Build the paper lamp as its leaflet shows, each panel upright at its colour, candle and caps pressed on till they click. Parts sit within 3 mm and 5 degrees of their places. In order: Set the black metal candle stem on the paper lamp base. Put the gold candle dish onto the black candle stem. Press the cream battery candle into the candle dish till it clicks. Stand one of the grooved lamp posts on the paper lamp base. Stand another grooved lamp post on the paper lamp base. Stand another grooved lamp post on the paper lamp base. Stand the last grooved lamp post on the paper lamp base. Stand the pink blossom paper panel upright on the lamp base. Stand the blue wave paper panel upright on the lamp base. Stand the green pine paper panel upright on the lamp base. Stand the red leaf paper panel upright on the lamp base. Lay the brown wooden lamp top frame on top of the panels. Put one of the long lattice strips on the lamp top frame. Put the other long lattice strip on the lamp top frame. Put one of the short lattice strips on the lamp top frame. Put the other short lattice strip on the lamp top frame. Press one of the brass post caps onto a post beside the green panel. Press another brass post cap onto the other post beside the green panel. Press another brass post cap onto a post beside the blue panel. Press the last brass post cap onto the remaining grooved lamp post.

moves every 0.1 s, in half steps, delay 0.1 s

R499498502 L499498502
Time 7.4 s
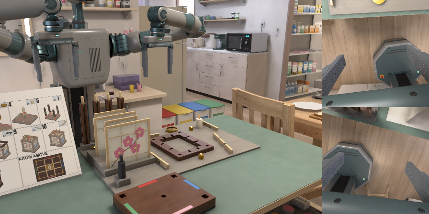C515 R402544521500600500420500440128e320490502 L496552582500600500420500440128e545498649

R499494502 L499494502
R499484502e504488499 L499484502e499488498
R499468502e504472499 L499470502e499472498
R499452502e504456499 L499452502e499458498
R499438502e504448499 L499438502e499448496
R499436502e504444499 L499436502e499446496
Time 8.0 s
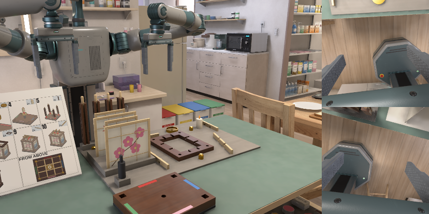C515 R402539521500600500420500440128e320483502 L496546582500600500420500440128e545492649

R501436502e504444499 L500436500e499444496
R501444502e504446499 L501446502e499448498
R501448502e504450499 L501448502e499450498
R499448502e502452499 L499448502e499452498
R499452502e502454499 L499450502e499454498
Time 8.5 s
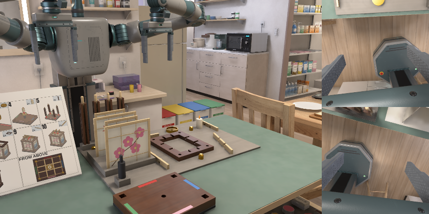C515 R402526521500600500420500440128e320472502 L496534582500600500420500440128e545480649

R499452502e504454499 L499452502e499456498
R499454502e503456497 L499454502e501456498
R499448502e503452497 L499450502e501452498
R499446502e503448497 L499446502e501450498
R499452502e501448498 L499452502e501450498
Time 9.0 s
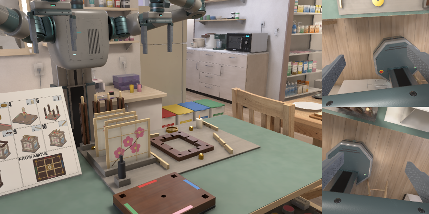C515 R402516521500600500420500440128e320462502 L496524582500600500420500440128e545470649

R499466502e501460498 L499464502e501462498
R499482502
hold
hold
hold
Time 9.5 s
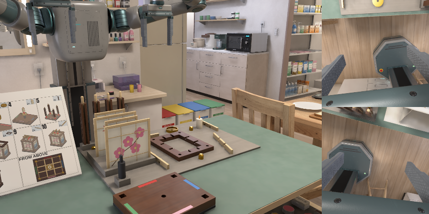C515 R402511521500600500420500440128e320456502 L496519582500600500420500440128e545465649

B502497505
B505491515
B510483529
B515475542
B519468553
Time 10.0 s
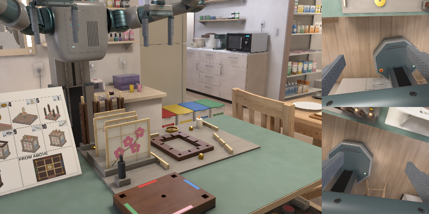C515 R407511518500600499424500435128e329456490 L498518584500600500424500435128e542465655

B523463562
B526459569
B527457574
B528457576
B528457575
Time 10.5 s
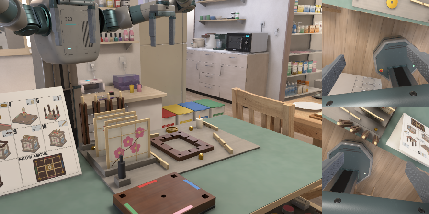C515 R432511503500600500442500418128e364456457 L503518589500600500442500419128e528465670

B526459571
B523463564
B520468555
B515474544
B511481532
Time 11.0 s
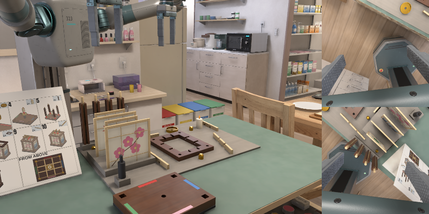C515 R459511495500600500463500407128e401456436 L507518596500600500463500407128e513465681

B506490518
hold
hold
hold
hold
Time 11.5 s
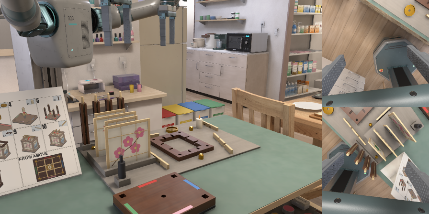C515 R463511496500600500467500405128e406456434 L507518599500600500467500406128e511465682

hold
R501520479500502500493 L500500525
R502542462500504500481 L501498556
R502568437500508500500 L500498593
R502584423500510500488 L501496612
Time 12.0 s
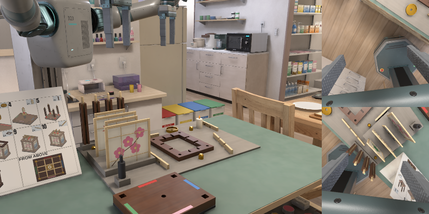C515 R464515492500600500466500406109e404461432 L508518603500600500467500406128e508466689

R503596412500512500500e451562472 L504498605e451518594
R506600407499512498488 L504498582
R507602405498512499500 L501498549
R507602403498510499488
R507602403498510501500
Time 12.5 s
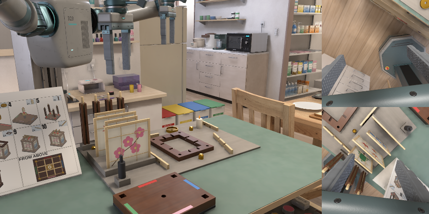C515 R466536473500600500458500409073e393474426 L509518621500600499467499406128e500469704

R505602403499510498488
R505602405499512498500e473540493
R503602406499512498490
R506602409498512499500
R506606414498512499495 L499500502
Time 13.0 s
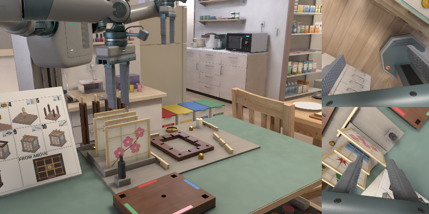C515 R467558453500600501451501413051e387483425 L509518621500600500467500406128e500469704

R505610428498512499500
R504610445498510499500
R502596468
R501574487e515522502
R499542498e515510502
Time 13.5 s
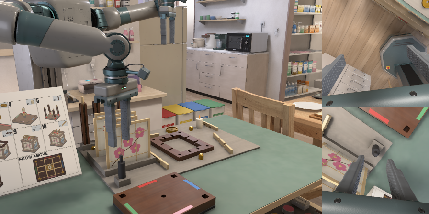C515 R468580440499600500446500416046e388491425 L509518621500600500467500406128e500469704

R499518502
hold
hold
hold
hold
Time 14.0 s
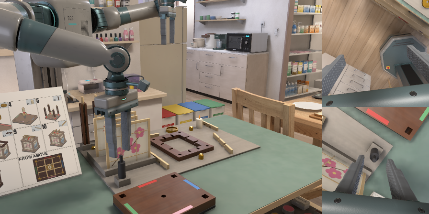C515 R468584440500600500445500416046e388491425 L509518621500600500467500406128e500469704

hold
R499496502 L497496505
R499496504
hold
R499496502
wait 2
R501516502
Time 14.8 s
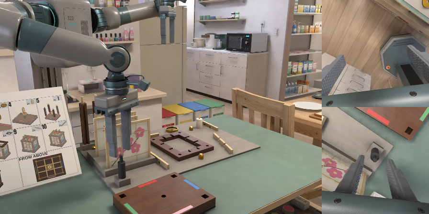C515 R469584440500600500445500416046e388491425 L509518622500600500467500406128e500469704

R501536502500502500500
R501554502
R500560500
R500558500
R499548502
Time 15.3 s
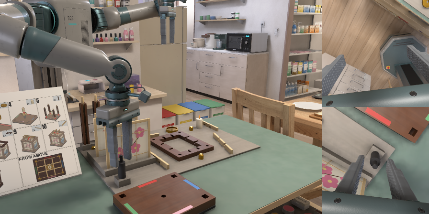C515 R469594440500600500445500417046e391495425 L509518622500600500467500406128e500469704

R499532502
hold
hold
R498498501500500500460
R498496501500500500460
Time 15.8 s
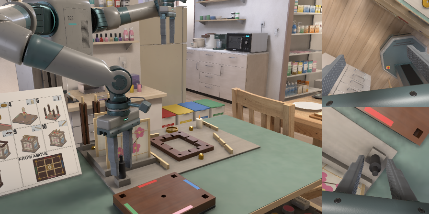C515 R469598440500600500445500417044e392497425 L509518622500600500467500406128e500469704

R498496501500500500460
R498498501500500500479
hold
R499498502
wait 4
R498476501
R502456499
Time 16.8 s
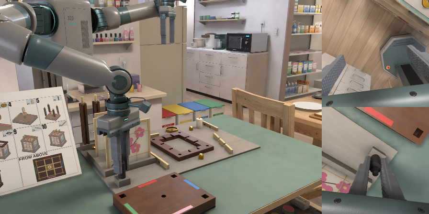C515 R469598440500600500445500417021e392497425 L509518622500600500467500406128e500469704

R512438491
R525434477500502500500
R551448453500506500500e539478506
R577468432500508500500
R593484417500508500500
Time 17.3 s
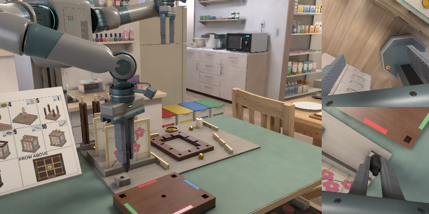C515 R476587433500600501443501418021e396493426 L508518622500600500467500406128e500469704

R600492411498508501500
R600496411498506499500
R592504417498506499500
R568520438498506499500
R541532462
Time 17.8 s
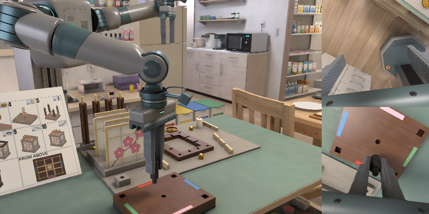C515 R496587416499600502439501421021e417496433 L509518622500600500467500406128e500469704

R516530483
R504516493 L496498501
hold
hold
R499498502
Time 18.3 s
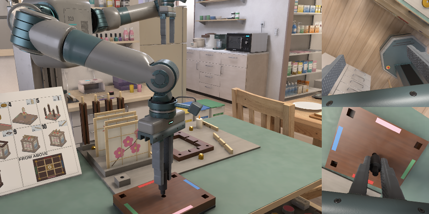C515 R499591413499600500438500421021e420499435 L508518622500600500467500406128e500469704

hold
hold
hold
R499500502
R501504502
R501508504
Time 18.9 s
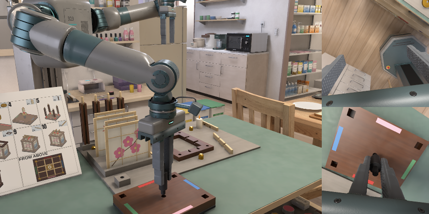C515 R499592413499600500438500421021e420499435 L509518622500600500467500406128e500469704

R501508504
R501508502
R498508501
R498510501
R499512502
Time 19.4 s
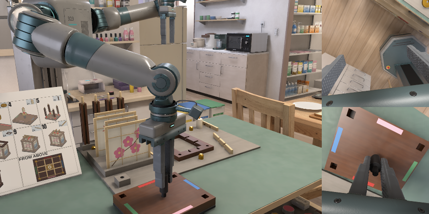C515 R499594413499600500438500421021e421500435 L509518622500600500467500406128e500469704

R499510502
R499510502
R499508502
R499508502
R498504501
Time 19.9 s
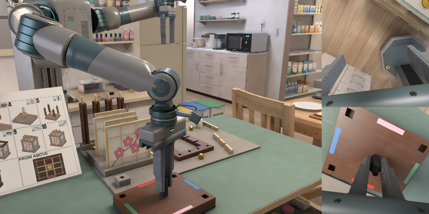C515 R499597413499600500438500421021e422502436 L509518622500600500467500406128e500469704

hold
R498500501
hold
hold
R498500501500500500517
hold
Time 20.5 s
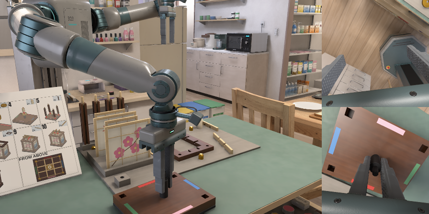C515 R499597413499600500438500421038e422502436 L509518622500600500467500406128e500469704

hold
hold
hold
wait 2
R499470502
R499440502
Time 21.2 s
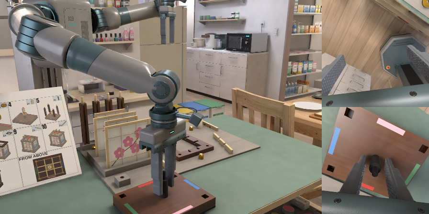C515 R499597413499600501438500421038e422502436 L509518622500600500467500406128e500469704

R500402506e487448491
R499384521500502500504e485440490
R503396555e485440492
R504422592500502500503
R508448622
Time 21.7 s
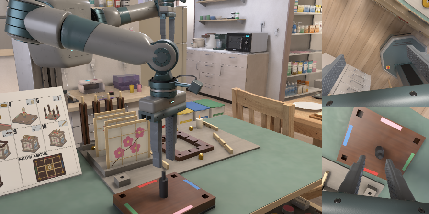C515 R500577421500600500437500422045e417490433 L508518622500600500467500406128e500469704

R509460634500502500504
R509464639
R509466639502502501503
R509466639502504501500
R509466641502504501503e543482521
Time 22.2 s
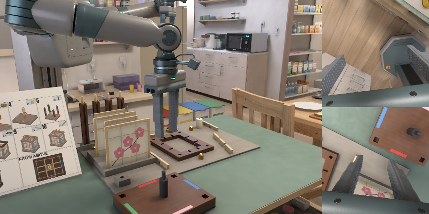C515 R502570449500600500436500423052e419486434 L509518622500600500467500406128e500469704

R509468641e546476525
R509470639502502499503
R509482639
R508502637500502500503
R509526632
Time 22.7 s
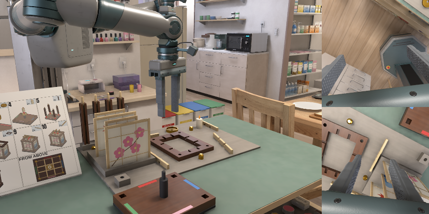C515 R505565478500600500435500424061e430482440 L509518622500600500467500406128e500469704

R508544628500502500503
R507556626
R507560626502502499503e576532558
R507562626502502499500
R507560626502502499503
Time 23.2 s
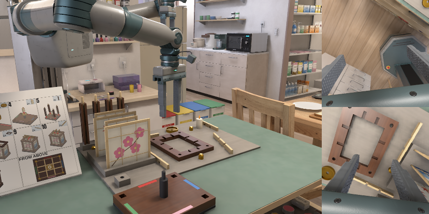C515 R507576505500600499434499425067e445488450 L509518622500600500467500406128e500469704

R507562626502502499500
R507560626502502499503
R507560626
R509560626499502498503
R508562622499502498500e563548595
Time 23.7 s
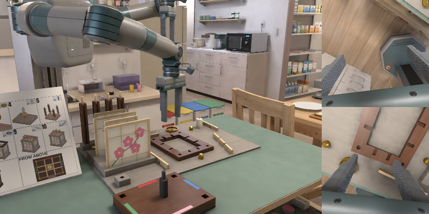C515 R509590532500600500432500426076e460497467 L509518622500600500467500406128e500469704

R506564614e554550591
R505562586501502498500e538546572
R500558554
R500538523
R496520507
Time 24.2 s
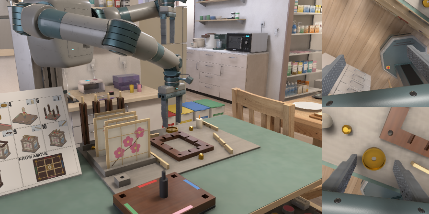C515 R510603549500600500432500427076e467506481 L509518622500600500467500406128e500469704

hold
R498500501500500500500
hold
hold
hold
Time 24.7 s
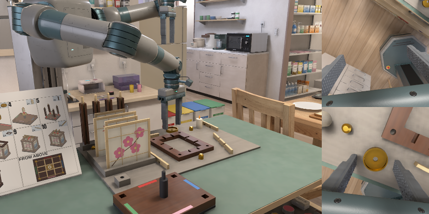C515 R510603549500600500431500427076e467507481 L509518622500600500467500406128e500469704

hold
hold
R497498497
R495498495
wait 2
R498498499
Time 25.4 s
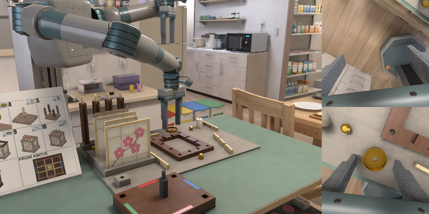C515 R510603548500600500431500427076e467506481 L509518622500600500467500406128e500469704

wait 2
R500508500
R500518500
R500524500
R500524500
R498516501
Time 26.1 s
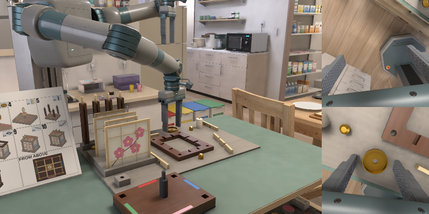C515 R510607548500600500431500427076e467509482 L509518622500600500467500406128e500469704

hold
hold
R498498499500500500460
R498498499500500500460
R498498499500500500460
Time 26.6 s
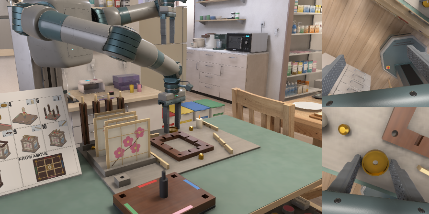C515 R510608549500600500431500427053e467510482 L509518622500600500467500406128e500469704

R498498499500500500490
R498498499500500500490
R498498499500500500490
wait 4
R497470497
R496442486
R496420454
R490420418500498500500
R489422389
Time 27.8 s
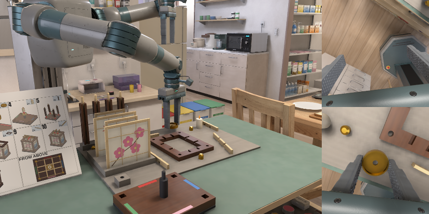C515 R510599545500600499432500427053e465502475 L509518622500600500467500406128e500469704

R485428378
R487430375500498500500
R487432375500498500500e437448420
R487432375
R486430373501498502500
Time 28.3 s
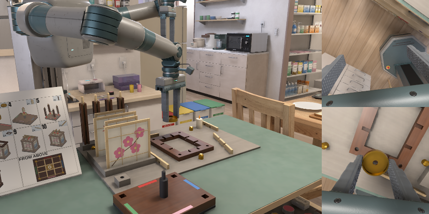C515 R508585519501600500433501426053e451492457 L509518622500600500467500406128e500470704

R486430373501498502500
R486430373
R486432373500498500500
R486432373e433468452
R486442371498496501500e437470459
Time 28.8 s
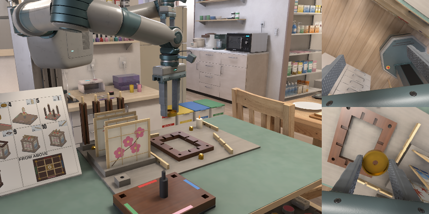C515 R506570492500600501434501425053e435484443 L509518622500600500467500406128e500469704

R487454369e443478464
R486478365e445498467
R486498363500498500500e448506470
R485518361
R485526361
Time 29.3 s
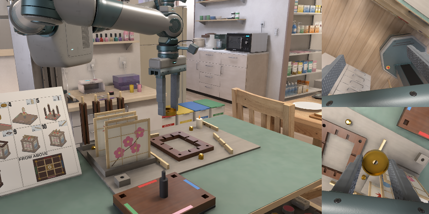C515 R503564464500600501435500424053e423483436 L509518622500600500467500406128e500469704

R485530361498498499500
R485530361
R485530361498498499500
R486530363498498499500
R484534365
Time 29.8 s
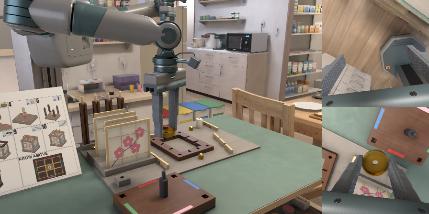C515 R501571435500600501437501423053e417488432 L509518622500600500467500406128e500469704

R486538373498498499500e514526505
R489546406e517526508
R495548443498498499500
R498536476
hold
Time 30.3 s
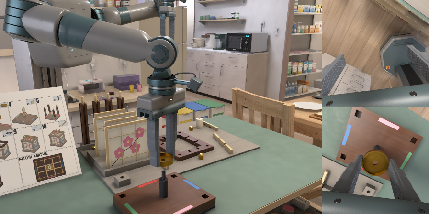C515 R499580413500600501438501422053e418493433 L509518622500600500467500406128e500469704

hold
hold
hold
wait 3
R500496506
hold
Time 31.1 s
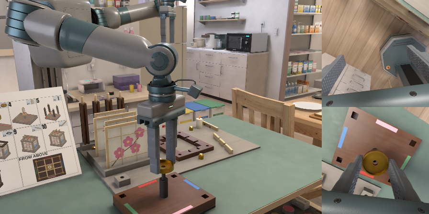C515 R499582413501600500438500422053e418493433 L509518622500600500467500406128e500469704

hold
hold
R499498502
R499502502
R498506501
R498508501
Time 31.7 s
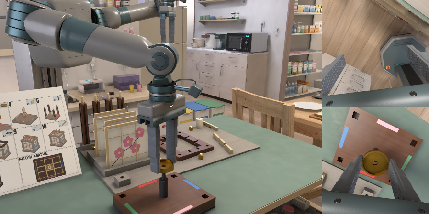C515 R499582414501600500438500422053e418494433 L509518622500600500467500406128e500469704

R498510501
R499510502
R499510502
R499510502
R496510501
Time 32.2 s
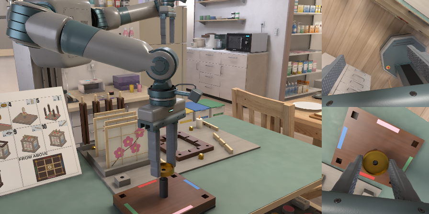C515 R499585413501600500438500422053e419495434 L509518622500600500467500406128e500469704

R496510501
R496512501
R499512502
R499512502
R499510502
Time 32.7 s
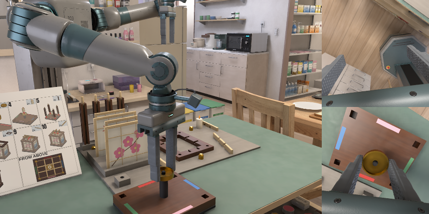C515 R499588413500600500438500422053e419497434 L509518622500600500467500406128e500469704

R498508501
R498506501
hold
hold
R499500502500500500517
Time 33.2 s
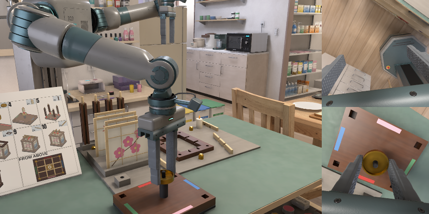C515 R499590413500600500438500422053e419497434 L508518622500600500467500406128e500469704

hold
hold
hold
hold
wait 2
R496498501
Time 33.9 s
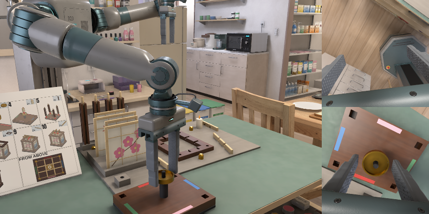C515 R500590414500600500438500422070e420498434 L509518622500600500467500406128e500469704

hold
hold
hold
R499472502500498500500
R501448510
R511436541500494500500
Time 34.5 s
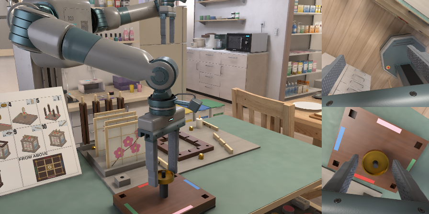C515 R499588414500600500438500421070e419496434 L509518622500600500467500406128e500469704

R521444577500492500497
R532466610500490500500
R536484625500490500500e538484517
R538498631501488502500
R536502631501488502496
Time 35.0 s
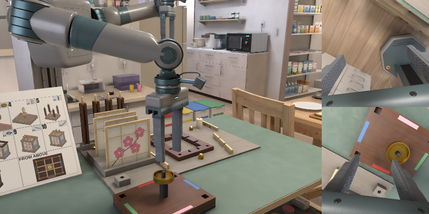C515 R505580432501600500443500418067e422491435 L509518622500600500467500406128e500469704

R536504633502488499500
R536504631502490499500
R536504631502490499500
R536504631500490500497
R536504633500488500500
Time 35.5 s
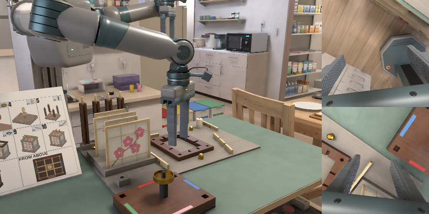C515 R513581459500600500450500414060e433492442 L509518622500600500467500406128e500469704

R536504631500488500500e572502553
R538504631502488499500e571500557
R537504629502490499496
R538504631502490499500
R536508631500490500500
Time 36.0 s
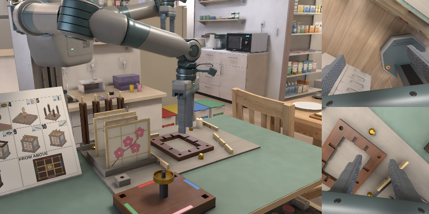C515 R521582487500600500457500410056e448492453 L509518622500600500467500406128e500468705

R536506631500488500500
R536506631500488500497
R535504629499490498500
R536504631501490498500
R535504629501490498500
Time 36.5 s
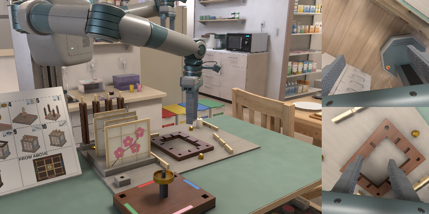C515 R529584514500600499464499407053e462494470 L509518622500600500467500406128e500468705

R535504629502488499496
R535504629500488500500
R535506629500488500500
R535508627499490498500
R532512620501490498500
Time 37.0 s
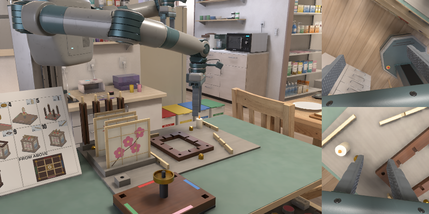C515 R537586542499600500472500404049e474498493 L509518622500600500467500406128e500468704

R525524591501492498500
R516534558501494498500
R507528527
hold
hold
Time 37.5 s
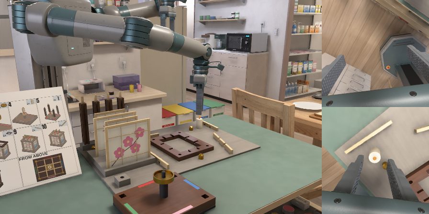C515 R542591557500600500477500403049e477502505 L509518622500600500467500406128e500468704

hold
hold
hold
hold
R495498497
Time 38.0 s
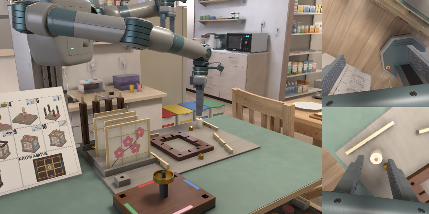C515 R542591558500600500477500403049e477502505 L509518622500600500467500406128e500468704

R495498495
R495498495
hold
hold
hold
R498516499
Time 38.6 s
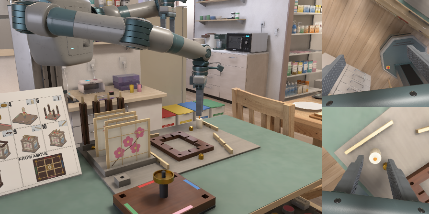C515 R541591557500600500477500403049e477502504 L509518622500600500467500406128e500468704

R498534499
R498552499
R498556501
R498554501
R498546499
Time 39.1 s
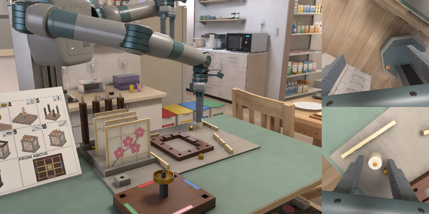C515 R542601557500600500477500403049e476508507 L509518622500600500467500406128e500468704

R498528499
hold
R498502499
R496500499500498500460
R496498499500500500460
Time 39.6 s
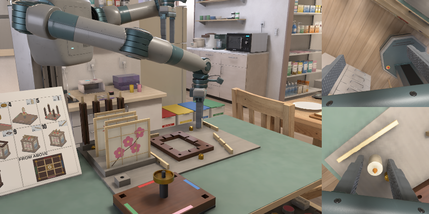C515 R542605557500600500477500403031e476511508 L509518622500600500467500406128e500468704

R498498499500500500469
hold
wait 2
R496476499
R496452499
R498422499
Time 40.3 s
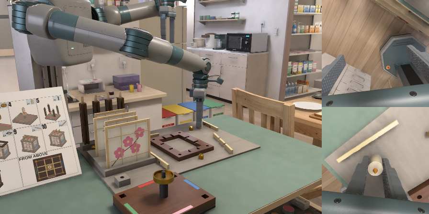C515 R542604557500600500477500403027e476509507 L509518622500600500467500406128e500468704

R498408501
R498414501
R496432499
R498458499
hold
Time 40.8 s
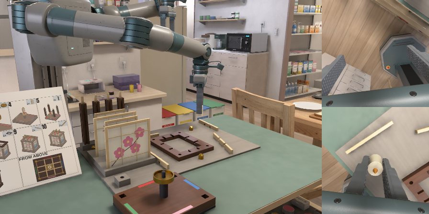C515 R542588557500600500477500403027e477500504 L509518622500600500467500406128e500468704

hold
hold
hold
B498498503
B491492511
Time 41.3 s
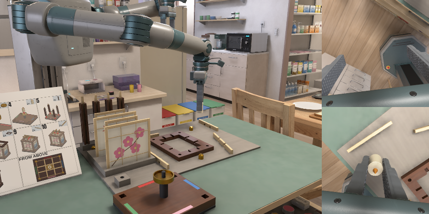C515 R542587558500600500477500403027e477500504 L509518622500600500467500405128e500468705

B481484521
B471475531
B464467540
B458461547
B454458552
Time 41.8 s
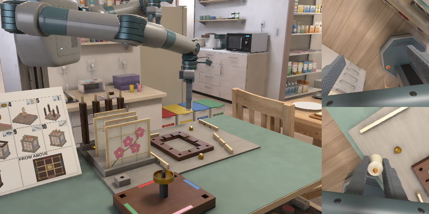C515 R525586569500600500489500401027e468499507 L484518630500600500479500402128e466468710

B453457553
B455458552
B458461549
B463465543
B470472535
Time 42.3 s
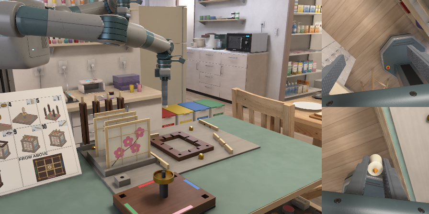C515 R498586583500600500508500400027e454500513 L447518635500600500498500400128e414468710

B479481525
B488490513
hold
hold
hold
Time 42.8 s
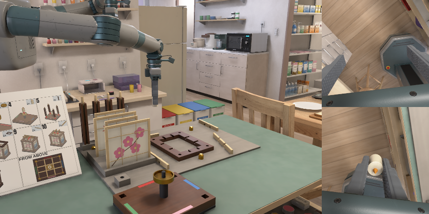C515 R492587586500600500513500401027e450500514 L438518635500600500503500400128e401468709

hold
R492492494
hold
hold
hold
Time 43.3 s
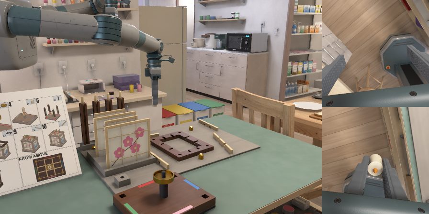C515 R491586585500600500512500401027e450499513 L438518635500600500502500400128e401468709

hold
hold
hold
hold
hold
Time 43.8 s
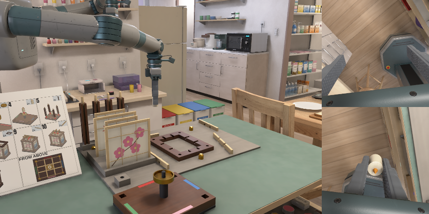C515 R492586586500600500512500401027e450499513 L438518635500600500502500400128e401468709

R498490471500504500500
R500484440500508500500
R502474402500512500500
R502468377500516500500
R503464365501516502500
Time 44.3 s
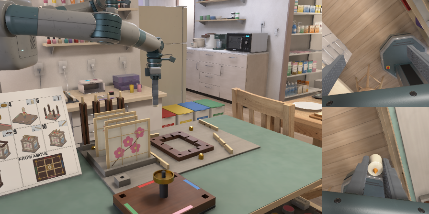C515 R492583573501600500507500400027e451496499 L438518635500600500502500400128e401468709

R504462360501518502500
R502462361501518502500
R502462361498518501500
R504462360498518501500
R504464360499518502500
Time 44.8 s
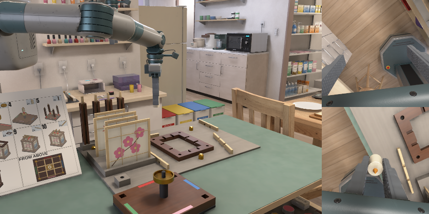C515 R493576544501600500494500400027e447491473 L438518635500600500502500400128e401468709

R504464360501518502500
R504462360500518500500e461476401
R503462358500518500500e455474404
R503462358500518500500
R502464361498518501500
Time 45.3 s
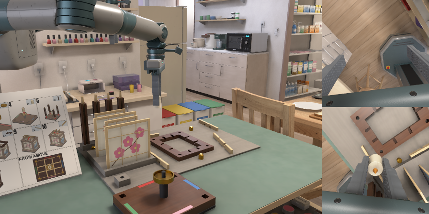C515 R495568514500600501480501402027e438486451 L438518635500600500502500400128e401468709

R504464360498518501500
R504464362498518501500
R504464360500518500500
R504470360500518500500
R503480358500518500500e454494444
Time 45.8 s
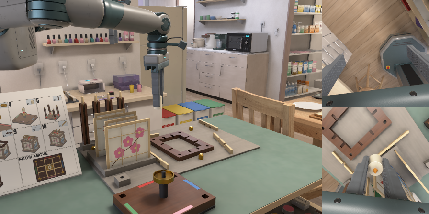C515 R496561485500600501468501405027e427483434 L438518635500600500502500400128e401468709

R503492358498518501500e458498453
R503500358498518501500e462504459
R503514358498518501500e463508464
R504522360500518500500
R502532361499518498500
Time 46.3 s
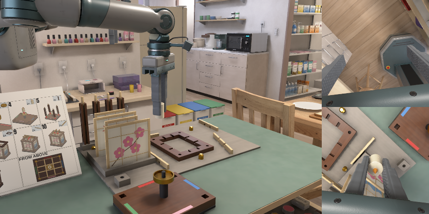C515 R497562455500600501456500410027e418484425 L438518634500600500502500400128e401468709

R504532362499518498500
R502534363498518499500
R502534363498518499500
R503536367498518499500
R503542373498518499500
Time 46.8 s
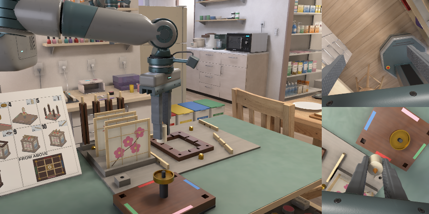C515 R499570426500600501444501417027e414489421 L438518634500600500502500400128e401469709

R502548406498514499500
R499552442498510499500
R500538475
hold
hold
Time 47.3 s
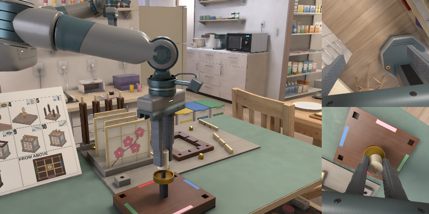C515 R499579413500600500438500421027e415494422 L438518634500600500502500400128e401469709

hold
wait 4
R497496505
hold
hold
hold
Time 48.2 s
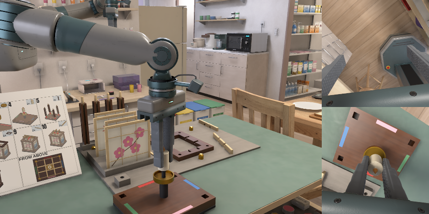C515 R499579413500600500438500421027e415494422 L438518634500600500502500400128e401469709

hold
R497502503
R497506505
R497510505
R499510504
R499510502
R498510501
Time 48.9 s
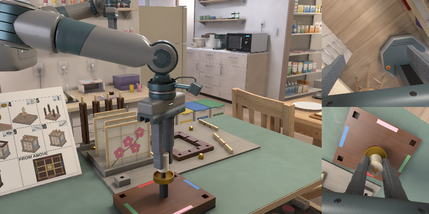C515 R499581414500600500438500421027e416495423 L438518634500600500502500400128e401469709

R496510501
R496512501
R496512501
R498512501
R498510501
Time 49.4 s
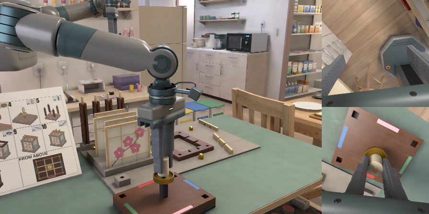C515 R499584414500600500438500421027e416497423 L438518634500600500502500400128e401469709

R499510502
R497510503
R497514503
R496518501
R496522501
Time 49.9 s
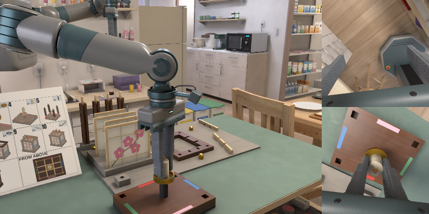C515 R499585414501600500438500421027e416498424 L438518635500600500502500400128e401469709

R496522501501500502500
hold
hold
hold
R496510501e506496507
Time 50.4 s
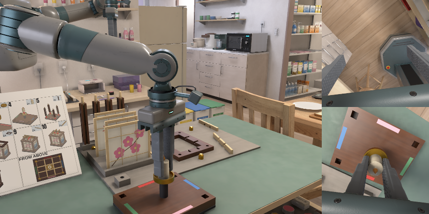C515 R499586414501600500438500421027e417498424 L438518635500600500502500400128e401469709

R496500501500500500517e502496501
R496498501e502494501
R498494501500500500500
hold
hold
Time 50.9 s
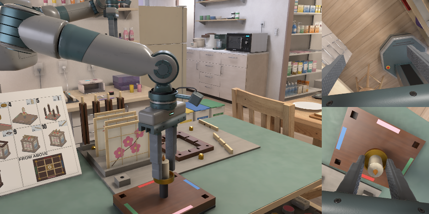C515 R499586413500600500438500421044e417497424 L438518634500600500502500400128e401468709

hold
hold
hold
R496472501
R497442503
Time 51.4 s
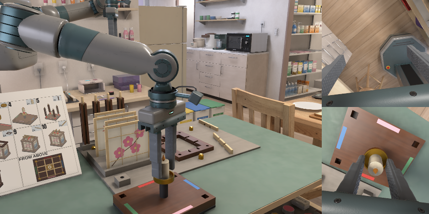C515 R499585414500600500438500421044e417496424 L438518634500600500502500400128e401468709

R492408510500494500500
R483396523500488500500
R464410551500476500500
R447438581500470500500
R434462601501464502500
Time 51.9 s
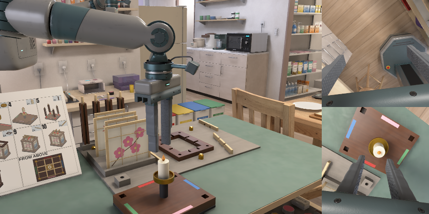C515 R495568420501600500447500415044e410487417 L438518634500600500502500400128e401468709

R428472611501462502500
R425476614501462502500
R425478614502462501497e470486481
R426478615502462501500e482488488
R425480614502462501500e490488494
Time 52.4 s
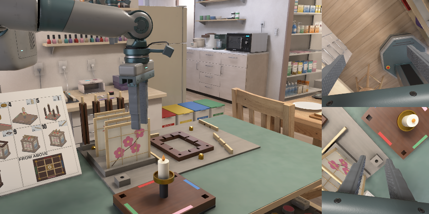C515 R480562443501600499472499404041e401484411 L438518634500600500502500400128e401468709

R426478615502462501500e495490497
R425480614501462502500e505488505
R426478615501462504500e515490510
R426478615501462502500
R425478614502462501500
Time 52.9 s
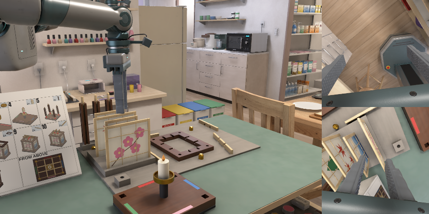C515 R465558467501600499500499400041e401482411 L438518634500600500502500400128e401469709

R425478614502460501500
R427478613501460504500
R428478615501462504497
R428478615501462502500e558484544
R428480615502462501500e558480546
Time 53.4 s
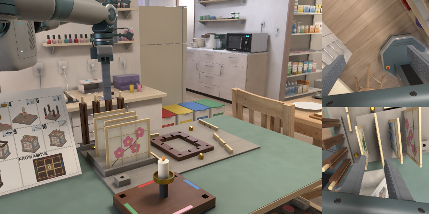C515 R450554491501600499527499404038e409480417 L438518634500600500502500400128e401468709

R427482613502462501500e566480559
R429490606501464502500e569486562
R445506581501470502500e555496551
R463524554501478502500
R480524526502486501500
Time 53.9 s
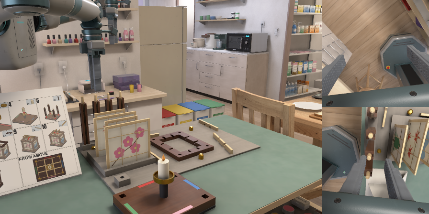C515 R438553511500600499550499413038e421477428 L438518635500600500502500400128e401468709

R490514509
hold
hold
hold
hold
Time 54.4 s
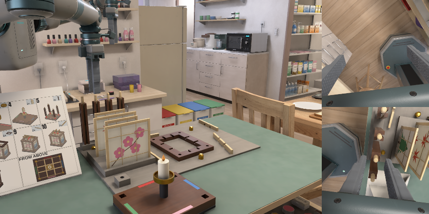C515 R437555512500600500552500415038e422478429 L438518635500600500502500400128e401468709

hold
hold
R497500497
hold
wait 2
R500522500
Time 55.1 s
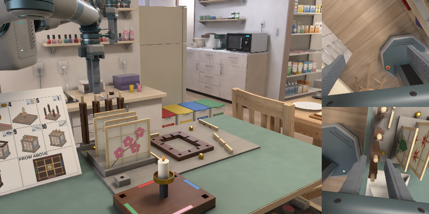C515 R437555511500600500552500415038e421478428 L438518635500600500502500400128e401468709

R500544500
R500564500
R499568498
R498568499
R496558499
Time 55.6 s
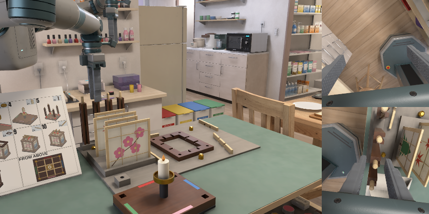C515 R437566511500600500552500415038e422486429 L438518635500600500502500400128e401468709

R496538501
R498520499
hold
R498500499500500500462
R498498501
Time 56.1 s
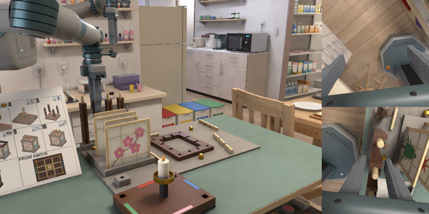C515 R437573511500600500552500415037e423489429 L438518635500600500502500400128e401468709

hold
hold
hold
hold
R498476499
R498452499e500466500 Le502502499
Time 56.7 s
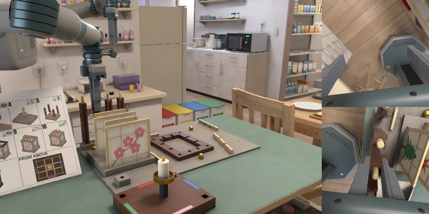C515 R437572511500600500552500415021e423489429 L438518635500600500502500400128e401468709

R498420501
R498398501500502500500
R498390499500510500500
R498392494500520500500
R504402484498532501500
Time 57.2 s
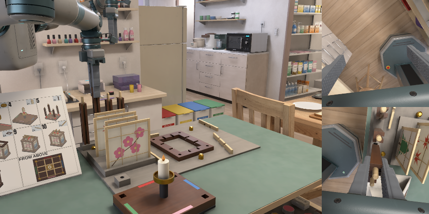C515 R437555511500600500550500413021e421477428 L438518635500600500502500400128e401468709

R508410475498542501500e477448485
R513418465500546500500e470454481
R516422460500548500500e464456475
R518424454500550500500e465468476
R519428449500550500500e462472475
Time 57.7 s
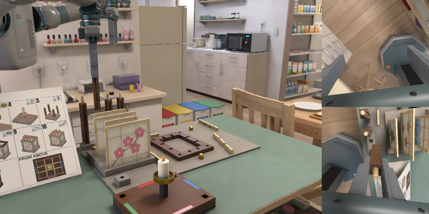C515 R440537505500600500521500402021e414467423 L438518635500600500502500400128e401468709

R523446440500550500500
R529468430500548500500
R530488421498550501500
R533496416498550501500
R533498416498550499500
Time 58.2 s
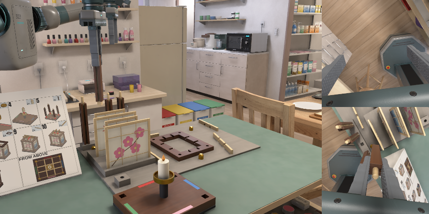C515 R446528492500600500485500401021e405467416 L438518635500600500502500400128e401468709

R533498416499548498500
R534498418499548498500e465508476
R534498418500550500500
R533498416498550501500
R533498416498550501500
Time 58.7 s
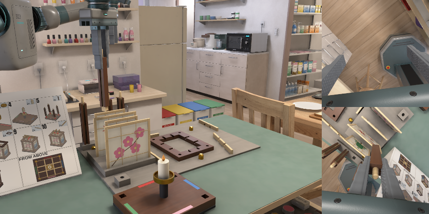C515 R454528474499600501450500413021e397470410 L438518634500600500502500400128e401468709

R533498416498548499500
R534498418499548498500
R534498418499550498500
R534498418498550499500
R532502419498550499500e493502496
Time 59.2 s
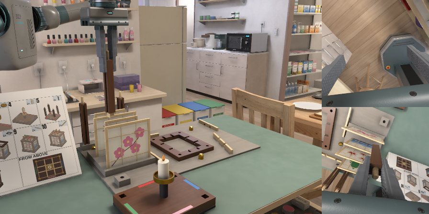C515 R461528457500600501423500436021e392472407 L438518634500600500502500400128e401468709

R532506419498548499500e495502497
R532514421499548498500e495502497
R532522421500548500500
R531528423500550500500
R531532423498550499500
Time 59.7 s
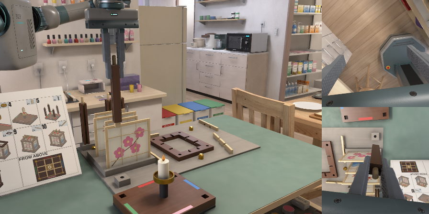C515 R469531439499600501405500468021e391473406 L438518634500600500502500400128e401468709

R531530423498550499500
R531530423498550499500
R530530426498548499500
R532530425498548499500
R532530425498548499500
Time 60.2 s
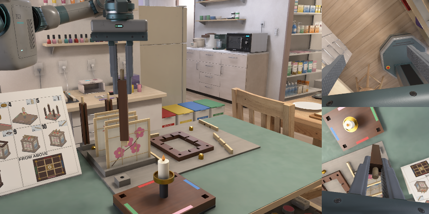C515 R476538423499600501400499504021e392476407 L438518634500600500502500400128e401468709

R531530423499550498500
R532532425499550498500
R530534426498550499500
R530536428498548501500e540510524
R529540430498548499500e546510525
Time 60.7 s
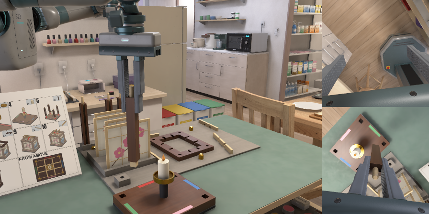C515 R483546407500600501408499539021e398479410 L438518634500600500502500400128e401468709

R527544433498550499500
R528548434498550499500
R524552437498550499500
R524556442498548499500
R516558458498542499500
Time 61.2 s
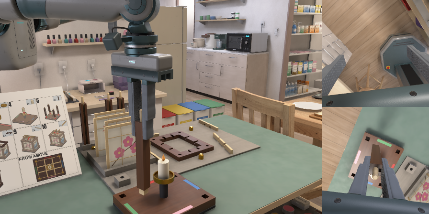C515 R489556393500600501428499569021e408483416 L438518634500600500502500400128e401468709

R510554475498534499500
R503538489
R499518496500510500500
hold
hold
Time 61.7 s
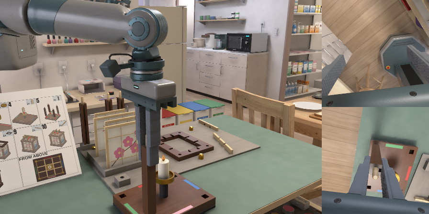C515 R491565387500600500442499582021e413488420 L438518634500600500502500400128e401468709

hold
hold
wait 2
R497494505
R496494507
hold
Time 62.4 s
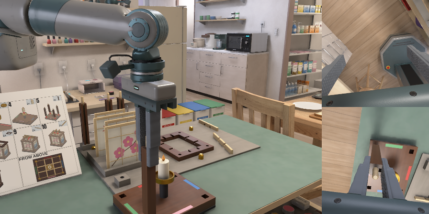C515 R491565388500600501442499582021e413488420 L438518634500600500502500400128e401468709

hold
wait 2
R498498501
R500500500
R501504502
R501508502
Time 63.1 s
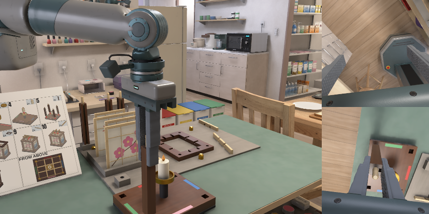C515 R491565388500600501442499582021e413488420 L438518634500600500502500400128e401468709

R501510502
R498510501
R496510501
R496510501
R497510503
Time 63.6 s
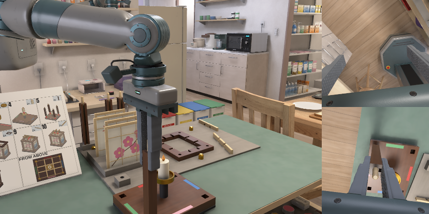C515 R492568388499600501442499582021e414490421 L438518634500600500502500400128e401468709

R497508503499500498500
R497508503
R497510503
R497508503
hold
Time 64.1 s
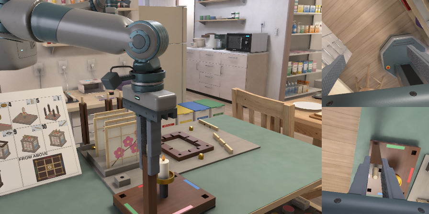C515 R492571388500600501442500582021e413491420 L438518634500600500502500400128e401468709

hold
hold
R499498502500500500517
hold
hold
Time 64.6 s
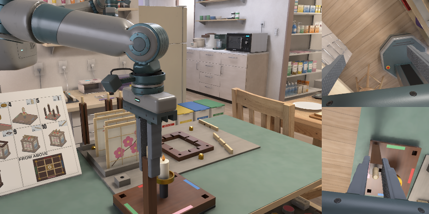C515 R492571388500600500442500582038e414491421 L438518634500600500502500400128e401468709

hold
hold
hold
R496468501
R497436503
R494400508
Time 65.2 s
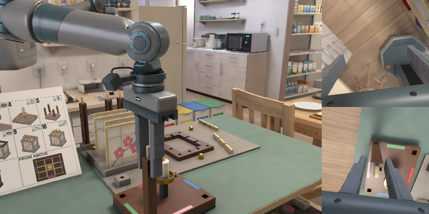C515 R492568388500600501442499582038e413489420 L438518634500600500502500400128e401468709

R491384519
R482404548
R471440576500502500500
R462472604e440476460
R456488622e445482465
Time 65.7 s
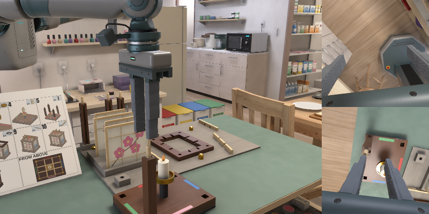C515 R488551398500600500443501582038e404480413 L438518634500600500502500400128e401468709

R453494633
R451498640502502501500
R449498640
R451498640502502501500
R451498640502502501500
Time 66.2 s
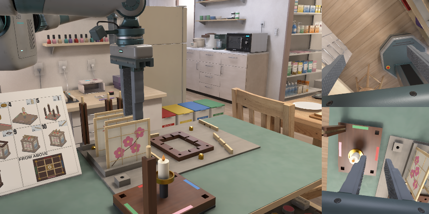C515 R479551426501600499444501583038e395478408 L438518634500600500502500400128e401468709

R451498640e507494504
R451498640502502501500e515492508
R451498640e523486515
R451498642502502501500
R451498642
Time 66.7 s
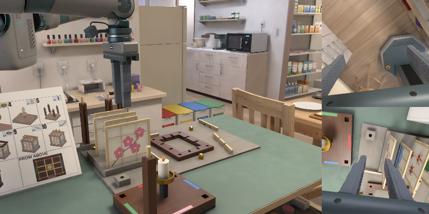C515 R469551455501600500445501583038e397476409 L438518634500600500502500400128e401468709

R451498640501502502500
R451498640
R451498640502502501500
R451498640502502501500e567486550
R451498640e571480557
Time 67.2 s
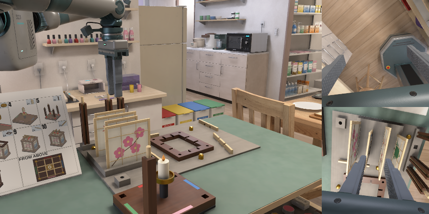C515 R459550484501600500446501584038e407474417 L438518634500600500502500400128e401468709

R450498638501502502500
R452500637
R452500635502502499500
R459512617502502499500
R469526583e554508562
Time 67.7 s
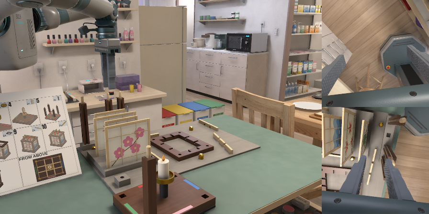C515 R450551512501600499447501585038e424471432 L438518635500600500502500400128e401468709

R480532547e533510539
R489522520
hold
hold
hold
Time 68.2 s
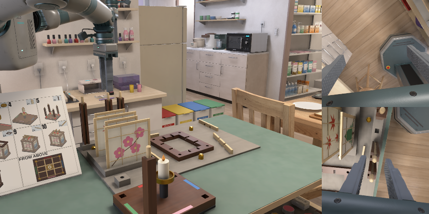C515 R447555518500600500448500585038e428472437 L438518635500600500502500400128e401468709

hold
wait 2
R499500498
R501502496
hold
R499500496
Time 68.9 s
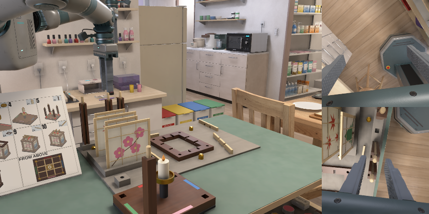C515 R448555518500600500448500585038e428472437 L438518635500600500502500400128e401468709

hold
hold
R498520501
R498542501
R498564501
R498570499
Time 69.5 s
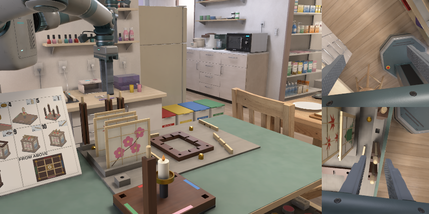C515 R448560518500600500447500585038e428476437 L438518635500600500502500400128e401468709

R498568499
R498558499
R496538499
R496520501
hold
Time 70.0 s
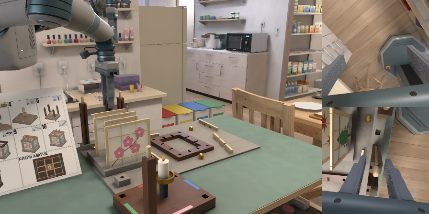C515 R448572518500600500448500585038e430483438 L438518635500600500502500400128e401468709

R498500501500500500462
hold
hold
hold
hold
R498498499
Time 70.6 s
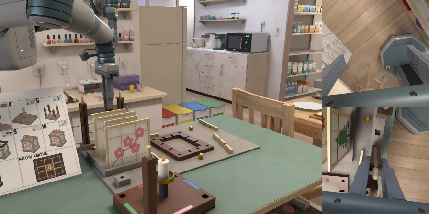C515 R448572518500600500448500585021e430483438 L438518635500600500502500400128e401468709

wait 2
R498478499e501480504
R498454499e498468501
R498424501e493452496
R498404499e491448496
R499382496500492500500e486440495
R501370489500482500500e478430487
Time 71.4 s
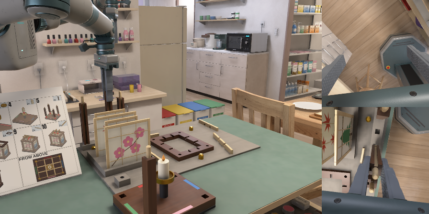C515 R448560518500600500447500585021e428474437 L438518635500600500502500400128e401468709

R505372472500470500500
R510376452500462500500
R515386432500456500500
R517400417501454502500
R520432399501454502500
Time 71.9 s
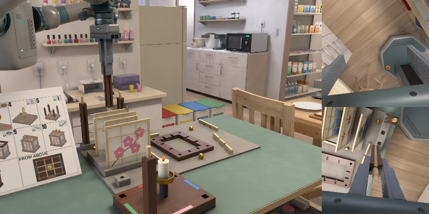C515 R450534510501600500428500570021e418463428 L438518635500600500502500400128e401468709

R524464384498454501500e436510439
R527488370498452501500e431520436
R528496366498452499500
R529498364499452498500
R530500365499454498500
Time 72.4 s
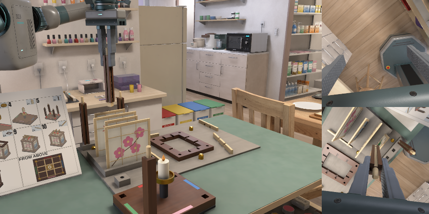C515 R456528484500600501409500542021e403467415 L438518634500600500502500400128e401468709

R530500365500454500500
R528500368498454501500
R528500368498452499500e458516474
R529506370498452499500e463512479
R527528377498452499500
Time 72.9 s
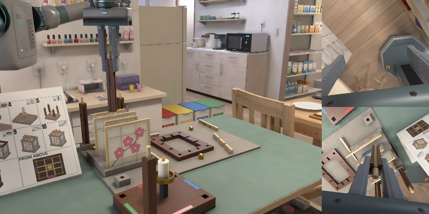C515 R463528456500600501400500509021e392472407 L438518634500600500502500400128e401468709

R523556386498454499500
R522578397498454499500
R523590401499454498500
R521590403499452498500
R521592403499452498500
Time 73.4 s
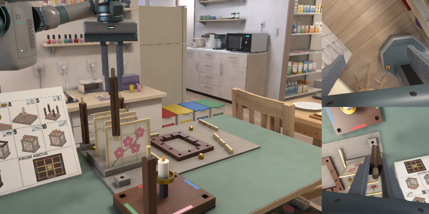C515 R468542433499600501403500475021e387479404 L438518634500600500502500400128e401468709

R520592407498454499500
R518594414498456499500
R513584441498464499500
R507570465499472498500e512518505
R503542487e507504504
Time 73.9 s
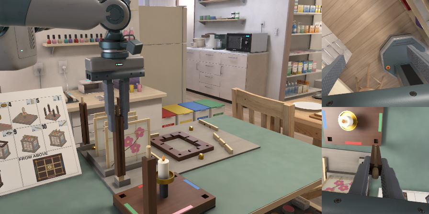C515 R472561415499600501416500446021e388485404 L438518634500600500502500400128e401468709

Re509500504
R499502502
hold
hold
hold
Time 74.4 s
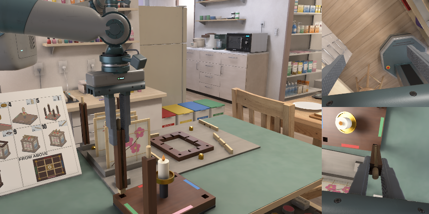C515 R472565414500600500418500442021e388485404 L438518634500600500502500400128e401468709

hold
hold
R497496505
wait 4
R498502501498500499500
R498506501
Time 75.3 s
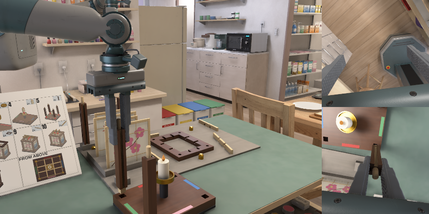C515 R473565414500600500418500442021e388485404 L438518634500600500502500400128e401468709

R496510501
R496510501499500498500
R496510501
R498510501
R499510502
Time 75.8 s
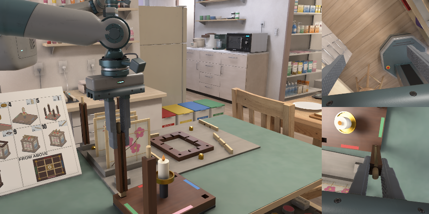C515 R472568414501600500418500442021e388486404 L438518634500600500502500400128e401468709

R499510502
R499510502
R499510502
R499510502
R498510501
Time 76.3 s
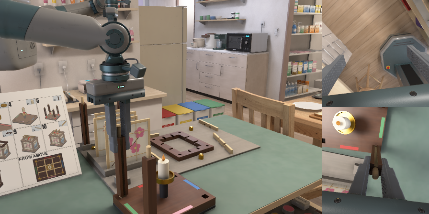C515 R472571414501600500418500442021e388487404 L438518634500600500502500400128e401468709

R498506501
hold
hold
R499500502500500500517
hold
hold
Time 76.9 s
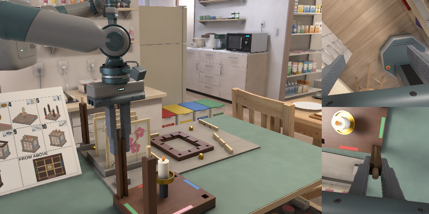C515 R472572414501600500418500442038e389487405 L438518634500600500502500400128e401468709

hold
R496496501
hold
hold
hold
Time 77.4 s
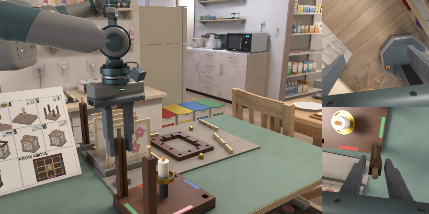C515 R472572414501600500418500442038e389487405 L438518634500600500502500400128e401468709

R498468501
R499436502
R496400507
R489384520
R473404553
R456438589498502501500
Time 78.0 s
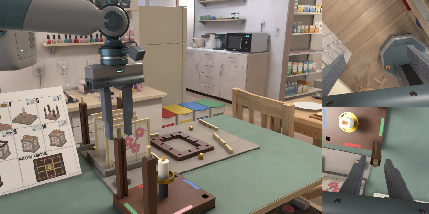C515 R472556416501600500418501443038e386483403 L438518634500600500502500400128e401468709

R440472614e484490494
R433488626501502502500e486490495
R432496630502502501500
R430498633
R430498633502502501500
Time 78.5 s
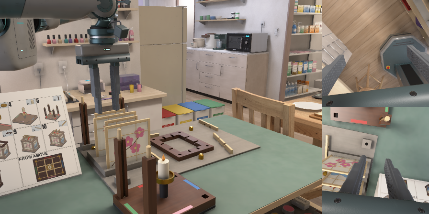C515 R460551440502600499417501444038e382481402 L438518634500600500502500400128e401468709

R430498633
R430498633503504503500
R430498633
R430498633e557486528
R430500633502502501500e565482532
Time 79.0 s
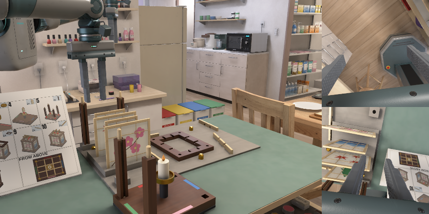C515 R446550467501600499416500445038e389480405 L438518634500600500502500400128e401468709

R430498633
R430500633502502501500
R432500632502502501500
R435506626e601486574
R448520599502502501500
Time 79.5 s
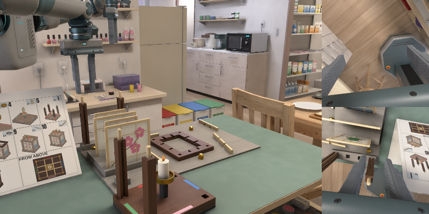C515 R432550494501600499415501447038e407477416 L438518634500600500502500400128e401468709

R462534566
R478530535
hold
hold
hold
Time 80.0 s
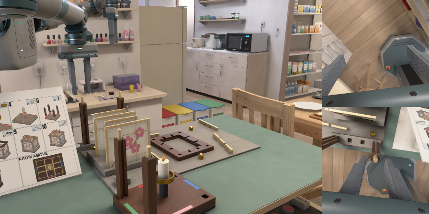C515 R426555505501600500415500447038e414478422 L438518635500600500502500400128e401468709

hold
hold
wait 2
R499500498
hold
hold
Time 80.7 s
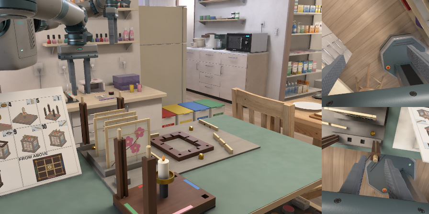C515 R426555505500600500415500447038e414478421 L438518635500600500502500400128e401468709

R498500499
hold
hold
R498520501
R498542501
R498564501
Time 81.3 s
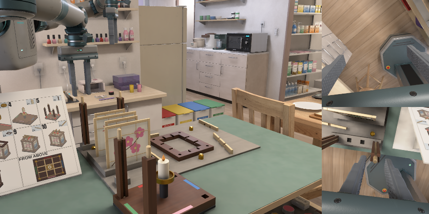C515 R426558505500600500415500447038e414480421 L438518635500600500502500400128e401468709

R498570501e511538509
R498568499
R498558499500500500500
R496540499
hold
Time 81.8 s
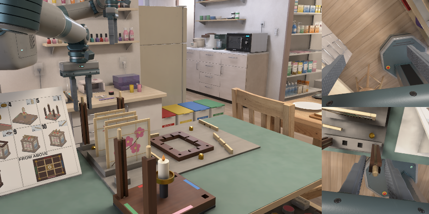C515 R426572505500600500415500447038e416488422 L438518635500600500502500400128e401468709

hold
R498500501500500500462
R498498501
hold
hold
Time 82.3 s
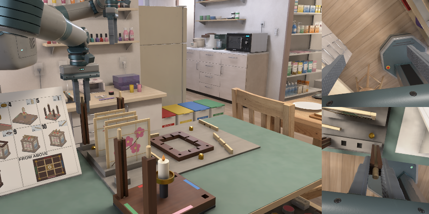C515 R426573505500600500415500447021e416488423 L438518635500600500502500400128e401468709

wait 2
R498478499
R498454499
R498422501
R498400501
R498380501e492430500
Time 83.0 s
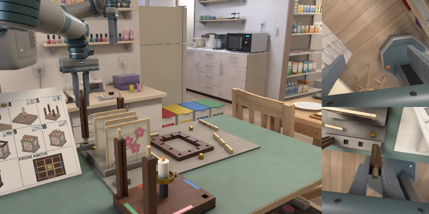C515 R426562505500600500415500447021e415482422 L438518635500600500502500400128e401468709

R498370501e487418497
R498362501
R498360501
R498360501
R498366499e483430507
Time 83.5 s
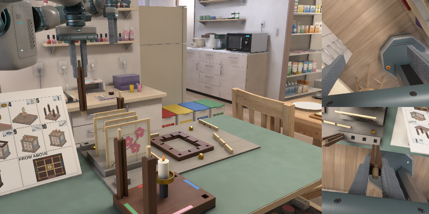C515 R426534505500600500415500447021e411466421 L438518635500600500502500400128e401468709

R498386499e486440508
R496414499e489454507
R496448501
hold
hold
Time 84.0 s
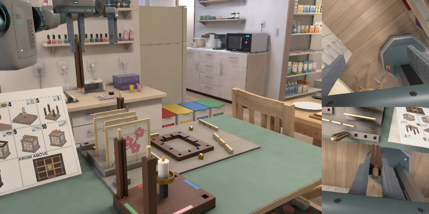C515 R426517505500600500415500447021e409457422 L438518635500600500502500400128e401468709

hold
hold
B503502500
B512507500
R501498502 B525514500
B537521499
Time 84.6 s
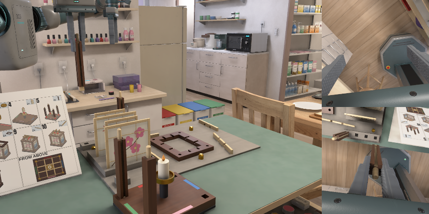C515 R428517506500600500415500447021e414457425 L440517636500600500502500400128e406468712

B544525499
B546526499
B543524500
B535520500
B524514500
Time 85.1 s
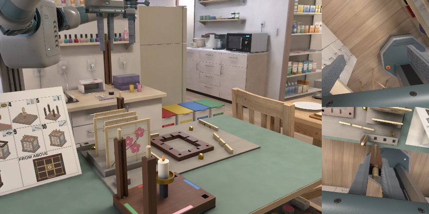C515 R453517521499600499415499447021e436457439 L465519650499600500502500400128e428468725

B511506499
hold
hold
hold
hold
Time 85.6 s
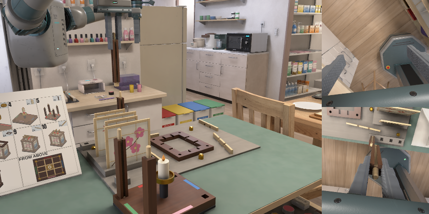C515 R455517522500600500415500448021e438457440 L467517651500600500502500400128e431468726

hold
hold
hold
hold
hold
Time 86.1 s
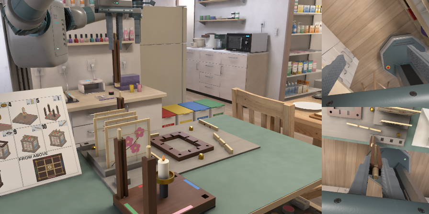C515 R456517523500600500415500448021e438457440 L468518652500600500502500400128e432468727

hold
hold
R513500478500508500500
R528502451500518500500
R548506418500530500500
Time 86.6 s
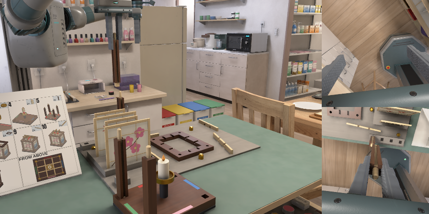C515 R457517521500600500414500449021e436458438 L468518652500600500502500400128e432468726

R561512396499536498500
R568518384499540498500e441540452
R571522381498542499500e447536458
R571524381498544499500e453534465
R571524381498544499500e461534471
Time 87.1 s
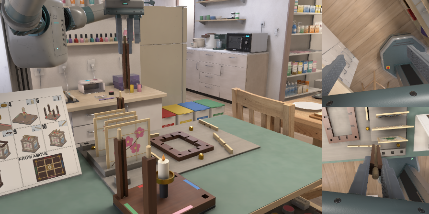C515 R471520499499600501403499474021e425467428 L468518652500600500502500400128e431468726

R571524381498544499500e467530476
R571524381498542499500e474524482
R571524381498542499500e485518490
R572526383498542499500e492514494
R572532385497544497500
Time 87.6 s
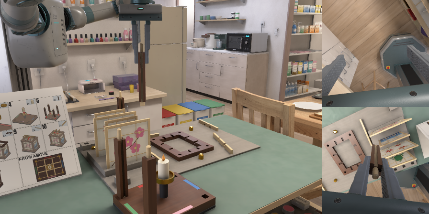C515 R486526474499600501400499505021e419472424 L468518652500600500502500400128e432468726

R571540387497544497500
R570550390497544497500
R566558391498542499500
R566560393498542499500
R567562395498542499500
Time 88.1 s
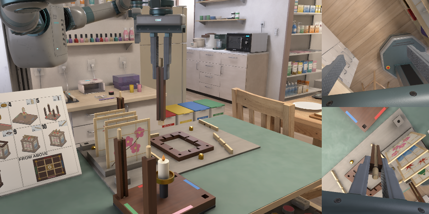C515 R501536451499600501407499536021e421476424 L468518652500600500502500400128e432468726

R567562395497544497500
R567564395497544497500e553518527
R567562395497544497500e563520535
R565562397497542497500e572522543
R561560405497540497500e578530549
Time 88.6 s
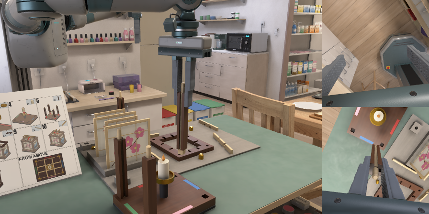C515 R515550428499600501423498564021e432480430 L468518652500600500502500400128e431468726

R557560414497536497500e587536559
R544558434497532497500e580538557
R528558457498526499500
R515546479
R506524492498508499500
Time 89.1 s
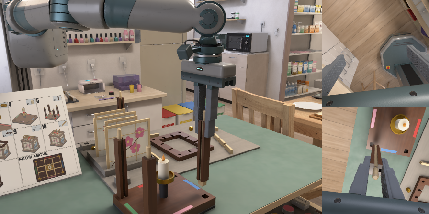C515 R525563413500600501440499580021e445487440 L468518652500600500502500400128e431468726

hold
R499498502
hold
hold
hold
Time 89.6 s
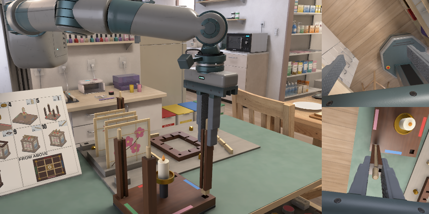C515 R526565412500600500442500581021e445488440 L468518652500600500502500400128e431468726

hold
R495496505
hold
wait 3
R499498502
R499502502
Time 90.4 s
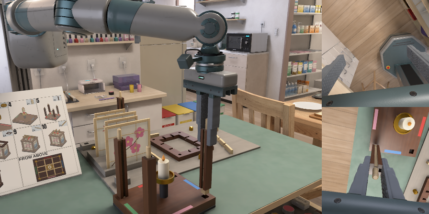C515 R526565413500600500442500581021e445488440 L468518652500600500502500400128e431468726

R499506502
R499508502
R497508503
R496508501
R496510501
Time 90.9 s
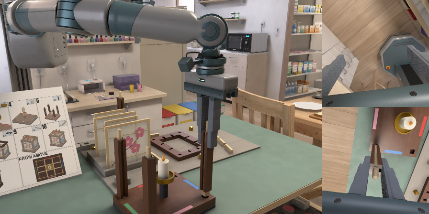C515 R526567413500600500442500581021e446489440 L468518652500600500502500400128e431468726

R496510501
R497510503
R497510503
R497510503
R497510503
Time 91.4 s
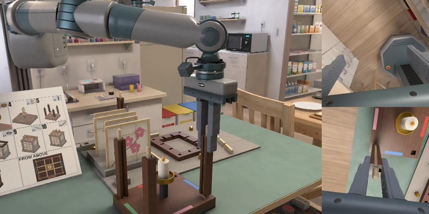C515 R526570413500600500442500581021e446491441 L468518652500600500502500400128e431468726

hold
hold
hold
R497498503500500500517
hold
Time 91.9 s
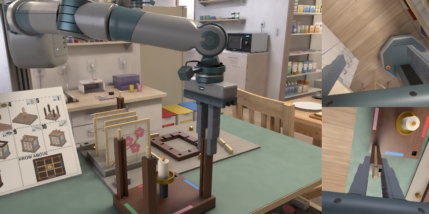C515 R526571413500600500442500581022e446491441 L468518652500600500502500400128e431468726

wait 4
R496498501
hold
hold
R496496501
hold
hold
hold
R497470503
R497440503
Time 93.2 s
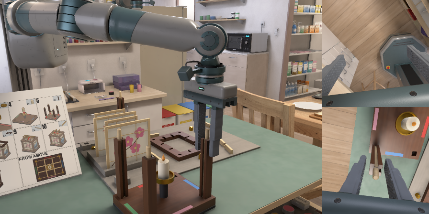C515 R526571413500600500442500581038e446491441 L468518652500600500502500400128e431468726

R495404505
R491386513
R478404535
R460438560500502500500
R446470583e434494449
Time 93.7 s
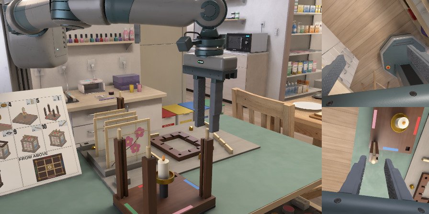C515 R524553416500600500442500582038e439481435 L468518652500600500502500400128e431468726

R436484600e429500451
R431492612
R427496619502502501500
R425496622502502501500
R426496624502502501500
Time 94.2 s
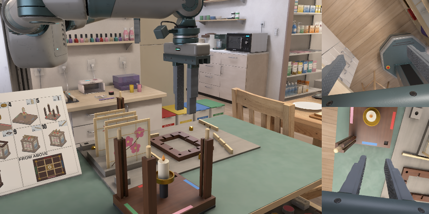C515 R511551437501600499443501582038e425481426 L468518652500600500502500400128e432468726

R425498622502502501500
R425498622
R425498622502502501500
R425498622e498496499
R425498622502502501500e507492504
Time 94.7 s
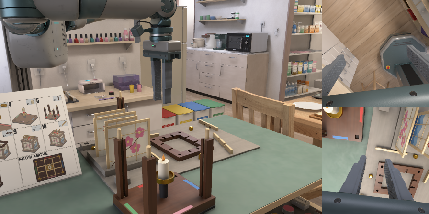C515 R496550462501600499444501583038e419482423 L468518652500600500502500400128e432468726

R425498622
R426500624502502501500
R425500622
R425500622501502502500
R425498622e551486528
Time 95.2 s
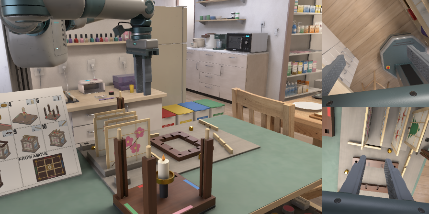C515 R481550487501600499445501584038e423481425 L468518652500600500502500400128e432468726

R423498622501502502500
R423498622
R425500622502502501500
R427502619502502501500
R435510605
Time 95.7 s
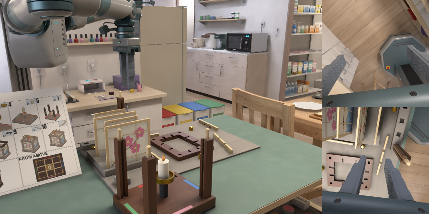C515 R466550512501600499447502584038e438478434 L468518652500600500502500400128e432468726

R452526575502502501500
R471532545e540514535
R485524521e519510516
Re508504508
R496504501501500502500
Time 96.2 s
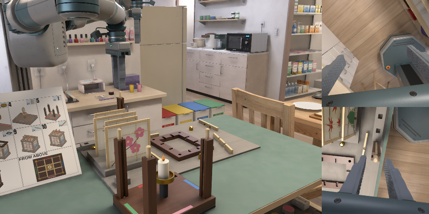C515 R458555525501600500447501585038e446479441 L468518652500600500502500400128e432468727

hold
hold
R499520498
R499544498
R499564498
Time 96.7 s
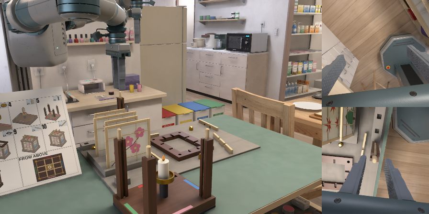C515 R458557525500600500447500585038e446481441 L468518652500600500502500400128e431468727

R498570499
R498568501e505540503
R498560501e505532505
R498540501
hold
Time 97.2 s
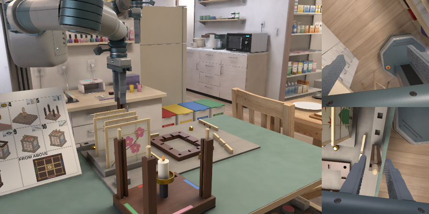C515 R458571524500600500447500585038e447489442 L468518652500600500502500400128e431469726

hold
R498500499500500500462
hold
hold
hold
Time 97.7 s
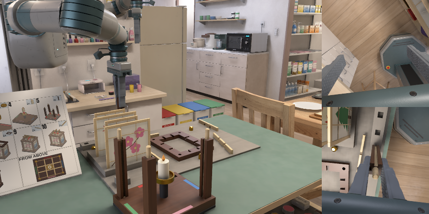C515 R458572525500600500447500585021e447489442 L468518652500600500502500400128e432469726

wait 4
R499500498
hold
hold
hold
R498480499
R498456499
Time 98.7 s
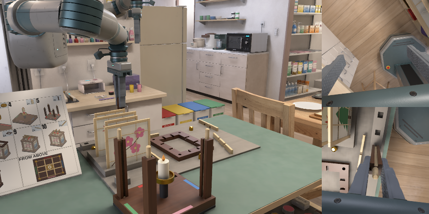C515 R458572524500600500447500585021e447489442 L468518652500600500502500400128e432469726

R498424499
R499398498
R502380491e485428490
R509370481e475424486
R519372464500498500500e460430474
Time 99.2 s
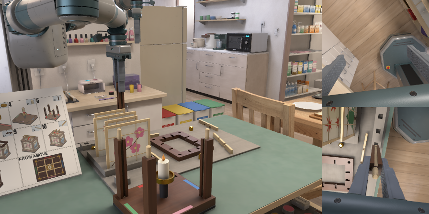C515 R459552523500600500447500585021e444477440 L468518652500600500502500400128e432468726

R528378449e449444466
R536388432e442458462
R541400421500498500500
R549432406
R558464393
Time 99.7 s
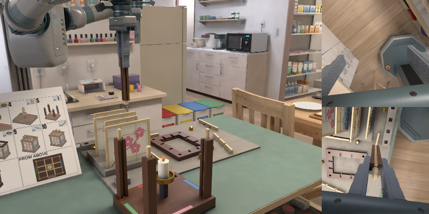C515 R467529509500600501446500584021e432469432 L468518652500600500502500400128e432468726

R563488381498498501500
R568498378
R568500376e460516476
R568500376498498499500e468512482
R566500378e475510486
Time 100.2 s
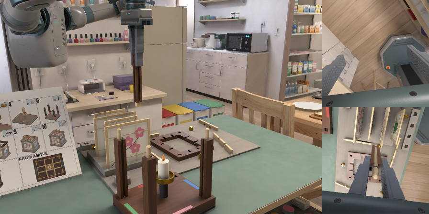C515 R482528484499600501445499584021e422473425 L468518652500600500502500400128e432468726

R566504378e485510492
R564520383498498499500
R559542391
R554568400497498497500
R550588410497498497500
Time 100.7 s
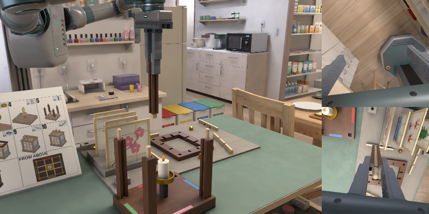C515 R495533460499600501444499583021e419477423 L468518652500600500502500400128e432468726

R547598415
R546602417498498499500
R543604422498498499500
R541604429e528528513
R530594448
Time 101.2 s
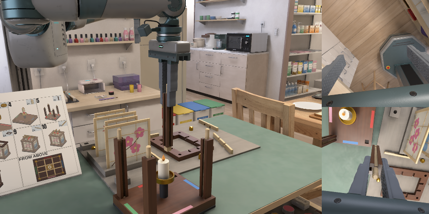C515 R505555443499600501443499582021e422484424 L468518652500600500502500400128e431468726

R517576471497498497500
R505548488
hold
hold
hold
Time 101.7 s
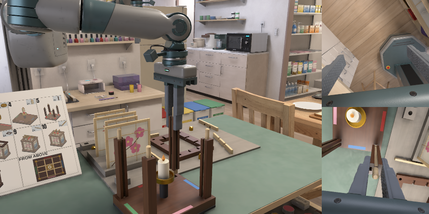C515 R507565439500600499442501582021e423486425 L468518652500600500502500400128e431468727

hold
hold
hold
R499496502
R499496504
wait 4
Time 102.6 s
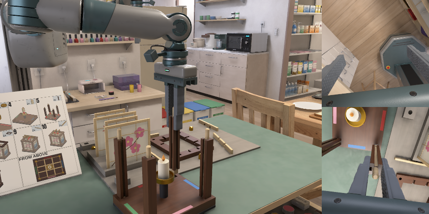C515 R507565439500600499442501582021e424486425 L468518652500600500502500400128e432468726

R498498501
R496502501
R497508503
R497510503
R497510503
R498510501
R498510501
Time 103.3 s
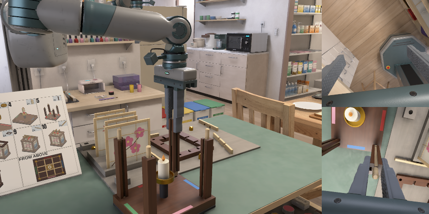C515 R507567439500600499442500582021e424487425 L468518652500600500502500400128e432468726

R498510501
R499510502
R499510502
R498510501
R498510501
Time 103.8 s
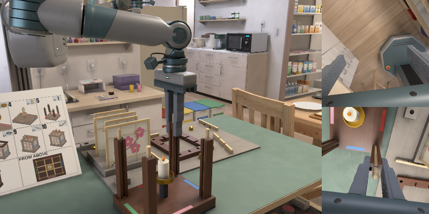C515 R507570439500600499442500582021e424488425 L468518652500600500502500400128e432468726

R498508501
hold
hold
hold
R499500502500500500517
hold
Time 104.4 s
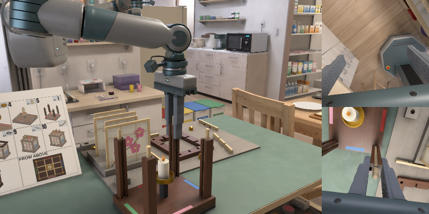C515 R507571439500600499442500582027e424489425 L468518652500600500502500400128e432468726

hold
hold
hold
R496496501
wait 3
R498472501
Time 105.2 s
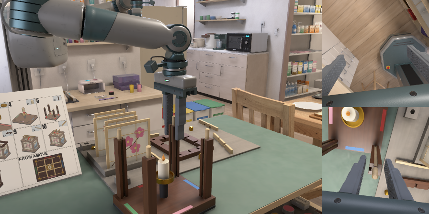C515 R507572439500600500442500582038e424489425 L468518652500600500502500400128e432468726

R498444501
R499410502
R491394506500500500497
R463406525500502500500
R434436547500504500500e457478480
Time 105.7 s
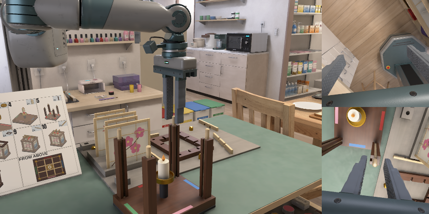C515 R506556440500600500442501582035e422484424 L468518652500600500502500400128e432468726

R409474562500506500500
R397504569501506502495
R393524572
R393536572502506501500
R397544571
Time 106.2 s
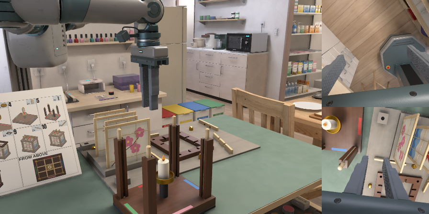C515 R486555454501600499445501584030e408484418 L468518652500600500502500400128e432468726

R404550565502506501500
R429552550
R455550531501504502497
R477534515
R489518507
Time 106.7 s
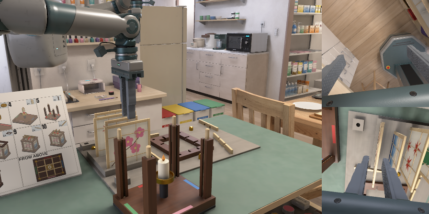C515 R473566463500600499448501585027e402487416 L468518652500600500502500400128e432468726

hold
hold
hold
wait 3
R498516501
R501534502
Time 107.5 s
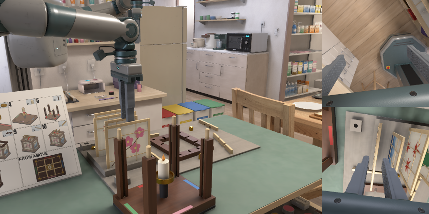C515 R472567463500600500448500586027e402488416 L468518652500600500502500400128e432468726

R499546502
R501544502
R498530501
hold
hold
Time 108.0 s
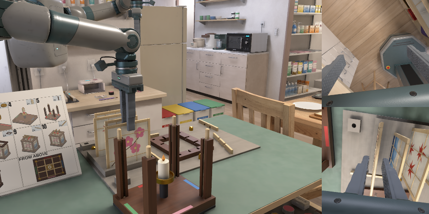C515 R473575463500600500448500586027e403490417 L468518652500600500502500400128e432468726

R496498501502500499473
hold
R498498501
hold
R500498500498500499500
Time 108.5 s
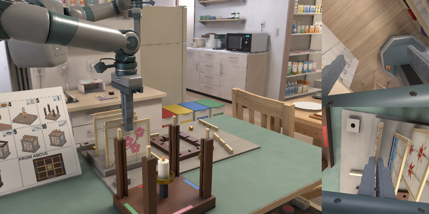C515 R472575463500600501448499585004e403490417 L468518652500600500502500400128e432468726

hold
hold
hold
R500478500
R499456498
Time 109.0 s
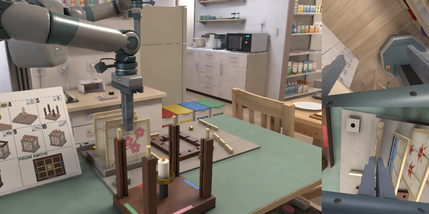C515 R472575464500600501448499585004e403490417 L468518652500600500502500400128e432468726

R502428493e496480499 Le502502499
R507410486498498499500e493476498
R517396471e496474499
R525390454
R532386442501498502500
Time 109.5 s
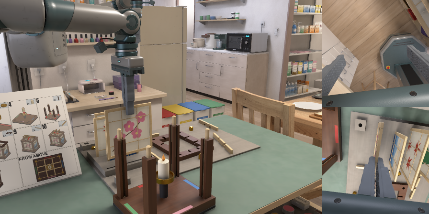C515 R475557459500600500447500585004e401485416 L468518652500600500502500400128e432468726

R535384437
R535384437500496500500
R535384437
R535386437
R536388434498498501500
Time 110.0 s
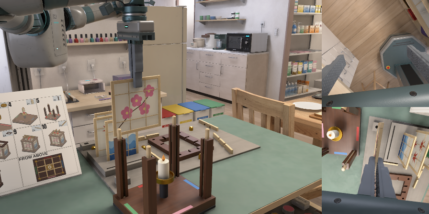C515 R483533445500600501446499584004e403481417 L468518652500600500502500400128e432468726

R542402424498496501500e540462516
R549420412e545462519
R555444398498496499500e547470520
R561466390
R564482385498498499500
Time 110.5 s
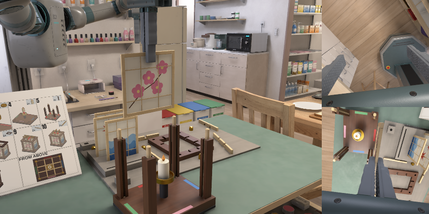C515 R494517426500600501444499583004e412474421 L468518652500600500502500400128e432468726

R566488383
R563494388496498499500
R559498395
R544514420495498497500
R527530447
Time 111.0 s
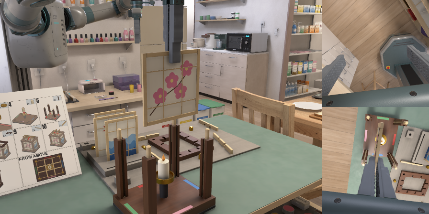C515 R507516404500600502443498582004e429470429 L468518652500600500502500400128e432468726

R511532472496498499500
R503522487
hold
hold
hold
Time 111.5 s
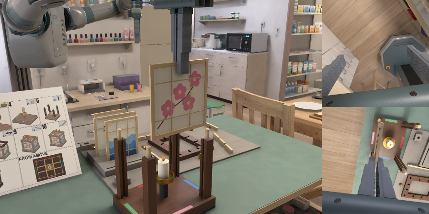C515 R509521400500600500442500581004e431471431 L468518652500600500502500400128e432468726

hold
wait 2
R496502501
R498506501
R499510502
R499510502
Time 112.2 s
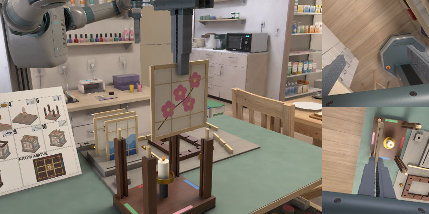C515 R509522400500600500442500581004e431472431 L468518652500600500502500400128e432468726

R497510503
R497510503
R497510503
R497510503
R497510503
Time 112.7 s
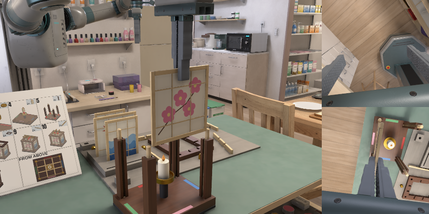C515 R509524400500600500442500581004e431473430 L468518652500600500502500400128e432468726

R497510503
R497510503
R498510501
R498510501
R499510502
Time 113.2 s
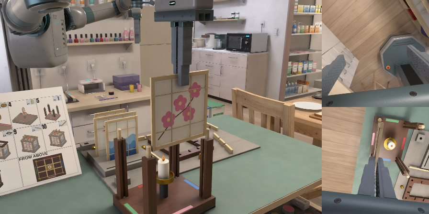C515 R509527400500600500442500581004e430475430 L468518652500600500502500400128e432468726

R497510503
R497510503
R497510503
R497508503
hold
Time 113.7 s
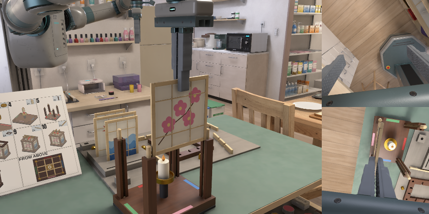C515 R509530400500600500442500581004e430476429 L468518652500600500502500400128e432468726

R497500503
hold
hold
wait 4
R497520503
R497548503
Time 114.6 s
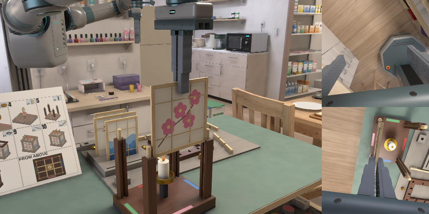C515 R509531400500600500442500581004e429476429 L468518652500600500502500400128e432468726

R494576502
R496590501
R497596503
R497598503
R497598503e501536498
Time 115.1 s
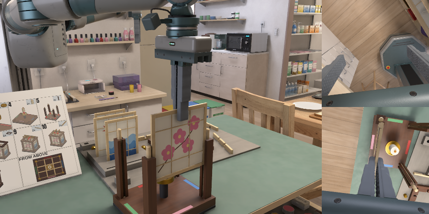C515 R509550400499600500442499581004e428484427 L468518652500600500502500400128e432468726

R497596503e505532503
R497580503
R497564503
R497544503
R499530502
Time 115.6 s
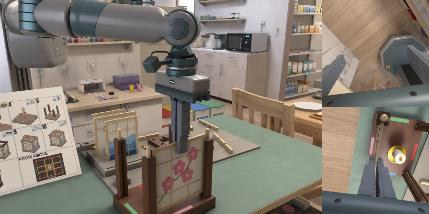C515 R509567400500600500442499581004e428490428 L468518652500600500502500400128e432468726

R499516502
hold
hold
hold
R497498503499500498517
hold
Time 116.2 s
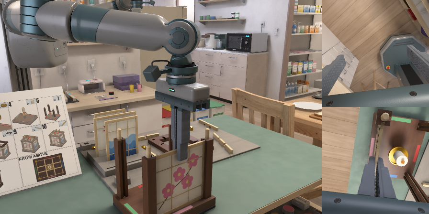C515 R509569400500600500442500581004e428491428 L468518652500600500502500400128e432468726

hold
R498496501500500500500
hold
hold
hold
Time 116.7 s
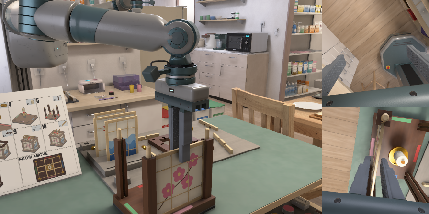C515 R509570400500600500442500581021e428491428 L468518652500600500502500400128e432468726

R497470503
R495444505
R490416517
R478408535500502500500
R461432564
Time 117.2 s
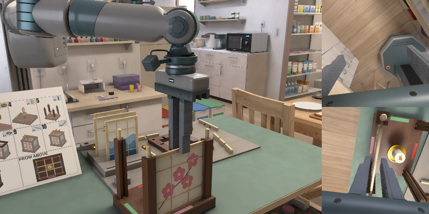C515 R508561401500600500442500581021e425487426 L468518652500600500502500400128e432468726

R444466592500504500503
R434496609
R430506616
R429510619502502501500
R429512621502504501500
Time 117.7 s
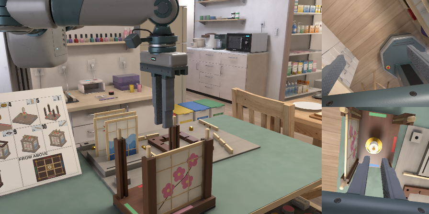C515 R497555421501600499444502583024e409486419 L468518652500600500502500400128e432468726

R429512621
R429512621502504501500
R427512621502504501503
R427512621e484500494
R429512619e491498496
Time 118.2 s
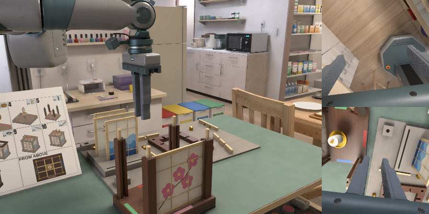C515 R482558445501600499446502584027e401487416 L468518652500600500502500400128e432468726

R429512619502502501500e499498498
R431516618502504501500e509502502
R433520611e520506505
R449530586e520506505
R466538557
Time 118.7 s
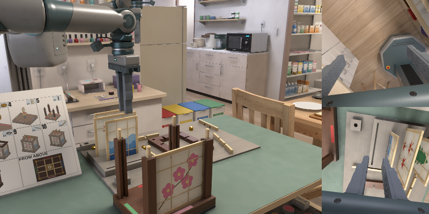C515 R468562469501600499448502585027e402487416 L468518652500600500502500400128e432468726

R483530528502502501500
hold
hold
hold
hold
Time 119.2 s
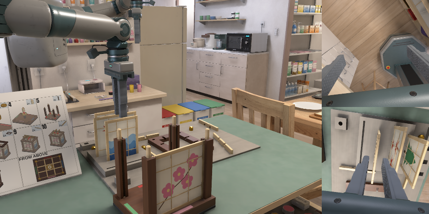C515 R465566474500600500448500586027e403488417 L468518652500600500502500400128e432468726

R499498502
hold
R501500502
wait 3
R498516501
R499534502
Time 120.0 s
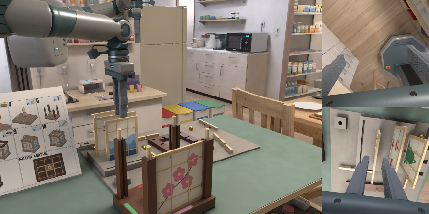C515 R466567474500600500448500586027e403488417 L468518652500600500502500400128e432468726

R499546502
R498544501
R498530501
hold
hold
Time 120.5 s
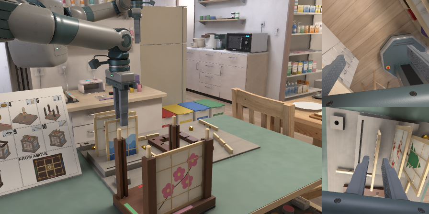C515 R466575474500600500448500586027e405490417 L468518652500600500502500400128e432468726

R498498501500500500473
hold
hold
hold
hold
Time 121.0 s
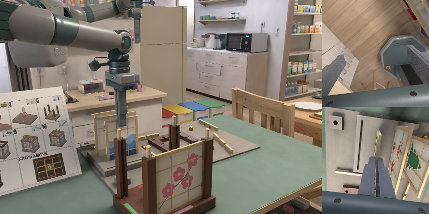C515 R466575474500600500448500585004e405491417 L468518652500600500502500400128e432468726

hold
R500478500
R500458500
R501436498499508498500
R506424492498518499500
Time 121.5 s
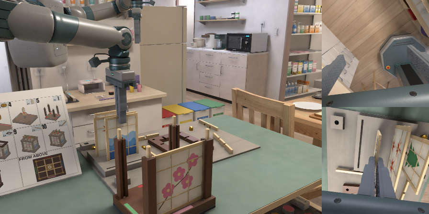C515 R466570474500600501449500586004e404489417 L468518652500600500502500400128e432468726

R516416483498530501500
R528412474500538500500
R538412465500544500500
R543414459500546500500
R544414457498546501500e519474507
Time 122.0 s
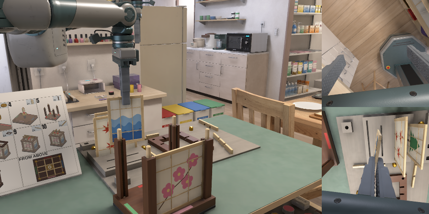C515 R472552468500600500474500597004e404486417 L468518652500600500502500400128e432468726

R544414457498546501500
R544414457498546501500
R542414457500546500500
R544416457500546500500
R544416457500546500500
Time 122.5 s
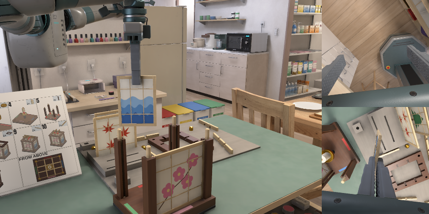C515 R482535459500600501508499600004e408481418 L468518652500600500502500400128e432468726

R546418454498546501500
R549420451498546501500
R554432448498546499500
R561446442498546499500
R567464434498546499500
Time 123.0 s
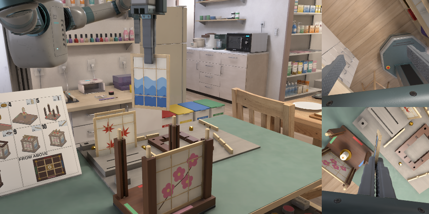C515 R493519448500600501540499591004e416476422 L468518652500600500502500400128e432468726

R570476431498546499500
R574484428498546499500e558476532
R574490428498546499500
R574494428498546499500
R569500432496544499500
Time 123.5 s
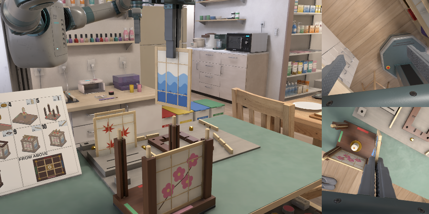C515 R509516433499600501569499573004e427472428 L468518652500600500502500400128e432468726

R552518448496538499500
R534532466496528499500
R514530484498516499500
R504516493
hold
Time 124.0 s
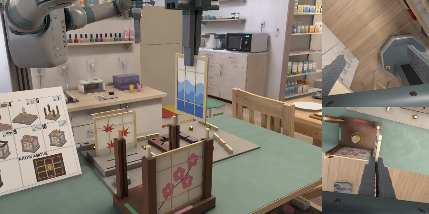C515 R517520426499600500581500558004e434472432 L468518652500600500502500400128e432468726

hold
hold
hold
R497500503
R497504503
R496508501
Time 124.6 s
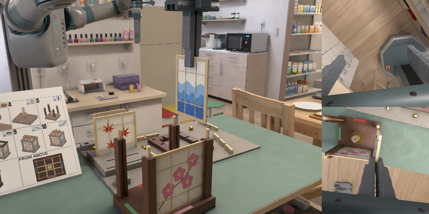C515 R517521426500600500581500558004e434472432 L468518652500600500502500400128e432468726

R496510501
R498510501
R499510502
R499510502
R497510503
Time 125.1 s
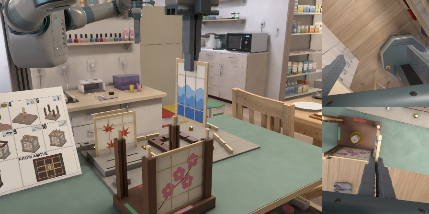C515 R517524426500600500581500558004e434474432 L468518652500600500502500400128e432468726

R496510501
R496512501
R496512501
R499512502
R499510502
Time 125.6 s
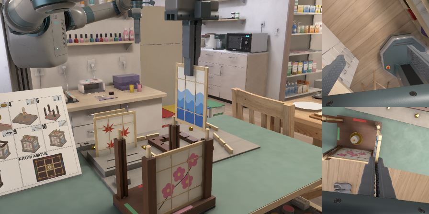C515 R517527426500600500581500558004e433475431 L468518652500600500502500400128e432468726

R499510502
R497510503
R497510503
R496510501
R496510501
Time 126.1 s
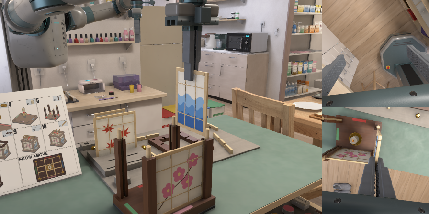C515 R517529426500600500581500558004e433476431 L468518652500600500502500400128e432468726

R496508501
hold
R499500502
hold
hold
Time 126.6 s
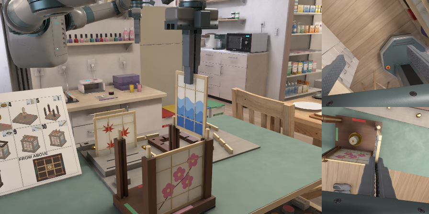C515 R517531426500600500581500558004e433477431 L468518652500600500502500400128e432468726

R496522501
R496548501
R496576501
R498590501
R496596501
R496598501499502498500
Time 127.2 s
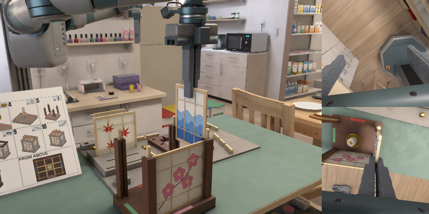C515 R517544426499600500581501558004e432483430 L468518652500600500502500400128e432468726

R497598503
R497596503
R497582503
R497566503
R498546501e508512506
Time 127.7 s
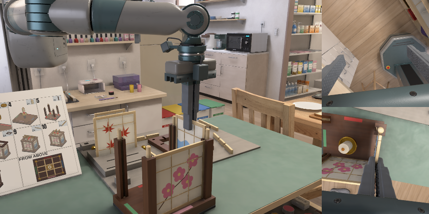C515 R517564426500600500582500558004e431490430 L468518652500600500502500400128e432468726

R498530501
R496516501
hold
hold
hold
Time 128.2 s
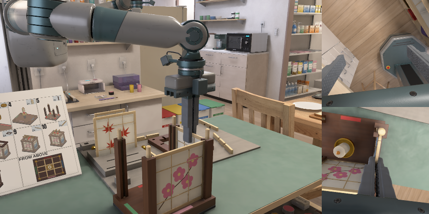C515 R517569426500600500582500558004e432491430 L468518652500600500502500400128e432468727

R499500502500500500517
hold
hold
hold
R496496501
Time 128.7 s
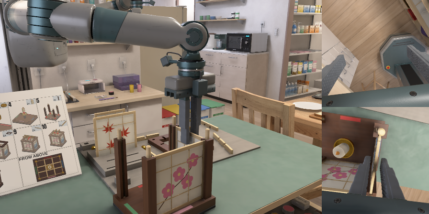C515 R517570426500600500582500558021e432491430 L468518652500600500502500400128e432468727

hold
hold
hold
R499470502
R497440503500496500500
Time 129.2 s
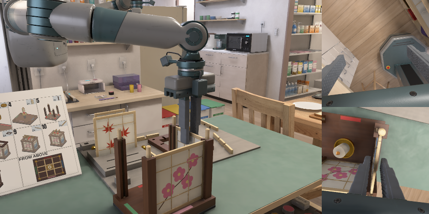C515 R517569426500600500582500558021e431491430 L468518652500600500502500400128e432468727

R487414514500484500500
R472408528500468500500
R453422550500458500500
R437442567500452500503
R426468580501452502500
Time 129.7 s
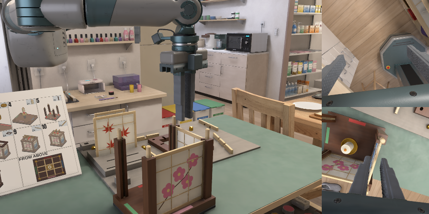C515 R511553432501600499568500574022e425485426 L468518652500600500502500400128e432468727

R420486586501452502500
R418498588501452502500
R418506588502452501500
R418510588502450501500
R418514588502450501500
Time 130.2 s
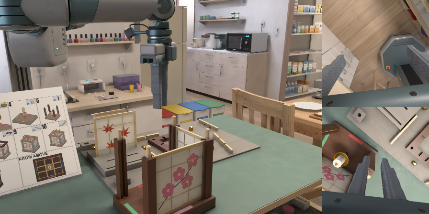C515 R494552450501600499538501593024e414486420 L468518652500600500502500400128e432468727

R416516589502452501500
R418516588502452501503
R418516588502452501500
R418518588501452502500e491500496 Le502504499
R418518588501452502500
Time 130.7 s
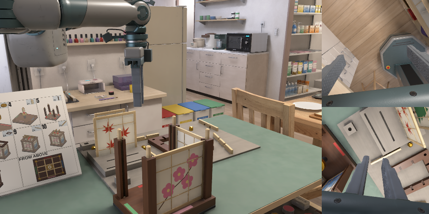C515 R478556468501600499503501600027e408487418 L468518652500600500502500400128e432468726

R418516588502452501500
R418516588503450503500
R416516587503450503500
R418520587501450502500
R421524584501454502500
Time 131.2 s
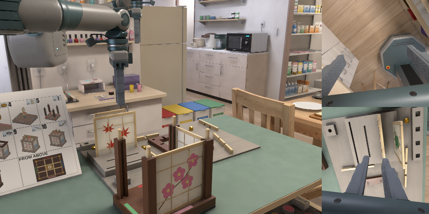C515 R461560486501600499468501595027e409488419 L468518652500600500502500400128e432468726

R439534566502460501500
R458540544502468501500
R477532523502480501500
hold
hold
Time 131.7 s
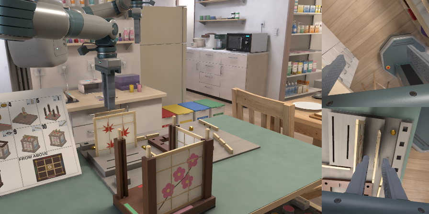C515 R453566495500600500448500586027e413491420 L468518652500600500502500400128e432468726

hold
hold
R500516500e507500504
R501534502
R501546502
R498546501
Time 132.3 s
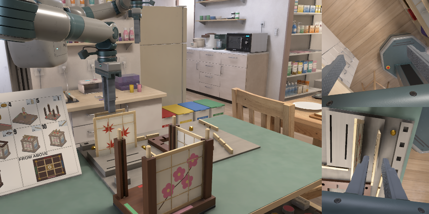C515 R453571496500600500448500586027e414491421 L468518652500600500502500400128e432468726

R498530501
hold
hold
R498500501499500498473
hold
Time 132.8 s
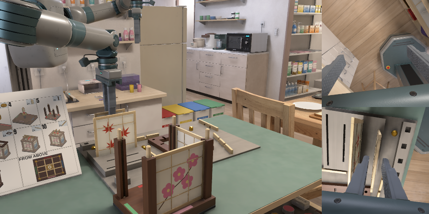C515 R453575496500600500448500586015e415493421 L468518652500600500502500400128e432468726

hold
hold
hold
hold
R498478499
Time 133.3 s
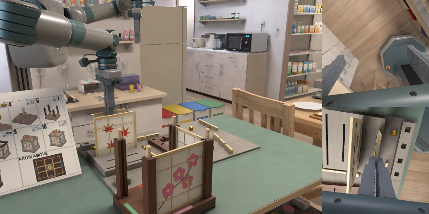C515 R453575496500600501448499585004e414493421 L468518652500600500502500400128e432468726

R498454499
R498422499
R500398500
R499378502
R498366501501502502500e503450503
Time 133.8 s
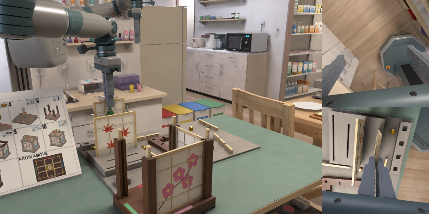C515 R453559495501600500448501586004e413488420 L468518652500600500502500400128e432468726

R500366492501514502500e499448502
R505370480501530502500
R511386456499542502500
R519402431499546502500
R526428406498548501500
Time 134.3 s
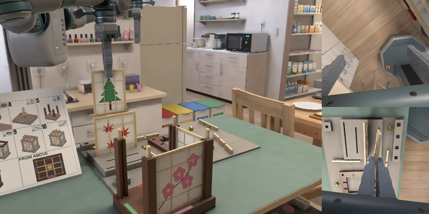C515 R455534489500600500467500594004e409479419 L468518652500600500502500400128e432468727

R531450392500548500500
R533466383500550500500
R533472379498550499500
R535476377498550499500
R535478378498550499500
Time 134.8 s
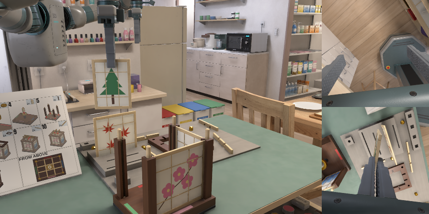C515 R462526465500600501502499600004e397481415 L468518652500600500502500400128e432468727

R535478377498550501500
R537478378496550499500
R535478377496548499500
R535478378496548499500
R535478378498548499500
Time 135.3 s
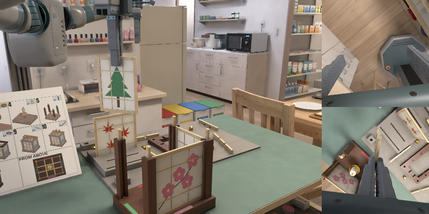C515 R470521439500600501537499593004e393482415 L468518652500600500502500400128e432468727

R535478378498550499500
R537478378498550499500
R537478378496550499500e534486510
R537482378496550499500e542482511
R535488385496548499500e545480513
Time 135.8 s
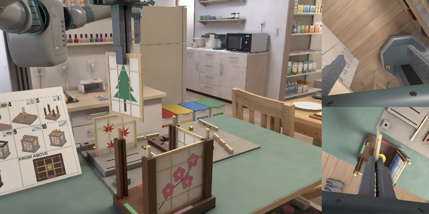C515 R478517414500600501568499573004e398480416 L468518652500600500502500400128e432468727

R525508410496540499500
R515526442496530499500
R507528471
hold
hold
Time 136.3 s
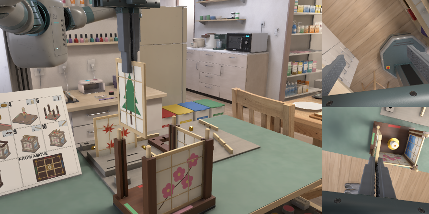C515 R482520401500600500581500558004e402479417 L468518652500600500502500400128e432468726

hold
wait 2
R499500502
R499504502
R497506503
R497508503
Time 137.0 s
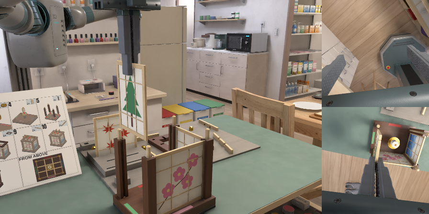C515 R482521401500600499581500558004e402479417 L468518652500600500502500400128e432468726

R497510503
R497510503
R497510503
R497510503
R499512502
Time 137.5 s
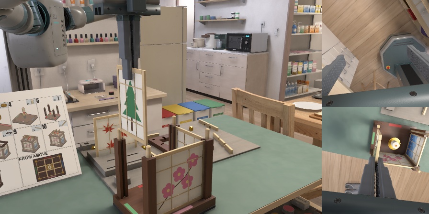C515 R482524401500600499581500558004e401480416 L468518652500600500502500400128e432468726

R499512502
R499510502
R497510503
R497510503
R496510501
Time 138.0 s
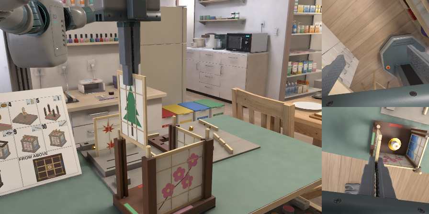C515 R482527401500600499581500558004e400481416 L468518652500600500502500400128e432468726

R499510502
R499510502
R499510502
R497510503
R497508503
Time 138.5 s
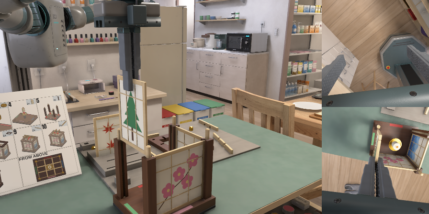C515 R482530401500600499581500558004e400482416 L468518652500600500502500400128e432468726

hold
hold
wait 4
R496496501
hold
hold
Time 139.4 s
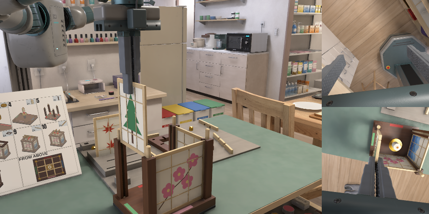C515 R482531401500600499581500558004e400482416 L468518652500600500502500400128e432468726

hold
R497520503
R497546503
R497576503
R498590501
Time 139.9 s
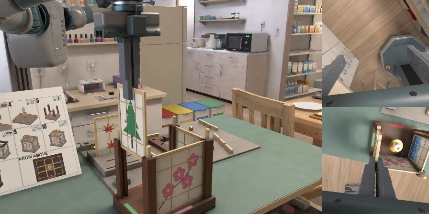C515 R482537401500600499581500558004e399483416 L468518652500600500502500400128e432468726

R498598501
R496598501
R497598503
R497596503
R499582502
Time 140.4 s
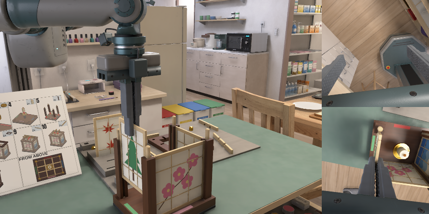C515 R482559401500600500581500558004e398488415 L468518652500600500502500400128e432468726

R499564502
R496544501
R496530501
hold
R499506502
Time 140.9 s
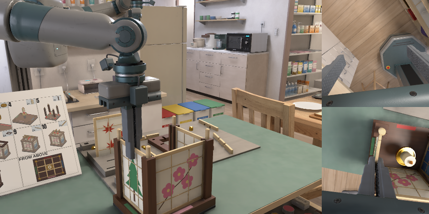C515 R482569401500600500581500558004e398489415 L468518652500600500502500400128e432468726

R499500502
hold
R499498502500502500500
hold
hold
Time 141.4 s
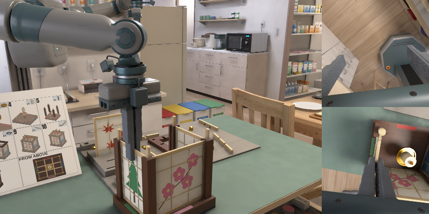C515 R482569401500600500582500558004e398490416 L468518652500600500502500400128e432468726

hold
R498498501500500500517
hold
hold
hold
hold
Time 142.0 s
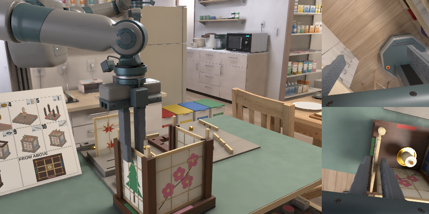C515 R482570401500600500582500558021e399490416 L468518652500600500502500400128e432468726

R497496503
hold
hold
hold
R499470502
R497442505499496498500
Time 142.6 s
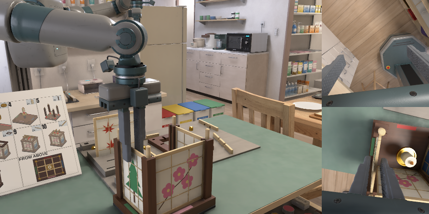C515 R482569401500600500582500558021e398489416 L468518652500600500502500400128e432468726

R495418518499484498500
R489414536500468500500
R482426563500458500500
R476444581501454502503
R472464595501452502500
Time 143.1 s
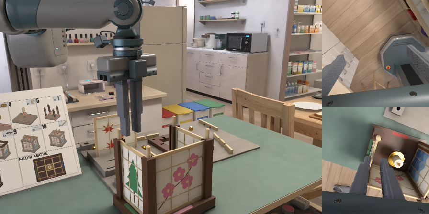C515 R480554409501600499568500574024e394487414 L468518652500600500502500400128e432468726

R470480602501452502500
R469494606502452501500
R469502608502452501500
R469508608502452501500
R469512608502452499500
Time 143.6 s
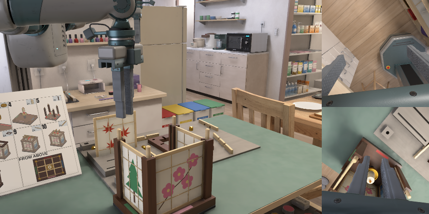C515 R474552431500600499538501592024e390487414 L468518652500600500502500400128e432468726

R469516606502452499500
R469516606502452501503
R469516606502452501500e519496503 Le500502500
R471516605502452501500
R471516605502450499500
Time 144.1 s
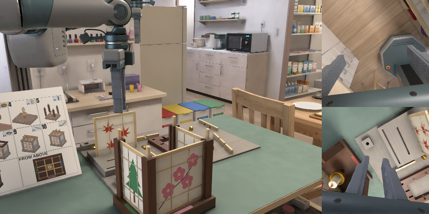C515 R468556452500600499504501600027e392487414 L468518652500600500502500400128e432468726

R469516606502450499500
R469516606502452501500
R469516606501452502500
R470518603501452502500
R471522599502454499500
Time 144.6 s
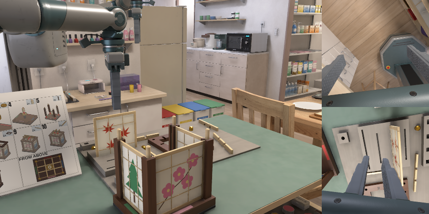C515 R462560474500600499468501595027e400487416 L468518652500600500502500400128e432468726

R477532577502460499500
R483540552502466499500
R489532528
hold
hold
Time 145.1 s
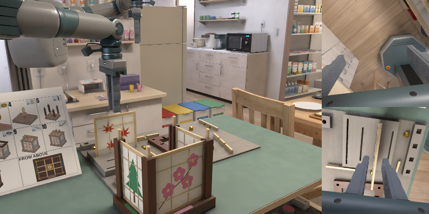C515 R459566485501600500449501586027e407490418 L468518652500600500502500400128e432468726

hold
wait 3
R499500498
hold
hold
hold
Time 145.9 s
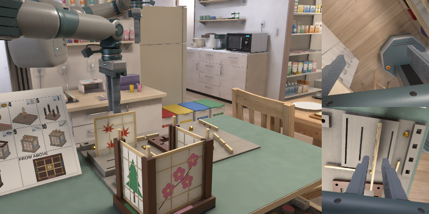C515 R459567485501600500449500586027e407490418 L468518652500600500502500400128e432468726

R498516501500498500500
R501534502e511504503
R501546502
R501544502500500500500
R498530501
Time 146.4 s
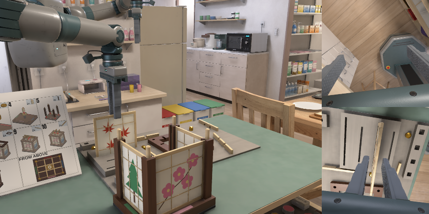C515 R459573485500600500448500585027e408491418 L468518652500600500502500400128e432468726

hold
hold
R496498501500500500473
hold
R499498502
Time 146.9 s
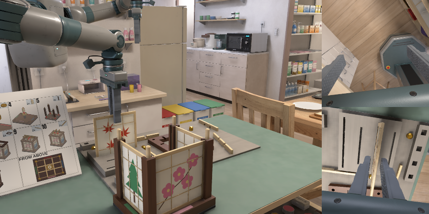C515 R459575485500600500448500585004e408491418 L468518652500600500502500400128e432468726

hold
hold
hold
R498480501
R498458499
R503434489
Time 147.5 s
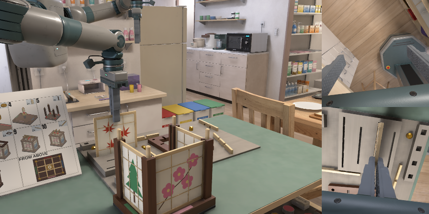C515 R459574485500600500448500585004e408491418 L468518652500600500502500400128e432468726

R510420477
R524414452500498500500
R535414430500496500500
R543416416
R546418409
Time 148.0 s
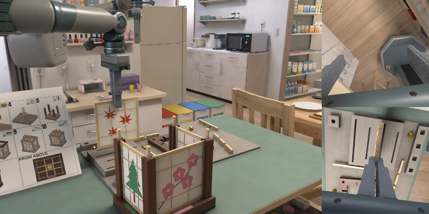C515 R464557477500600501447500585004e402487416 L468518652500600500502500400128e432468726

R548418408498498501500
R547418406498496499500
R548418408
R546418409498496499500
R546420409e516478506
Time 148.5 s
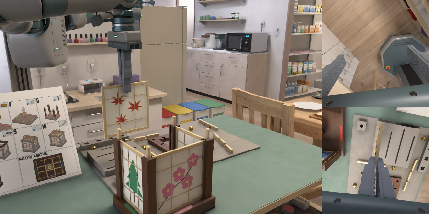C515 R474540457500600501445500584004e400484416 L468518652500600500502500400128e432468726

R547418406498496501500
R547418406
R548418408
R546422409498498499500
R545432413498496499500
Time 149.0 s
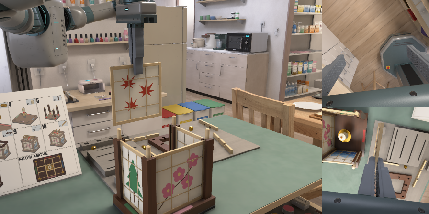C515 R484524437500600501443499582004e406479418 L468518652500600500502500400128e432468726

R532468435
R519504462
R507520486
hold
R498504501
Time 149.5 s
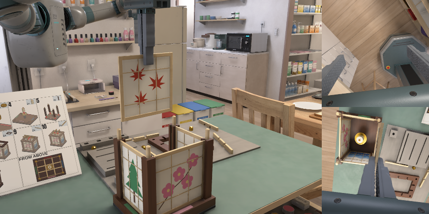C515 R490520426500600500442500582004e409478419 L468518652500600500502500400128e432468726

hold
hold
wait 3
R497496505
hold
hold
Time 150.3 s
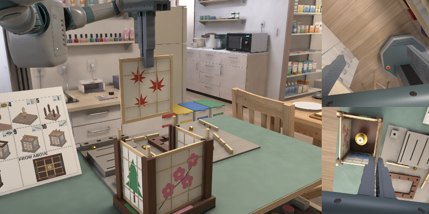C515 R490521426500600500442500582004e409478419 L468518652500600500502500400128e432468726

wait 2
R496500501
R496504501
R496508501
R496510501
R496510501
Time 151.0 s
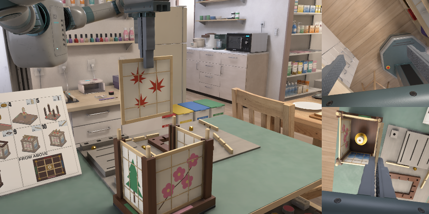C515 R490522426500600500442500582004e408479419 L468518652500600500502500400128e432468726

R498512501
R499512502
R499512502
R497510503
R496510501
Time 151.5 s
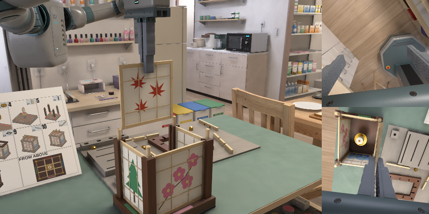C515 R490525426500600500442500582004e408480418 L468518652500600500502500400128e432468726

R496510501
R497510503
R499510502
R499512502
R499512502
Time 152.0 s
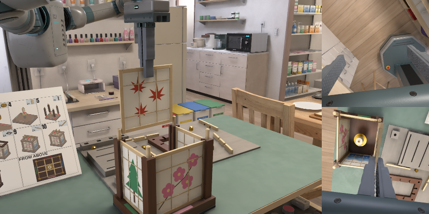C515 R490527426500600500442500582004e407481418 L468518652500600500502500400128e432468726

R496512501
R496510501
R496510501
R499508502
hold
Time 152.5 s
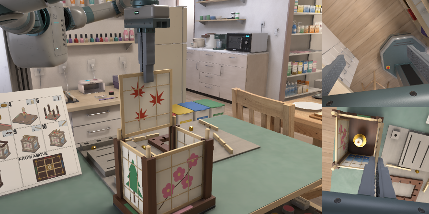C515 R490530426500600500442500582004e407481418 L468518652500600500502500400128e432468726

hold
hold
hold
R497522503
R497548503
R496576501
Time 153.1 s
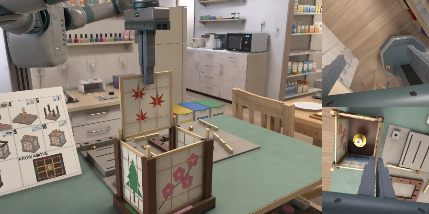C515 R490533427500600500442500582004e406482418 L468518652500600500502500400128e432468726

R498588501e496516499
R498596501e496512499
R496598501e495516497
R496598501
R496596501
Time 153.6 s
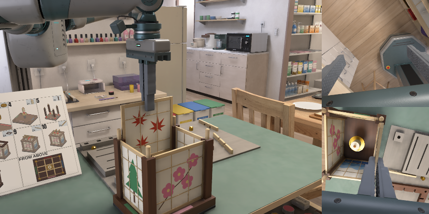C515 R490552427500600500442500582004e405486417 L468518652500600500502500400128e432468726

R496582501
R499564502
R499544502
R499530502
R497518503
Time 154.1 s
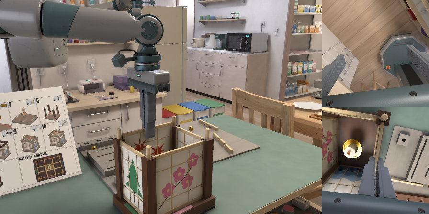C515 R490568426500600500442500582004e406489417 L468518652500600500502500400128e432468726

hold
hold
hold
R498498501500500500517
hold
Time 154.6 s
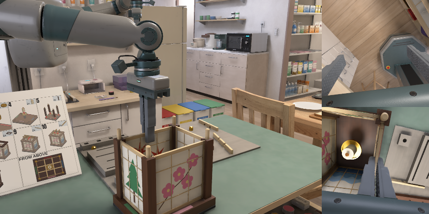C515 R490570427500600500442500582007e406489417 L468518652500600500502500400128e432468726

R498498501
hold
hold
hold
R499470502
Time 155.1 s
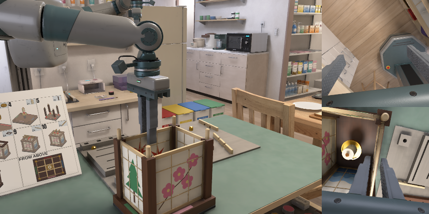C515 R490570427500600500442500582021e406489417 L468518652500600500502500400128e432468726

R499442504500496500503
R502420522500482500500
R506416544500468500504
R508428568500456500500
R513444586500452500500
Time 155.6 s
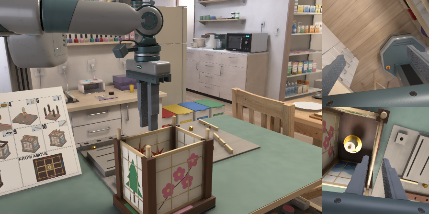C515 R490558431500600500433500574028e406487418 L468518652500600500502500400128e432468726

R515478593500450500500e540490516
R515510595500450500506e546496517
R512540590501452502500
R511556588502452501503
R510564584502452499500
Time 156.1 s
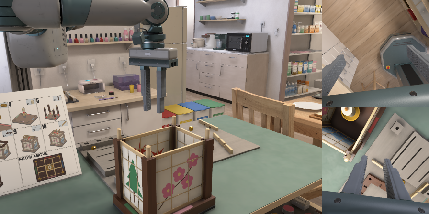C515 R494557449500600499411500546037e414487421 L468518652500600500502500400128e432468726

R512566584502450499504
R512566584502450499500
R512568584500450500503
R510568584500450500500
R512568582500452500503e556522532
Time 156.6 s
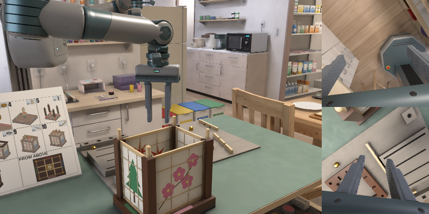C515 R497572467500600500401500511044e425492426 L468518652500600500502500400128e432468726

R512566582502452499500
R512566582501452498504
R510566584501450498500
R512568584502450499503
R512570582500450500500
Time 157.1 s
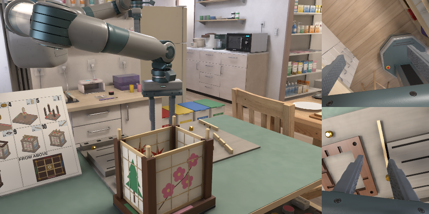C515 R500586484500600500403500475054e436497433 L468518652500600500502500400128e432468726

R512570575500452500500
R507568558499458498500
R504560538501466498500
R501542518501478498500
hold
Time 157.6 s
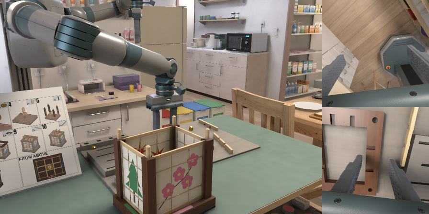C515 R502601497500600500415500447054e444505441 L468518652500600500502500400128e432468726

hold
R498498501500500500500
hold
hold
R500510500
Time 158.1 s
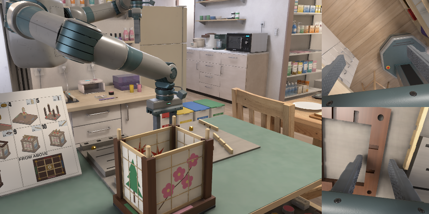C515 R502602497500600500417500444054e445505441 L468518652500600500502500400128e432468726

R500522500
R500530500e509510512
R500528500
R498518501
hold
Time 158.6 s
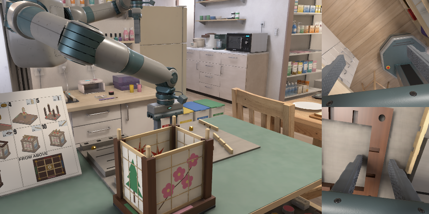C515 R502608498500600500417500444054e446507443 L468518652500600500502500400128e432468726

hold
R498498501500500500460
R498498501500500500460
R498498501500500500460
hold
R498498501500500500460
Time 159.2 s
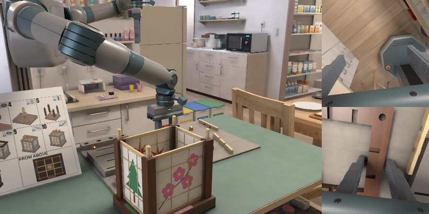C515 R502608498500600500417500444032e446507443 L468518652500600500502500400128e432468727

R498498499500500500490
R498498499500500500490
R498498501500500500490
hold
R498498501
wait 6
R499498498
hold
hold
hold
R498472501
R498444499500502500500
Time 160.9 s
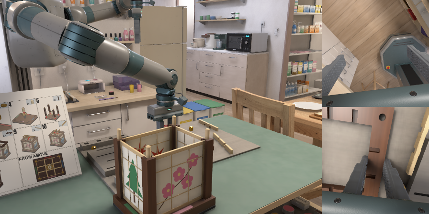C515 R502608497500600500417500444031e446507443 L468518652500600500502500400128e432468727

R499410498499510498500
R496394495499518498500
R495390483500530500500
R491394467502540499500
R490402455502544499500
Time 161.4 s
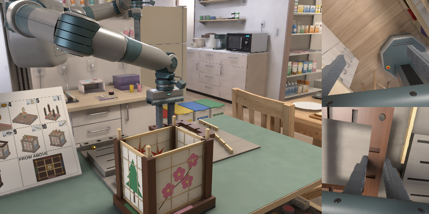C515 R502589496500600500411500455031e442498438 L468518652500600500502500400128e432468727

R487406445500546500500
R489408443500546500500e463458469
R489408443500548500500e461458469
R489408443500548500500
R487408443500548500500
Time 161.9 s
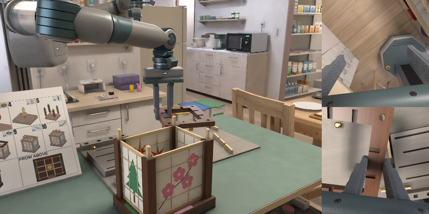C515 R500570484500600500401500488031e433489430 L468518652500600500502500400128e432468727

R488410439500546500500
R487414435500546500500
R484428426500546500500
R481444416499546498500
R480464404499548498500
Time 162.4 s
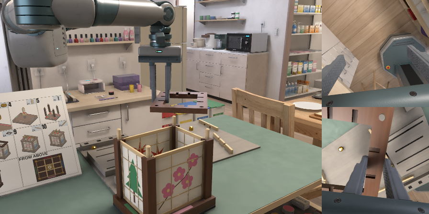C515 R497553470500600501402500522031e423485425 L468518652500600500502500400128e432468727

R479476398499548498500
R478486396498548501500
R478490396498546501500
R480490396498546501500
R480490396499546498500
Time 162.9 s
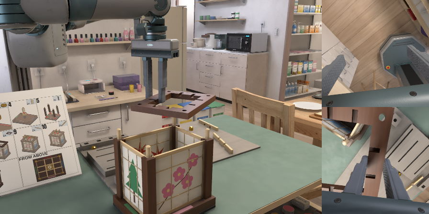C515 R493549448500600501416499554031e412485420 L468518652500600500502500400128e432468726

R478492396499546498500e461496488
R478500402498546499500
R483516424498540499500
R489530453498530499500
R494526477498518501500
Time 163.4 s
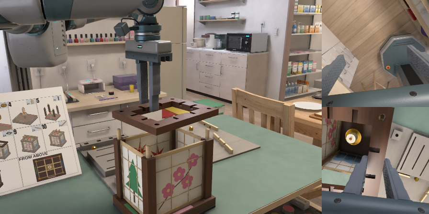C515 R490550428500600501438499578031e405485417 L468518652500600500502500400128e432468726

R496514493
hold
hold
hold
hold
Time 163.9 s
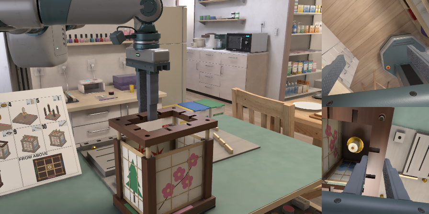C515 R489554427500600501442499582031e404486417 L468518652500600500502500400128e432468726

hold
hold
R499494504
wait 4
R499498502
R499502502
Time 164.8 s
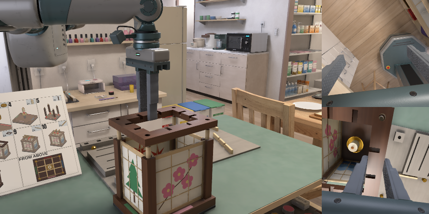C515 R490553427500600501442499582031e405486417 L468518652500600500502500400128e432468726

R499506502498500499500
R499508502
R499508502
R499510502499500498500
R499510502
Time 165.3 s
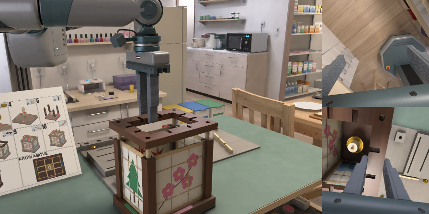C515 R490556427500600500442500582031e405486417 L468518652500600500502500400128e432468726

R499510502
R497510503
R496508501
R498508501
R498508501
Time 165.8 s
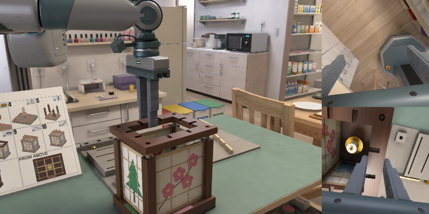C515 R490559427500600500442500582031e404487417 L468518652500600500502500400128e432468726

R499510502
R499510502
R499508502
R497508503
R497506503
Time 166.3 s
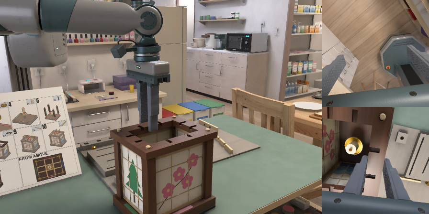C515 R490561427500600500442500582031e405487417 L468518652500600500502500400128e432468726

hold
R498498501
R498498501
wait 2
R498500501500500500517
hold
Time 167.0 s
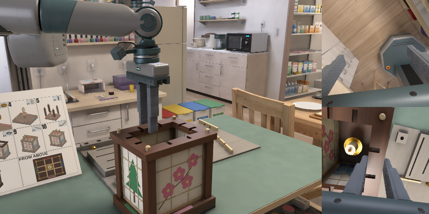C515 R490562427501600500442500582037e405488417 L468518652500600500502500400128e432468726

hold
hold
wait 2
R499468502
R497444511500500500497
R493436543500502500500
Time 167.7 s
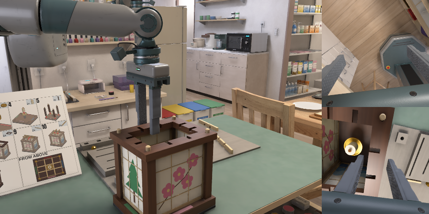C515 R490560427501600501442500582048e404487417 L468518652500600500502500400128e432468726

R485452583500504500500
R481478615498504501500
R479506630498504501496e523496508 Le502504499
R478530632501504502500e532500510
R477548630502506501500e537504513
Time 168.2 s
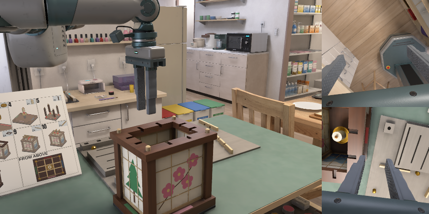C515 R487554446501600499444501583041e407486418 L468518652500600500502500400128e432468726

R478560626502506501500
R478568624502506499495
R479570622500504500500
R479570622502504499500
R479570622502504499500
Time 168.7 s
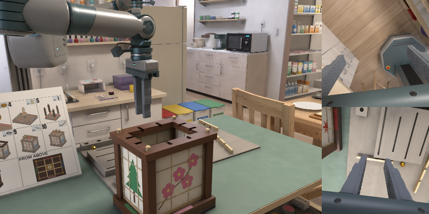C515 R483568472501600499448501585036e417489422 L468518652500600500502500400128e432468726

R479568622502506499496
R479568622e581530546
R479570622500504500500
R479570622500504500500
R481570621502506499496
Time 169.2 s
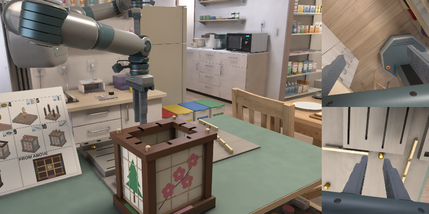C515 R479583497500600499450501587032e434496431 L468518652500600500502500400128e432468726

R480570617502506499500
R480572609e576552575
R485570583500504500500
R489562553
R494540524
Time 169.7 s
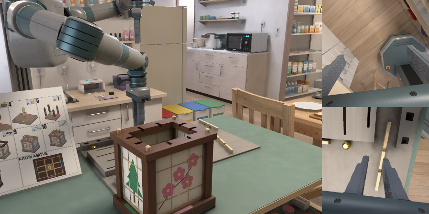C515 R476598520500600499454501589028e448507445 L468518652500600500502500400128e432468726

hold
R498504501
hold
hold
hold
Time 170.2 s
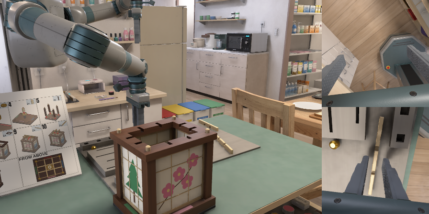C515 R476602522500600499454500589028e448509446 L468518652500600500502500400128e432468726

hold
hold
R499500496
hold
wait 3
R498510501
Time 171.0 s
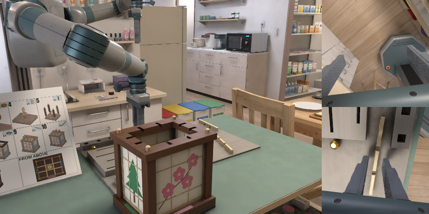C515 R476602521500600500454500589028e448509445 L468518652500600500502500400128e432468726

R498522501
R498532501
R498530501
R498520501
hold
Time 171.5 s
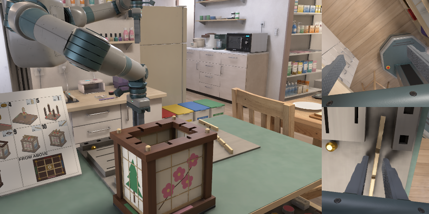C515 R476608521500600499454500589028e448512446 L468518652500600500502500400128e432468726

R498502501
R498500501502500499472
hold
hold
hold
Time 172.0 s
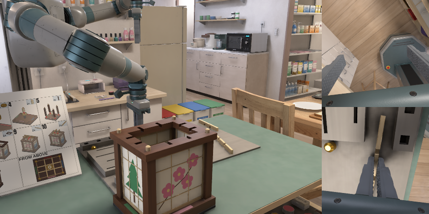C515 R476608521500600500454500589007e448512446 L468518652500600500502500400128e432468726

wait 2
R498472494
R500446485
R509424458500498500500
R516418427498496501500
R519420404e446438440
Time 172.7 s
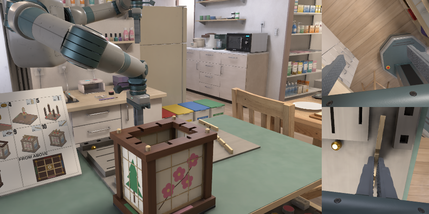C515 R477600518500600500453500588007e444506441 L468518652500600500502500400128e432468726

R522422390500496500500e438438440
R523426386500496500500
R525426385500496500500
R525426387500496500500
R525426387500496500500
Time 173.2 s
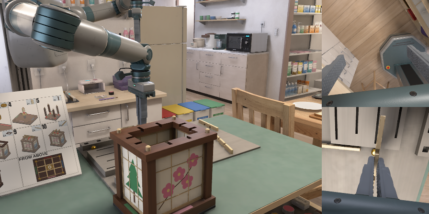C515 R482584495500600500451500587007e429494428 L468518652500600500502500400128e432468726

R523428388498496501500
R523428386498496501500
R523426388498496501500
R525426387500496500500
R525426387500496500500
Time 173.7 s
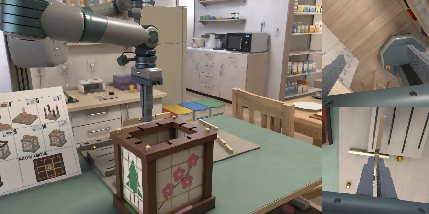C515 R488569471500600500448500585007e417489422 L468518652500600500502500400128e432468726

R523428386e472476489 Le502502499
R523428386498496501500e481476493
R525432385498496499500e486478495
R526444381498496499500
R527462377498496499500
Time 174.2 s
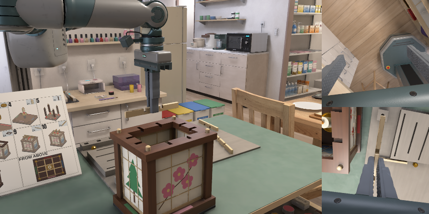C515 R494554446500600501446499584007e412485420 L468518652500600500502500400128e432468726

R527476370498496501500
R526488368498496501500
R529496370498496499500
R527506379498496499500
R519522410
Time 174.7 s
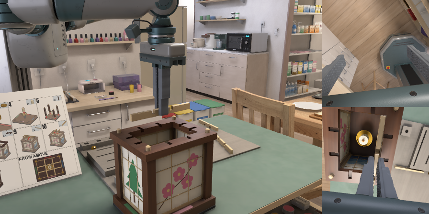C515 R500550419500600501443499582007e415485421 L468518652500600500502500400128e432468726

R510534444498498499500
R504530476
R500516492
hold
hold
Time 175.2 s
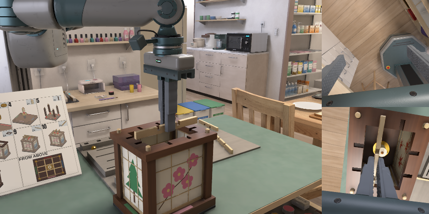C515 R502556409500600500442500582007e417486422 L468518652500600500502500400128e432468726

R499498502
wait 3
R497496505
R498496507
hold
hold
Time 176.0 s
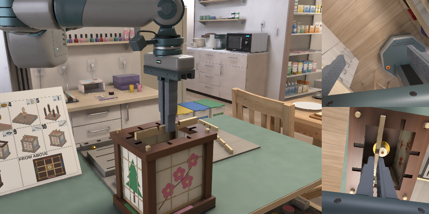C515 R502556409500600500442500582007e417486422 L468518652500600500502500400128e432468726

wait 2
R496502501
R496506501
R496510501
R496510501
R496512501
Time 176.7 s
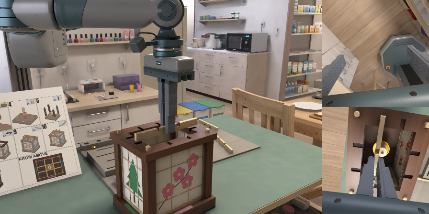C515 R502557409500600500442500582007e417487422 L468518652500600500502500400128e432468726

R497512503
R499512502
R499510502
hold
hold
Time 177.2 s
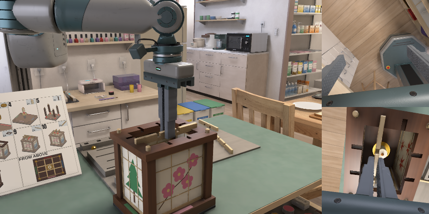C515 R502560409500600500442500582007e417488422 L468518652500600500502500400128e432468726

hold
R499500502500500500517
hold
hold
hold
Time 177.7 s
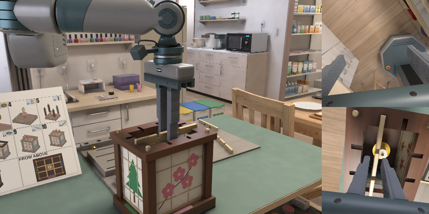C515 R502561409500600500442500582024e418488422 L468518652500600500502500400128e432469726

R496496501
hold
hold
hold
R499476502
R499456502
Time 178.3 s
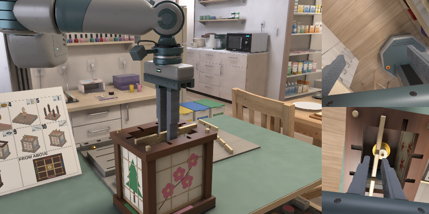C515 R502560409500600500442500582024e417488422 L468518652500600500502500400128e432468726

R499444502e503478503
R497448503
R497464503
hold
hold
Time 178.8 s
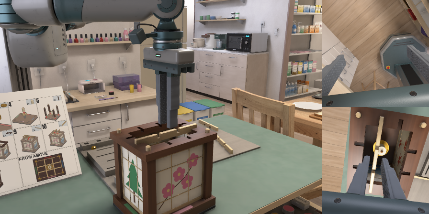C515 R502552409500600500442500582024e417484422 L468518652500600500502500400128e432468726

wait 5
R498496501
hold
hold
hold
B501501499
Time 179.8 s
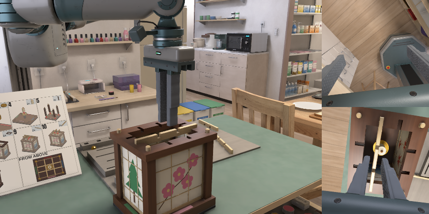C515 R502551409500600500442500582024e417484422 L468518652500600500502500400128e432468726

B505504495
B513511486
B524519476
B533527468
R504498507 B541532461
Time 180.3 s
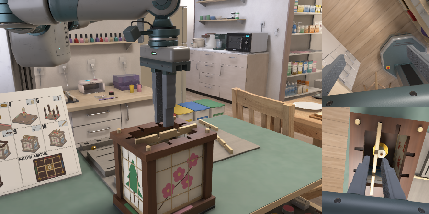C515 R499551407500600500447500585024e417484426 L478517651500600500497500400128e450468729

B547536455
B550538451
B550539450
B549538451
B546535454
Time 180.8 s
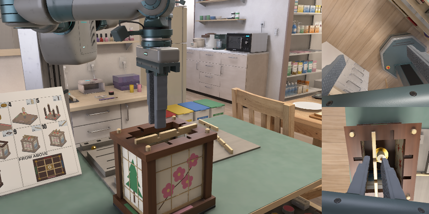C515 R494551405500600500462500592024e414484437 L516518648500600500480500402128e502468729

B541531459
B534526466
B525520475
B514512485
B505505494
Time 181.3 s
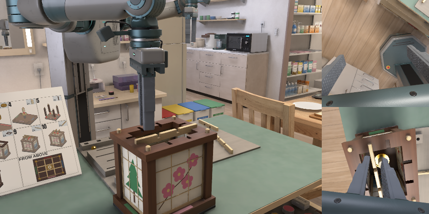C515 R490551403500600500474500597024e413484444 L542518642499600500467500405128e534468724

hold
hold
hold
hold
hold
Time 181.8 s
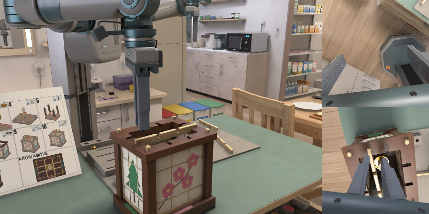C515 R488551402500600500475500597024e414484444 L542518641500600500467500406128e534468724

hold
hold
hold
hold
hold
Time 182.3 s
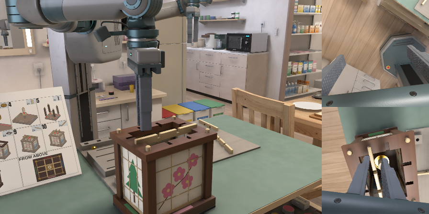C515 R489551402500600500474500597024e414484444 L542518641500600500467500406128e534468724

hold
hold
R513496525500492500500
R529496552500482500500
R552496583500472500500
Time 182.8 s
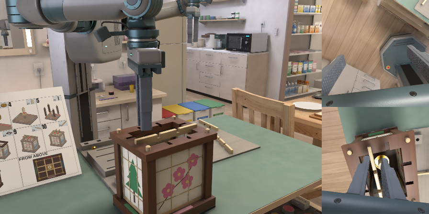C515 R490551404500600500472500596024e414484444 L542518641500600500467500406128e534468724

R564498605500464500500
R573498617500460500500
R574498621500458500500
R574498621502458499500
R574498621502458499503e563494510
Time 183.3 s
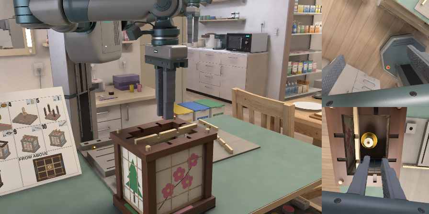C515 R504551426500600499448500585024e421484444 L542518641500600500467500406128e534468724

R574504621502458499500e570494512
R574512619502456499500
R571532616502456499500
R567550610500458500500
R564564605500458500500
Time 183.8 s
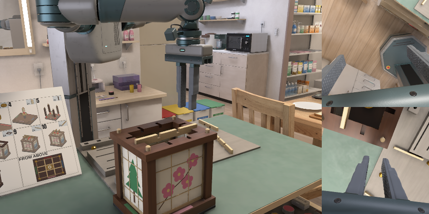C515 R520555450500600500424500565027e436485447 L542518641500600500467500406128e534468724

R563570603500458500500
R563572603501458498500
R563572603501458498500e582530534
R563572601501458498500
R563572601500458500500
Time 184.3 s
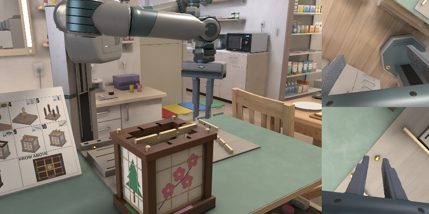C515 R534570472500600500408500539027e453491454 L542518641500600500467500406128e534468724

R563572601500458500500
R563572603501458498500
R563572601501458498500
R561572604501458498500
R560572600499458498500
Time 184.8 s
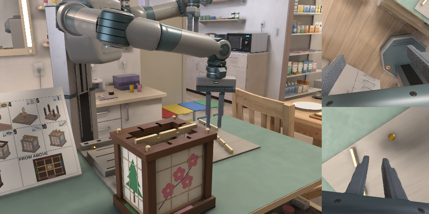C515 R547586493500600500400500509027e471500465 L542518641500600500467500406128e534468724

R556574593499460498500
R542570570499466498500
R527562545499474498500
R512540520499484498500
R502520508
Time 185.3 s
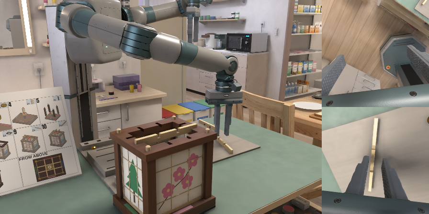C515 R557601509500600500401500483027e482509477 L542518642500600500467500406128e534468724

R498504501
hold
hold
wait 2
R497498497
R497500497
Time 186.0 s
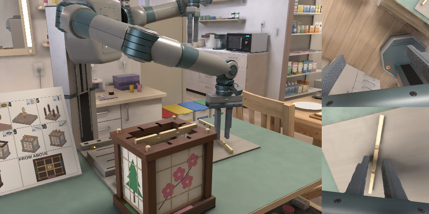C515 R557602509500600500402500481027e482509477 L542518642500600500467500406128e534468724

hold
hold
R498498499
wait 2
R499510498
R502520499
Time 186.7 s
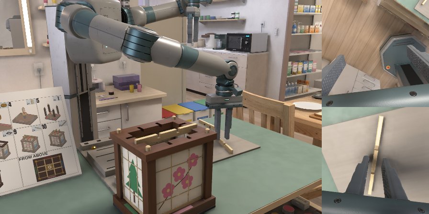C515 R557602509500600500402500481027e482510477 L542518642500600500467500406128e534468724

R500530500
R500528500
R498518501500500500500
R498508501
hold
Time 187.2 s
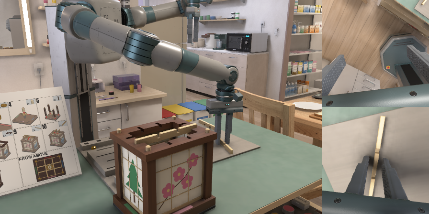C515 R558608509500600500402500481027e483513478 L542518641500600500467500406128e534468724

R498500499500500500473
hold
hold
hold
hold
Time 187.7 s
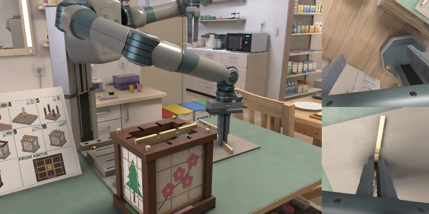C515 R558608509500600500402500481007e483513478 L542518642500600500467500406128e534468724

hold
R495474495500506500500
R488448487500512500500
R476420465500520500500e475448463
R460408445500526500500e457444447
R447402427500530500500e441442437
R443404420502532499500
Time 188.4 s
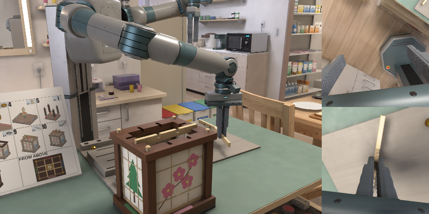C515 R554595502500600499400500493007e476503470 L542518642500600500467500406128e534468724

R442404416501534502500
R442406416501534502500
R440406417501534502500
R440406417501532502500
R441406419501532502500
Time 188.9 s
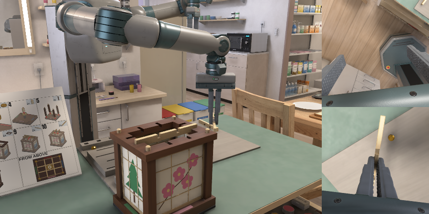C515 R542576485501600500402501518007e460493457 L542518641500600500467500406128e534468724

R441406419500532500500
R441408419500532500500
R442410414500532500500
R436422410501534502500e435462476
R432440402501534502500
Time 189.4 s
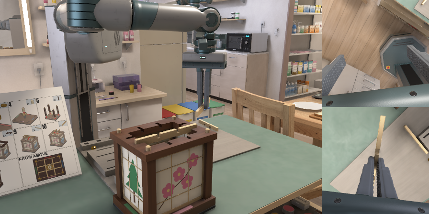C515 R530556467501600500408501540007e444485450 L542518641500600500467500406128e534468724

R427462398501534502500
R423480392498532501500
R422490389498532501500
R422494389498532501500
R420494389500532500500
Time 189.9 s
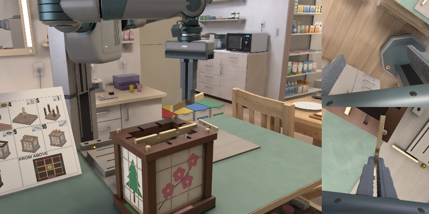C515 R515550445500600500421500561007e427483445 L542518641500600500467500406128e534468724

R420496389500534500500
R423500390498534501500
R427506398498532501500
R446522423498524501500e475500499
R465534454498518501500e487506497
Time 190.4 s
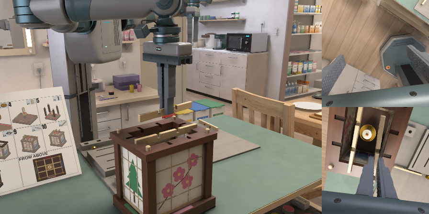C515 R499551421500600501438500578007e416485444 L542518641500600500467500406128e534468724

R485528481
hold
hold
hold
hold
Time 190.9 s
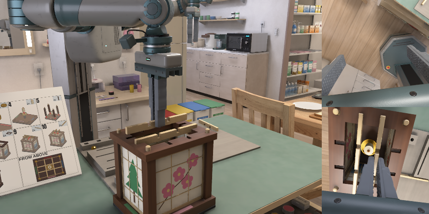C515 R496555417500600500442500582007e415485444 L542518641500600500467500406128e534468724

hold
R499498502
R499498504
hold
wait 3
R499502502
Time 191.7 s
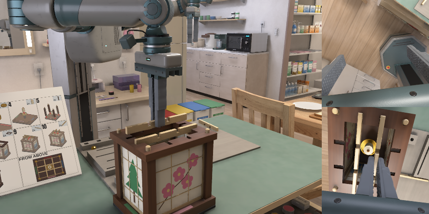C515 R496555417500600500442500582007e415485444 L542518641500600500467500406128e534468724

R499506502
R499510502
R499510502
R499510502
R499510502
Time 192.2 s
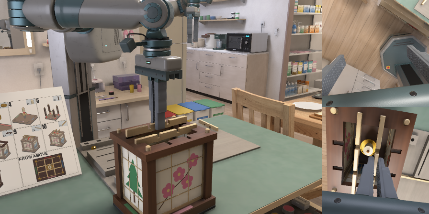C515 R496558417500600500442500582007e415486444 L542518641500600500467500406128e534468724

R499512502
R499510502
R499506502
R499502502
hold
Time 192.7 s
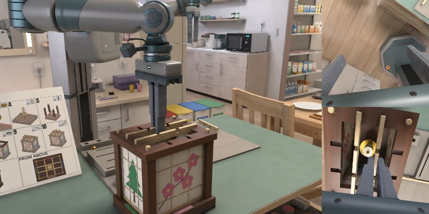C515 R496560417500600500442500582007e415487444 L542518641500600500467500406128e534468724

hold
R499498502500500500517
hold
hold
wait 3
R497474503500496500500
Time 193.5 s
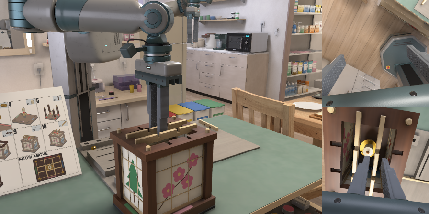C515 R496560417500600500442500582024e415487444 L542518641500600500467500406128e534468724

R498454507500490500500
R500444525500476500500
R501452543500464500500
R504468561500456500500
R505484571500454500500
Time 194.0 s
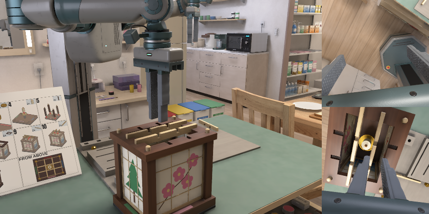C515 R497552423500600500429500570024e413485444 L542518641500600500467500406128e534468724

R504494576500452500500
R504498578500452500503
R504498578502452499500
R504498578502452499500e509494502
R503500578502452499500
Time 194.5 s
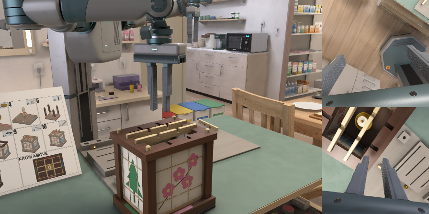C515 R498551439500600500409500541027e412485444 L542518641500600500467500406128e534468724

R504502576500452500500
R503512572501452502500
R503526565502452501500
R501542558502452501500
R502552551502452499500
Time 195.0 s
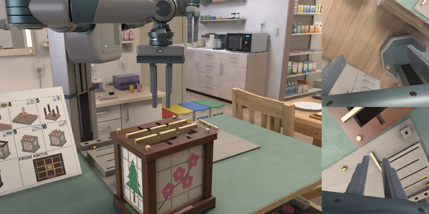C515 R499555453500600500400500507027e414485444 L542518641500600500467500406128e534468724

R500558548500452500500
R500560546500452500500
R501560543500452500500
R501562541502452499500
R502562537502452499500
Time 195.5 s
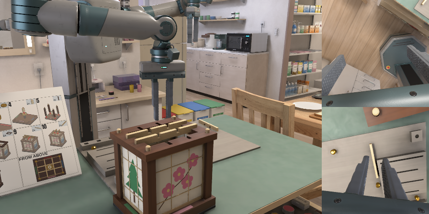C515 R499568462500600500404499472027e417489444 L542518641500600500467500406128e534468724

R500568531502454499500e521516502
R499576521499464498500
R499586513499474498500
R498604507
R497616503
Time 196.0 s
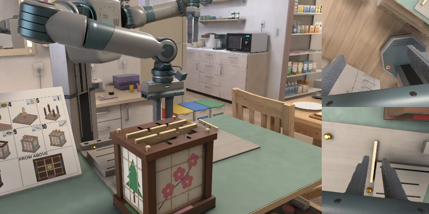C515 R500586466500600500414500449027e421494445 L542518641500600500467500406128e534468724

R496606501500498500500
R498584501
R498548501
R496522501
R499504502
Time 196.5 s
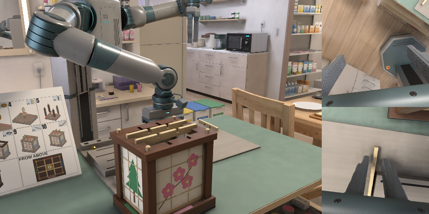C515 R500602466499600500415500448027e424501446 L542518641500600500467500406128e534468724

hold
hold
hold
R501506502
R501514502
R501520502
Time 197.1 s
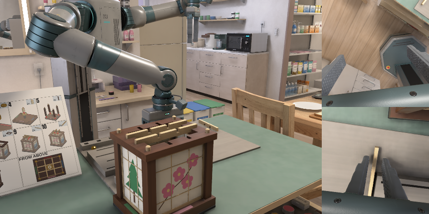C515 R500603466500600500415500448027e424502446 L542518641500600500467500406128e534468724

R501520502
R501514502
hold
hold
R498498501499500498473
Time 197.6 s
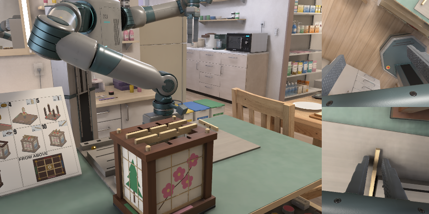C515 R500606466500600500415500448027e425503446 L542518641500600500467500406128e534468724

hold
hold
hold
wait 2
R498472501
R498442501
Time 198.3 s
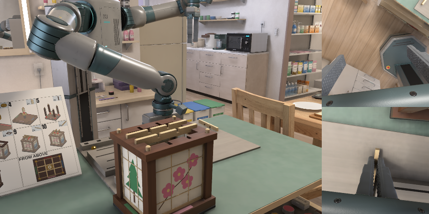C515 R500606466500600500415500448007e425503446 L542518641500600500467500406128e534468724

R501404502e488460493
R499382502e488450493
R499368502
R498362501
R498362492
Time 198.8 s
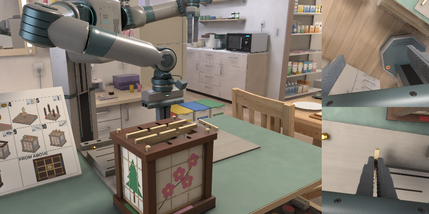C515 R500582466501600500415501448007e420493444 L542518641500600500467500406128e534468724

R499364480501498502500
R498372461
R497380443501496502500
R498394424
R498412407500496500500
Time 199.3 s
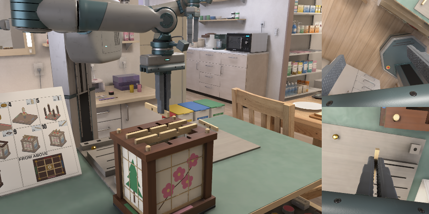C515 R500556457500600500416501446007e415486444 L542518641500600500467500406128e534468724

R497440389e498480501
R496464377498496501500e504482501
R495480369e513492501
R496486364e517498502
R496488362498498499500e530496502
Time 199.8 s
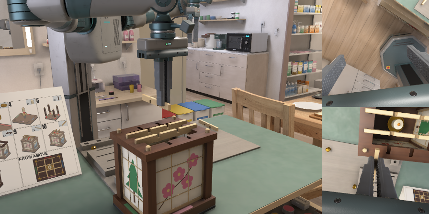C515 R500547432500600501417501445007e415483444 L542518641500600500467500406128e534468724

R496492362498496499500
R497494366
R497500374496496499500
R497516405
R496532441
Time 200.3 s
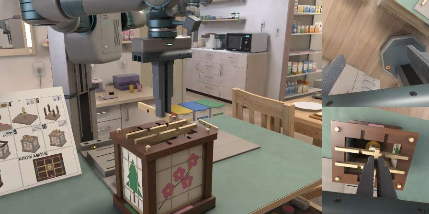C515 R499547405500600502418501443007e424483445 L542518641500600500467500406128e534468724

R499530473
hold
hold
hold
hold
hold
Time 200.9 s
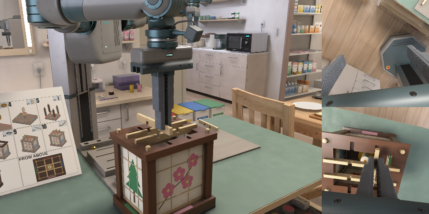C515 R499551401500600500418500443007e426484445 L542518641500600500467500406128e534468724

R499500502
R499504502
R499508502500498500500
R499510502
R497512503
R497512503
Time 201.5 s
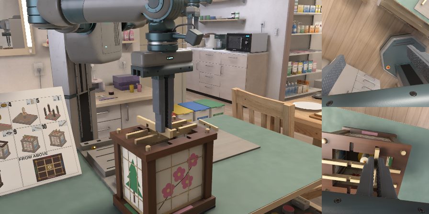C515 R499553401500600500419500442007e426485445 L542518641500600500467500406128e534468724

R497512503
R499510502
R499510502
R499510502
R499512502
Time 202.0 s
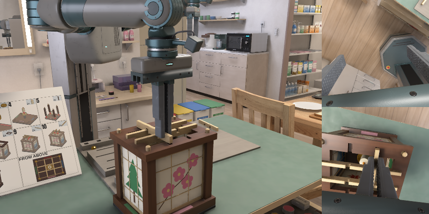C515 R499556401500600500419500442007e426486445 L542518641500600500467500406128e534468724

R499512502
R499510502
hold
hold
R499500502500500500517
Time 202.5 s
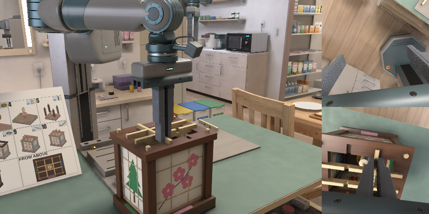C515 R499558401500600500419500442007e426487445 L542518641500600500467500406128e534468724

hold
hold
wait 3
R499470502
R500446508
R511436541500502500500
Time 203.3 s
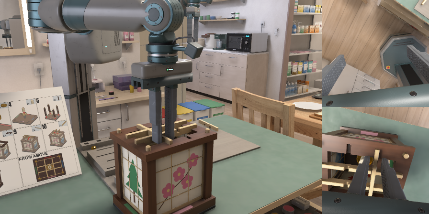C515 R499557401500600500419500442024e426486445 L542518641500600500467500406128e534468724

R523448579
R534470611500502500500
R538490626500502500500e502490499
R541502634500504500500
R543506635
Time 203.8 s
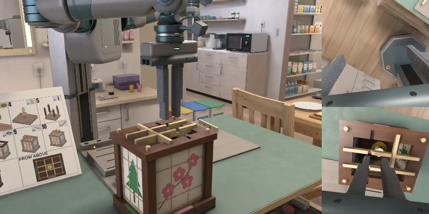C515 R505549419500600500418500443024e424483445 L542518641500600500467500406128e534468724

R543508637502504499500
R543510637
R541516636
R541524634502502499503
R539534630502504501500
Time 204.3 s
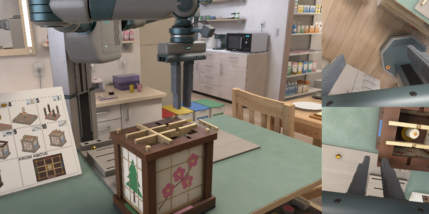C515 R515552447500600499417500445025e430484446 L542518641500600500467500406128e534468724

R539542628e564514516
R540546626502504499500e572512520
R540548626
R538548626
R538548626500502500500
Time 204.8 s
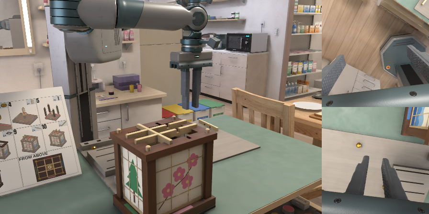C515 R523561473500600500415500447027e443487450 L542518641500600500467500406128e534468724

R538548624500504500500
R538550624
R538548624e587528545
R538550626502502499500e588528551
R538548626e590528556
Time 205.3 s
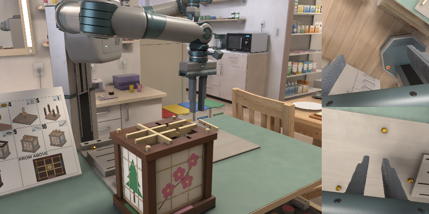C515 R532572499500600499414499449027e461492458 L542518641500600500467500406128e534468724

R538550624501504498500e592532564
R540548624
R539548622499504498500
R537548622
R538548624500504500500
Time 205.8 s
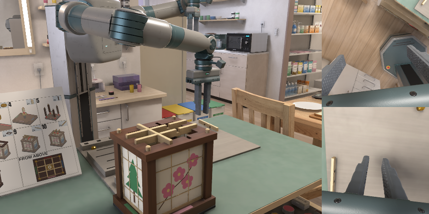C515 R541583526500600500413500451027e480499472 L542518641500600500467500406128e534468724

R538548624
R540550624
R539552620501502498500
R535554613501502498500
R525554584
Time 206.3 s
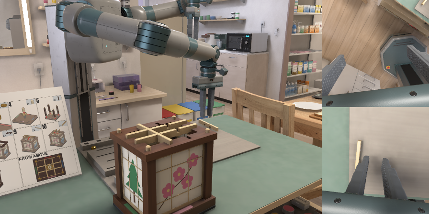C515 R549594552499600500412499452027e495508492 L542518642500600500467500406128e534468724

R515550554501502498500
R506536523
hold
hold
hold
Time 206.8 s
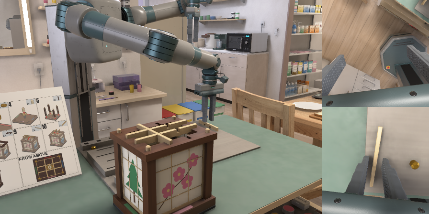C515 R552602561500600500411500453027e497513499 L542518642500600500467500406128e534468724

R496498501500500500500
hold
R498504499
R499516498
R499526498
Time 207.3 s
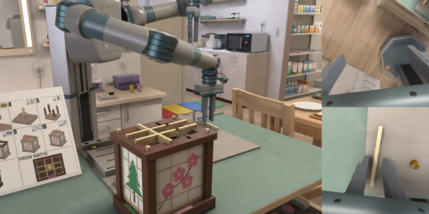C515 R552602561500600500411500453027e497514499 L542518642500600500467500406128e534468724

R499530498
R498524499
R498514499
hold
hold
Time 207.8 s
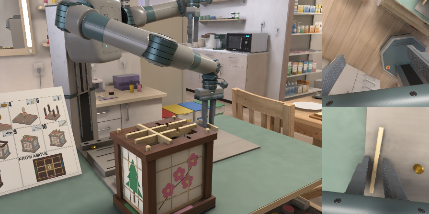C515 R552608561500600500412500453027e497516500 L542518642500600500467500406128e534468724

R498498501500500500473
hold
hold
R498498499
hold
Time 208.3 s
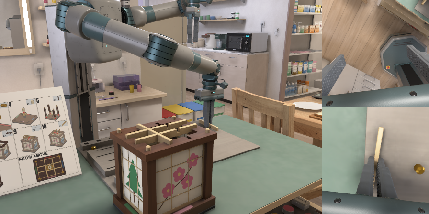C515 R552608561500600500412500453007e497516500 L542518642500600500467500406128e534468724

hold
hold
hold
R497498497
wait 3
R495474489
R489448474
R480432441500498500500
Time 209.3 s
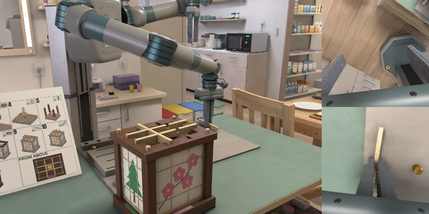C515 R552605559500600500412500453007e497515498 L542518642500600500467500406128e534468724

R467432409
R459438387500496500500
R456440377
R456442375500496500500e432452409
R456442375
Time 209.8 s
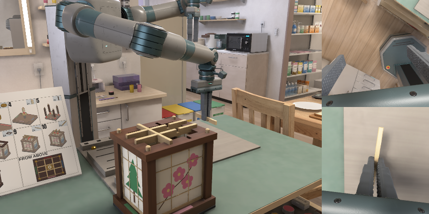C515 R545591537501600500413501451007e485505479 L542518641500600500467500406128e534468724

R456442375501496502500
R456442375
R456442375
R456444375501496502500
R455444373
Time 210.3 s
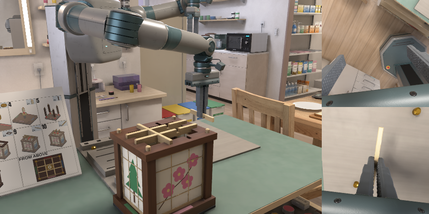C515 R536580511500600501414501450007e467496462 L542518641500600500467500406128e534468724

R456442375498496501500
R454442376
R456442377498496501500e421464459
R456444375
R456444375
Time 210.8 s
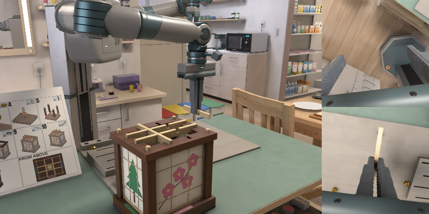C515 R527568484500600500415500447007e449489452 L542518641500600500467500406128e534468724

R456442375500498500500
R456442377500496500500
R456442377
R456444377498496501500
R456446375e456482489
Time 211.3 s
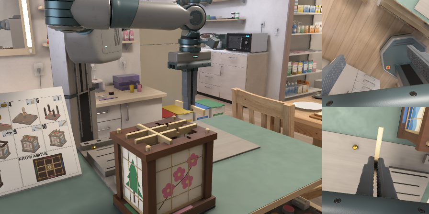C515 R518556458500600501416501445007e433485447 L542518641500600500467500406128e534468724

R455452373498496501500e456484491
R455462371e463486493
R452472370e472492495
R452482368498498501500e482496496
R456490375498496501500e489500499
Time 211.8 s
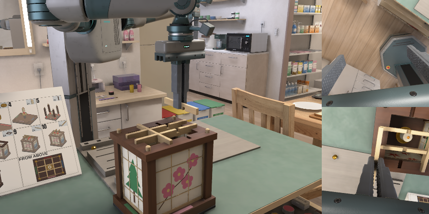C515 R509549430500600501417500444007e425483445 L542518641500600500467500406128e534468724

R466512406e500506500
R477530440
R488528472
R495514491
hold
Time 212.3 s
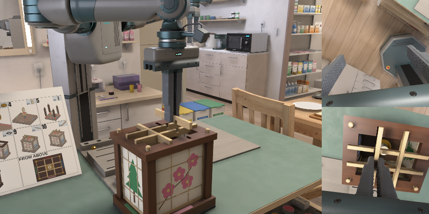C515 R505553417500600500418500442007e424484445 L542518641500600500467500406128e534469724

hold
hold
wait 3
R500496506
hold
hold
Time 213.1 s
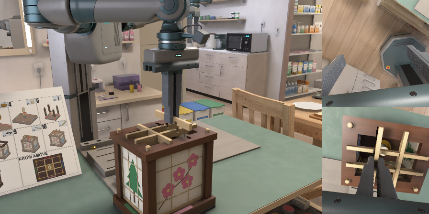C515 R505553417500600500418500442007e424484445 L542518641500600500467500406128e534469724

hold
hold
R499500502
R499504502
R499510504
R499512504
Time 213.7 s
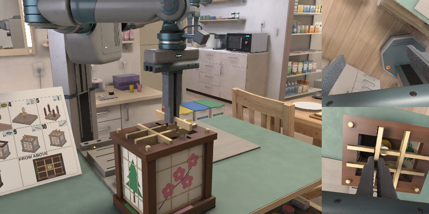C515 R505554418499600500418500442007e424484445 L542518641500600500467500406128e534469724

R499512504
R499510502
R499510502
R499512502
R499512502
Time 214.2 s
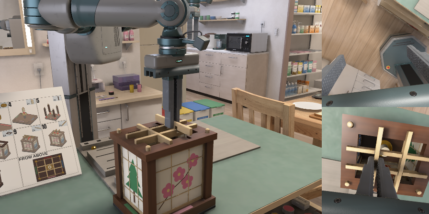C515 R505557418500600500418500442007e424485445 L542518641500600500467500406128e534469724

R499512502
R498512501
R499512502
R499510502
hold
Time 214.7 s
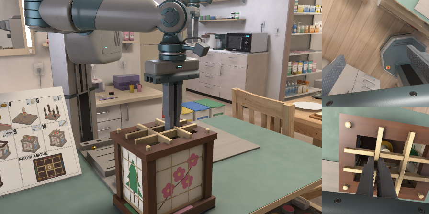C515 R505560418500600500418500442007e424487445 L542518641500600500467500406128e534469724

hold
hold
hold
R497500503500500500517
hold
hold
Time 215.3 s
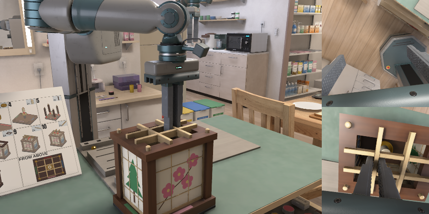C515 R505560418500600500418500442024e424487445 L542518641500600500467500406128e534469724

hold
R499496502
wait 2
R499472502
R502446508500502500503
R514436536500510500500
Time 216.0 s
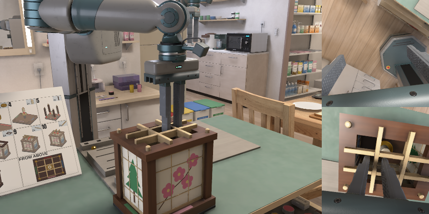C515 R505557418500600500418500442027e424486445 L542518641500600500467500406128e534469724

R530444571500518500500
R544468600500524500500
R550486617500526500504
R554502622500528500500e548494510
R552512625500526500500e551494511
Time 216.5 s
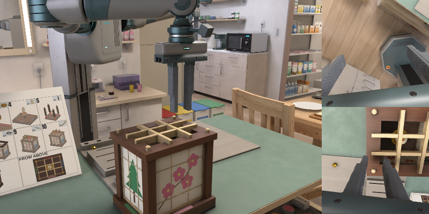C515 R514551437500600499410500456031e429483446 L542518641500600500467500406128e534469724

R547536614502526499500
R542562601502526499503
R536588588502528499500
R534600580500528500500
R531606577500528500500
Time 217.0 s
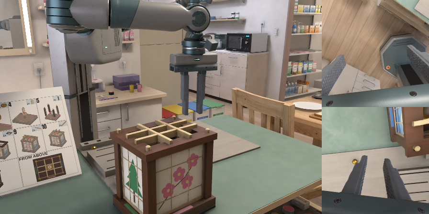C515 R523564458500600500403499475034e439487448 L542518641500600500467500406128e534469724

R530608573499526498503
R529608575501526498500
R530608573501526498500
R530608571499526498500e560550529
R526606565499526498500
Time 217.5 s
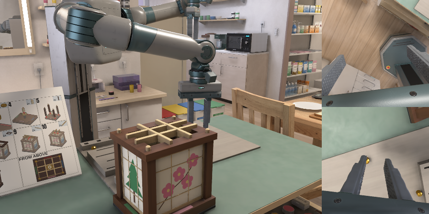C515 R530587473500600500400500495037e450498453 L542518641500600500467500406128e534469724

R519592549499522498500
R510572530499516498500
R504544514
hold
hold
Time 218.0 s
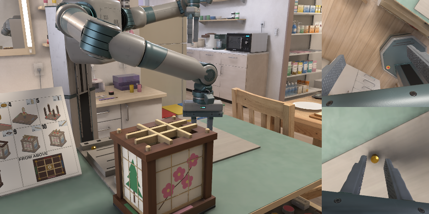C515 R533602479500600499400500505037e456505456 L542518641500600500467500406128e534469724

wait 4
R498498499
hold
R498498499
hold
hold
R500510500
R500522500
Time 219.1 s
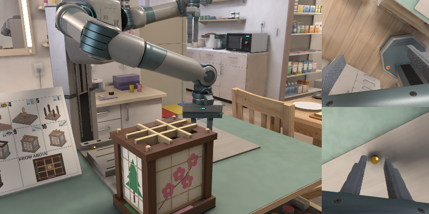C515 R533602479500600499400500505037e455505456 L542518641500600500467500406128e534469724

R500532500
R500532500
R499522502
hold
hold
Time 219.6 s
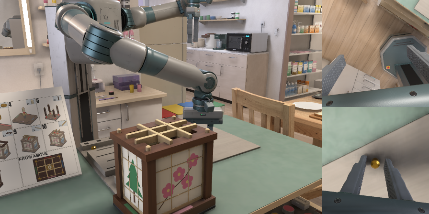C515 R533608479500600499400500505037e456508458 L542518641500600500467500406128e534469724

R498498501500500500463
hold
hold
hold
hold
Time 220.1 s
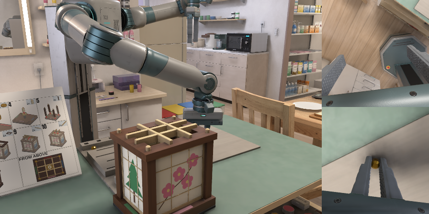C515 R533608479500600500400500505016e457508458 L542518641500600500467500406128e534469724

hold
R495472497500506500500
R494446491500512500500
R486414473500520500500
R478398456500526500500
R472390441502532499500
R468388436502532501500e456444475
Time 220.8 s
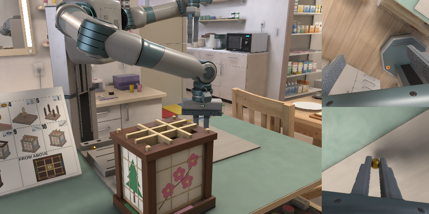C515 R531594474501600499402501517016e450500453 L542518641500600500467500406128e534469724

R467388432501532502500
R467388432501532502500
R465388433500534500500
R465388431500534500500
R465388431498532501500
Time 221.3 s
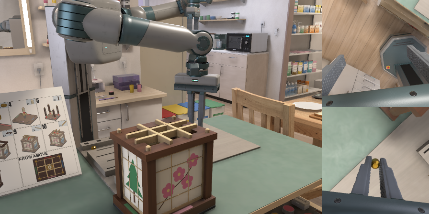C515 R524571460500600500409500540016e439490448 L542518641500600500467500406128e534469724

R464392429499532502500
R462408419501532502500
R454428407501532502500
R448454394500532500500e461484492
R444472387498532501500e463490493
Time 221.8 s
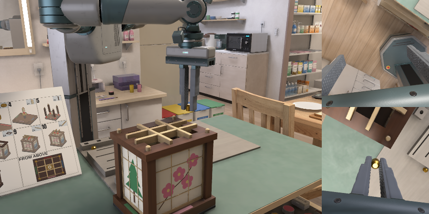C515 R516552442500600501421499561016e430484446 L542518641500600500467500406128e534469724

R443486381498534501500e472494495
R443490381498534501500e474500497
R443490381498532501500e483498498
R443490381498532501500
R440490379498532501500
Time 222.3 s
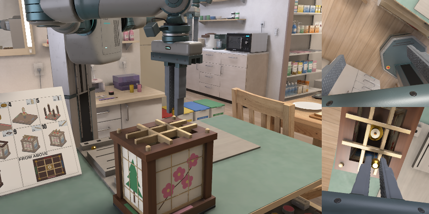C515 R505549417500600501437499578016e424483445 L542518641500600500467500406128e534469724

R441490381498532501500
R441494383496532501500
R445502390496532501500
R459520418496526501500
R476532451496518501500
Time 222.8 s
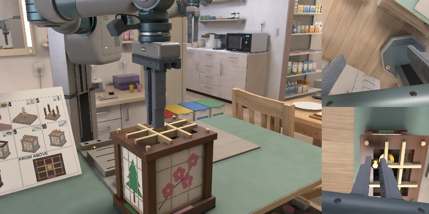C515 R493549392500600501458499591016e427484445 L542518641500600500467500406128e534469724

R488528480
R495514495498504501500
R498502501
hold
hold
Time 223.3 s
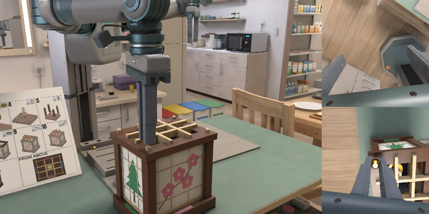C515 R491553387499600500463500593016e429485446 L542518641500600500467500406128e534469724

hold
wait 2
R498496507
R498496509
hold
hold
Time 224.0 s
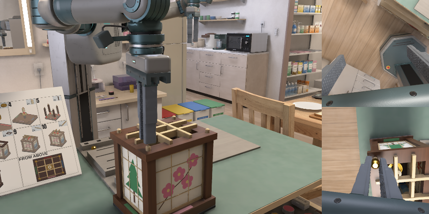C515 R491553388499600500463500593016e428485446 L542518641500600500467500406128e534469724

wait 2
R499502502
R499506502
R499510502
R499510502
R499512502
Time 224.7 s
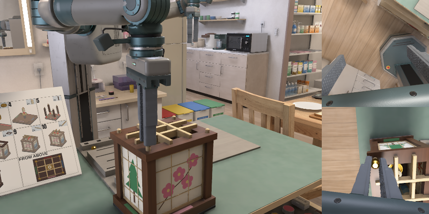C515 R491555388499600500463500593016e428486446 L542518641500600500467500406128e534469724

R499512502
R499512502
R499510504
R499510504
R497510505
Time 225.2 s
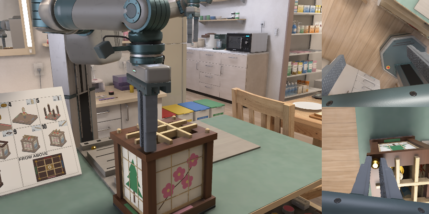C515 R491558388499600500463500593016e428487446 L542518641500600500467500406128e534469724

R497514503
R497518503
R496518501500500500500
R496518501
hold
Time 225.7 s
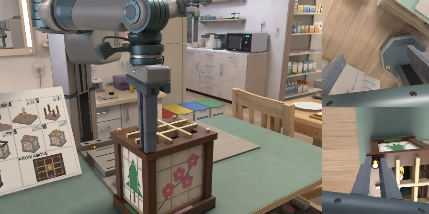C515 R491558388500600499463501593016e428488446 L542518642500600500467500406128e534469724

hold
R496508501
R496500501501500502518
R496498501
hold
hold
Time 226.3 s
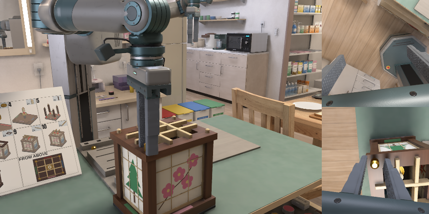C515 R491559388499600500463500593034e428488445 L542518641500600500467500406128e534469724

hold
hold
hold
hold
R499472504
R499448513
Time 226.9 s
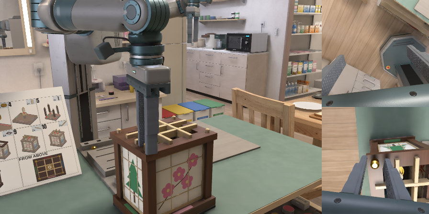C515 R491558388499600500463500593034e428487445 L542518641500600500467500406128e534469724

R496440545499498498500
R491452583499496498500
R488472615502496499500e417488491
R488488630502494499500
R488498638
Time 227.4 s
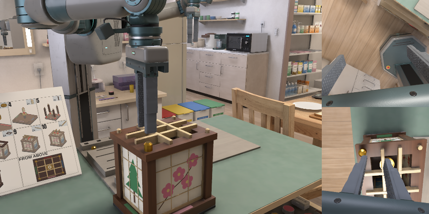C515 R490549401500600499461501592034e414484444 L542518641500600500467500406128e534469724

R489504642502494501500
R487506642
R487508642502494501500
R486512640
R486520639502496499500
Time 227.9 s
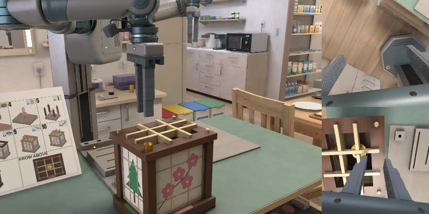C515 R488551430500600498458501591034e403485444 L542518641500600500467500406128e534469724

R488538630504496499500
R487558622504494499500
R490574615e508512498
R489582613502494501500e516514498
R489584611e529514498
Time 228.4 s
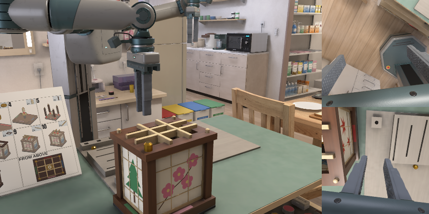C515 R485561455500600499455501589034e402488444 L542518641500600500467500406128e534469724

R489584611502494499500e533518499
R491582610
R489582611502494499497
R488584609
R488584609502494499500
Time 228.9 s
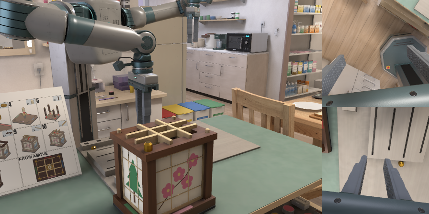C515 R483579478500600499452501587031e410492444 L542518641500600500467500406128e534469724

R489586605
R489586598501494498500
R491578575
R495566549e544536511
R496542524e527520507
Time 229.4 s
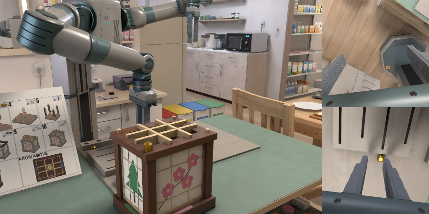C515 R482597498500600499449500586031e422502445 L542518641500600500467500406128e534469724

hold
hold
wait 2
R500498500
hold
R501500498
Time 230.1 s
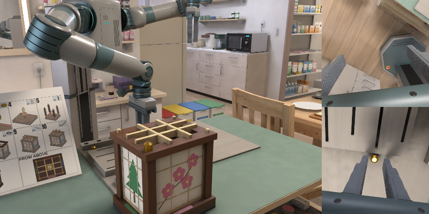C515 R482601499500600500448500586031e423503446 L542518641500600500467500406128e534469724

R501500496
hold
hold
R498498501
hold
hold
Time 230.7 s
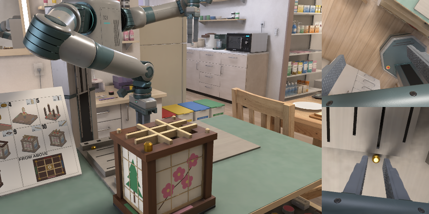C515 R482601499500600500448500586031e423503446 L542518641500600500467500406128e534469724

R499512502
R499526502
R499536502
R499536502
R499524502
R499512502500498500500
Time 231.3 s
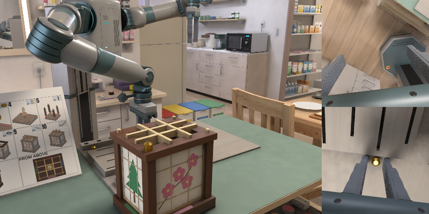C515 R482607499500600500448500586031e425506446 L542518641500600500467500406128e534469724

R498502501
R498498501500500500469
hold
hold
hold
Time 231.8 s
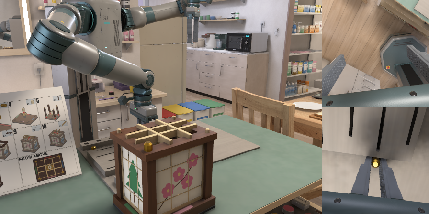C515 R482608499500600500448500586017e425506446 L542518641500600500467500406128e534469724

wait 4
R496498501
hold
hold
R498478501
R498456501
R499434498
R498424492
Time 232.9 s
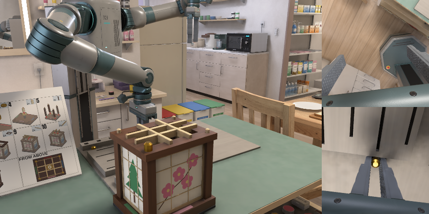C515 R482604499500600500448500586017e423504446 L542518641500600500467500406128e534469724

R496416462500504500500e462456492
R489414430e439446490
R488414402500506500500e419452491
R487418390500506500500e415458494
R485420384500508500500
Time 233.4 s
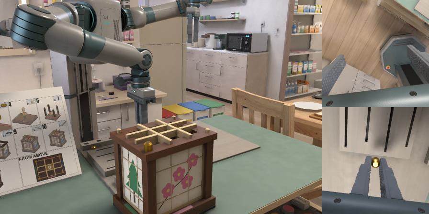C515 R481587487501600500450500587017e409494444 L542518641500600500467500406128e534469724

R485420382
R486420381498506501500
R486420381498506501500
R487422383498508501500
R485422384498508501500
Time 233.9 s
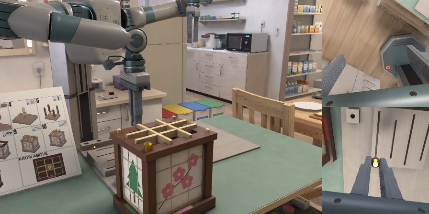C515 R478570462501600500455500589017e394489444 L542518641500600500467500406128e534469724

R485422384498508501500
R486420381498506501500
R486424379500506500500
R485432378500506500500
R484446374498506501500
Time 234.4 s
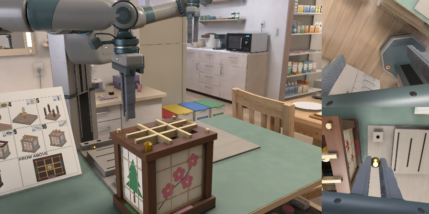C515 R475554436501600501459500591017e390487445 L542518641500600500467500406128e534469724

R485466376498506501500
R488496404496506501500e522494498
R491522438e518498499
R496526470e510498499
hold
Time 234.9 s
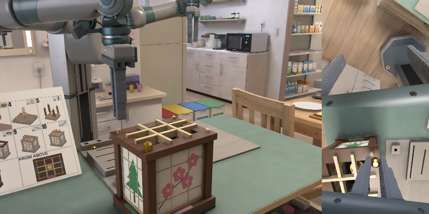C515 R473552415500600501463499593017e393486445 L542518641500600500467500406128e534469724

hold
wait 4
R499498504
hold
R499496504
hold
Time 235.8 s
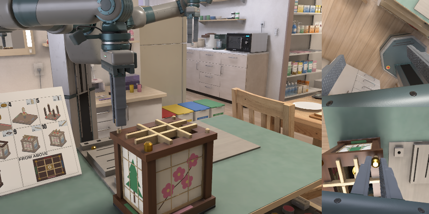C515 R473553414500600500463500593017e393486445 L542518641500600500467500406128e534469724

hold
R499500502
R499504502
R499508502
R499508502
R497510503
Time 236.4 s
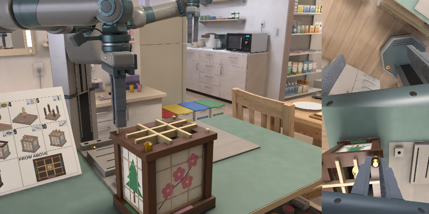C515 R473554414500600500463500593017e393487444 L542518641500600500467500406128e534469724

R497510503
R497510503
R499508502
R499510504
R499510504
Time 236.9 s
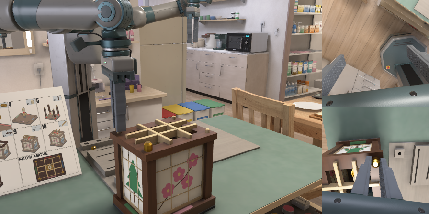C515 R473557414500600500463500593017e393487445 L542518641500600500467500406128e534469724

R499510502
R499510502
R499512502
R499516502
R498518501
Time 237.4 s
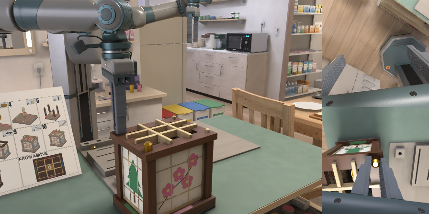C515 R473558415500600499463501593017e393487444 L542518642500600500467500406128e534469724

hold
hold
hold
R498508501
R496500501502500499517
R498498501
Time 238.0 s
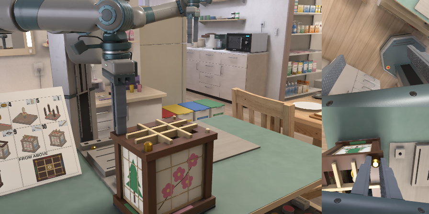C515 R473559415500600499463500593034e393487444 L542518641500600500467500406128e534469724

hold
R497494503
hold
hold
hold
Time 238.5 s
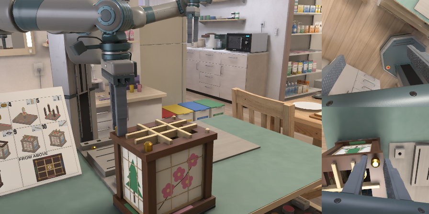C515 R473558415500600500463500593034e393487445 L542518641500600500467500406128e534469724

hold
R501470504
R504446514500502500500
R519440547500506500500
R533454582500508500500
R547478612500510500500
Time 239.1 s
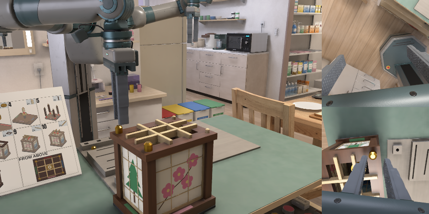C515 R476550420501600500465500594034e393486444 L542518641500600500467500406128e534469724

R552498625500510500500
R554516630501512502500e545494496 Le501500498
R554524630501512502500
R552532629500510500500
R551540625502510499500
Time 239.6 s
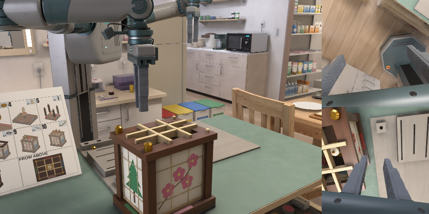C515 R487553447500600499473501596034e402485444 L542518641500600500467500406128e534469724

R549548626502510499500
R550550623502510499500
R551550625502510499500e588508505 Le501500498
R552548623502512499500e595508507
R550548623502512499500e599512513
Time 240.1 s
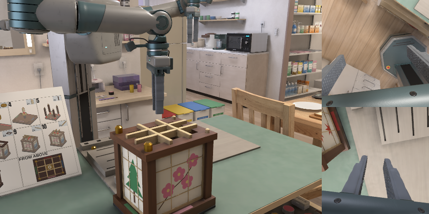C515 R498564472500600499480501598034e419487444 L542518641500600500467500406128e534468724

R550550623502512499503e604520517
R550550623499510498500e612520523
R550550623499510498500e614522529
R550548623499510498500e616532537
R550546623502510499500e615534543
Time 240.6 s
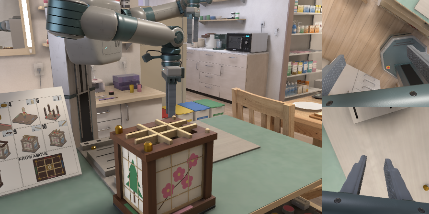C515 R509575498500600499489501599037e442492449 L542518641500600500467500406128e534469724

R550550623502510499500e617534551
R549550621502510499500e615536558
R549550621499512498500
R549548621499512498500
R550550623499510498500
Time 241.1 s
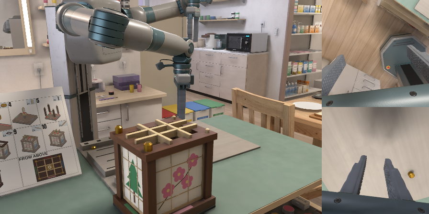C515 R520586524499600499497501600037e466499461 L542518641500600500467500406128e534468724

R549550621502510499500
R549552619502510499500
R545554612501510498500e582546588
R534554586499508498500
R521552554499506498500
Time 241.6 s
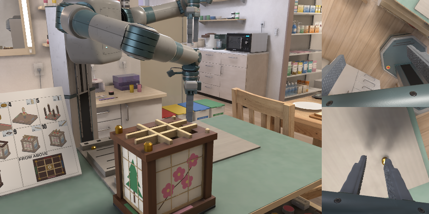C515 R530597548499600500504500600037e485509479 L542518642500600500467500406128e534468724

R509536525
R502520508501502498500
hold
R498500499
hold
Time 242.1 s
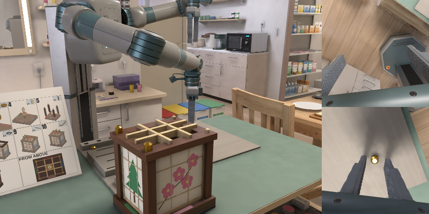C515 R532602551500600500506500600037e486513482 L542518641500600500467500406128e534468724

hold
hold
hold
R496498495
hold
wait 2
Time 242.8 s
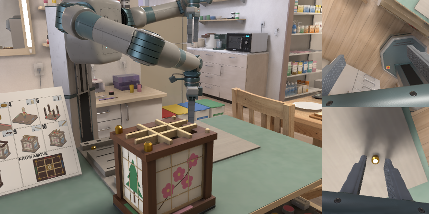C515 R532602550500600500506500600037e486513482 L542518642500600500467500406128e534468724

hold
R498512501
R498524501
R498534501
R498532499
R498522501
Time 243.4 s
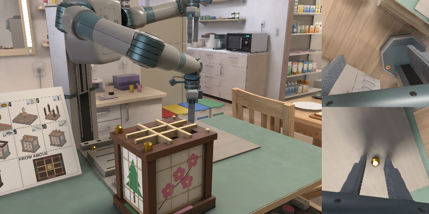C515 R532607550500600500506500600037e486516483 L542518642500600500467500406128e534468724

hold
R498502501
R498500499500500500463
hold
hold
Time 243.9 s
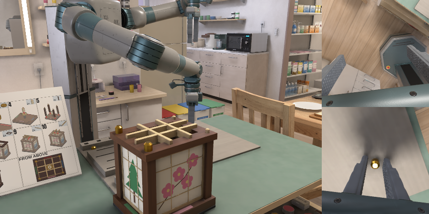C515 R532608551500600500506500600017e486517483 L542518642500600500467500406128e534468724

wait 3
R497472490
R497448474
R496430439500502500500
R493432406
R491436382500504500500e441446429
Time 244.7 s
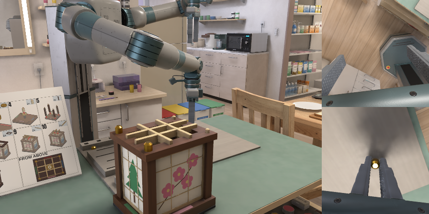C515 R532600545500600500506500600017e482510477 L542518642500600500467500406128e534468724

R492440372
R492440370
R492442370501502502500
R492440370
R492442370500502500500
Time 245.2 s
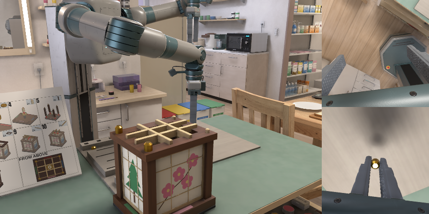C515 R530588518500600500508500600017e466500462 L542518641500600500467500406128e534468724

R494440369500502500500
R491442368e436462461
R491442368498504501500e446462469
R492442370
R492442372
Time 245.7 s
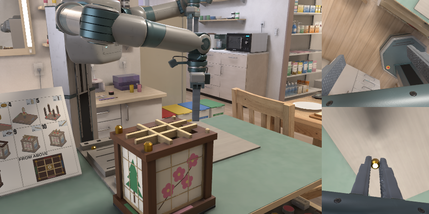C515 R529576490500600500509500600017e452493453 L542518641500600500467500406128e534469724

R492440372500502500500
R492440370
R492440370500502500500
R494440371
R492442370498504501500e489472497
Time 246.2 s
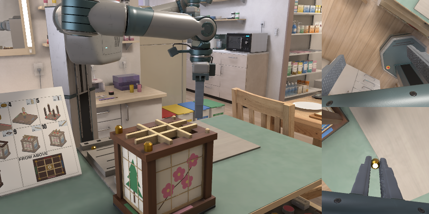C515 R528564463500600501511499599017e443488450 L542518641500600500467500406128e534469724

R492442372e496474499
R492442370
R492448370498502499500
R493456367
R492466365498502499500
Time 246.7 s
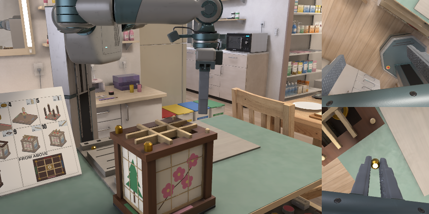C515 R527552435500600501513499599017e443484450 L542518641500600500467500406128e534468724

R492478372498502501500
R494502400
R495524437496502501500
R497528472
hold
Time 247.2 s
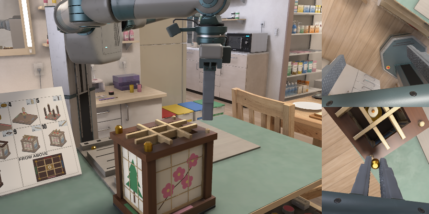C515 R526552413499600501514499599017e451485453 L542518641500600500467500406128e534468724

R498504499
hold
hold
hold
hold
hold
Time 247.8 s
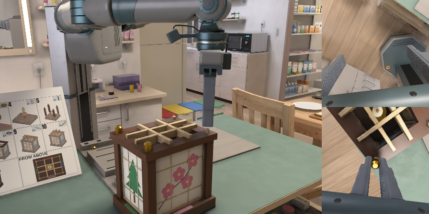C515 R526553412499600500514500599017e451485453 L542518641500600500467500406128e534468724

R498496507
hold
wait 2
R499498502
R499502502
R499506502
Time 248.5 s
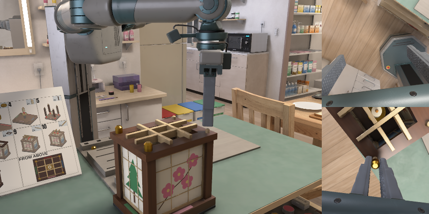C515 R526553412499600500514500599017e450485453 L542518641500600500467500406128e534468724

R499510502
R497512503
R497512503
R497512503
R499512502
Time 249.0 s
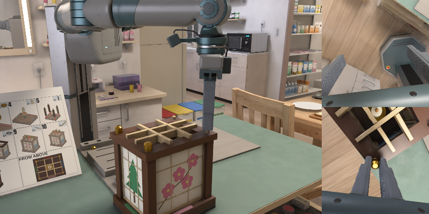C515 R526556412499600500514500599017e450486452 L542518641500600500467500406128e534468724

R499512502
R499512502
R499510502
R497514503
R496518501
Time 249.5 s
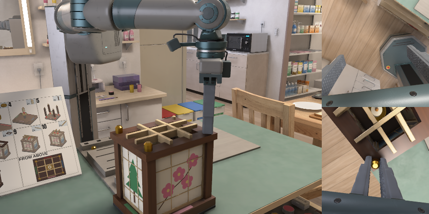C515 R526558413500600500514500599017e451487453 L542518641500600500467500406128e534468724

hold
hold
hold
R498508501
R496500501500500500517
R496498501
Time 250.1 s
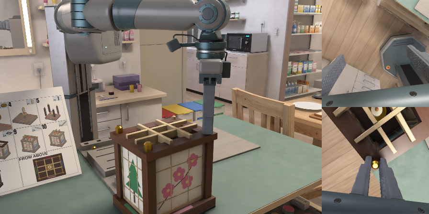C515 R526558413500600500514501599017e451488453 L542518642500600500467500406128e534469724

hold
hold
hold
hold
hold
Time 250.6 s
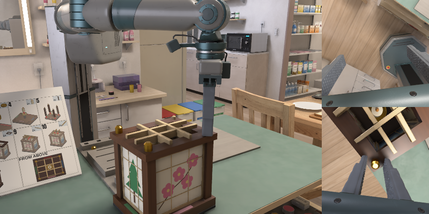C515 R526558412500600500514500599034e450487452 L542518641500600500467500406128e534468724

hold
R499478502
R499458502
R499444502
R499446504
R499464504
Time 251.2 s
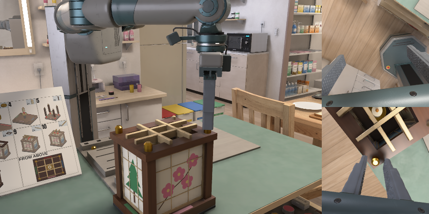C515 R526552412500600499514501599034e450484452 L542518641500600500467500406128e534468724

R499480502
hold
hold
hold
hold
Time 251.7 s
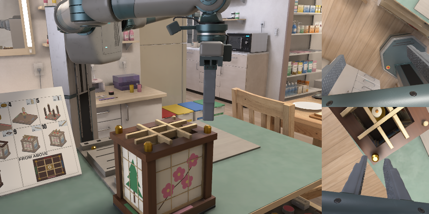C515 R526549412500600500514501599034e450483452 L542518641500600500467500406128e534468724

B501502497
B504510489
B508520477
B513531464
R505496509500500500500 B518540454
B521547445
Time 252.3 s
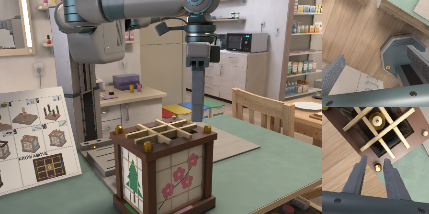C515 R516549411500600500523500597034e443483459 L551518638500600500459500409128e554469721

B524553438
R496498501 B527557432
B529560428
B528560428
B527559430
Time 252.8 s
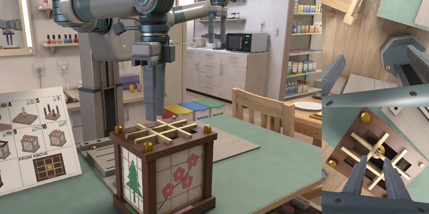C515 R488549414500600500546500589034e429483478 L578518625500600500438500421128e601468704

B526555434
B524551439
B520544447
B516536457
B512527468
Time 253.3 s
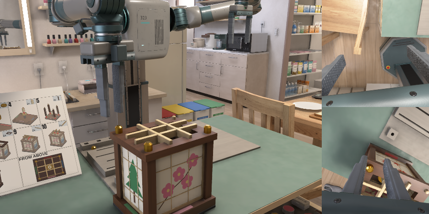C515 R464549422500600500564500576034e420483497 L599518608500600500422500437128e637468681

B507517480
hold
hold
hold
hold
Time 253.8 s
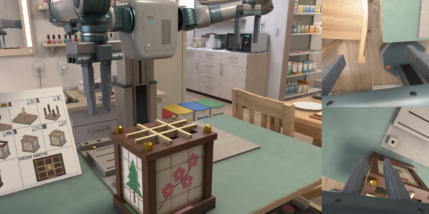C515 R459549424500600500568500573034e419483500 L602518604500600500419500441128e642468676

hold
hold
hold
hold
hold
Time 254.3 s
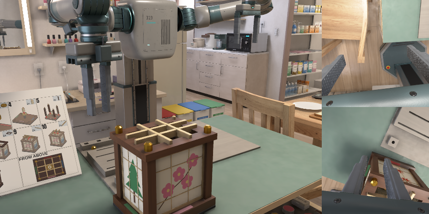C515 R459549424500600500568500573034e419483500 L602518603500600500419500441128e642468676

hold
hold
hold
R491506529500502500500
R483514559500506500500
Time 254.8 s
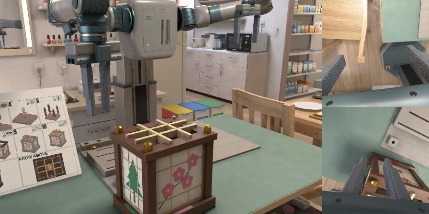C515 R459549425500600500568500573034e418483500 L602518603500600500419500441128e642468676

R469524591500508500500
R462530614500510500500
R458536627499512498500
R458538634501514498500
R458538634502514499500
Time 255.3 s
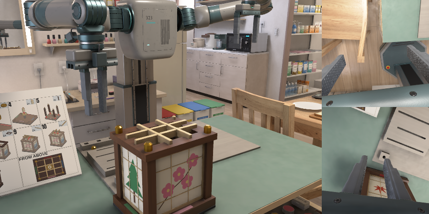C515 R451556447499600499573501568034e392487509 L602518604500600500419500441128e642468676

R460538635502512499500
R460536635502512499500
R458536636502512499500
R458538634504514499500
R458540634504514499500
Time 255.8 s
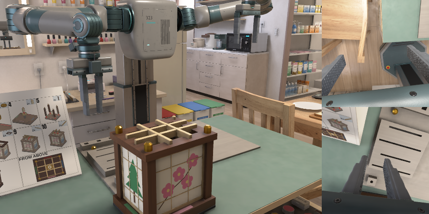C515 R442565474499600499579501561034e372489522 L602518603500600500419500441128e642468676

R459544631502514499500
R461554624502512499497
R469578600501512498500
R478604572502510499500
R488622541502508499500
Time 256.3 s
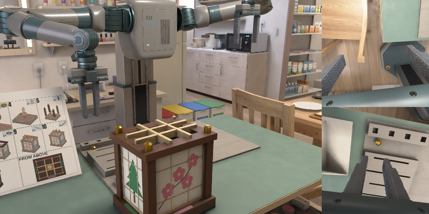C515 R435579497500600499585501553031e360491533 L602518604500600500419500441128e642469676

R495628520
R498612507
R497586505e521516478
R499548504e515508486
R499520502e509498489
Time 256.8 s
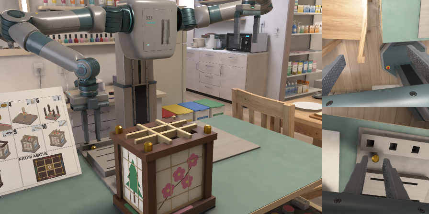C515 R434601499500600500586500552031e364495529 L602518603500600500419500441128e642469676

Re505502496
hold
R501498502
hold
hold
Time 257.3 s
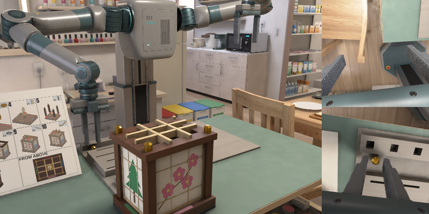C515 R434602500500600500586500552031e365495529 L602518603500600500419500441128e642469676

R502512501
R504526499
R504534499
R502534499
R501522502
R501510504498498499500
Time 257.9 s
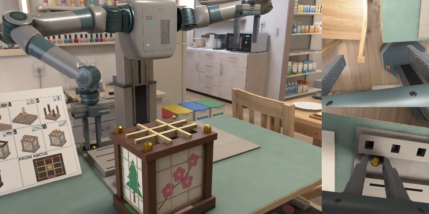C515 R435607499500600500586500552031e367497527 L602518603500600500419500441128e642469676

R499502504
R499500502500500500469
R499498502500500500500
hold
hold
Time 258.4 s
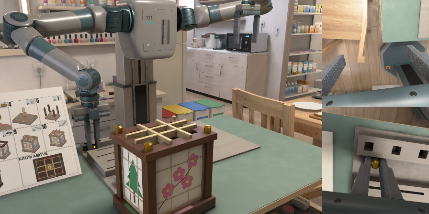C515 R435608499500600500585500552017e367497527 L602518603500600500419500441128e642469676

hold
hold
R501472502
R501442502
R504404499500496500500
R509382495500492500500
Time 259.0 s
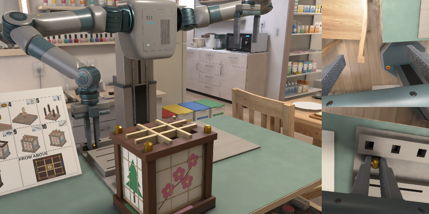C515 R435603499500600499585500552017e364495529 L602518603500600500419500441128e642469676

R522374484500486500500
R538376471500484500500
R554386456502480499500e534484464
R568396444502480499500e552482448
R580414435501478502500
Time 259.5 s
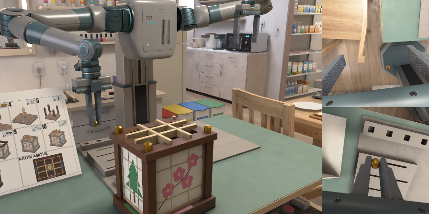C515 R442578494501600500579499561017e367491527 L602518604500600500419500441128e642468676

R590432428500478500500
R597446422498478501500
R600456419498480501500
R602458416498480501500
R602458418498478501500
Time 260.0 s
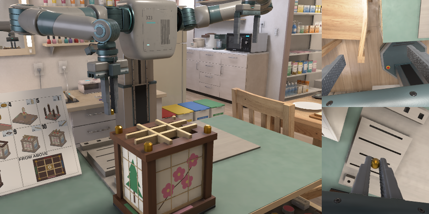C515 R461565477500600500569500573017e386489512 L602518603500600500419500441128e642468676

R602458418498478499500e617484443 Le499500498
R602458418498478499500e617480452
R600460419498480499500
R600458417498480499500
R600458417498480501500
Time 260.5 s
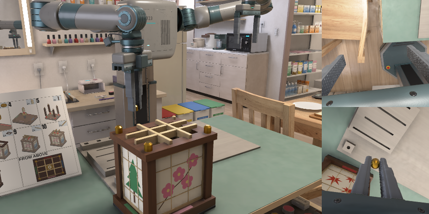C515 R482557460501600501556499583017e411485502 L602518603500600500419500441128e642469676

R600460417498478501500
R600464419498478499500
R595472422498480499500
R571496441496484499500
R546518463496488501500
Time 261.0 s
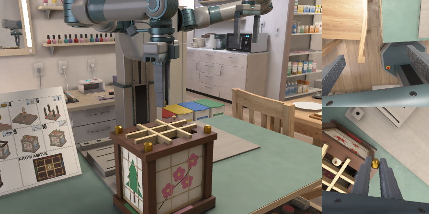C515 R504550442501600501543498590017e441483498 L602518603500600500419500441128e642468676

R519524485
R505516495
hold
hold
hold
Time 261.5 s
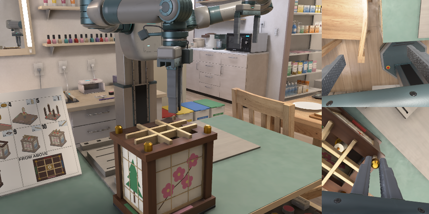C515 R508553439500600500539500592017e445485498 L602518604500600500419500441128e642469676

R499498502
hold
hold
R494498502
hold
hold
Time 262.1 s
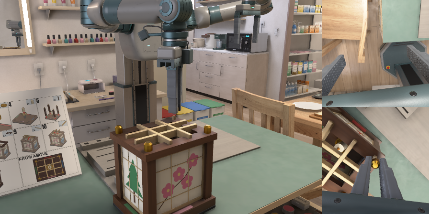C515 R507553439500600500539500592017e445485498 L602518604500600500419500441128e642469676

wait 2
R499500502
R499504502
R499508502
R499512502
R499512502
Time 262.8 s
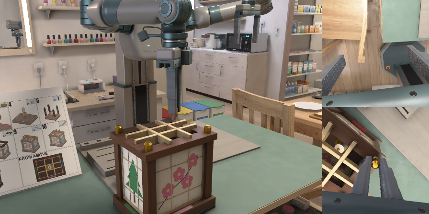C515 R507554439500600500540500592017e445486498 L602518604500600500419500441128e642469676

R499512502
R499512502
R497512503
R499514502
R499512502
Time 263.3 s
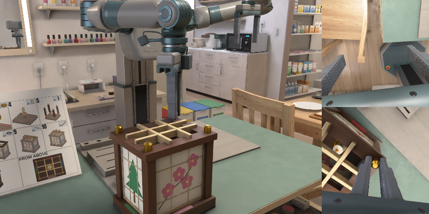C515 R507557439500600500539500592017e445487498 L602518604500600500419500441128e642469676

R499512502
R499516502
R499518502
hold
R496518501
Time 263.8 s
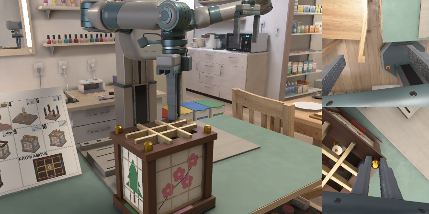C515 R507558439500600499540500592017e446488498 L602518604500600500419500441128e642469676

hold
hold
R496508501
R496500501500500500517
R498498501
R499498502
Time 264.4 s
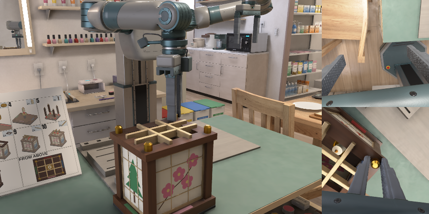C515 R507559438500600500540500592034e445488498 L602518603500600500419500441128e642469676

hold
hold
hold
hold
hold
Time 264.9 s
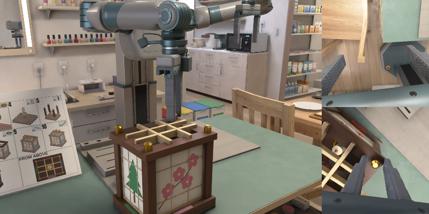C515 R507558439500600499540500592034e445488498 L602518604500600500419500441128e642469676

hold
hold
R497474503
R496452507500500500517
R488430526
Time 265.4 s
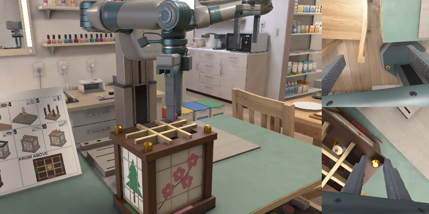C515 R507555439500600500540500592036e445486498 L602518603500600500419500441128e642469676

R481426551500500500540
R468434575500500500527
R462448589502500499514e415472507
R464464582
R472478566
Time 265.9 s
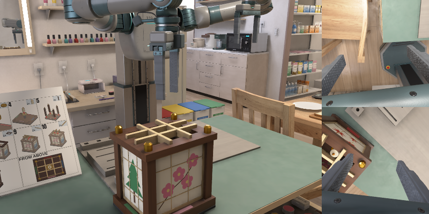C515 R501543452501600499540501592090e429479499 L602518604500600500419500441128e642468676

R486488541
hold
R498498509
hold
hold
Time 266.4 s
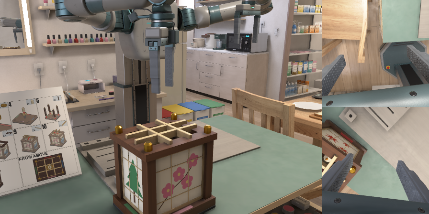C515 R500541457500600500540500592090e425479499 L602518603500600500419500441128e642468676

hold
hold
hold
hold
hold
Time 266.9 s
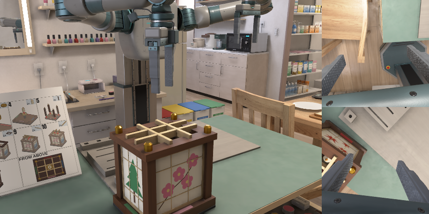C515 R500541457500600500540500592090e425479499 L602518604500600500419500441128e642468676

hold
hold
hold
hold
hold
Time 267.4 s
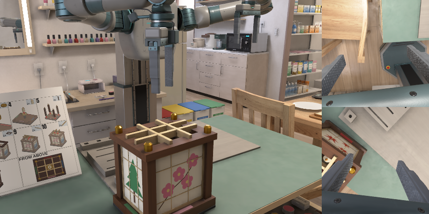C515 R500541457500600500540500592090e425479499 L602518604500600500419500441128e642468676

done
